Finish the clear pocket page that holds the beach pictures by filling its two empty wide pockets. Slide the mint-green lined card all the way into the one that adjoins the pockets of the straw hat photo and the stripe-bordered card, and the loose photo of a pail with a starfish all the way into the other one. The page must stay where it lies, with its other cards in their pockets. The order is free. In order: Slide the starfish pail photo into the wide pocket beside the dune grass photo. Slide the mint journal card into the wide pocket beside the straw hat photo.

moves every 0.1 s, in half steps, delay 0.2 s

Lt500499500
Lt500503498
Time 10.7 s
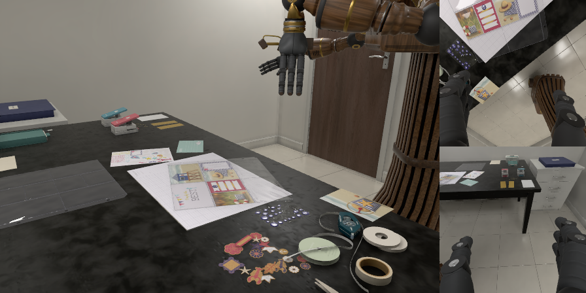C519 R575552749423547456448494585126t500425645i523574647m500574647r477574647e687507724 L548537491500600500522500597126t500576645i523426647m500426647r477426647e626496459

Lt500490503
Lt500474508
hold
Lt500471505
Lt500468501
Lt500468498
Lt500469496
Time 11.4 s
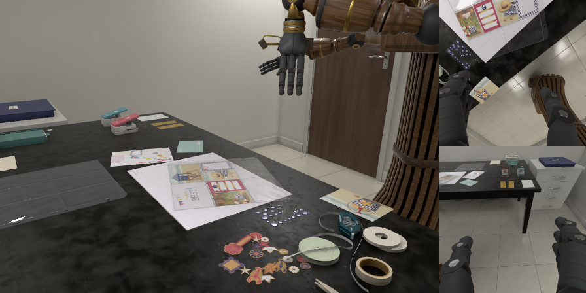C519 R575552749423547456448494585126t500425645i523574647m500574647r477574647e687507724 L548537491500600500522500597109t500552652i523426647m500426647r477426647e626496459

Lt500470492
Lt500472490
Lt500473487
Lt500474484
Lt500476481
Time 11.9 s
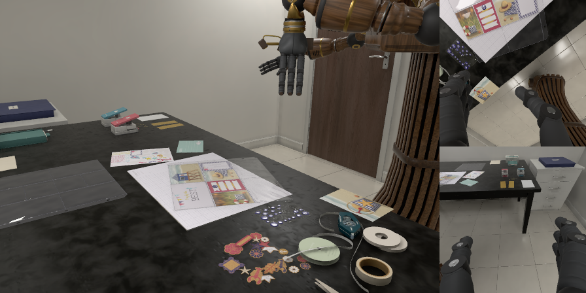C519 R575552749423547456448494585126t500425645i523574647m500574647r477574647e687507724 L548537491500600500522500597066t500509647i523426647m500426647r477426647e626496459

R500494500 L500494500t500482481
R500480500e500482500 L500480500t500487482e500482500
R500464500e500464500 L500464500t500492483e500464500
R503452499e502454501 L503452499t500494484e501454498
R503450499e504454502 L503450499t500497488e499454497
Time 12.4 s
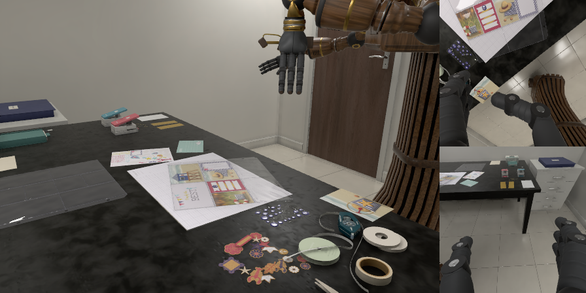C519 R575550749423547456448494585126t500425645i523574647m500574647r477574647e687506725 L548535491500600500522500597035t500478623i523426647m500426647r477426647e625495459

R500454500e502456501 L500454500t500499492e498458499
R500464500e496462498 L500464500e502462501
R500480500e496474496 L500480500t500500498e504474502
Lt500500497
Lt500501496
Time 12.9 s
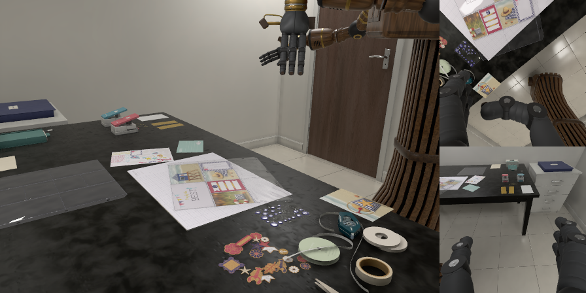C519 R575538749423547456448494585126t500425645i523574647m500574647r477574647e687494725 L548523491500600500522500597030t500474605i523426647m500426647r477426647e625483459

Lt500501496
Lt500501497
hold
L500500500t500500499
L501506498t500500499
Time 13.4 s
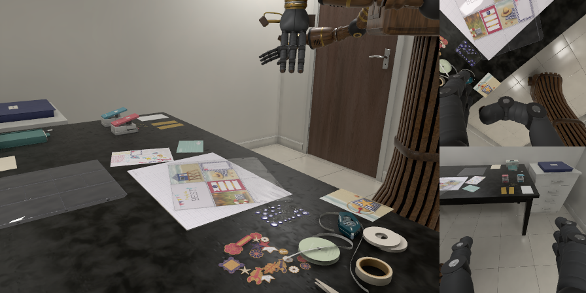C519 R575537749423547456448494585126t500425645i523574647m500574647r477574647e687493724 L548522491500600500522500597031t500474601i523426647m500426647r477426647e626481459

L500518496501502503500
L497530492501504503500
L497542487501506503500
L499556484500508504500
L503566481499510506500
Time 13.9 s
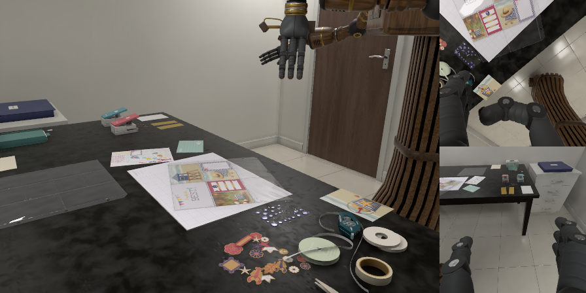C519 R575537749423547456448494585126t500425645i523574647m500574647r477574647e687493724 L548527490499600501524500597031t500475600i523426647m500426647r477426647e627482459

L506576476499510506500
L511582470496512507500
L517590462494514508500
L523594455494518508500
L531594453494518508500
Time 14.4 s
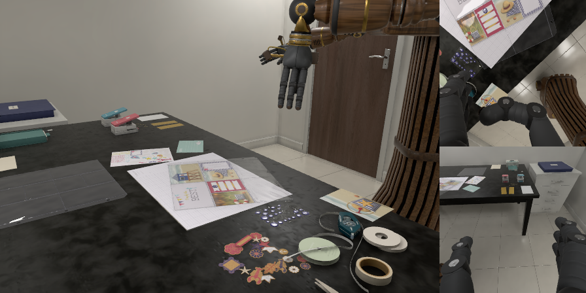C519 R575537749423547456448494585126t500425645i523574647m500574647r477574647e687493725 L549548483494600499534503594031t500475600i523426647m500426647r477426647e634485458

L539592450491520509500
L546590445489522508500
L552586441489524508500
L558580442487526507500
L562572444487526507500
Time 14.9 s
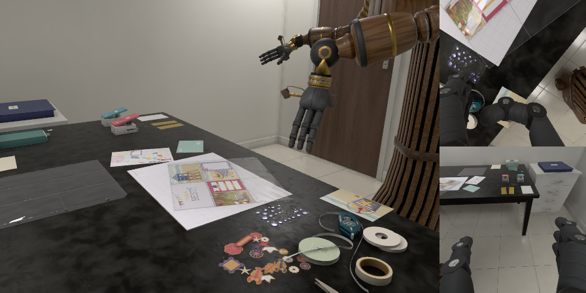C519 R575537749423547456448494585126t500425645i523574647m500574647r477574647e687493724 L559574469486599493551513585031t500475600i523426647m500426647r477426647e645486456

L564564445488524505500
L564554449487524503500
L562546453488524501500
L557538459490522502500
L551530465492518503500
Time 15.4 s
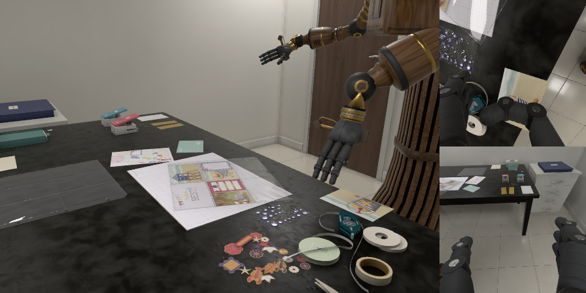C519 R575537749423547456448494585126t500425645i523574647m500574647r477574647e687493724 L577592454479597486569524568031t500475600i523426647m500426647r477426647e656484454

L543522473495514502500
L533514479496512500500
L521508486496508500500
L510504494498504499500
hold
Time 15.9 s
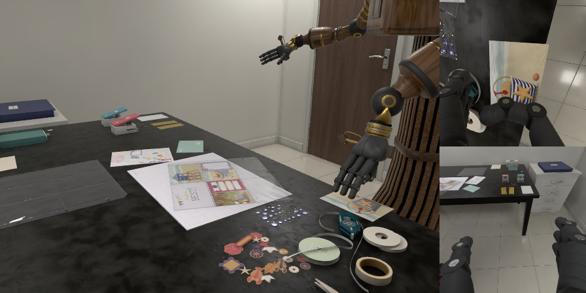C519 R575537749423547456448494585126t500425645i523574647m500574647r477574647e687493724 L588599446476596484578529555031t500475600i523426647m500426647r477426647e662481453

L500500500
hold
hold
L498520499499498502500
L497542501499496502500
L498546504
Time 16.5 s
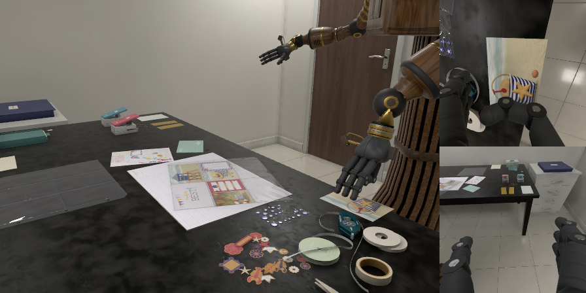C519 R575537749423547456448494585126t500425645i523574647m500574647r477574647e687493724 L589599446476596484579529554031t500475600i523426647m500426647r477426647e662481453

L496538503500498500500
L497530501
L500522500
L502512501
Li500502501m500502501r500503501
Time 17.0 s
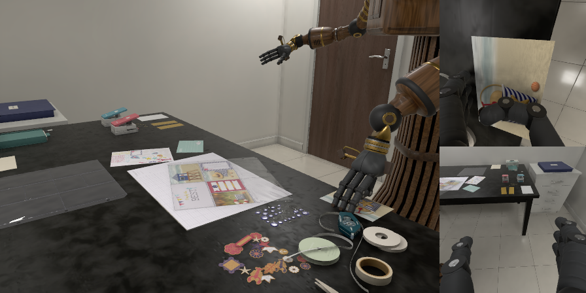C519 R575537749423547456448494585126t500425645i523574647m500574647r477574647e687493724 L588610446476596483577529556032t500475600i523426646m500426646r477426646e665495462

Li500505502m500505502r500505502
Li500507503m500507503r500507503
L503506499i500509504m500509504r500509504
L509504505i500510504m500511504r500510504
L517502511
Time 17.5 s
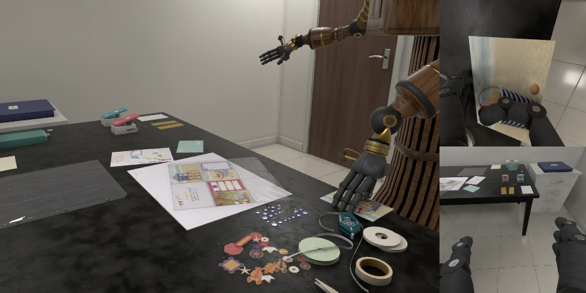C519 R575537749423547456448494585126t500425645i523574647m500574647r477574647e687493724 L588610446474595482577532555033t500475600i523424646m500424646r477424646e665496463

L525504517
L529504517503498495500
L520504513
hold
L506506501
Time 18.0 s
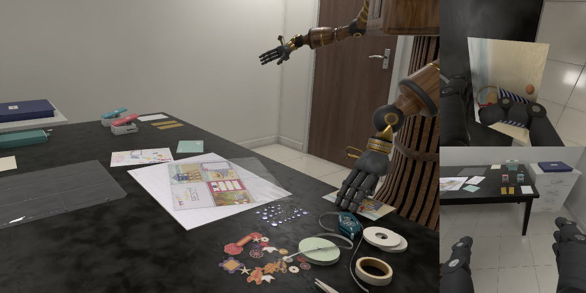C519 R575537749423547456448494585126t500425645i523574647m500574647r477574647e687493724 L592610449474595481577532556029t500475600i523427647m500428647r477427647e668495462

hold
hold
L501502498
L498500495
hold
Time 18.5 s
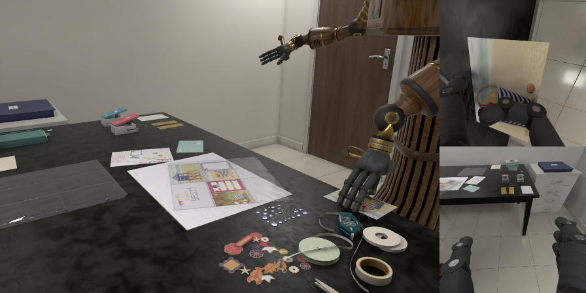C519 R575537749423547456448494585126t500425645i523574647m500574647r477574647e687493724 L592610450474595481577532556029t500474600i523427648m500428647r477428648e669494462

hold
hold
L498482495t500527534i500504498m500504498r500504498
L496460494501498498500t500556545i500508498m500508498r500508498
L503454499494496508500i500506498m500506498r500506498
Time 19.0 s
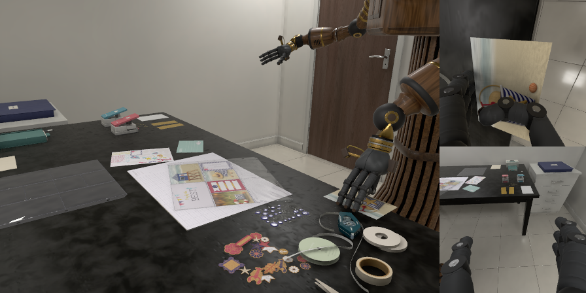C519 R575537749423547456448494585126t500425645i523574647m500574647r477574647e687493724 L592609449475595482577531556026t500474600i523430649m500431648r477430648e668494461

L512460508486492520500i500508499m500509499r500508499
L516464513481490524500t500541505i500510499m500511499r500511499
L518466514479490528500t500520500i500511500m500511500r500511500
L518470514477490527500t500504500i500511500m500512500r500511500
L518476514477490527500t500496499i500512500m500512500r500512500
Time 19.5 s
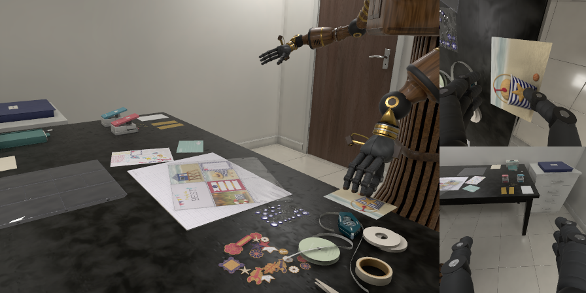C519 R575537749423547456448494585126t500425645i523574647m500574647r477574647e687493725 L593598449466589471570545556068t500530645i523443647m500444647r477443647e670483455

L520488514477492528500t500490500i500512500m500512500r500512500
L520502517477494528500t500496500i500512500m500512500r500512500
L523516521477496528500t500496500i500512500m500512500r500512500
L527528523475498528500t500499500i500502500m500501500r500502500
L525536522474500525500t500490498i500503500m500502500r500503500
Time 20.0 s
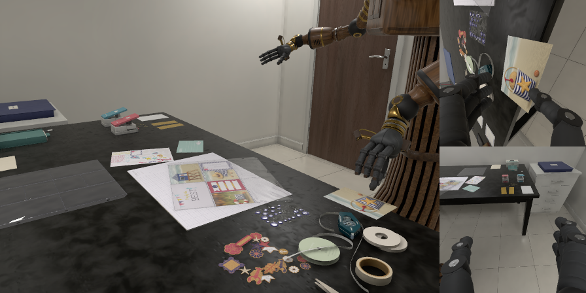C519 R575537749423547456448494585126t500425645i523574647m500574647r477574647e687493725 L598593453448570451550572548055t500534645i523460647m500461647r477460647e685491464

L519538521474502525500t500497500i500504500m500503500r500503500
L514542516476502526500i500505500m500505500r500505500
L511546510479500523500i500505500m500505500r500505500
L505530507487500513500
L500510504495502506500t500501500
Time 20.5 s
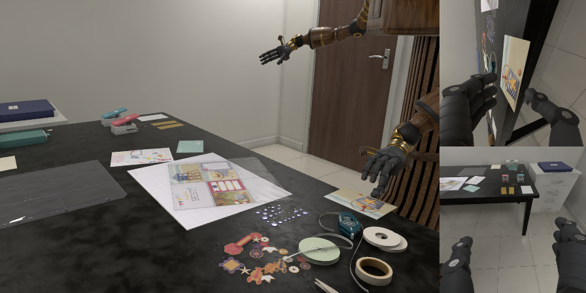C519 R575537749423547456448494585126t500425645i523574647m500574647r477574647e687493725 L603602458435542437530591529044t500529645i523468647m500468647r477468647e694511490

hold
L499498497500500500500
hold
hold
L494500495t500496500i500504500m500504500r500504500
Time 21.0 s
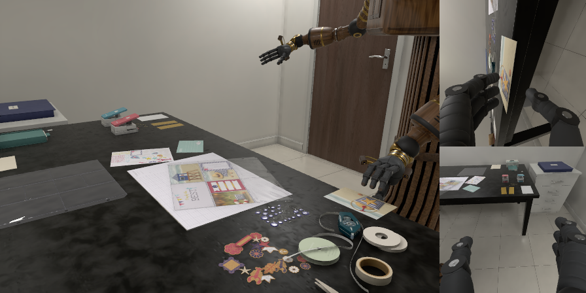C519 R575537749423547456448494585126t500425645i523574647m500574647r477574647e687493725 L604606459432534435524594524042t500530645i523470647m500471647r477471647e692516496

L489502490t500494500i500505500m500505500r500505500
L487502487i500505500m500505500r500505500
L487502487t500494500i500505500m500505500r500505500
L487502487t500494500i500505500m500505500r500505500
L488502489t500494500i500505500m500505500r500505500
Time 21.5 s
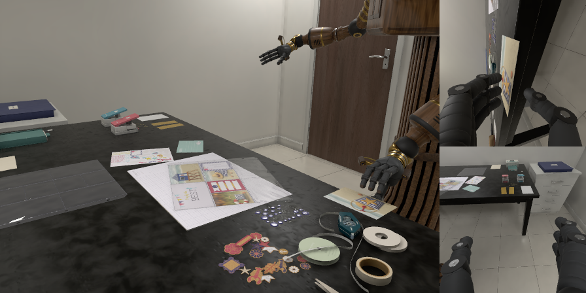C519 R575537749423547456448494585126t500425645i523574647m500574647r477574647e687493725 L602606457432534435524594524034t500526645i523475647m500475647r477475647e690516495

L492500494t500494500i500505500m500505500r500505500
Lt500494500i500505500m500505500r500505500
Lt500494500i500506500m500505500r500505500
L501500498t500495500i500506500m500505500r500505500
Lt500495500i500506500m500505500r500505500
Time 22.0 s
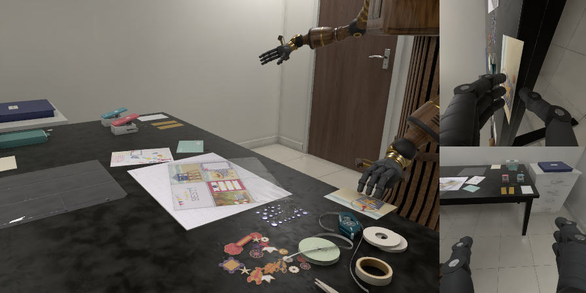C519 R575537749423547456448494585126t500425645i523574647m500574647r477574647e687493724 L599607455432534435524594524019t500519645i523482647m500482647r477482647e688517494

Lt500495500i500506500m500505500r500505500
Lt500495500i500506500m500505500r500506500
Lt500495500i500506500m500505500r500506500
Lt500495500i500506500m500505500r500506500
Lt500495500i500502500m500506500r500505500
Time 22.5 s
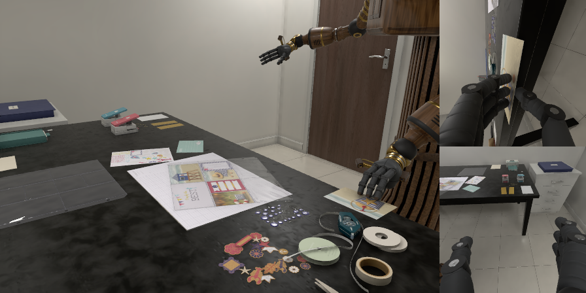C519 R575537749423547456448494585126t500425645i523574647m500574647r477574647e687493724 L599607454432534435524594524005t500512645i523490647m500489647r477489647e688517494

Lt500496498i500503498m500502499r500502499
Lt500491495i500505497m500503498r500504497
Lt500487492i500508496m500505496r500506496
Lt500488494i500507497
Lt500488494i500508497m500507497r500507497
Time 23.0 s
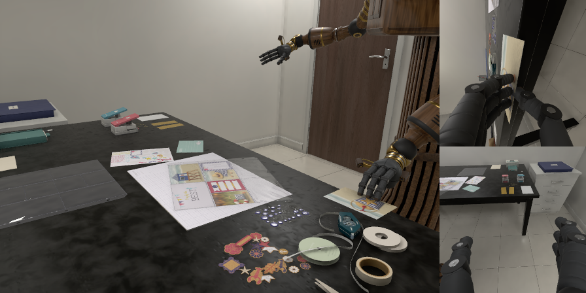C519 R575537749423547456448494585126t500425645i523574647m500574647r477574647e687493724 L599607454432534435524594524000t500509645i523493647m500492647r477492647e688517494

Lm500506498
L500496500
L500476500
L497452501
L483442503
L464442504
L447440507
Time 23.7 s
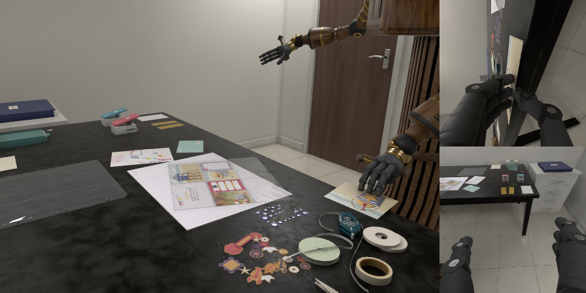C519 R575537749423547456448494585126t500425645i523574647m500574647r477574647e687493724 L599602455432534435524594524000t500507644i523494646m500493646r477493646e691514491

L436438508
L429436507498504499500
L427432508498510499500
L425430507499514497500
L424428509499514497500
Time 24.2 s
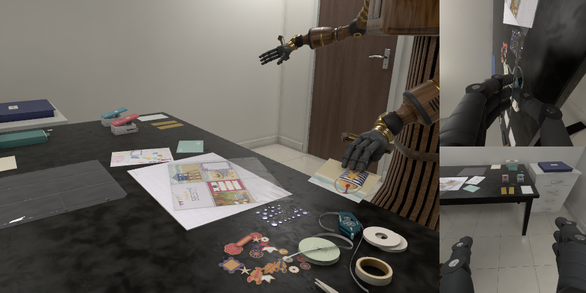C519 R575537749423547456448494585126t500425645i523574647m500574647r477574647e687493724 L584585456432534435525594523000t500507644i523494646m500493646r477493646e688508482

L422428508499514497500
L422428508499514497500
L422428508498516499500
L422426508498516499500
L422426508499514497500
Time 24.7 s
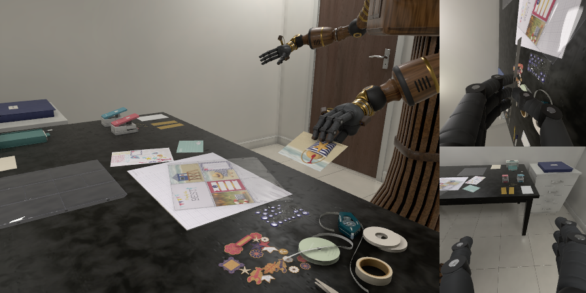C519 R575537749423547456448494585126t500425645i523574647m500574647r477574647e687493724 L563565458425536445530593519000t500507644i523494646m500493646r477493646e675499467

L422428508499514497500
L421428509499516497500
L421426509499516497500
L424426508499514497500
L424428508499514497500
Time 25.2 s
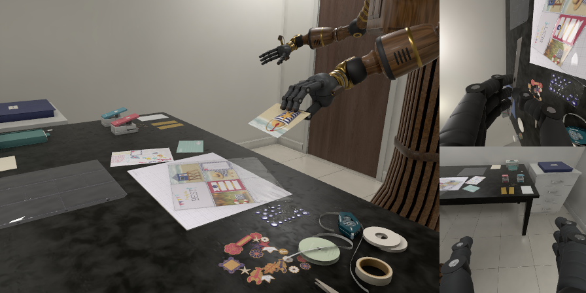C519 R575537749423547456448494585126t500425645i523574647m500574647r477574647e687493724 L541545461418537456535593513000t500507644i523494646m500493646r477493646e657483454

L422428508499516497500
L423426506499516497500
L423426506499514497500
L428432509499514497500
L457458505
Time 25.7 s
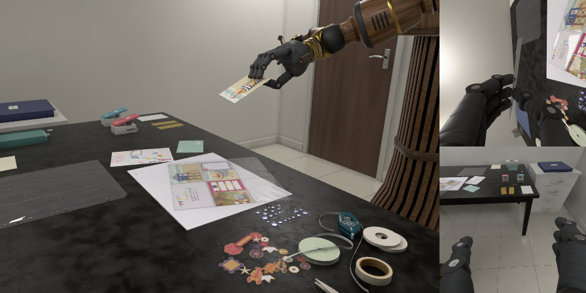C519 R575537749423547456448494585126t500425645i523574647m500574647r477574647e687493724 L520525463414539467539592507000t500507644i523494646m500493646r477493646e641467449

L486486502500504500500
L500498500
hold
hold
L500502500
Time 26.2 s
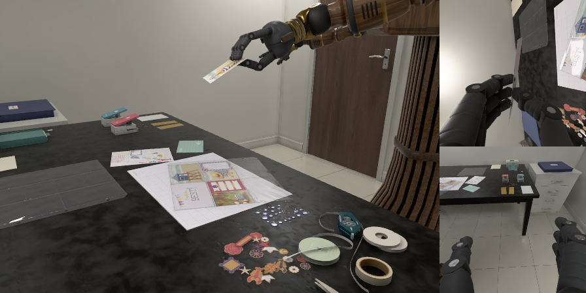C519 R575537749423547456448494585126t500425645i523574647m500574647r477574647e687493724 L509516464412540473541591504000t500507644i523494646m500493646r477493646e637468450

R500504500 L500506500
R500512500e500512500 L500512500e502516501
R500520500e502522501 L502520501e498520499
R500528500e502530501 L500528500e498528499
R500536500e500536500 L500536500e500538500
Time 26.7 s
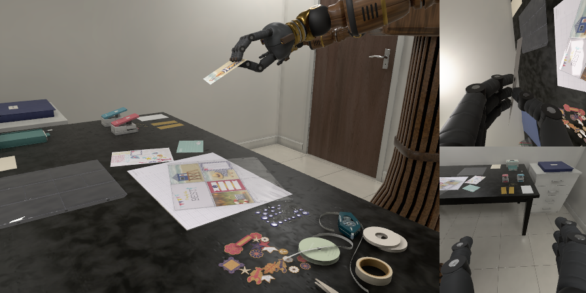C519 R575539749423547456448494585126t500425645i523574647m500574647r477574647e686494724 L509518464412540473540591504000t500507644i523494646m500493646r477493646e637470450

R500544500e498542499 L500544500e503552504
R500548500e497544496 L500548500t500490496m500506498r500508497e504560504
R502546501e496544498 L500546500e504554504
R502540501e500540500 L500540500e502544501
R500538500e500540500 L501538498e500540500
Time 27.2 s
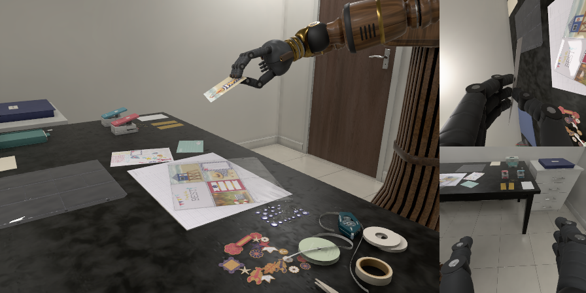C519 R575550749423547456448494585126t500425645i523574647m500574647r477574647e686504724 L509529464412540473540591504000t500507644i523494646m500493646r477493646e638482451

R500536500e502538501 L503536499e498534499
R501538498e502538501 L502538501e500538500
R501538498e502538501 L500538500e500540500
R500536500e502538501 L500536500e498536499
R500538500e500540500 L500538500e500540500
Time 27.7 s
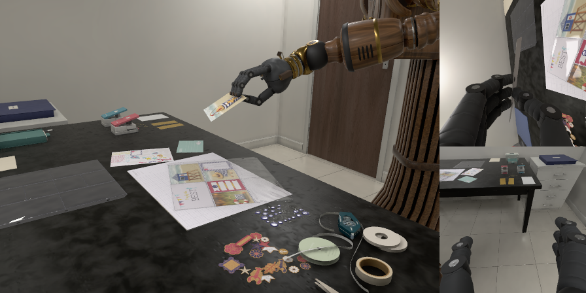C519 R575561749423547456448494585126t500425645i523574647m500574647r477574647e686515724 L510540464412540473540591504000t500507644i523494647m500494646r477493646e638493451

R500538500e500540500 L500538500e500542500
R500538500e500538500 L500538500e500538500
R502536501e502538501 L500536500e498534499
R502538501e500540500 L503540499e500540500
R500538500e500540500 L502538501e502540501
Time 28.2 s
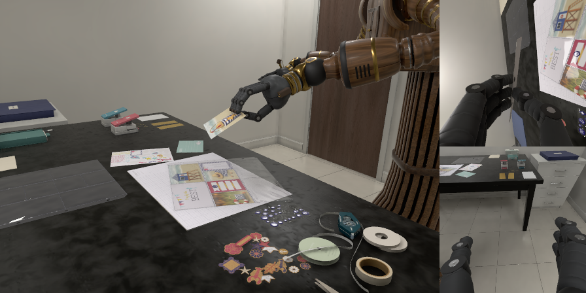C519 R575572749423547456448494585126t500425645i523574647m500574647r477574647e686526724 L509550464412540473540591504000t500507644i523494647m500494646r477493646e638504451

R500536500e500538500 L500536500e500538500
R500536500e502538501 L500534500e498536499
R500538500e500538500 L500538500e500538500
R500540500e500540500 L500540500e500542500
R500538500e502540501 L501538498e500540500
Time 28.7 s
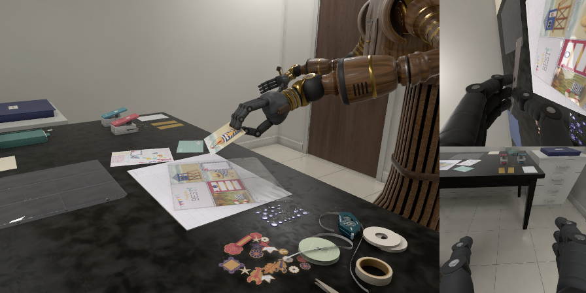C519 R575582749423547456448494585126t500425645i523574647m500574647r477574647e686537724 L509561464412540473540591504000t500507644i523494647m500494646r477493646e638514451

R500536500e502538501 L501536498e500536500
R500538500e500538500 L502538501e500540500
R500538500e500540500 L502538501e500540500
R500538500e502538501 L500538500e500540500
R502538501e502538501 L500538500e500538500
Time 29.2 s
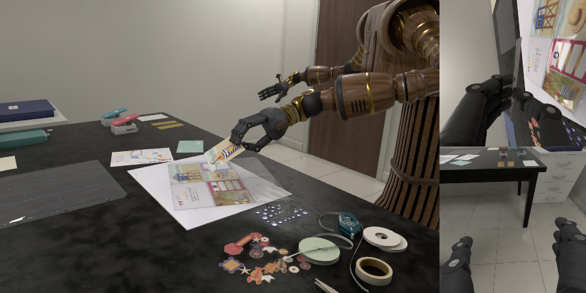C519 R575593749423547456448494585126t500425645i523574647m500574647r477574647e686547724 L510572464412540473540591504000t500507644i523494647m500494646r477493646e638525451

R503536499e502538501 L500536500e498534499
R500530500e504534504 L500530500e496524496
R500522500e504528504 L500522500e494512495
R500512500e503516504 L500512500e496506496
R500504500
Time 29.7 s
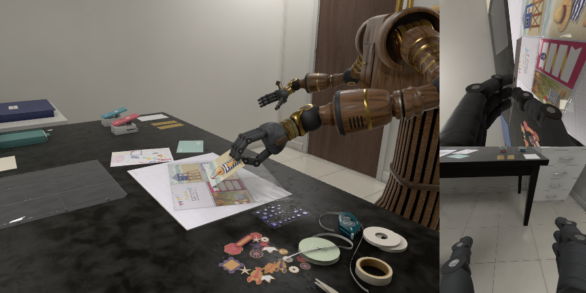C519 R575603749423547456448494585126t500425645i523574647m500574647r477574647e686558724 L509582464412540473540591504000t500507644i523494647m500494646r477493646e638535451

hold
hold
hold
L500502500
L495512497
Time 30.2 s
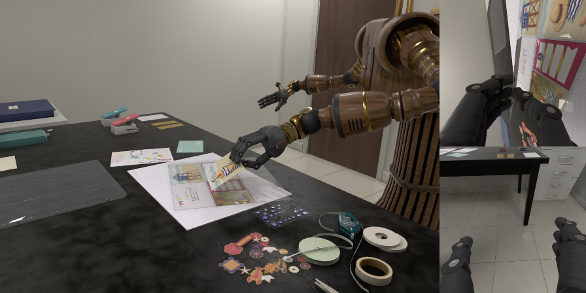C519 R575605749423547456448494585126t500425645i523574647m500574647r477574647e687560725 L509583464412540473540591504000t500507644i523494647m500494646r477493646e637535450

L491522495500498500500
L489526495
L491526495498498499500
L498522499
L504518500
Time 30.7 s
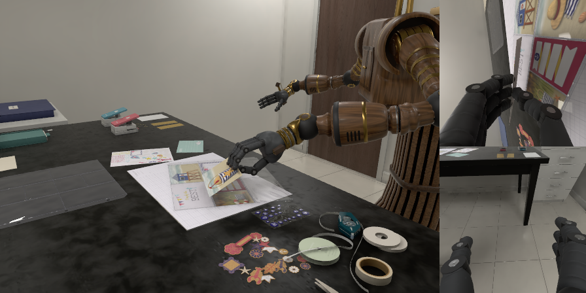C519 R575605749423547456448494585126t500425645i523574647m500574647r477574647e687560725 L507588463413540472541591504000t500507644i523494647m500494646r477493646e639546454

L509516500
L509514500
L506508501
L502502501
hold
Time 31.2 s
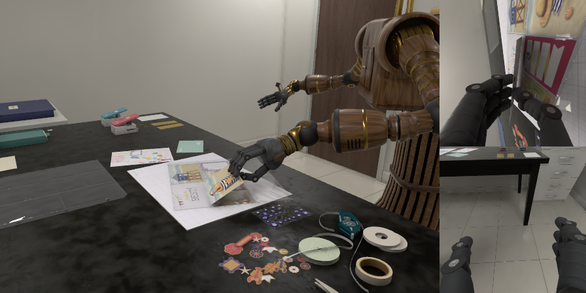C519 R575605749423547456448494585126t500425645i523574647m500574647r477574647e687560725 L509593463413540472541591504000t500507644i523494647m500494646r477493646e640551456

hold
Lt500499500i500497500m500497500r500497500
Lt500499500
Lt500499500i500492503m500492503r500492503
Li500492503m500492503r500492503
Lt500500499i500492502m500492502r500492502
Li500492502m500492502r500492502
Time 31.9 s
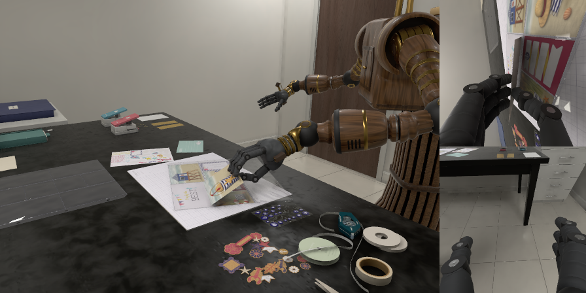C519 R575605749423547456448494585126t500425645i523574647m500574647r477574647e687560724 L509593463413540472541591504000t500507645i523490647m500490647r477490647e640552456

Li500492502m500492502r500492502
Li500492502m500492502r500492502
Li500492501m500492501r500492501
Li500492501m500492501r500492501
Lt500500501i500492501m500492501r500492501
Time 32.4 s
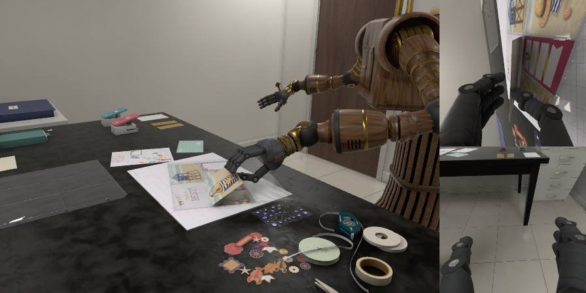C519 R575605749423547456448494585126t500425645i523574647m500574647r477574647e687560724 L509593463413540472541591504012t500507644i523478651m500478651r477477651e640552456

Li500492501m500492501r500492501
L500500500501500498500i500483501m500483501r500483501
L504506500504500488500i500483500m500483500r500483500
L507510499506502479500i500483499m500483499r500483499
L509514500509502473500i500483498m500483498r500483498
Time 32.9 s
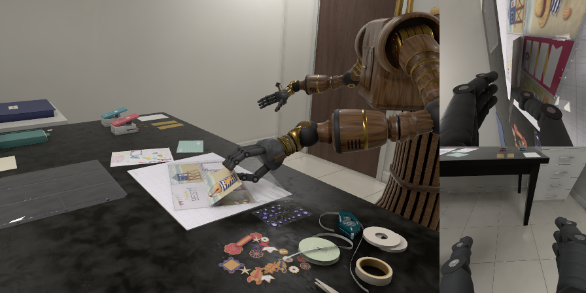C519 R575605749423547456448494585126t500425645i523574647m500574647r477574647e687560724 L509593463413541472541591504025t500507645i523465653m500465653r477464653e640552456

L509516500511502470500i500483497m500483497r500483497
L507518499512502468500i500483496m500483496r500483496
L507518499510502467500i500484496m500485496r500485496
L504516500511502465500i500488497m500489497r500489497
L503512499511502465500i500492498m500492498r500492498
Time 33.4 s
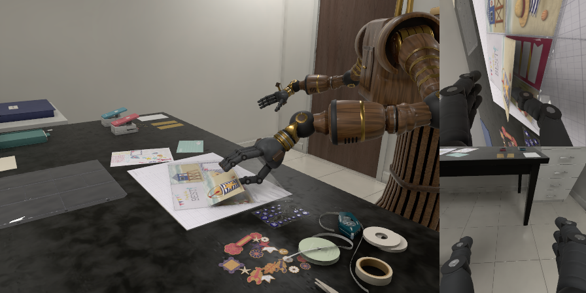C519 R575605749423547456448494585126t500425645i523574647m500574647r477574647e687560724 L511598463426563478563577511051t500507645i523439650m500438650r477438650e636547455

L502508501511502465500r500496499
L504504500511502465500
L506502501511502465500
L511500501511502470500t500501500
L521496504507500481500
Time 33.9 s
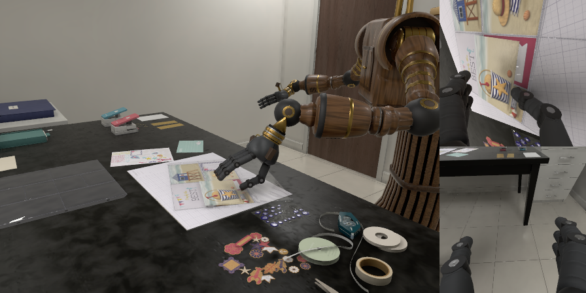C519 R575605749423547456448494585126t500425645i523574647m500574647r477574647e687560725 L513601463450586487584552516062t500506644i523426647m500426647r477426647e627554461

L529490506
L525476504
L514466503
L505476503
hold
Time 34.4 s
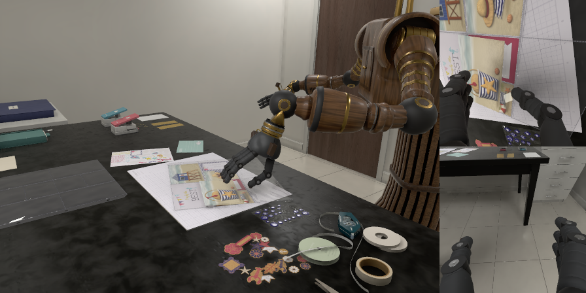C519 R575605749423547456448494585126t500425645i523574647m500574647r477574647e687560724 L518599465463593492591538518063t500507644i523426647m500426647r477426647e625552461

hold
hold
Lt500488492
Lt500476483
Lt500476481
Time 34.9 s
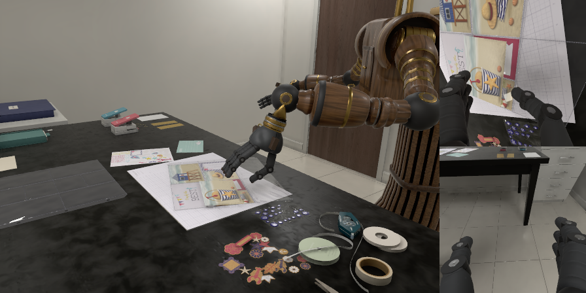C519 R575605749423547456448494585126t500425645i523574647m500574647r477574647e687560724 L519596465463593492591538518063t500507644i523426647m500426647r477426647e625549459

Lt500478479
Lt500484479
Lt500489480
hold
Lt500497492
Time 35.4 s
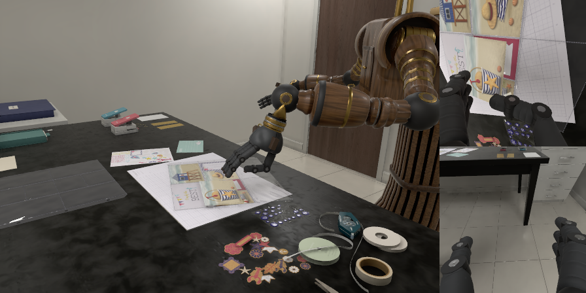C519 R575605749423547456448494585126t500425645i523574647m500574647r477574647e687560724 L519596465463593493591538518034t500477618i523426647m500426647r477426647e625549459

hold
Lt500500498
hold
Lt500500499
L498500499t500500498
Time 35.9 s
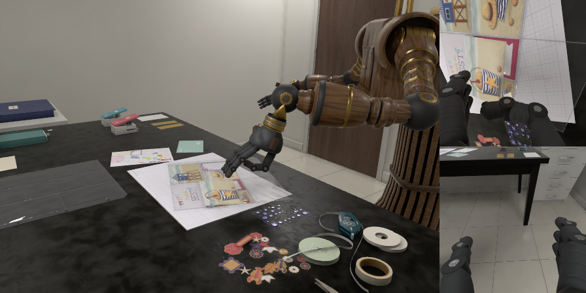C519 R575605749423547456448494585126t500425645i523574647m500574647r477574647e687560724 L519596465463593493591538518030t500473606i523426647m500426647r477426647e625549459

L484514501500500496500t500500496
L469530504500502491500t500501496
L460538509502502487500t500501496
L461538510501500489500
L478528507501500494500
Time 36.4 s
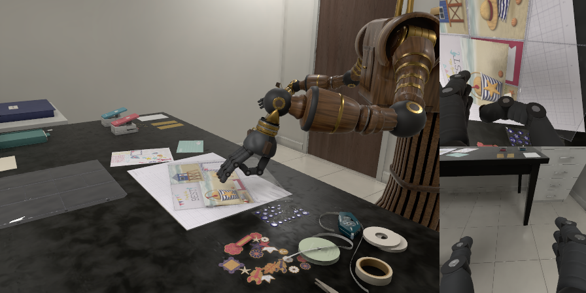C519 R575605749423547456448494585126t500425645i523574647m500574647r477574647e687560725 L514601465467594494593533517031t500474602i523426647m500426647r477426647e620556466

L495520502
L501512498
L501510498
L500506500
Lt500500499i500500499
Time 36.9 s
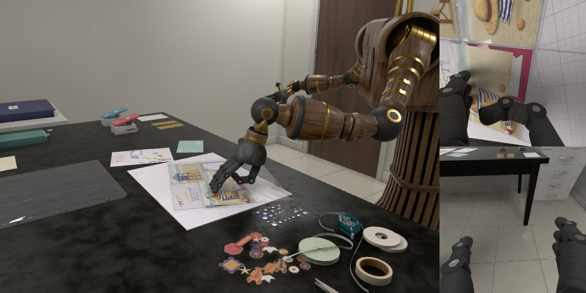C519 R575605749423547456448494585126t500425645i523574647m500574647r477574647e687560724 L510607466471596495594529518031t500474600i523426647m500426647r477426647e612562475

hold
L500502500i500499498
Li500500499m500501499r500501499
Lr500500499
Li500500501
L504500500i500500501
L510500503500498500500m500501501r500501501
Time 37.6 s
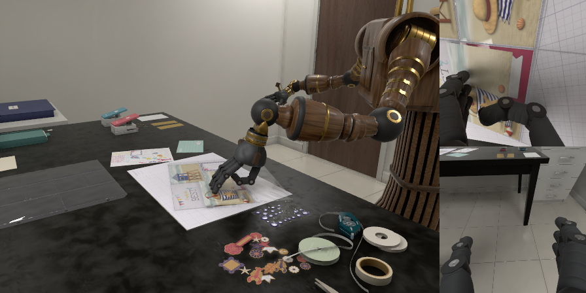C519 R575605749423547456448494585126t500425645i523574647m500574647r477574647e687560724 L510608467471596494594530518031t500475599i523426645m500426646r477426646e612562475

L515500505500496500500i500502502m500503503
L514500507500494500500i500503502m500506504
L515500505i500504502
L516500504501496498500m500505503
L513502502i500503500m500503501
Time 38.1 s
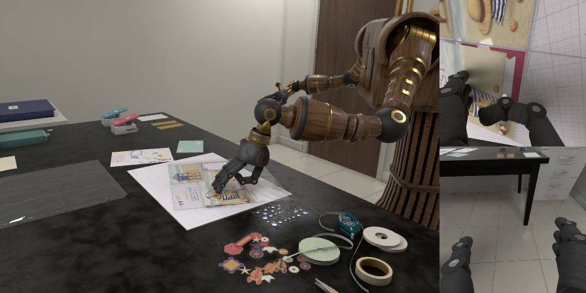C519 R575605749423547456448494585126t500425645i523574647m500574647r477574647e687560724 L513608468471595493593530520031t500475599i523425647m500426647r477426646e615562473

L506502501i500500499m500501499
L502502501i500498498m500494496
Lm500494496
Li500497498m500494496
hold
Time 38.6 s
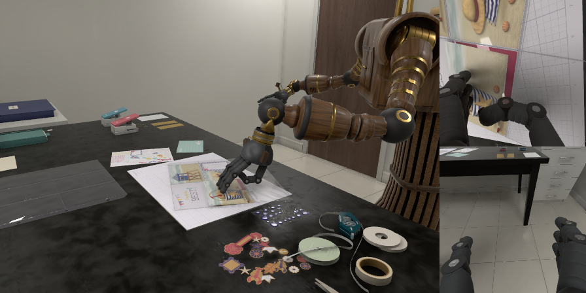C519 R575605749423547456448494585126t500425645i523574647m500574647r477574647e687560724 L515608468471596493593530522031t500474599i523427646m500426647r477426647e617562472

L500502500500500500500i500501501m500504502
Lr500499500
L502502501500498500500t500501500
L504502504r500500501
L504500504500496500500i500502502m500501501r500502501
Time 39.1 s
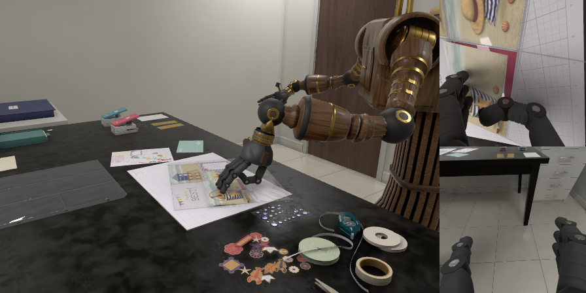C519 R575605749423547456448494585126t500425645i523574647m500574647r477574647e687560724 L515608468471595493593530522033t500475599i523425646m500424645r477426646e617562472

L504500504501496498500t500500499i500504502m500502502r500504501
L504500504501496498500i500505503m500503503
L505502503m500504502
Li500505502r500503500
L502502501i500504500m500500499
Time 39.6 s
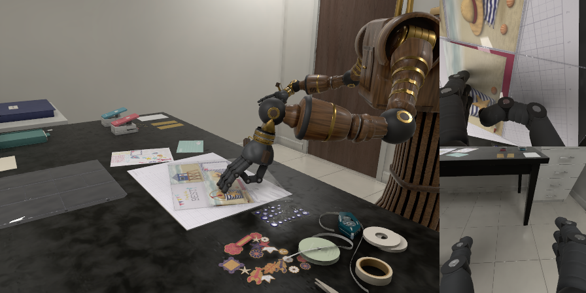C519 R575605749423547456448494585126t500425645i523574647m500574647r477574647e687560724 L516608470471595492592530525033t500475599i523426647m500425647r477426647e618562471

hold
hold
Li500498499r500500501
Lt500500501m500501500r500503503
L502500501501498498500i500500501m500502500r500505503
L504500502i500503503r500504503
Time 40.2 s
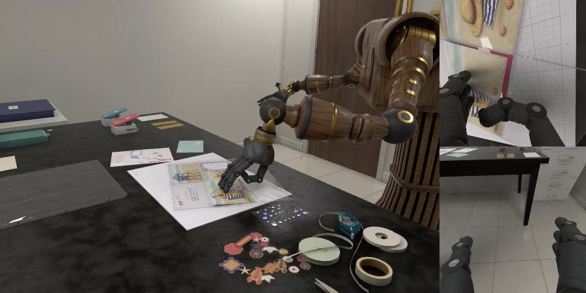C519 R575605749423547456448494585126t500425645i523574647m500574647r477574647e687560724 L517608470471595492592530526032t500475598i523427646m500425646r477428646e619562471

L504502502500498500500i500501501r500502501
L503502504500496500500m500499500r500501500
L504502504i500499498r500500499
L504502504501498498500i500498498r500497498
Lr500497497
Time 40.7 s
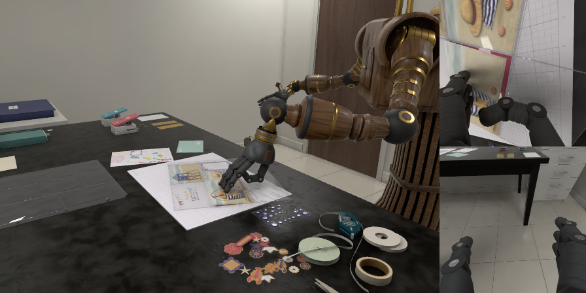C519 R575605749423547456448494585126t500425645i523574647m500574647r477574647e687560724 L517608471471595491591530528031t500475599i523426647m500427646r477427648e619562471

Li500500499m500501501
Li500501501m500502501r500500499
Lm500504502r500501501
Li500501501m500505502r500502502
L500496500m500505502
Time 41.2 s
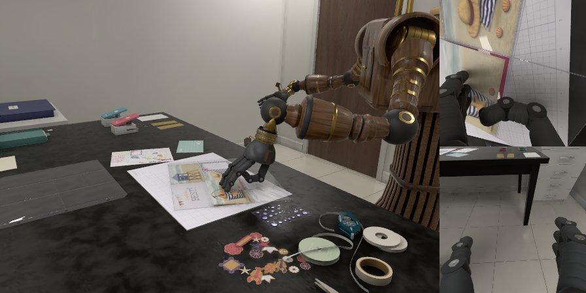C519 R575605749423547456448494585126t500425645i523574647m500574647r477574647e687560724 L518608471472595491591530529033t500475599i523425645m500425646r477424645e619563471

L500488500i500503501m500505502
L495484493498502499500i500501501
L480490481498508499500m500501500
L471496474501514498500m500497499
L468498470500516500500
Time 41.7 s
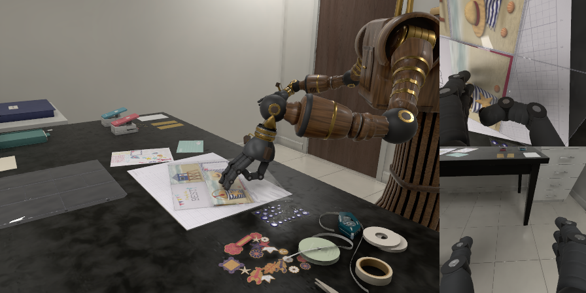C519 R575605749423547456448494585126t500425645i523574647m500574647r477574647e687560724 L517606470472595491592530527028t500475599i523426647m500430648r477426646e619562471

L474502476500514500500m500497499
L488506489m500498499
L497508496499502502500
L501508498
hold
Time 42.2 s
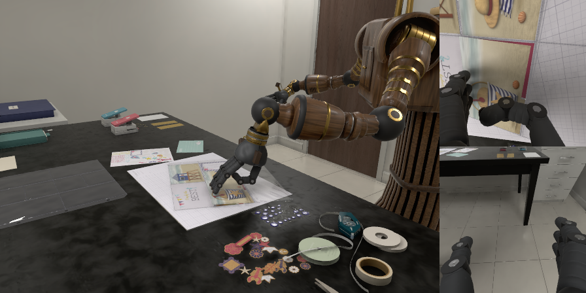C519 R575605749423547456448494585126t500425645i523574647m500574647r477574647e687560724 L511607465472596495594529517031t500475599i523426647m500427647r477426646e612561474

L502502501
L502502501i500500499
hold
Lm500501500
Li500501500
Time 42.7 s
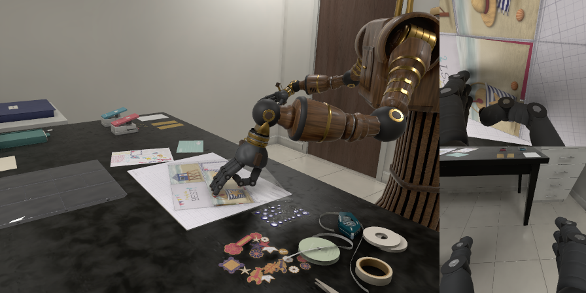C519 R575605749423547456448494585126t500425645i523574647m500574647r477574647e687560724 L511608465471595494594530517032t500475599i523426646m500425646r477426646e613561474

Lm500502501
L502500501i500500501r500501501
L505500503500498500500i500500501
L510500503501496498500m500502501
L513500502r500502501
L514502503r500502500
L513504505r500501499
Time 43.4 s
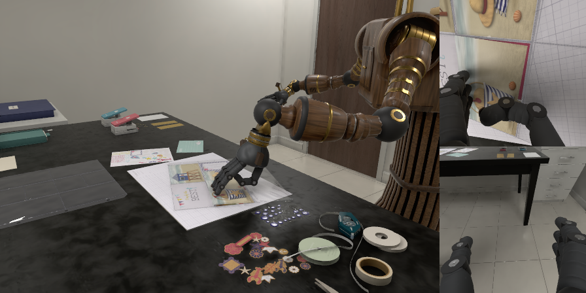C519 R575605749423547456448494585126t500425645i523574647m500574647r477574647e687560724 L512608465471596494594529519032t500475599i523425647m500426647r477426647e614561473

L510502503500500500500m500501500r500500499
Li500502500r500500499
hold
Lm500501500r500500501
Li500503501
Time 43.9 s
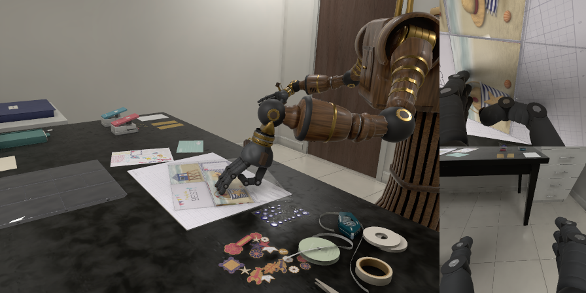C519 R575605749423547456448494585126t500425645i523574647m500574647r477574647e687560724 L515608466471595494593530519032t500475599i523426646m500426647r477426646e617561471

L500498500
L500488500
L496484496m500501501
L486488488500502500500i500500501m500500501
L484498487i500498500m500499500
L490508493500502500500
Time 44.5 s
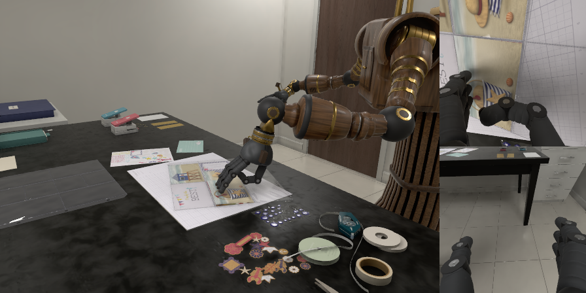C519 R575605749423547456448494585126t500425645i523574647m500574647r477574647e687560724 L514606465471596494594530519031t500475599i523428647m500427647r477426647e616560471

L497510496
L500508500
hold
L500502500
L500502500i500500499
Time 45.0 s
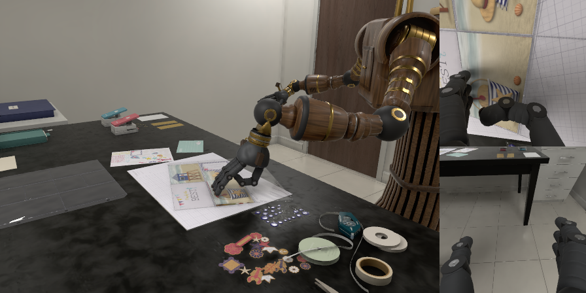C519 R575605749423547456448494585126t500425645i523574647m500574647r477574647e687560724 L512607464471596494594530518032t500475599i523426647m500426647r477426647e614561473

Li500499499
Li500498498
Li500499499r500500499
hold
L503500499i500501501m500501500
L506500501m500502500
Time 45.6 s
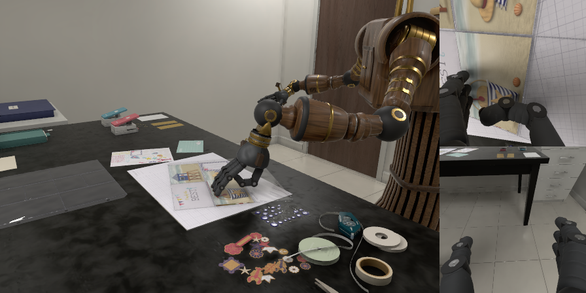C519 R575605749423547456448494585126t500425645i523574647m500574647r477574647e687560724 L512608464471595494594530518032t500475599i523425646m500425646r477426647e614561473

L511500501500498500500
L512500499m500502501r500500501
L509500500
hold
Lm500501502
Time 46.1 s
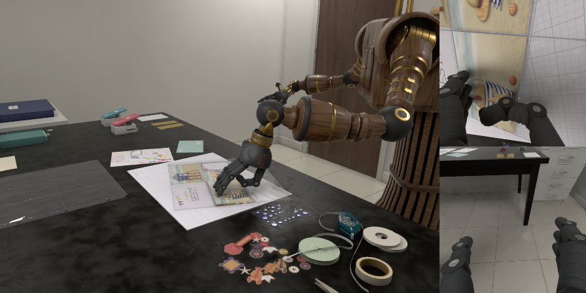C519 R575605749423547456448494585126t500425645i523574647m500574647r477574647e687560724 L514608464471595494594530519031t500475599i523425646m500426646r477426646e616560471

Li500502501
Li500501500r500501500
L501498498m500502500
L501492498m500494496
L491490500m500494496
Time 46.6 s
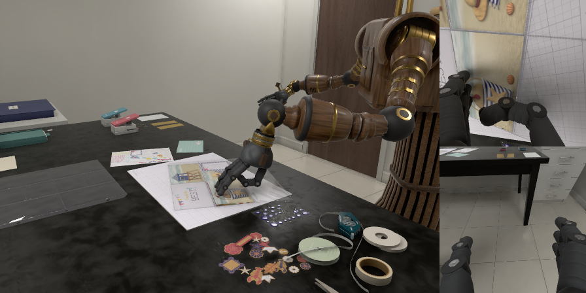C519 R575605749423547456448494585126t500425645i523574647m500574647r477574647e687560724 L514608464471595494594530519032t500475599i523426647m500425648r477426647e617560471

L475494501501502498500m500497497
L470502501m500502501
L482504500m500504502
L496504498
L503504499t500500499
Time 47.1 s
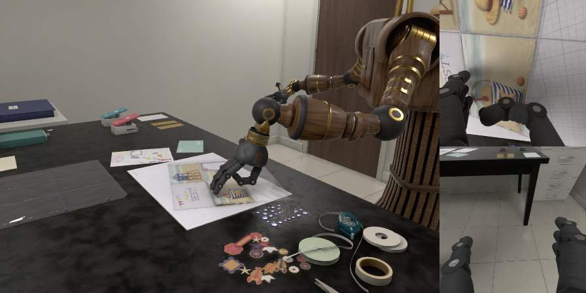C519 R575605749423547456448494585126t500425645i523574647m500574647r477574647e687560725 L510607464472596495594529518035t500475599i523426646m500423645r477426647e612561475

hold
hold
Li500500501
Li500501502
Li500503502m500502501r500501501
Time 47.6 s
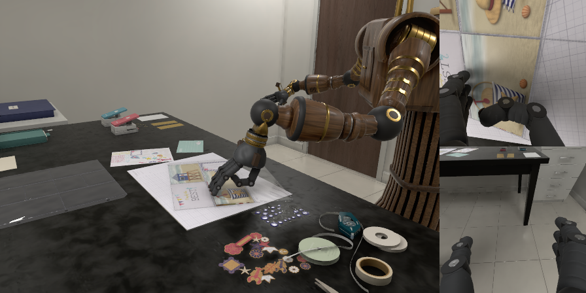C519 R575605749423547456448494585126t500425645i523574647m500574647r477574647e687560724 L510608464471596494594529518033t500475599i523426646m500425646r477426646e611561475

hold
L500502500i500504501m500501500
Li500502500
Li500499499
L503502499i500498498r500500499
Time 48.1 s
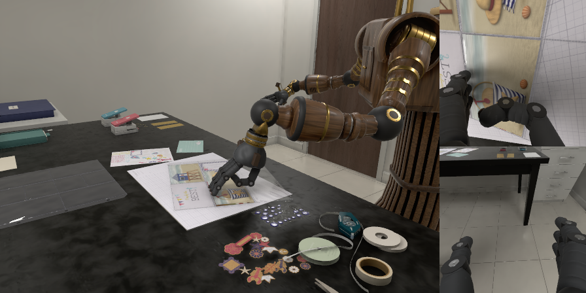C519 R575605749423547456448494585126t500425645i523574647m500574647r477574647e687560724 L510608464471596494594529518031t500475598i523427647m500426647r477426647e611561475

L509502500i500498498r500499498
L511502501t500500501r500498498
Lm500501501r500499499
Li500501501
Lm500503502r500501501
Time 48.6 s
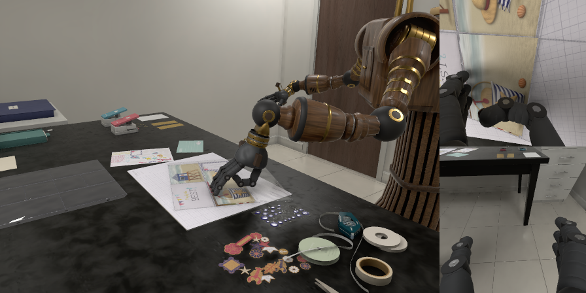C519 R575605749423547456448494585126t500425645i523574647m500574647r477574647e687560724 L511608464471596494594529518032t500475598i523425645m500425646r477425645e613561474

Lm500504502
L500500500500502500500i500502502m500505503
L499500497m500506502r500501501
L500500496i500501501
L501502494i500501500m500500499
L502502496501502498500m500498498
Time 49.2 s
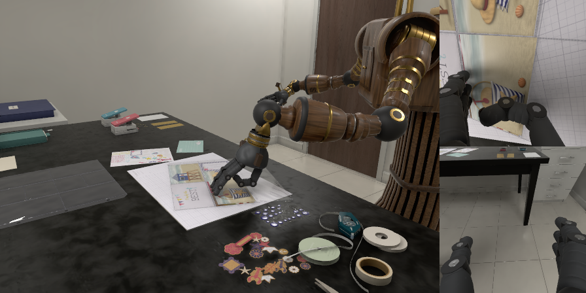C519 R575605749423547456448494585126t500425645i523574647m500574647r477574647e687560724 L511608464471595494594530517031t500475599i523425647m500426648r477425646e613561474

Lm500497497
L501502498m500497498
Lr500501500
L500500500m500500501r500502500
L502500501i500502501r500503501
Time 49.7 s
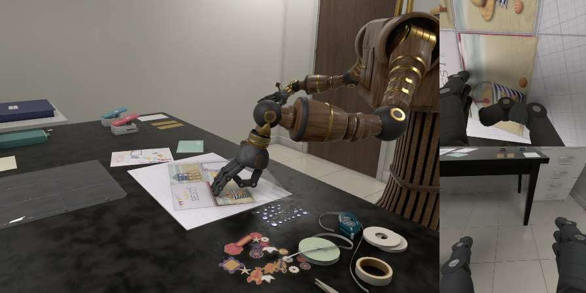C519 R575605749423547456448494585126t500425645i523574647m500574647r477574647e687560724 L511608463471596495594530516032t500475599i523425646m500425645r477425646e613561473

L508502502m500502502r500503501
L514502503i500503501
L517502502r500502502
L513502502
L506502501
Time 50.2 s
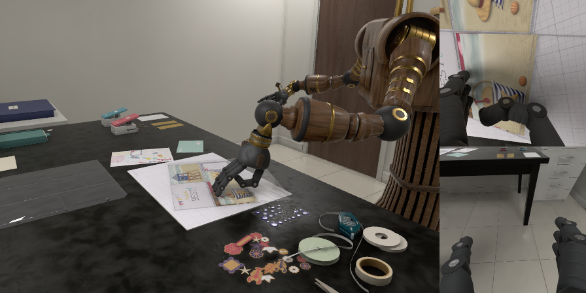C519 R575605749423547456448494585126t500425645i523574647m500574647r477574647e687560724 L513608464471596495594530516033t500475599i523426646m500425646r477426646e615560472

hold
hold
L509502500
L517502502
L521502502
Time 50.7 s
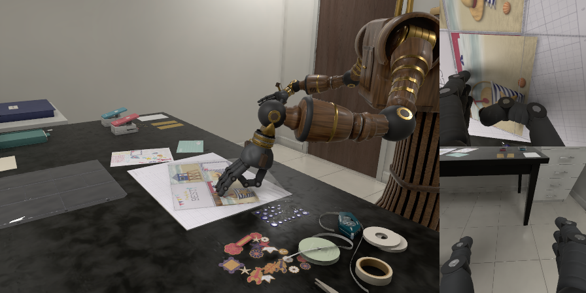C519 R575605749423547456448494585126t500425645i523574647m500574647r477574647e687560724 L514608464471595495594530516033t500475599i523426647m500425647r477426647e617560470

L521500502
L521502504
L521502504
L521502504
L519502503
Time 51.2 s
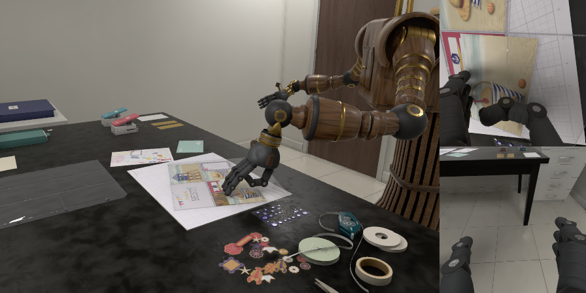C519 R575605749423547456448494585126t500425645i523574647m500574647r477574647e687560724 L520608465471595495594530516033t500475599i523427647m500425647r477426647e622558466

L513502502
hold
hold
hold
L509500500
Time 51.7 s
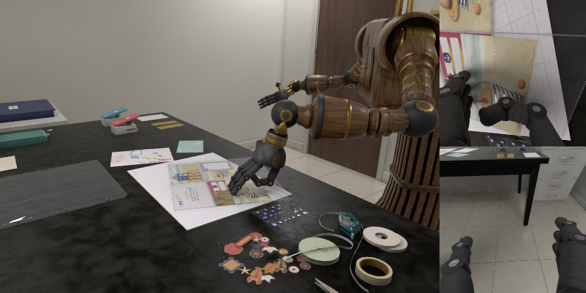C519 R575605749423547456448494585126t500425645i523574647m500574647r477574647e687560724 L523608465471595495594530516033t500475599i523427647m500425647r477426647e626555462

L517502502500498500500
L521502504
L522500505501498498500
L522500505501498498500
L520502505501498498500
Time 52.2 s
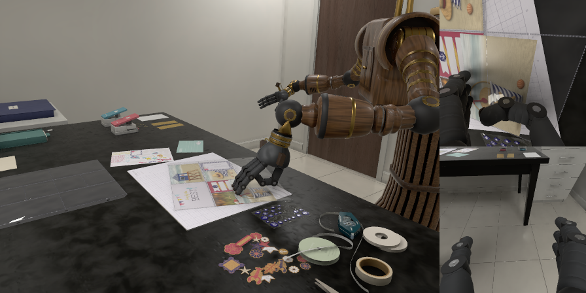C519 R575605749423547456448494585126t500425645i523574647m500574647r477574647e687560724 L527608466470595494594530517033t500475599i523427647m500425647r477426647e629552459

L521500504
L521500504
L513502502
hold
hold
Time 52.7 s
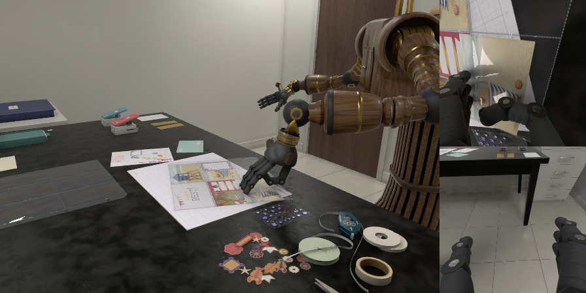C519 R575605749423547456448494585126t500425645i523574647m500574647r477574647e687560724 L532608467471595494594530518032t500475599i523427647m500425647r477426647e633544454

L500462500
L500430500
L502444501i500498500r500499499
L501480503
hold
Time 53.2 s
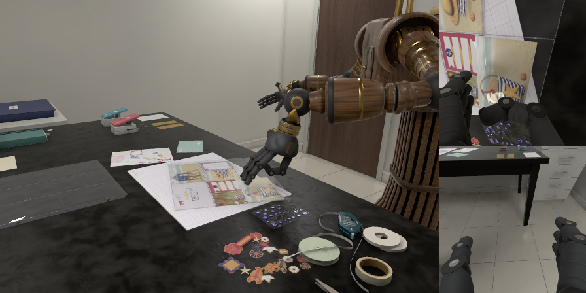C519 R575605749423547456448494585126t500425645i523574647m500574647r477574647e687560724 L532599467471595494594530518032t500475599i523428647m500425647r477428648e632534451

hold
hold
hold
L502496501
hold
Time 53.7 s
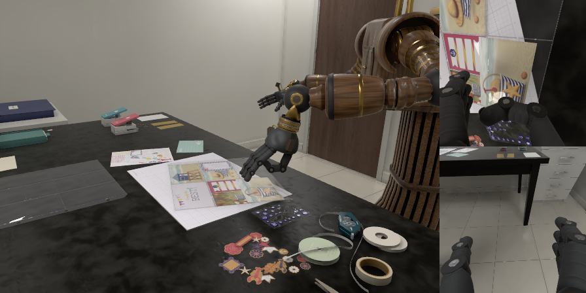C519 R575605749423547456448494585126t500425645i523574647m500574647r477574647e687560724 L532599467471596494594529518032t500475599i523425647m500426647r477426647e632532450

L501498498
hold
hold
hold
Li500499499r500500499
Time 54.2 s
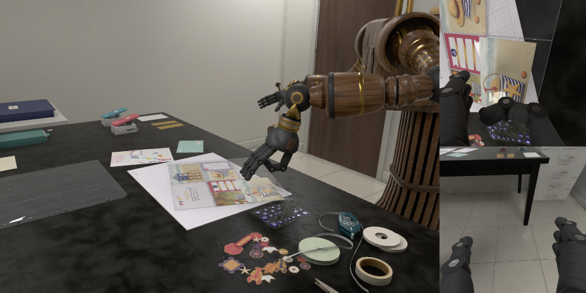C519 R575605749423547456448494585126t500425645i523574647m500574647r477574647e687560725 L533598467471596494594529518032t500475599i523425647m500426647r477426647e632530450

Li500512504r500513504
Li500517505r500517505
Li500517505r500517505
Li500517504r500517504
Li500517503r500517503
Lt500500502i500517502r500517502
Lt500500504i500517501r500517501
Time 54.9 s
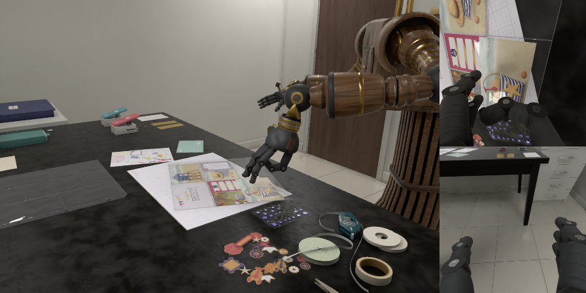C519 R575605749423547456448494585126t500425645i523574647m500574647r477574647e687560724 L533598467471596494594529518031t500474600i523443652m500426647r477444652e632530450

Lt500499505i500517500r500517500
Li500517499r500517499
Lt500500502i500517498r500517498
Lt500501496i500517497r500517497
Lt500501497i500516496r500516496
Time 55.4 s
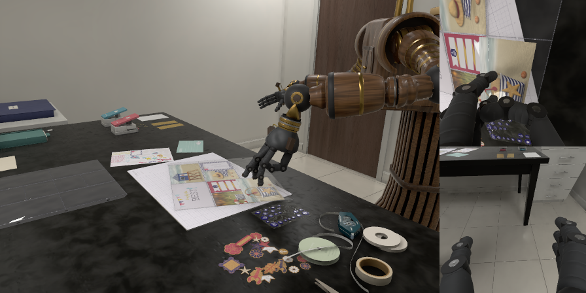C519 R575605749423547456448494585126t500425645i523574647m500574647r477574647e687560724 L533598467471596494594529518030t500474604i523469654m500426647r477470654e632530450

Lt500501496i500516495r500516495
L500500500i500514495r500513495
Li500511495r500510496
Li500508496r500507496
L500500500t500500501i500506496r500505496
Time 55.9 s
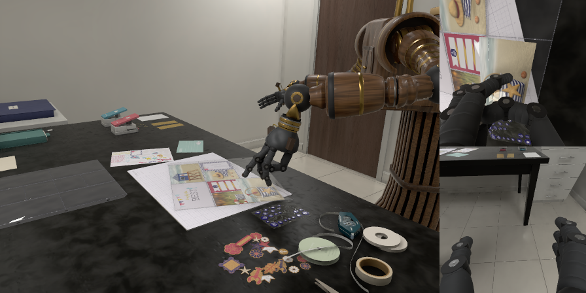C519 R575605749423547456448494585126t500425645i523574647m500574647r477574647e687560724 L532598467471596494594529518031t500474601i523493648m500426647r477493648e632530450

Li500505496r500504496
Lt500500502i500504496r500504496
L495500497t500499502i500504496r500504496
L484500496499500502500t500499502i500503496r500504496
L478500495498500504500t500499502i500503496r500503496
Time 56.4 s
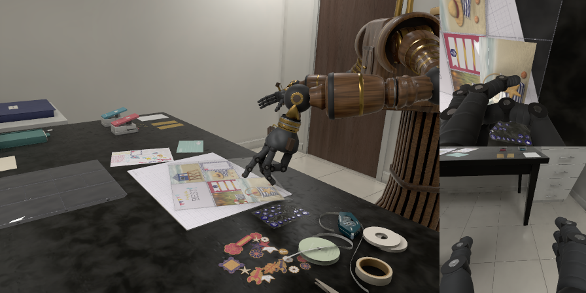C519 R575605749423547456448494585126t500425645i523574647m500574647r477574647e687560724 L532598467471596494594529518031t500474602i523503642m500426647r477502642e632531450

L475500496500500504500t500500502i500503496r500503496
L475500496500500504500i500503496r500503496
L475500496497500505500t500500501i500503496r500503496
L475500496497500505500i500503496r500503496
L473500495i500503496r500502496
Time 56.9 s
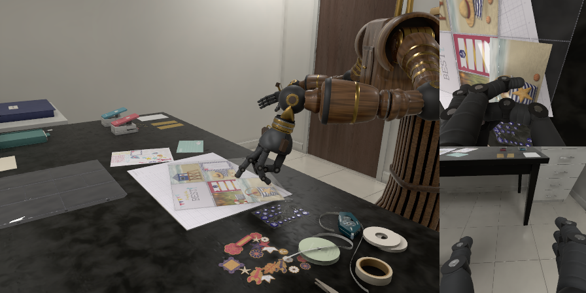C519 R575605749423547456448494585126t500425645i523574647m500574647r477574647e687560724 L527598466469595494593532518030t500473605i523508636m500426647r477508636e629542455

L473500495500500504500i500502496r500502496
L475502496499500506500i500502496r500502496
L476500494497500505500
L476500494498500504500
L475500496500500504500
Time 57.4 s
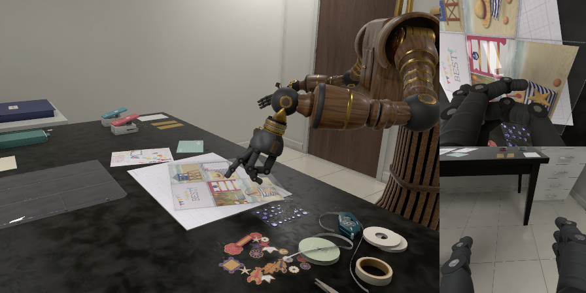C519 R575605749423547456448494585126t500425645i523574647m500574647r477574647e687560724 L519599465464593493592536518030t500473606i523512629m500426647r477511630e625551460

L475500496500500504500
L475500496497500505500
L475500496497500505500
L475500496500500504500
L475500496500502504500
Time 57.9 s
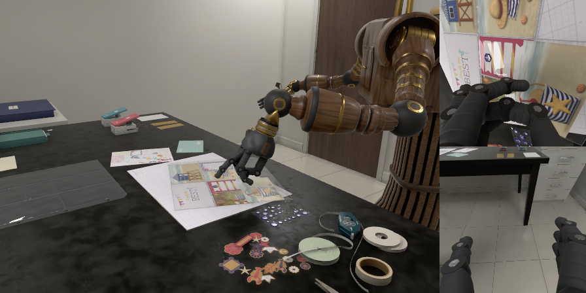C519 R575605749423547456448494585126t500425645i523574647m500574647r477574647e687560724 L512599464461592492590540517030t500473605i523512628m500426647r477512628e620556466

L476500494498500504500
L476500494498500504500
L481500497498500504500
hold
L502498501
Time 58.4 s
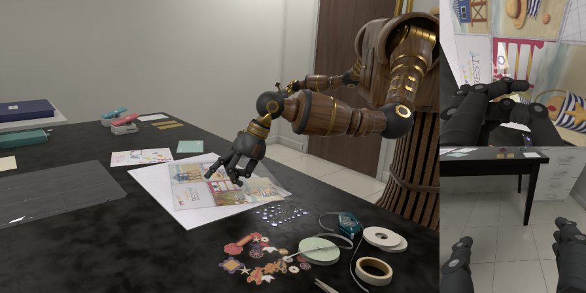C519 R574605749424547456448494585126t500425645i523574647m500574647r477574647e686560725 L505599462458590492589543517030t500473605i523512628m500426647r477512628e614558471

L504496497
R496500498 L502498496
L499502497
R498500499
L503498499
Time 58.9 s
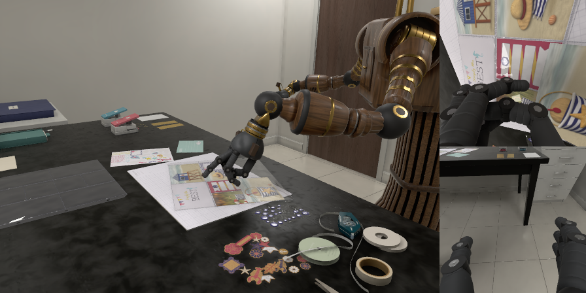C519 R575605749423547456448494585126t500425645i523574647m500574647r477574647e687560724 L504599463457590491588544516030t500473606i523512628m500426647r477512628e614559471

hold
hold
R501500503 L494500508
L493498510
hold
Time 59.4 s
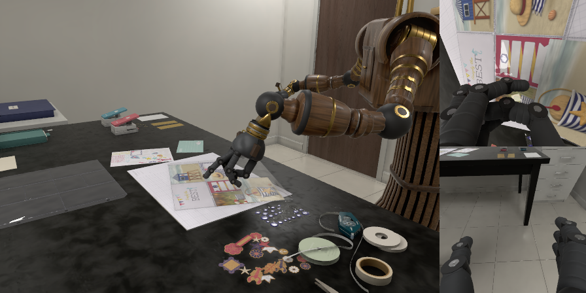C519 R574605749424547456447494585126t500425645i523574647m500574647r477574647e686560724 L505599461457590491588544517030t500473606i523512628m500426647r477512628e614559471

hold
hold
R500500500 L503516499
L504530497
L503530499
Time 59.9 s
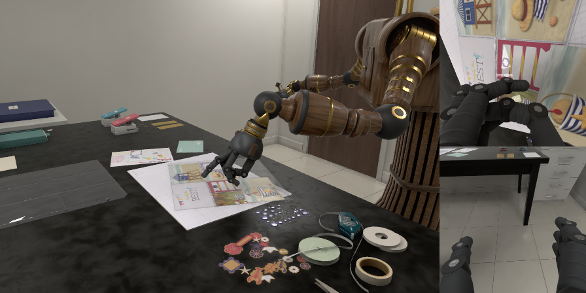C519 R575605749423547456448494585126t500425645i523574647m500574647r477574647e687560724 L503599463457590491588544516030t500473605i523512628m500426647r477512628e613559472

L504520500
L513512502
R502498501 L519504503
L525502504
L527502505
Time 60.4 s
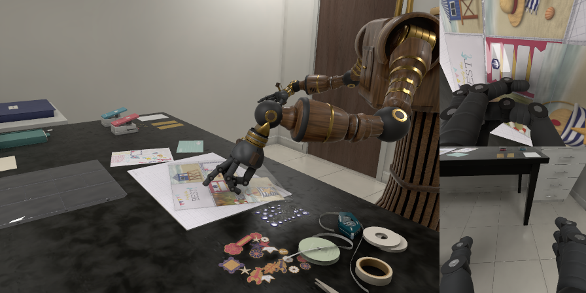C519 R575605749423547456448494585126t500425645i523574647m500574647r477574647e687560724 L505605463457590491588544516030t500473606i523512628m500426647r477512628e615561472

L525502504i500499501
L523502503r500500499
L514502503
hold
Li500500501
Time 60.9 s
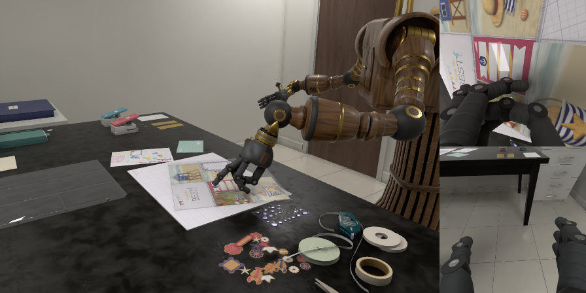C519 R575605749423547456448494585126t500425645i523574647m500574647r477574647e687560724 L512605464457590491588544516030t500473606i523512628m500426647r477512628e622558466

Li500501501r500500501
Li500502501
L504502500
L506502501i500502500
Li500502499
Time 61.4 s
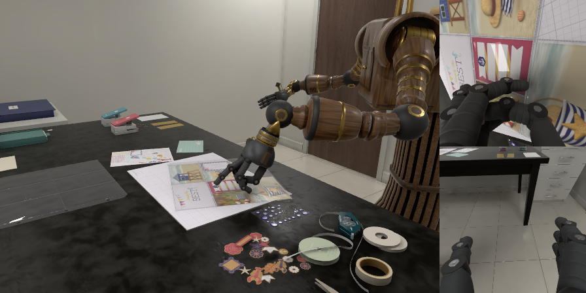C519 R575605749423547456448494585126t500425645i523574647m500574647r477574647e687560725 L512605464457590491588544517030t500473605i523512629m500426647r477512628e623558466

L502504501500502500500i500502498
Li500501498
Li500500498
Li500499499
hold
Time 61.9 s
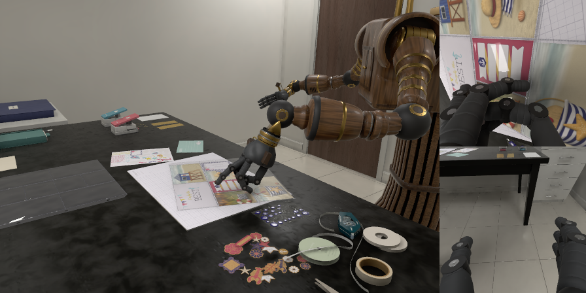C519 R575605749423547456448494585126t500425645i523574647m500574647r477574647e687560725 L513605465457590492588544516030t500473605i523513627m500426647r477512628e623557465

Li500499501r500499500
L498500499
L496498498r500499501
Li500500501
R500500500 Lr500500501
Lr500501500
L502500501
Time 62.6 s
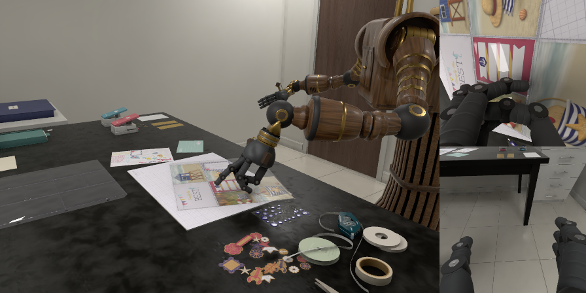C519 R575605749423547456448494585126t500425645i523574647m500574647r477574647e687560725 L513605464457590492589544516030t500473605i523512628m500426647r477511628e623558465

L506500501
hold
L504500500r500500499
hold
hold
hold
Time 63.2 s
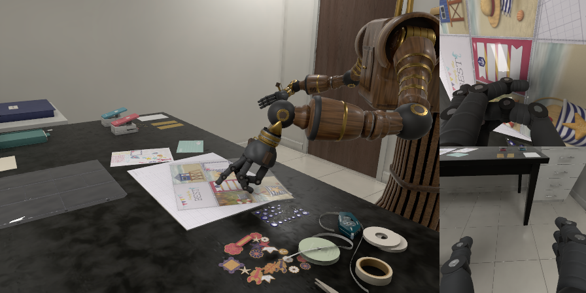C519 R575605749423547456448494585126t500425645i523574647m500574647r477574647e687560725 L513605465457590492588544516030t500473606i523512628m500426647r477512628e624557465

Lr500500501
hold
L502500496
L504500493
hold
hold
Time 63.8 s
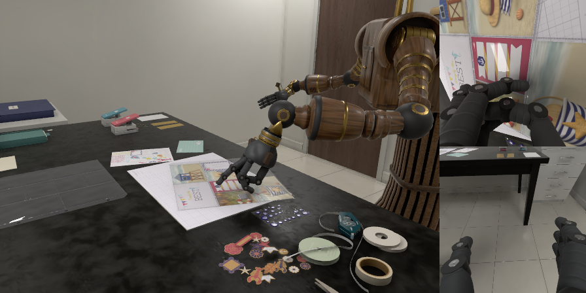C519 R575605749423547456448494585126t500425645i523574647m500574647r477574647e687560725 L514605464457590492588544516030t500473606i523512628m500426647r477512628e624557464

hold
L502500501
L504500502
Lr500499500
hold
hold
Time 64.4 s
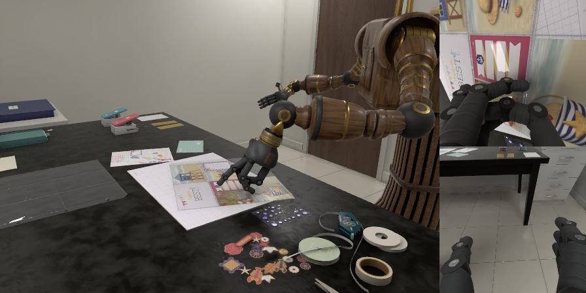C519 R575605749423547456448494585126t500425645i523574647m500574647r477574647e687560724 L514605464457590492588544516030t500473606i523512628m500426647r477512628e625556463

L496486498r500501500
L492468498r500501500
L492444498
L494432499
L496454498
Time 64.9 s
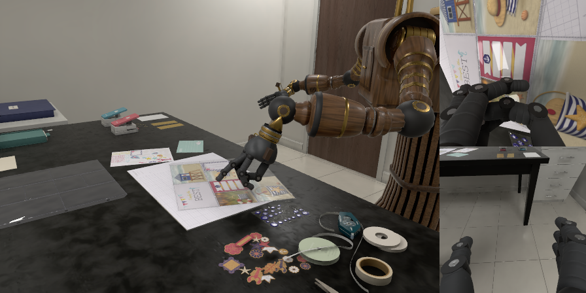C519 R575605749423547456448494585126t500425645i523574647m500574647r477574647e687560724 L513601464457590492588544516030t500473606i523512628m500426647r477512628e624555463

L498484499
hold
hold
Li500494506r500494506
Li500488509r500488509
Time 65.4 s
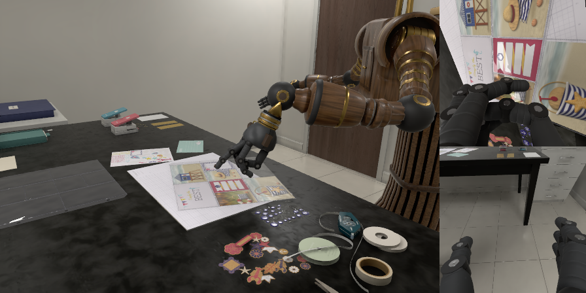C519 R575605749423547456448494585126t500425645i523574647m500574647r477574647e687560724 L512593463457590492588544516030t500473605i523512628m500426647r477512628e622551461

Li500488509r500488509
Li500487508r500487508
Li500486507r500486507
Li500486507r500486507
Li500486506r500486506
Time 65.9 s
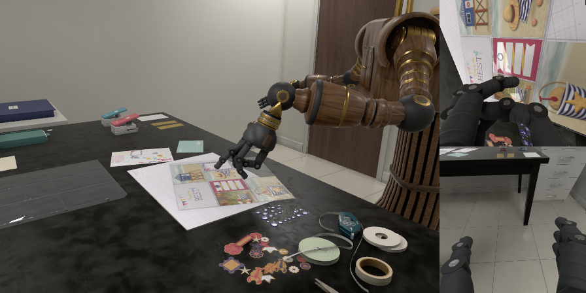C519 R575605749423547456448494585126t500425645i523574647m500574647r477574647e687560724 L512593463457590492588544516030t500473606i523498639m500426647r477498639e622551461

Li500485505r500485505
Li500485504r500485504
Lt500500499i500484503r500484503
Lt500500497i500484502r500484502
Li500484502r500484502
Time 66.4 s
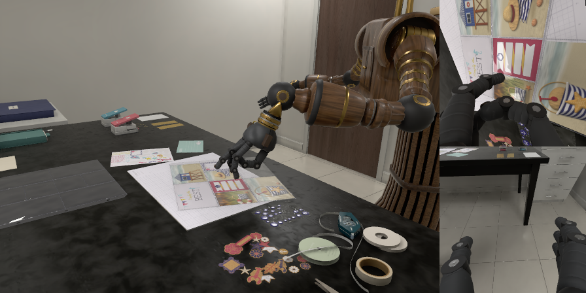C519 R575605749423547456448494585126t500425645i523574647m500574647r477574647e687560724 L512593463457590492588544516030t500473605i523476647m500426647r477477647e622551461

L499498506t500501497i500484501r500484501
L484490541501500498500i500484500r500484500
L467482582502502496500t500501500i500484499r500484499
L459478603500504496500i500486499r500485499
L461478604499504497500i500489499r500489499
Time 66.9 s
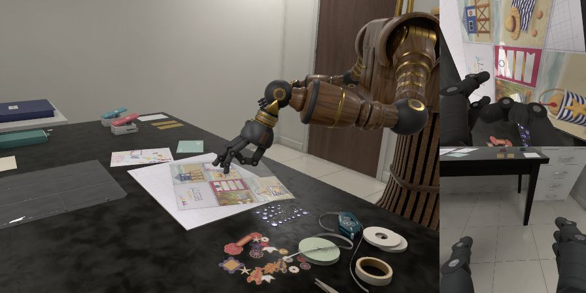C519 R575604749423547456448494585126t500425645i523574647m500574647r477574647e687560725 L510592469458590493589543516031t500474602i523453649m500426647r477453649e620554464

L462478602500504496500t500500498i500492499r500491499
L463478600500504496500i500493499r500493499
L460478601500504496500t500501500i500494500r500494500
L460478601500504496500t500500503i500495500r500495500
L462478602500504496500t500499506i500495500r500495500
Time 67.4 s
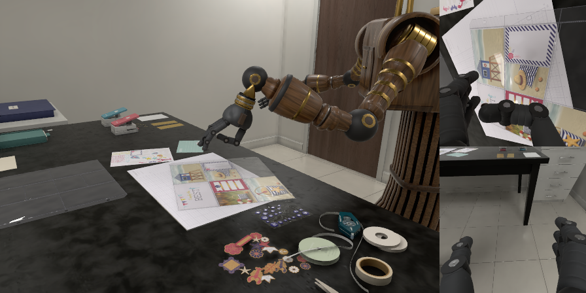C519 R575605749423547456448494585126t500425645i523574647m500574647r477574647e687560725 L499586497461592494591539512030t500473602i523437648m500426647r477437648e602566490

L463478600499504497500i500494499r500494499
L461478599499504497500t500500506i500494499r500494499
L461478599500504496500t500500504i500495499r500495499
L462478602500504496500r500497499
L462478602500504496500
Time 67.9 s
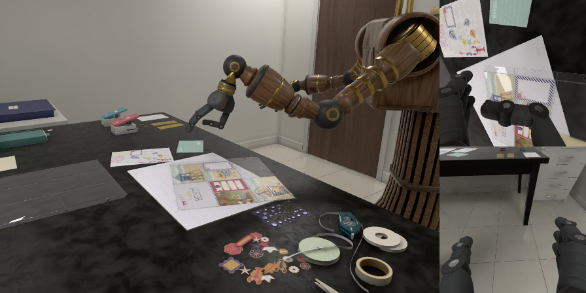C519 R575605749423547456448494585126t500425645i523574647m500574647r477574647e687560725 L488580525465594496593535509030t500473609i523428647m500426647r477428647e586564518

L463478600501504498500t500500499
L461478599501504498500t500500497
L461478599502504496500t500500496
L465480596500504496500
L474500574499504497500t500500498
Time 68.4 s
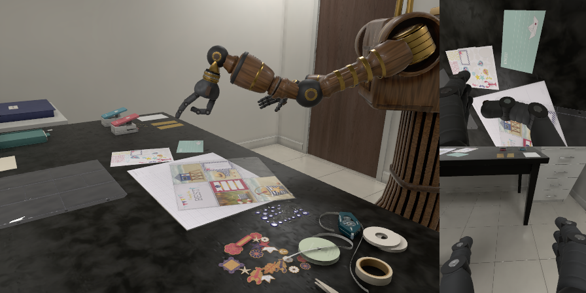C519 R575605749423547456448494585126t500425645i523574647m500574647r477574647e687560725 L477575553469595498595531505030t500473607i523426647m500426647r477426647e576550541

L482518549t500500497
L489518521t500501496
L496506504
Lt500501497
Lt500501498
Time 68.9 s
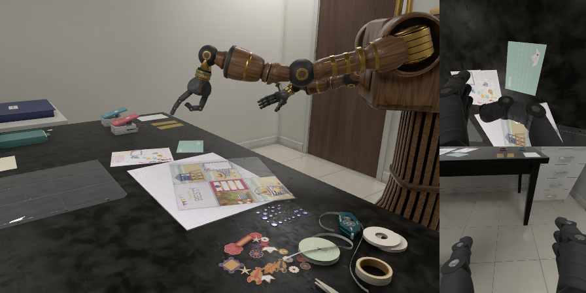C519 R575605749423547456448494585126t500425645i523574647m500574647r477574647e687560725 L471576568471596498596529503031t500474603i523426647m500426647r477426647e571534552

R500500500 L501500498
R500508500e500510500 L501508498e501512498
R500522500e500524500 L501524498e501526498
R500538500e498538499 L500540500t500500499e501538498
R500548500e497546496 L500548500e501544498
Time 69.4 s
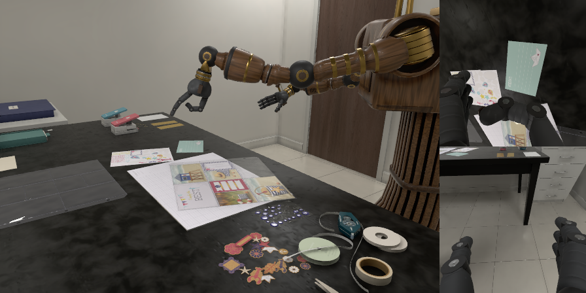C519 R575606749423547456448494585126t500425645i523574647m500574647r477574647e687561724 L471577568471596498595530503032t500475600i523426647m500426647r477426647e571535552

R500550500e497546496 L500550500e501544498
R500542500e498542499 L500542500e501542498
R500540500e500542500 L501540498e500542500
R500540500e500542500 L501540498e500542500
R500540500e500540500 L500540500e500542500
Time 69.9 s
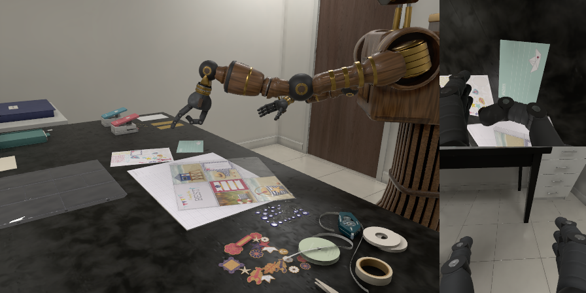C519 R575619749423547456448494585126t500425645i523574647m500574647r477574647e686572724 L471590568470596498595530503032t500475599i523426647m500426647r477426647e571547551

R500532500e504536502 L502532501e500538500
R501518498e506524505 L502518501e498530499
hold
L500498500
hold
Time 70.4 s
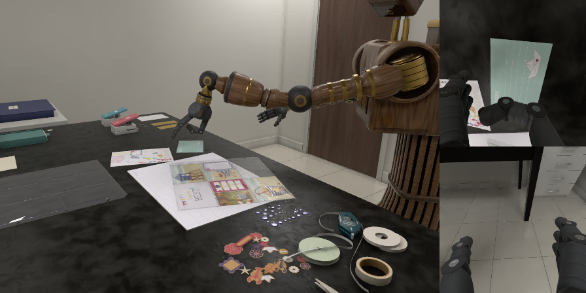C519 R575627749424547456448494585126t500425645i523574647m500574647r477574647e687582724 L471599568471596498596529503032t500475599i523426647m500426647r477426647e571557551

hold
hold
L503528499503502499500
L504554497503504499500
R500500500 L502558496
L502540501
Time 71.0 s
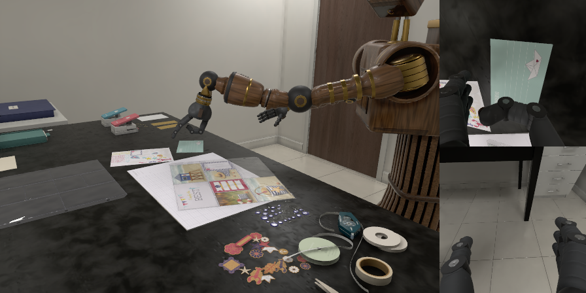C519 R575627749423547456448494585126t500425645i523574647m500574647r477574647e687582724 L471601568471596499596529503032t500475599i523426647m500426647r477426647e571558551

L513522502
L524508501m500501500
L538508497m500502500
L548506493i500503501r500503501
L556506492i500504501m500504501r500505502
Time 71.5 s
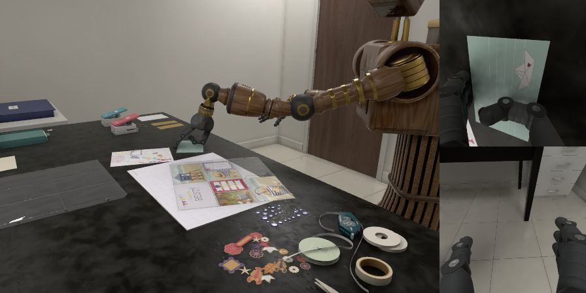C519 R575627749423547456448494585126t500425645i523574647m500574647r477574647e687582724 L474610568470595500595530502033t500475599i523425646m500424646r477425646e574567550

L558504491i500506502m500505502r500507503
L556504490i500507502m500506502r500508503
L556506490m500506502r500508503
L558506491
L554506491
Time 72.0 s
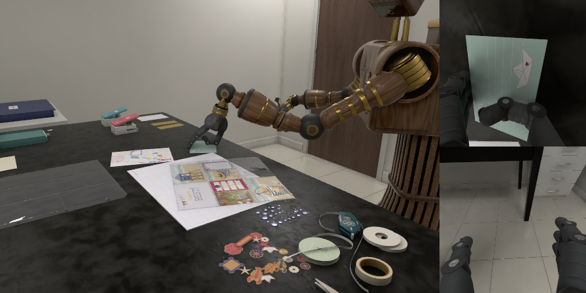C519 R575627749423547456448494585126t500425645i523574647m500574647r477574647e687583724 L488610566469595500595531502031t500475599i523427647m500427646r477426647e584585549

L535506493
hold
hold
hold
R500498500 L503508499
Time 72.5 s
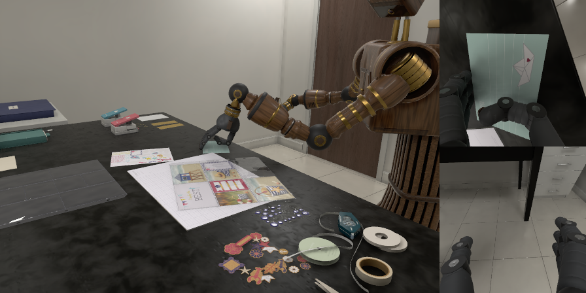C519 R575627749423547456448494585126t500425645i523574647m500574647r477574647e687583724 L498609564469595500595531502029t500474599i523428647m500428647r477428647e590593548

R500492500e500492500 Le500494500
R500484500e500484500 L503510499e503488499
R500478500e500478500 Le505484498
R500472500e500474500 Le505480498
R498468499e500468500 Le508476497
R498464499e498464499 Le508472497
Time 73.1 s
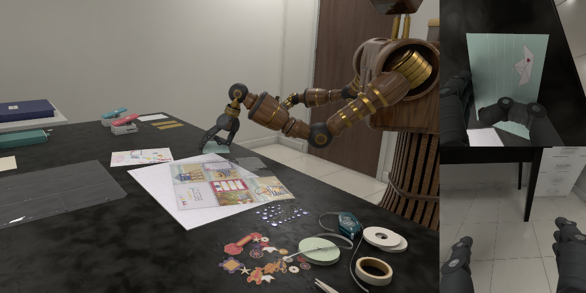C519 R575624749423547456448494585126t500425645i523574647m500574647r477574647e687579725 L498609564469595500595531502029t500474599i523428647m500428647r477428647e591591547

R499462497e500462500 Le508470497
R500460500e500460500 Le508470497
R500460500e500460500 Le508468497
R500464500e500462500 Le506468496
R500468500e500468500 L501508498e505472498
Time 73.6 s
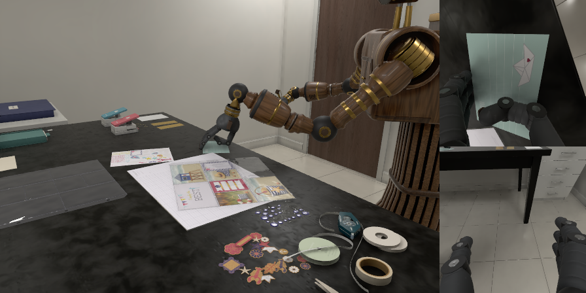C519 R575614749423547456448494585126t500425645i523574647m500574647r477574647e687569725 L498609564469595500595531502029t500474599i523428647m500428647r477428647e594584547

R498472499e500474500 Le504476497
R498478499e500478500 L503508499e503480499
R500484500e500484500 Le501486498
R500492500
hold
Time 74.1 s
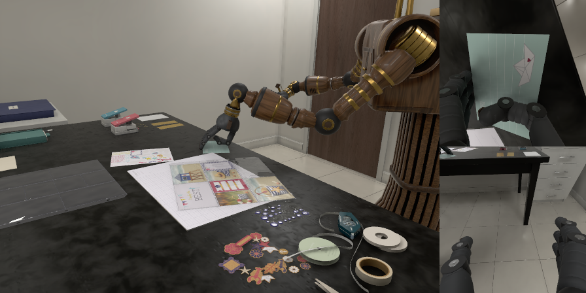C519 R575606749423547456448494585126t500425645i523574647m500574647r477574647e687561724 L498609564469595500595531502028t500474599i523429647m500429647r477428647e596577546

hold
hold
L527508496
L548508493
L558508491499500493500
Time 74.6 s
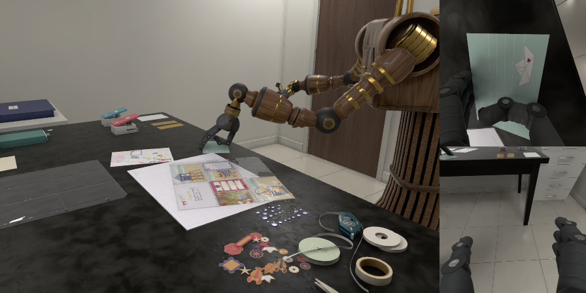C519 R575605749423547456448494585126t500425645i523574647m500574647r477574647e687560724 L498609564469595500595531502028t500474599i523429647m500429647r477428647e596577546

L558508491
L558510491
L560510492
L561510491499500493500i500497500m500497500r500498499
L556510490i500498500m500498500r500497499
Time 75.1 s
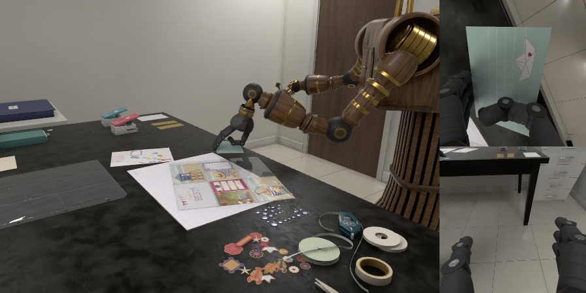C519 R575605749423547456448494585126t500425645i523574647m500574647r477574647e687560725 L513609562469595500595531502029t500474599i523428647m500428647r477427647e607585545

L536510496r500497499
Lr500501500
L503506499i500507503m500506503r500505502
Li500510504m500510504r500508503
hold
L498504499
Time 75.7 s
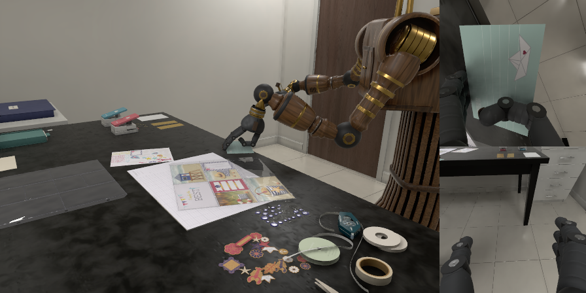C519 R575605749423547456448494585126t500425645i523574647m500574647r477574647e687560725 L522610561470596499596530502035t500475599i523422645m500422645r477422645e615590544

L494502499
hold
hold
hold
L496486500t500524532i500507499m500507499r500507499
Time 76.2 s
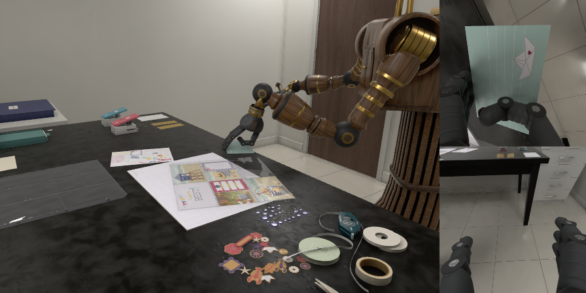C519 R575605749423547456448494585126t500425645i523574647m500574647r477574647e687560724 L521609561470596499596530502030t500475599i523427647m500427647r477427647e614589544

L493466501t500556546i500511499m500511499r500511500
L497458501501506507500i500509499r500510499
L507460504502512519500i500509499m500509499r500510500
L513466505503514524500t500546507i500511500m500511500r500511500
L514470507504516527500t500532501i500511500m500512500r500511500
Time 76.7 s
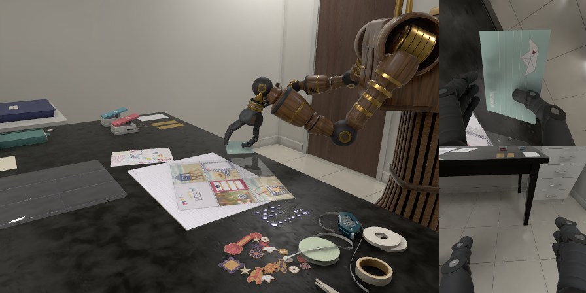C519 R575605749424547456448494585126t500425645i523574647m500574647r477574647e687560725 L520603561467594501594533499060t500516642i523439647m500438647r477439647e612588544

L514474507503518529500t500514498i500512500m500512500r500511500
L514474507503518529500t500496498i500511500m500512500r500511500
L518476505505516530500i500511500m500512500r500511500
L519484503505514530500i500512500m500512500r500511500
L522498500505510530500t500496500i500512500m500512500r500512500
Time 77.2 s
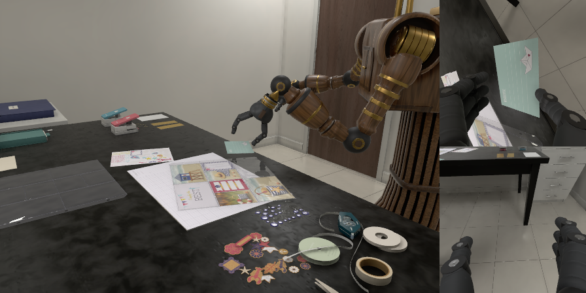C519 R575605749423547456448494585126t500425645i523574647m500574647r477574647e687560725 L523594564445583511581556486071t500544645i523455647m500456647r477455647e624594542

L526512497507504530500t500493500i500511500m500510500r500511500
L530522495508502533500t500491500i500505500m500505500r500505500
L533530492508500533500t500495500i500504500m500504500r500505500
L531534491508500533500t500495500m500502500
L526536493508500533500t500496499i500504499m500503499r500504499
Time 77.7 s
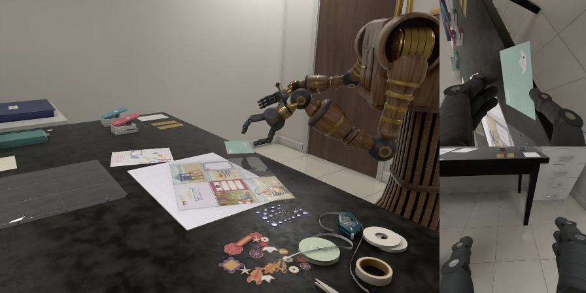C519 R575605749423547456448494585126t500425645i523574647m500574647r477574647e687560725 L530596563424562519560578485048t500535645i523469647m500469647r477468647e645600536

L518542496509500531500t500497500i500501500m500501500r500501500
L513542497508500529500
L507526499504500518500
hold
L500500500501500503500
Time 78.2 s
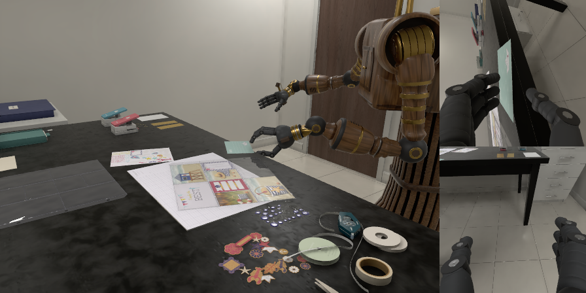C519 R575605749423547456448494585126t500425645i523574647m500574647r477574647e687560725 L535606562410538522537593491042t500531645i523471647m500471647r477471647e669599530

hold
hold
L492498503t500495500i500505500m500504500r500505500
L484500505t500494500m500505500r500506500
L479502505i500506500m500505500r500506500
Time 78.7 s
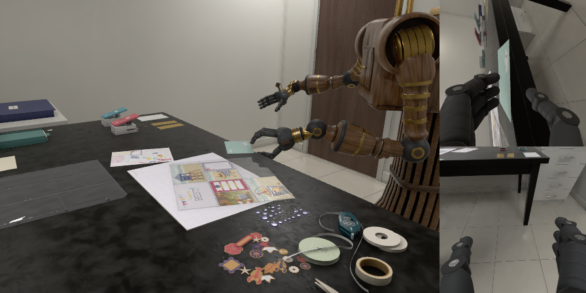C519 R575605749423547456448494585126t500425645i523574647m500574647r477574647e687560724 L535606562409536522535593492042t500531645i523471647m500471647r477471647e671599530

L480504503t500494500i500506500m500505500r500506500
L482502504t500494500i500506500m500505500r500506500
L484502505t500494500i500506500m500505500r500506500
L489500504t500494500i500506500m500505500r500506500
Lt500494500i500506500m500505500r500506500
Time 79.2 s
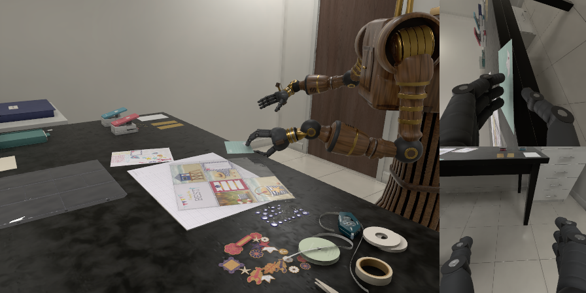C519 R575605749423547456448494585126t500425645i523574647m500574647r477574647e687560725 L530607563409536522535593492026t500522645i523480647m500479647r477480647e666600531

Lt500494500i500506500m500505500r500506500
Lt500494500i500506500m500505500r500506500
Lt500494500i500506500m500505500r500506500
Lt500494500i500506500m500505500r500506500
Lt500494500i500506500m500505500r500506500
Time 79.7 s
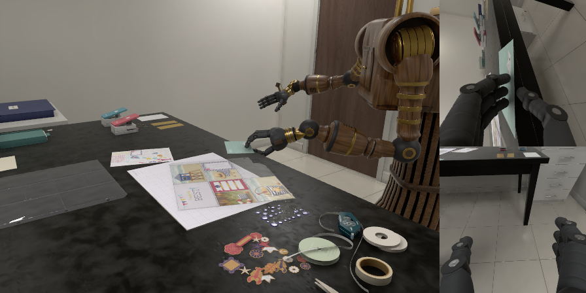C519 R575605749423547456448494585126t500425645i523574647m500574647r477574647e687560725 L529607564409536522535593492011t500514645i523488647m500486647r477488647e664600532

Lt500494500i500506500m500505500r500501500
Li500502500m500506500r500501499
Lt500498499i500503499m500503500r500503499
Lt500494497i500505498m500502499r500507498
Lt500489494i500507496m500504497r500510496
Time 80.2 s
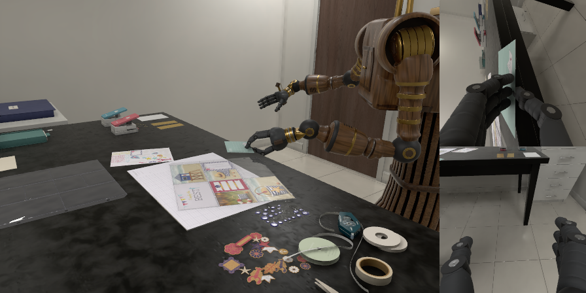C519 R575605749423547456448494585126t500425645i523574647m500574647r477574647e687560725 L529607564409536522535593492000t500509646i523493648m500492647r477491648e664600532

Lt500486493i500509496m500506497r500510496
hold
Lm500505498
hold
L500496500
L501476498
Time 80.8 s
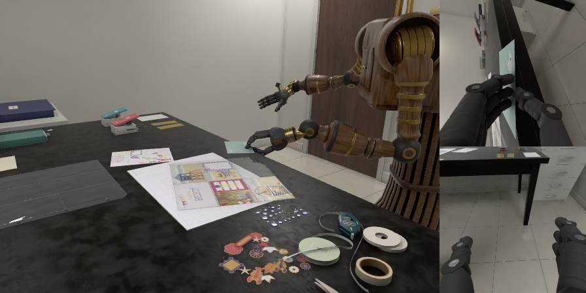C519 R575605749423547456448494585126t500425645i523574647m500574647r477574647e687560725 L529607564409536522535593492000t500508645i523493647m500493646r477493647e664600532

L497454496
L493440487
L487438473
L481440459
L474446444
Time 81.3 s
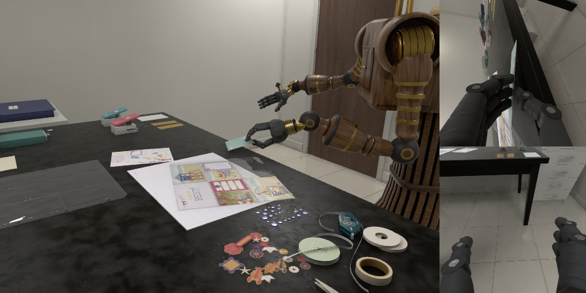C519 R575605749423547456448494585126t500425645i523574647m500574647r477574647e687560724 L528597562409536522535593492000t500507645i523494647m500493646r477494647e662600530

L468460430504496497500
L466476418506492496500
L462486411506492496500
L459494408506492496500
L460496406506492496500
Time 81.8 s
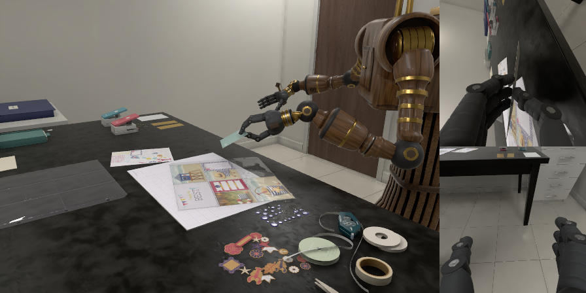C519 R575605749423547456448494585126t500425645i523574647m500574647r477574647e687560725 L520586543409537520537593496000t500507644i523494647m500493646r477494647e648594502

L460496406506492496500
L460496406508492497500
L460496406508492497500
L460496406506490496500
L462494411506492496500
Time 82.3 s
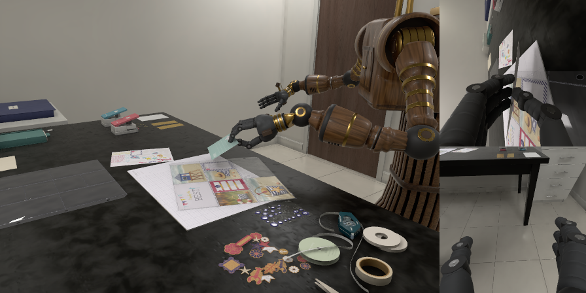C519 R575605749423547456448494585126t500425645i523574647m500574647r477574647e687560725 L509585517409539516540591505000t500507644i523494647m500493646r477494647e639575474

L478496446504496497500
L494498481
hold
hold
hold
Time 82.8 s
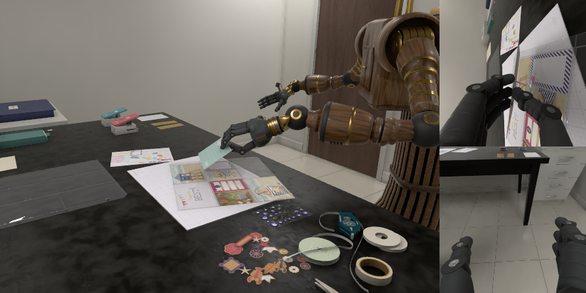C519 R575605749423547456448494585126t500425645i523574647m500574647r477574647e687560725 L503585502410541514542590511000t500507644i523494647m500493646r477494647e636563464

hold
L499500502
hold
hold
L502500501
Lt500490495i500509496
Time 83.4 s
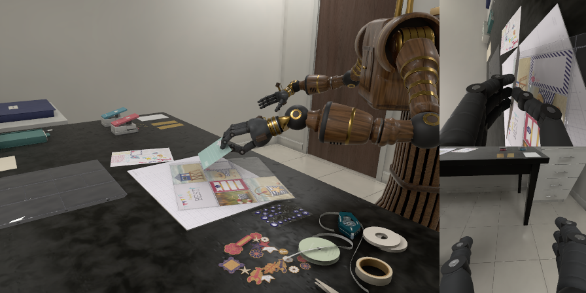C519 R575605749423547456448494585126t500425645i523574647m500574647r477574647e687560724 L503585502410541514542590510000t500507644i523494647m500493646r477494647e636563464

hold
L498508499500498500500
L493522496500496500500
L491530495500496500500
L497530496
L505524498500498500500
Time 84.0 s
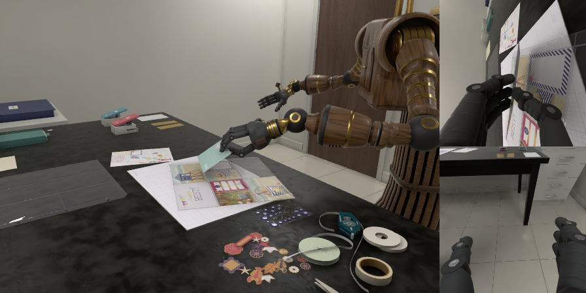C519 R575605749423547456448494585126t500425645i523574647m500574647r477574647e687560725 L502588502409541512542590511000t500507644i523494647m500493646r477494647e636566467

L511520501
L508514502
L504506500
hold
hold
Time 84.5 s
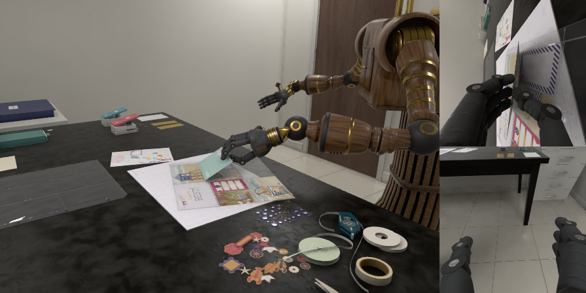C519 R575605749423547456448494585126t500425645i523574647m500574647r477574647e687560725 L503594502409541511542590512000t500507644i523494647m500493646r477494647e638570469

Lt500499500i500497500m500497500r500497500
Lt500499500
Lt500499500i500492503m500492503r500492503
Li500492503m500492503r500492503
Lt500500499i500492502m500492502r500492502
Li500492502m500492502r500492502
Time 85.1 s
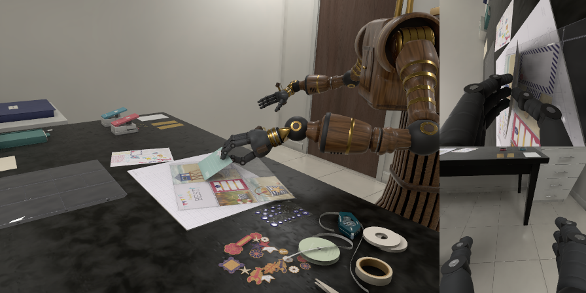C519 R575605749423547456448494585126t500425645i523574647m500574647r477574647e687560725 L503594502409541511542590512000t500507645i523490648m500490647r477490648e638570469

Li500492502m500492502r500492502
Li500492502m500492502r500492502
Li500492501m500492501r500492501
Li500492501m500492501r500492501
Lt500500501i500491501m500492501r500491501
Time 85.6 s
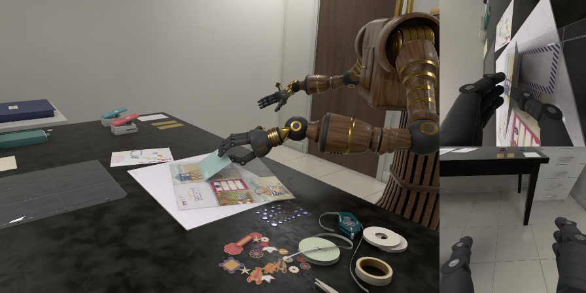C519 R575605749423547456448494585126t500425645i523574647m500574647r477574647e687560724 L503594502409541511542590512012t500507644i523478652m500477651r477477652e638570469

Li500491501m500492501r500491501
L500500500i500483500m500483500r500483500
L502504501497498487500i500483500m500483500r500483500
L505510503497496476500i500483499m500483499r500483499
L510514503495496470500i500483498m500483498r500483498
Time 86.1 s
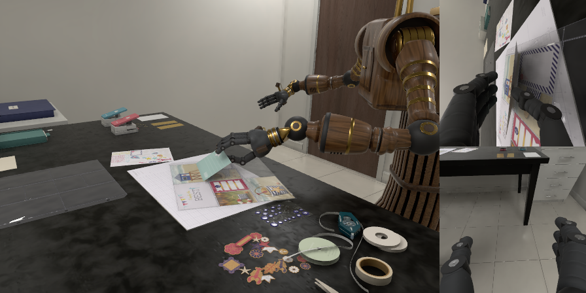C519 R575605749423547456448494585126t500425645i523574647m500574647r477574647e687560724 L503594502409541511542590512025t500507645i523464653m500465652r477464653e638570469

L510518503494496468500i500483497m500483497r500483497
L508518502495496466500i500483496m500483496r500483496
L505516503494496463500i500484495m500487497r500484495
L505514503494496463500i500488496m500491498
L504510502494496463500m500494499
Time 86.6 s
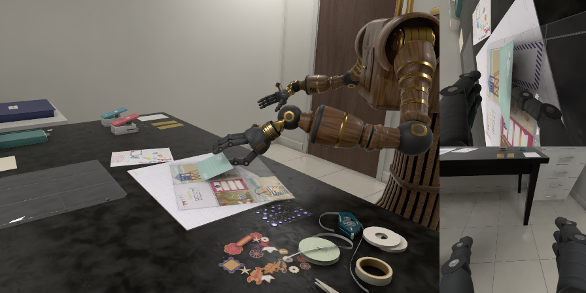C519 R575605749423547456448494585126t500425645i523574647m500574647r477574647e687560725 L505599502423564506564576510051t500507645i523438650m500438649r477437650e631572473

L502508501494494463500m500495499r500497499
L501504503492494462500
L505502503492496462500
L512498504495496466500t500501500
L522496505497496479500
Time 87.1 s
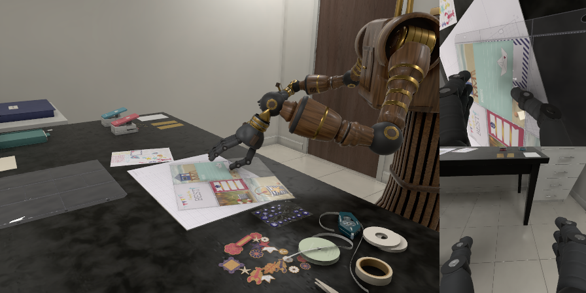C519 R575605749423547456448494585126t500425645i523574647m500574647r477574647e687560725 L507602503450587499586550510061t500506644i523427647m500427647r477426647e616575486

L529490506
L523476503
L513466502
L506476501
L502492501
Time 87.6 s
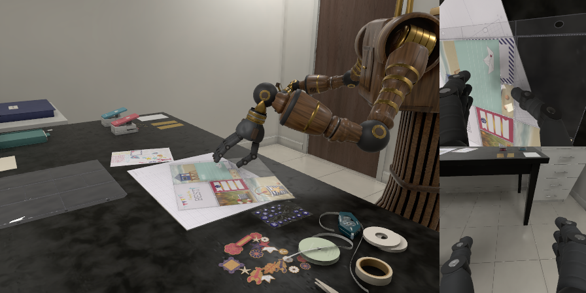C519 R575605749423547456448494585126t500425645i523574647m500574647r477574647e687560725 L512600504465593496593535511063t500506644i523426647m500426647r477426647e612575490

L500498500
hold
hold
hold
Lt500482487
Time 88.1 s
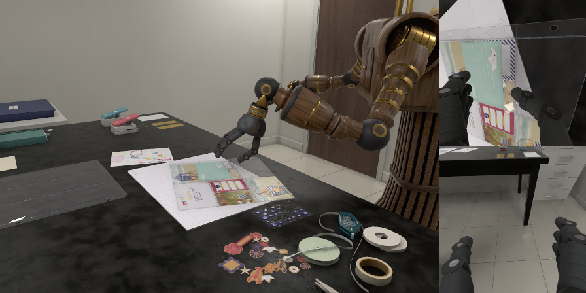C519 R575605749423547456448494585126t500425645i523574647m500574647r477574647e687560725 L513596504465594496593535511063t500506644i523426647m500426647r477426647e611574489

Lt500475481
Lt500476481
Lt500480478
Lt500486479
Lt500491482
Lt500495488
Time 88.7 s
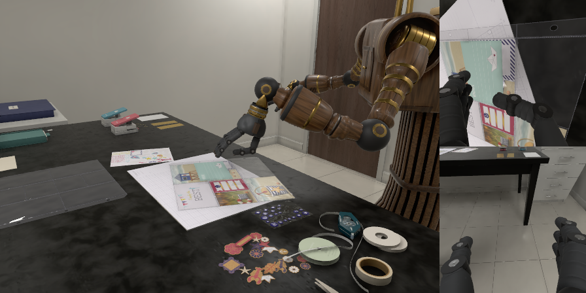C519 R575605749423547456448494585126t500425645i523574647m500574647r477574647e687560725 L513596504465594496593535511036t500480622i523426647m500426647r477426647e611574489

hold
Lt500499496
hold
hold
Lt500500498
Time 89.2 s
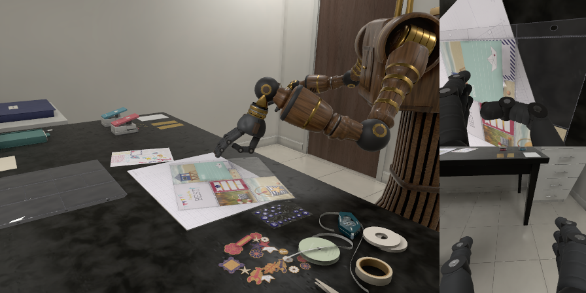C519 R575605749423547456448494585126t500425645i523574647m500574647r477574647e687560725 L513596504465594496593535511029t500473605i523426647m500426647r477426647e611574489

L498504499t500501497
L483520498500496496500t500501497
L469536495500492491500t500501497
L462544496501490489500
L462542494501490489500t500501498
L478530495
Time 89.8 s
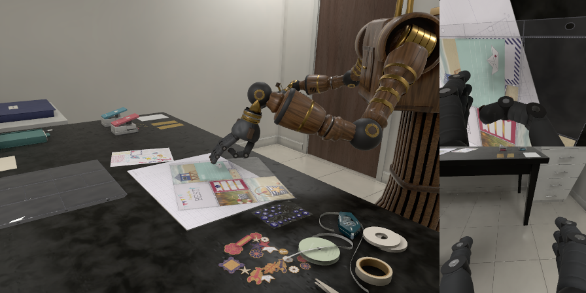C519 R575605749423547456448494585126t500425645i523574647m500574647r477574647e687560725 L508602503469595495594531515030t500474601i523426647m500426647r477426647e608574493

L494518499
L502510501
L502508501
L500508500i500501501
L502506501r500502501
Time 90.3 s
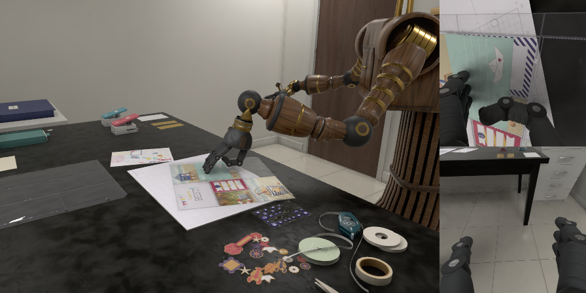C519 R575605749423547456448494585126t500425645i523574647m500574647r477574647e687560724 L505608503472596494594528518032t500475600i523425646m500425646r477425646e603574499

L509506500i500503502m500503501r500503501
L516506504502498496500i500504502m500504501r500504501
L521504504i500506503m500506502r500506502
L523504503
L521506502
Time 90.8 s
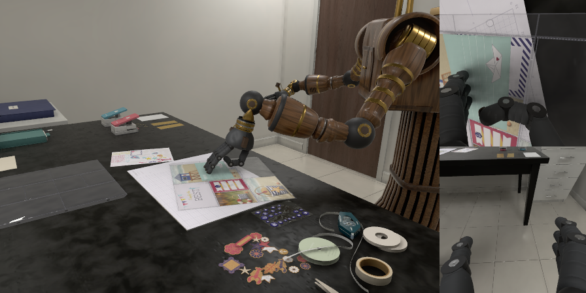C519 R575605749423547456448494585126t500425645i523574647m500574647r477574647e687560724 L506608503472596494594529519032t500475600i523424646m500425646r477425646e605575499

L519506503
L513506502
L507506499
hold
hold
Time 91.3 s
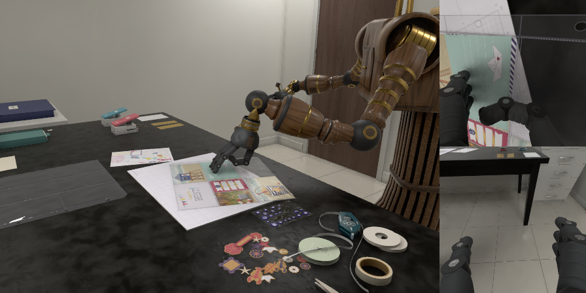C519 R575605749423547456448494585126t500425645i523574647m500574647r477574647e687560725 L510608504472596494594529519030t500475600i523426647m500427647r477427647e608576496

L503500499
L498496499
L476498494
L457502492499502497500i500495497m500496499r500495499
L467506494m500493497r500492497
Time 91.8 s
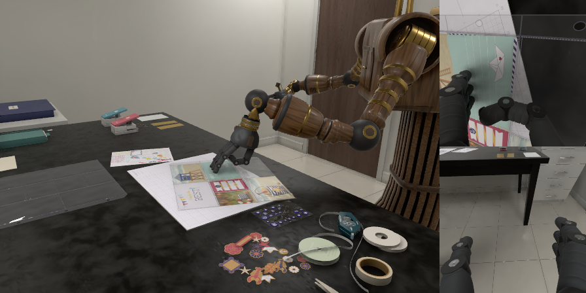C519 R575605749423547456448494585126t500425645i523574647m500574647r477574647e687560724 L510607504473596494594528519028t500475600i523428648m500429648r477429648e608576496

L489508499i500494496m500492497r500491497
L501506498i500495496m500493497r500494497
L503506499i500499498m500498499r500499499
L501504498i500504501m500504502r500504501
Li500508504m500510504r500508503
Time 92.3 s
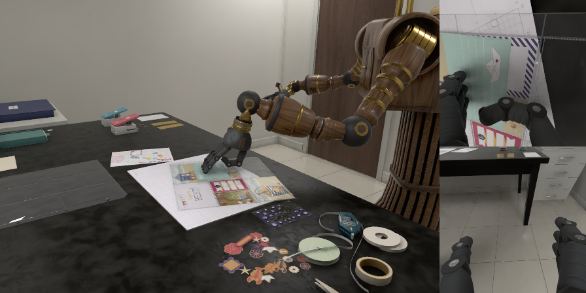C519 R575605749423547456448494585126t500425645i523574647m500574647r477574647e687560725 L504608503473596494594527518037t500475600i523421644m500420644r477420644e603574500

L501502498t500500499i500506504m500512505r500513505
L504502497501504498500i500503503m500510504r500516506
L506504496m500506502r500515505
L506508496501504498500m500504502r500514505
L509508500m500502501r500511504
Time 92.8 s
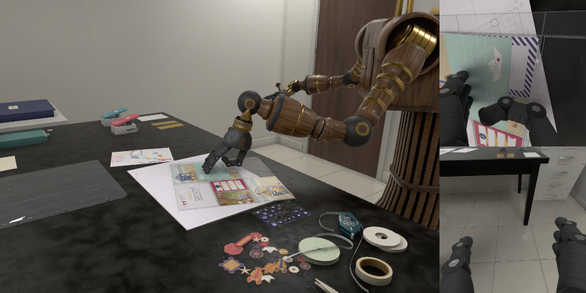C519 R575605749423547456448494585126t500425645i523574647m500574647r477574647e687560725 L504608503472596494595528516032t500475599i523424646m500426647r477427647e603574499

L511508501
Lr500497499
Li500503501r500495497
Li500504502r500494496
hold
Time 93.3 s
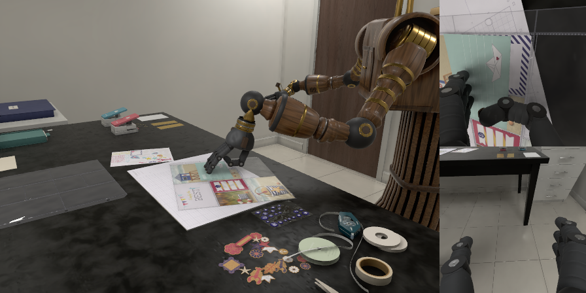C519 R575605749423547456448494585126t500425645i523574647m500574647r477574647e687560724 L506608503471596495594529515032t500475599i523424646m500426647r477426647e605575498

L503504499r500498499
L509504500m500504502r500502501
L518504500
L522504500
L524504501
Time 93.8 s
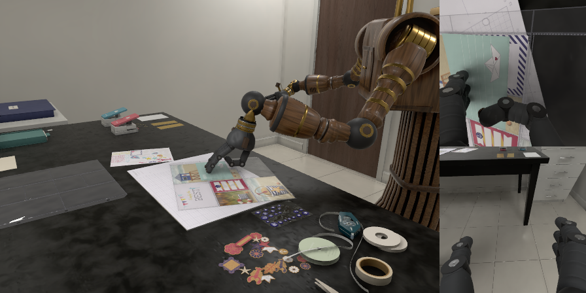C519 R575605749423547456448494585126t500425645i523574647m500574647r477574647e687560724 L507608503472596495595529515033t500475599i523424646m500424646r477423645e605575497

L523504503
L521504502500502496500
hold
L507510499r500502501
hold
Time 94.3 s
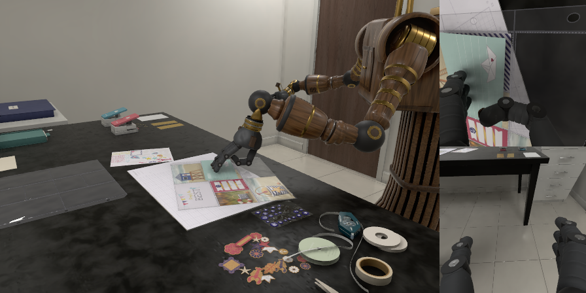C519 R575605749423547456448494585126t500425645i523574647m500574647r477574647e687560725 L513608503472596495595529514033t500475599i523424647m500425647r477424645e610576494

hold
L503492499r500502502
L501482498r500504503
L498482499m500504502r500502502
L497488501m500502501r500501500
L484496501r500499499
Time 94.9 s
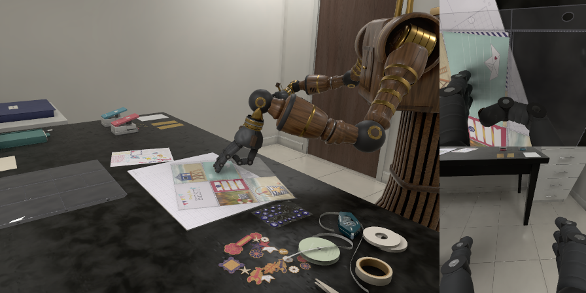C519 R575605749423547456448494585126t500425645i523574647m500574647r477574647e687560725 L513607503473596495595528514030t500475599i523427648m500428648r477426647e610576493

L470502498500502500500
L463504497
L465504498500502500500t500500501
L480508499
L494512499
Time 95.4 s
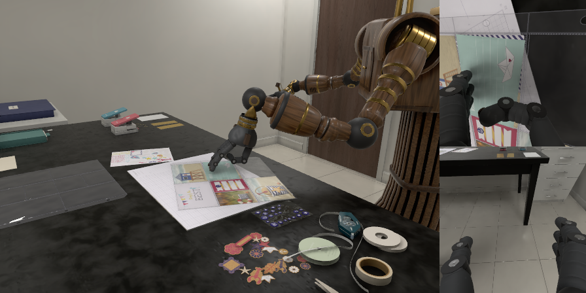C519 R575605749423547456448494585126t500425645i523574647m500574647r477574647e687560725 L507606503473596496595527513028t500475599i523428648m500429649r477427647e605574497

L501510498
L501510498
L501510498
L501510498i500502501m500502501
Li500503501m500503501
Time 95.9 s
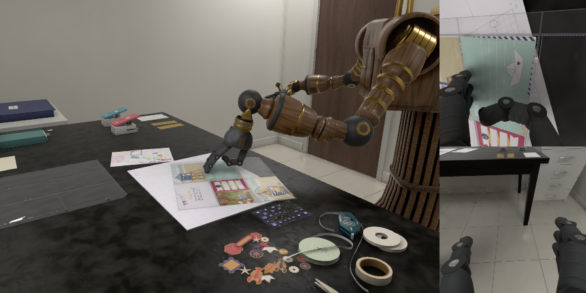C519 R575605749423547456448494585126t500425645i523574647m500574647r477574647e687560724 L505607503472596496595528513029t500475599i523427648m500428648r477426647e603574499

Lm500504501
L502508501500496496500
L504508502500494496500
L506508501500494496500
L506508501500494496500
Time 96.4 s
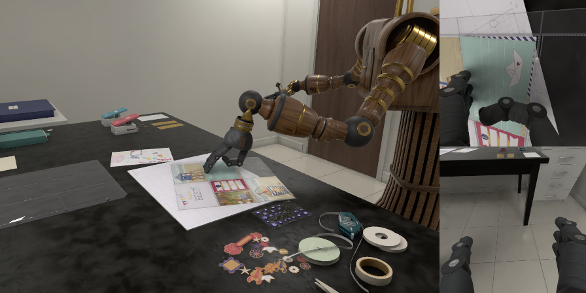C519 R575605749423547456448494585126t500425645i523574647m500574647r477574647e687560724 L505608503472596496595529513030t500475600i523427648m500427648r477426647e604574498

L506508501
hold
hold
L504508500502496496500
L504508502502494496500
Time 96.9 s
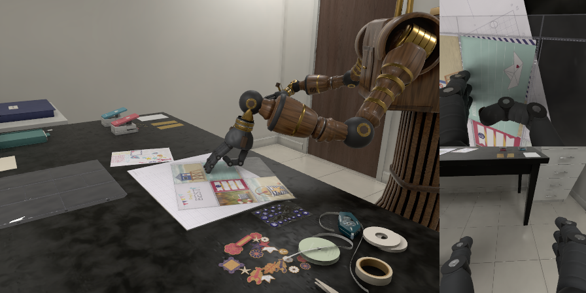C519 R575605749423547456448494585126t500425645i523574647m500574647r477574647e687560725 L505608503472596494594529517031t500475600i523426647m500426647r477425646e604575499

L505508503500494496500
L507508504500494496500
hold
hold
hold
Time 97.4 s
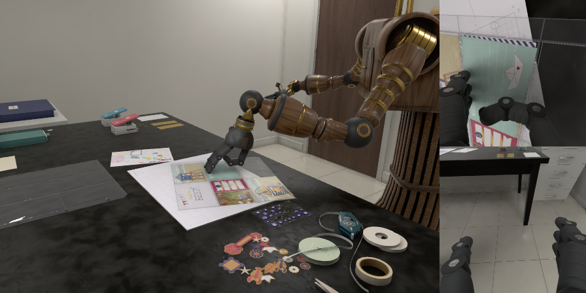C519 R575605749423547456448494585126t500425645i523574647m500574647r477574647e687560724 L506608504472596494594529521031t500475600i523426647m500426647r477425646e604575499

L504506502500498496500
L504506504
L504508504
L504508504
L507506504
L508508502
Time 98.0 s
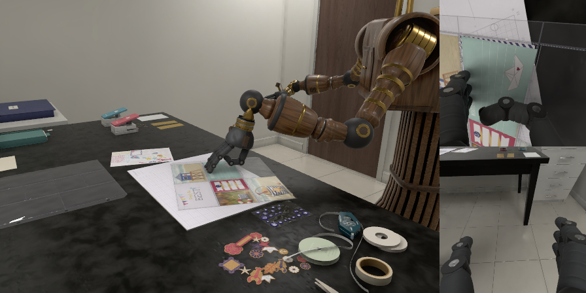C519 R575605749423547456448494585126t500425645i523574647m500574647r477574647e687560724 L506608505472596493593529522031t500475600i523426647m500426647r477425646e604576500

Lr500502501
hold
Lr500503501
hold
L504506500
L509506500
L512506499
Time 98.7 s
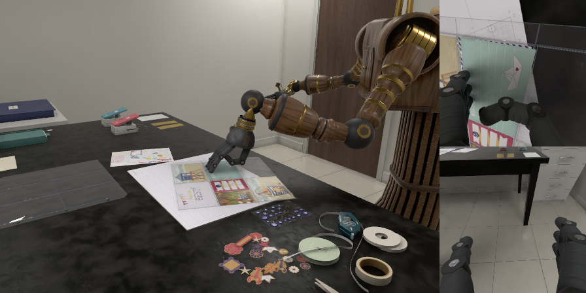C519 R575605749423547456448494585126t500425645i523574647m500574647r477574647e687560725 L507608505472596493593529522031t500475600i523426647m500426647r477426647e605576500

L513506500
L515506501
L512506499501498498500
hold
L503506499
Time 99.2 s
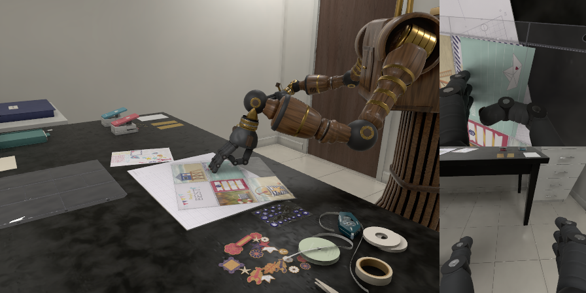C519 R575605749423547456448494585126t500425645i523574647m500574647r477574647e687560725 L510608506472596493593529522031t500475600i523426647m500427647r477427647e607577499

L503506499500500496500
hold
hold
hold
L511506501
L519506503
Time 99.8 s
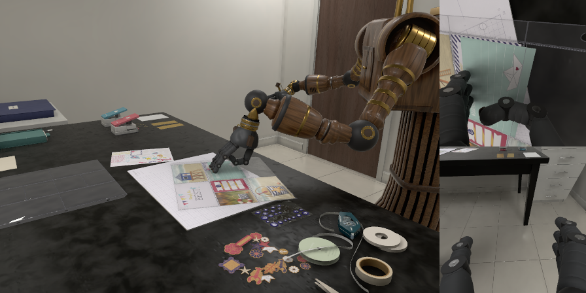C519 R575605749423547456448494585126t500425645i523574647m500574647r477574647e687560725 L510608506472596493593529522031t500475600i523426647m500427647r477427647e607577498

L523506503
L523506503
L523506503
L523506503
L523504503
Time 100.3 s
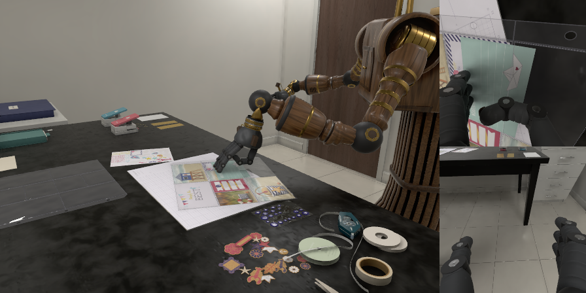C519 R575605749423547456448494585126t500425645i523574647m500574647r477574647e687560725 L514608506472596493593529522031t500475600i523426647m500427647r477427647e610578496

L521504502
L513506500
hold
hold
hold
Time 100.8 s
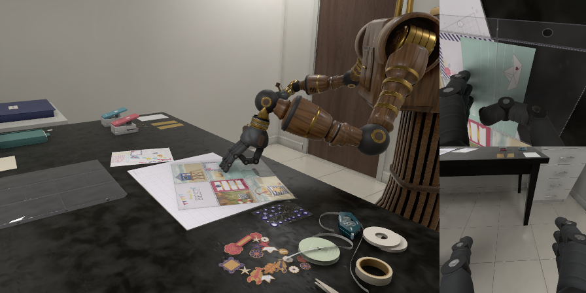C519 R575605749423547456448494585126t500425645i523574647m500574647r477574647e687560725 L518608507472596493593529522030t500475600i523426647m500427647r477427647e614579494

L511504501
L521504504
L523506503
L523504503
L523504503
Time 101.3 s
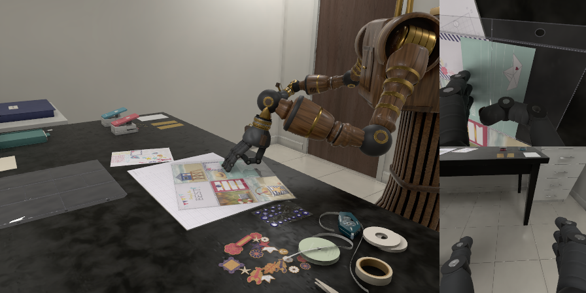C519 R575605749423547456448494585126t500425645i523574647m500574647r477574647e687560725 L521608508472596493593529522030t500475600i523426647m500427647r477427647e616579493

L523504503
L521504502r500498500
L519504503r500498499
L513504502r500498499
hold
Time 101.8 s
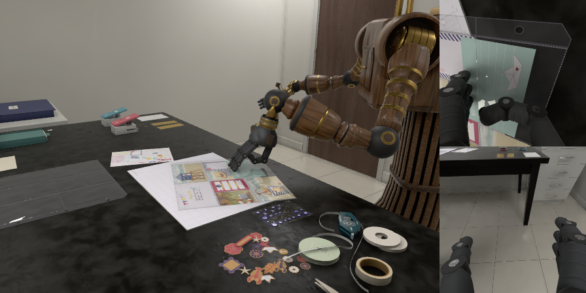C519 R575605749423547456448494585126t500425645i523574647m500574647r477574647e687560725 L526608508472596493593529522030t500475600i523426647m500427647r477426647e620580490

Lr500501500
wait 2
L501494498
L501480498
L501458498
L500446500
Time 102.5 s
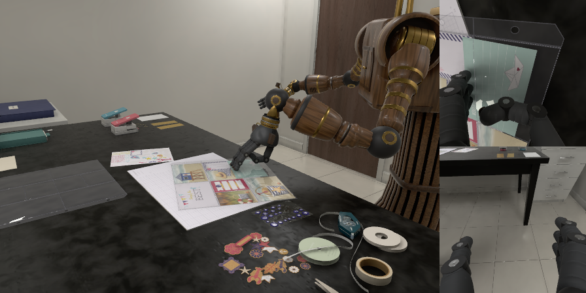C519 R575605749423547456448494585126t500425645i523574647m500574647r477574647e687560725 L527607509473596493593528522028t500475600i523428648m500429648r477426646e620579489

L500462500
L500486500
hold
hold
Li500497497m500495497r500504500
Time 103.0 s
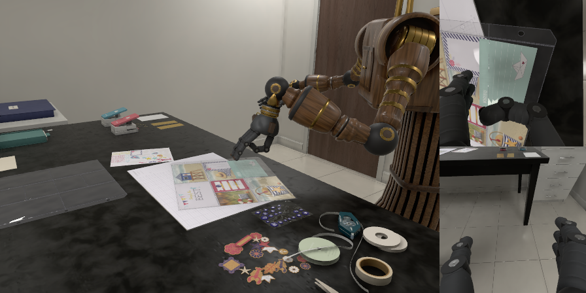C519 R575605749423547456448494585126t500425645i523574647m500574647r477574647e687560725 L527598509474596493594527522027t500475600i523429649m500431649r477426646e617576487

Li500511503m500495498r500517505
Li500517504
Li500517504r500517504
Li500517503r500517503
Li500517502r500517502
Lt500500503i500517501r500517501
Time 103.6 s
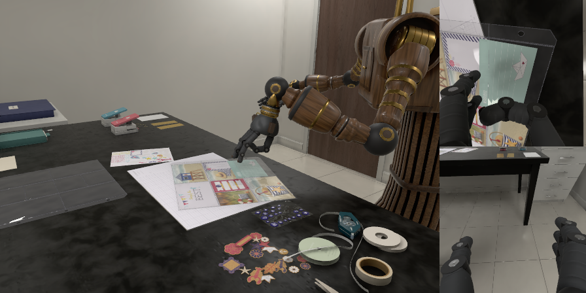C519 R575605749423547456448494585126t500425645i523574647m500574647r477574647e687560725 L527599509474596493594527522032t500475600i523443652m500426647r477442651e617576487

Lt500500503i500517500r500517500
Li500517499r500517499
Li500517498r500517498
Lt500500501i500516497r500516497
Lt500500499i500516496r500516496
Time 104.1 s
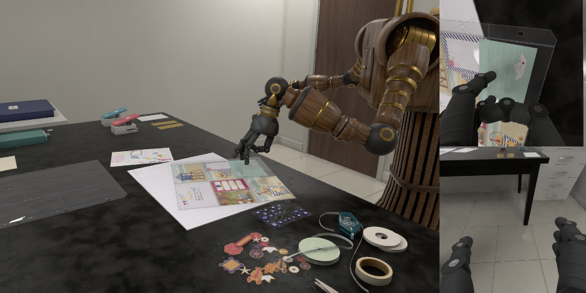C519 R575605749423547456448494585126t500425645i523574647m500574647r477574647e687560725 L527599509474596493594527522031t500474603i523467653m500426647r477467652e617576487

L498500499t500501497i500516496r500516496
L488500496499500502500i500515495r500515495
L478502495500502504500t500501496i500515494r500515494
L473502495500502504500i500511495r500512494
L472502493500502504500i500508495r500509495
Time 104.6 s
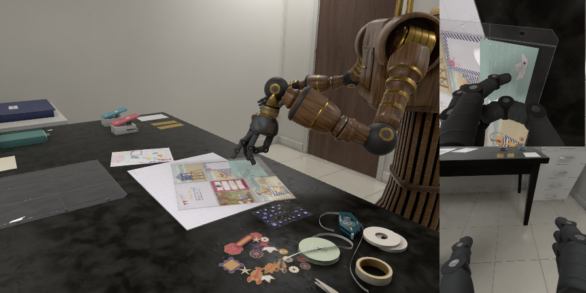C519 R575605749423547456448494585126t500425645i523574647m500574647r477574647e687560725 L526599508473596493593528522031t500474602i523491648m500426647r477491647e616576488

L472502493499502506500i500506496r500506495
L474502494t500500501i500504496r500505496
L473500495497502505500i500504496r500504496
L472502493497502505500t500500502i500503496r500504496
L472502493500502504500t500499502i500503496r500503496
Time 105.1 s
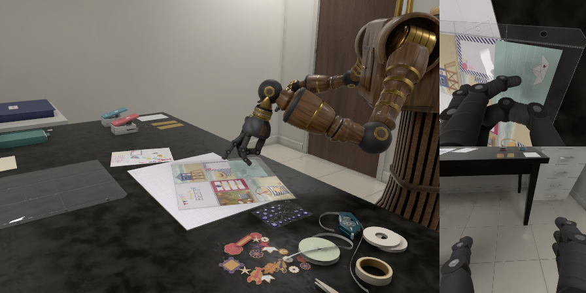C519 R575605749423547456448494585126t500425645i523574647m500574647r477574647e687560725 L518600507469595493593531520031t500474600i523504640m500426647r477505639e613576491

L472500493500502504500t500499502i500503496r500503496
L474502494499500506500t500499502i500503496r500502496
L473502495499500506500t500499503i500503496r500502496
L473502495500502504500i500503496r500502496
L472502493498502504500i500502495r500502496
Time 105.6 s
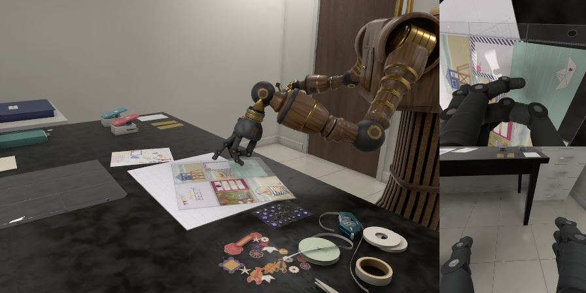C519 R575605749423547456448494585126t500425645i523574647m500574647r477574647e687560725 L510600505465593492591536519030t500473603i523509634m500426647r477510633e610576493

L472502493497502505500i500502496
L474500494499502506500
L474502494499502506500
L476502494
L484500496
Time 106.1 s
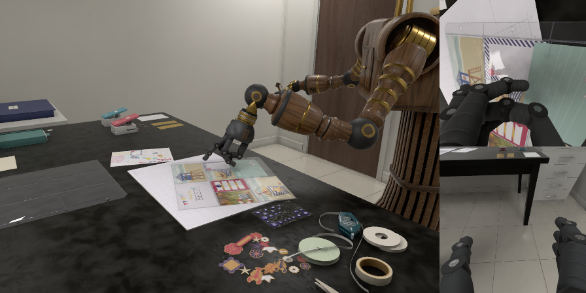C519 R575605749423547456448494585126t500425645i523574647m500574647r477574647e687560725 L503601503461592492590540517030t500473605i523512628m500426647r477512628e606575496

hold
hold
hold
hold
hold
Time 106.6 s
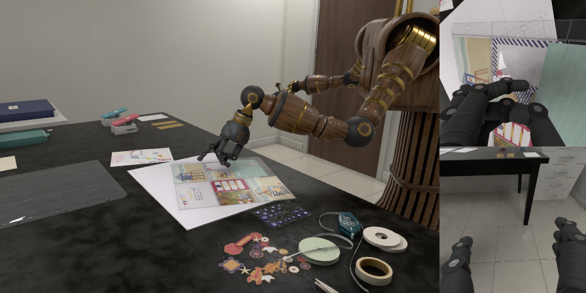C519 R575605749423547456448494585126t500425645i523574647m500574647r477574647e687560725 L499601502459591492590541516029t500472606i523512628m500426647r477512628e604574498

L502506501
L504514500
L506518501
L506514501
L504508500
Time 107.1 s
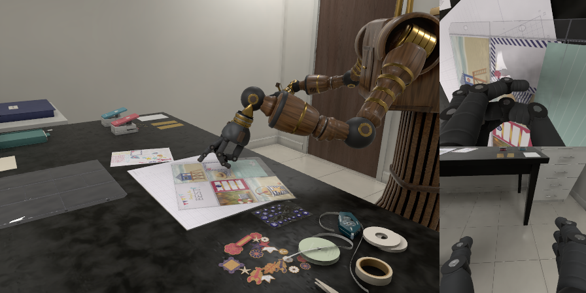C519 R575605749423547456448494585126t500425645i523574647m500574647r477574647e687560725 L499603502459591492590541516029t500472606i523512628m500426647r477512628e605575498

hold
hold
hold
L504500500500500504500
L509502500501500507500
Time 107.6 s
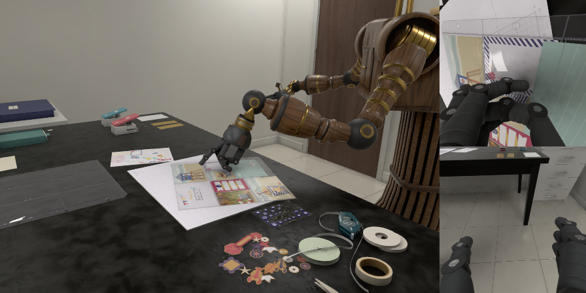C519 R575605749423547456448494585126t500425645i523574647m500574647r477574647e687560725 L500605502459591492590542516030t500473605i523512628m500426647r477512628e606575497

L517502502
L521500504
L522500505
L522500505
L517500502
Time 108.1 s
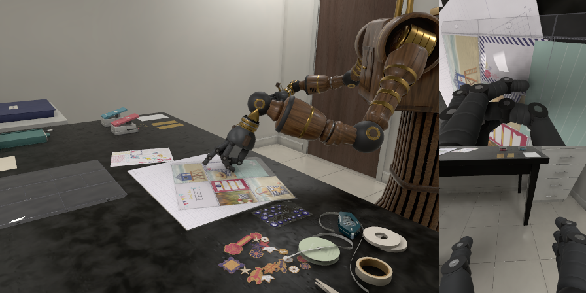C519 R575605749423547456448494585126t500425645i523574647m500574647r477574647e687560725 L503605503456590492588544516029t500472605i523512628m500426647r477512628e610577495

L511500501
L506500501
hold
hold
hold
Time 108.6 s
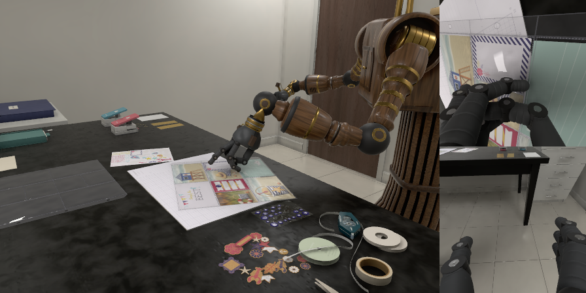C519 R575605749423547456448494585126t500425645i523574647m500574647r477574647e687560725 L507605503456590492588544516029t500472606i523512628m500426647r477512628e614578492

hold
L503500499
hold
hold
hold
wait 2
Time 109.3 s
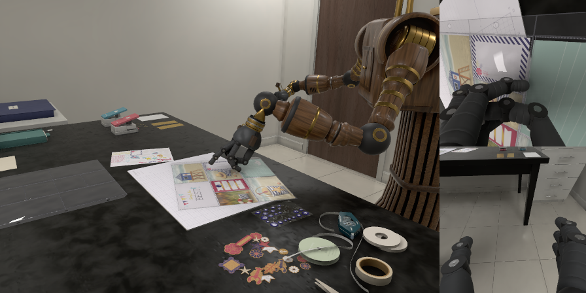C519 R575605749423547456448494585126t500425645i523574647m500574647r477574647e687560724 L508605503456590492588544516029t500472606i523512628m500426647r477512628e614578492

L498488499
L496474500
L496450500
L498438499
L501456498
hold
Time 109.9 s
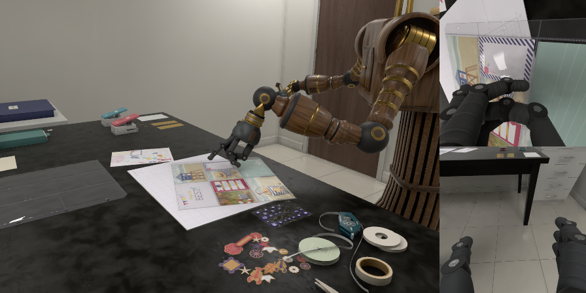C519 R575605749423547456448494585126t500425645i523574647m500574647r477574647e687560725 L507600503456590492588544516029t500472606i523512628m500426647r477512628e612576491

hold
hold
L530470502t500530532i500464518m500544502r500464518
L561440504t500557539i500454518m500535501r500461517
L574430504t500568534i500451514m500519498r500448514
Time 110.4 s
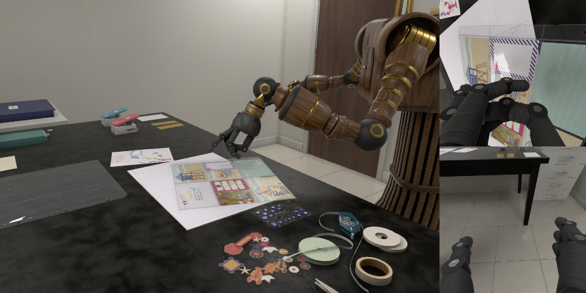C519 R575605749423547456448494585126t500425645i523574647m500574647r477574647e687560725 L507594503457590492588544516030t500473605i523512628m500426647r477512628e610574490

L574432504t500564516i500460504m500491496r500464505
L571432502t500548506i500467501m500479498r500464502
L569434501t500533500i500477500m500483499
L565440504t500520499i500485499r500483499
L559444503
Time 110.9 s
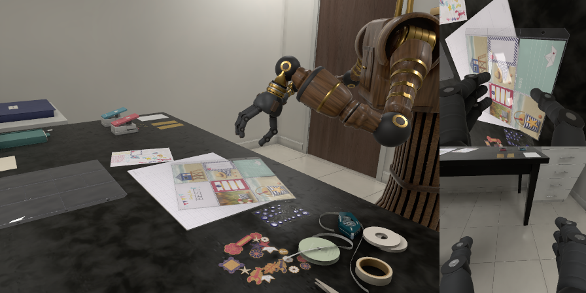C519 R575605749423547456448494585126t500425645i523574647m500574647r477574647e687560724 L525577504456589492588545516079t500544646i523452647m500448647r477454647e618563472

L546456503t500505499m500498500
L526478502r500498500
Li500499500
hold
hold
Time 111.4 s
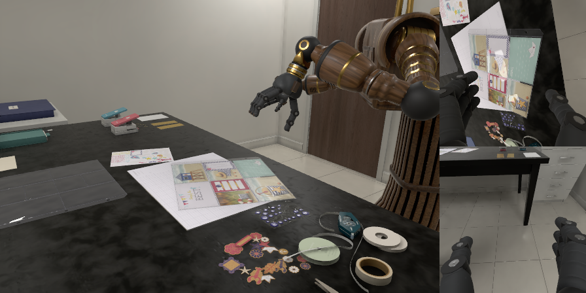C519 R575605749423547456448494585126t500425645i523574647m500574647r477574647e687560725 L538564505456589492588545516109t500563645i523438646m500437647r477438647e624541456

hold
hold
hold
hold
hold
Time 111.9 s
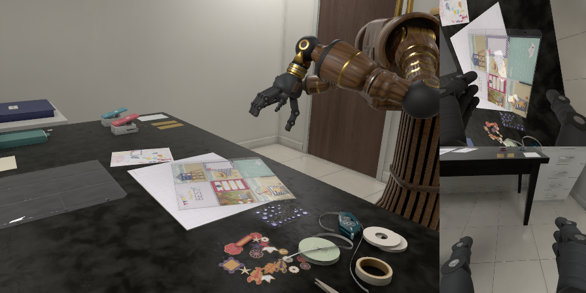C519 R575605749423547456448494585126t500425645i523574647m500574647r477574647e687560725 L538564505456590492588544516110t500564645i523437646m500437647r477437647e624541456

hold
hold
hold
hold
hold
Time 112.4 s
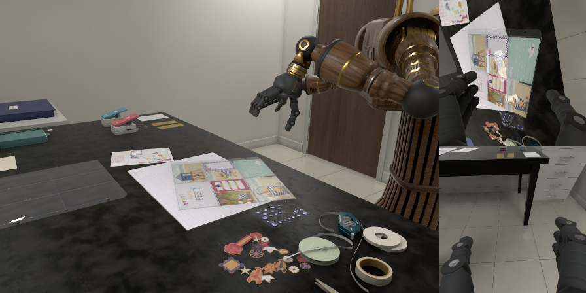C519 R575605749423547456448494585126t500425645i523574647m500574647r477574647e687560725 L538564505456590492588544516110t500564645i523437646m500437647r477437647e624541456

hold
hold
hold
hold
hold
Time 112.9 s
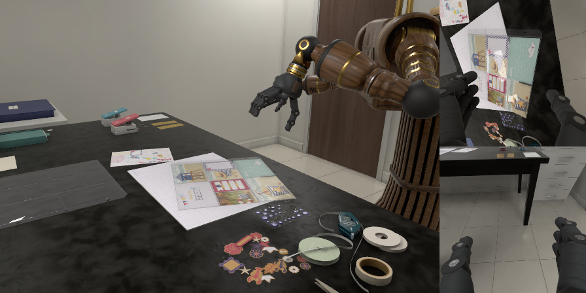C519 R575605749423547456448494585126t500425645i523574647m500574647r477574647e687560725 L538564505457590492588544516110t500564645i523437646m500437647r477437647e624541456

done
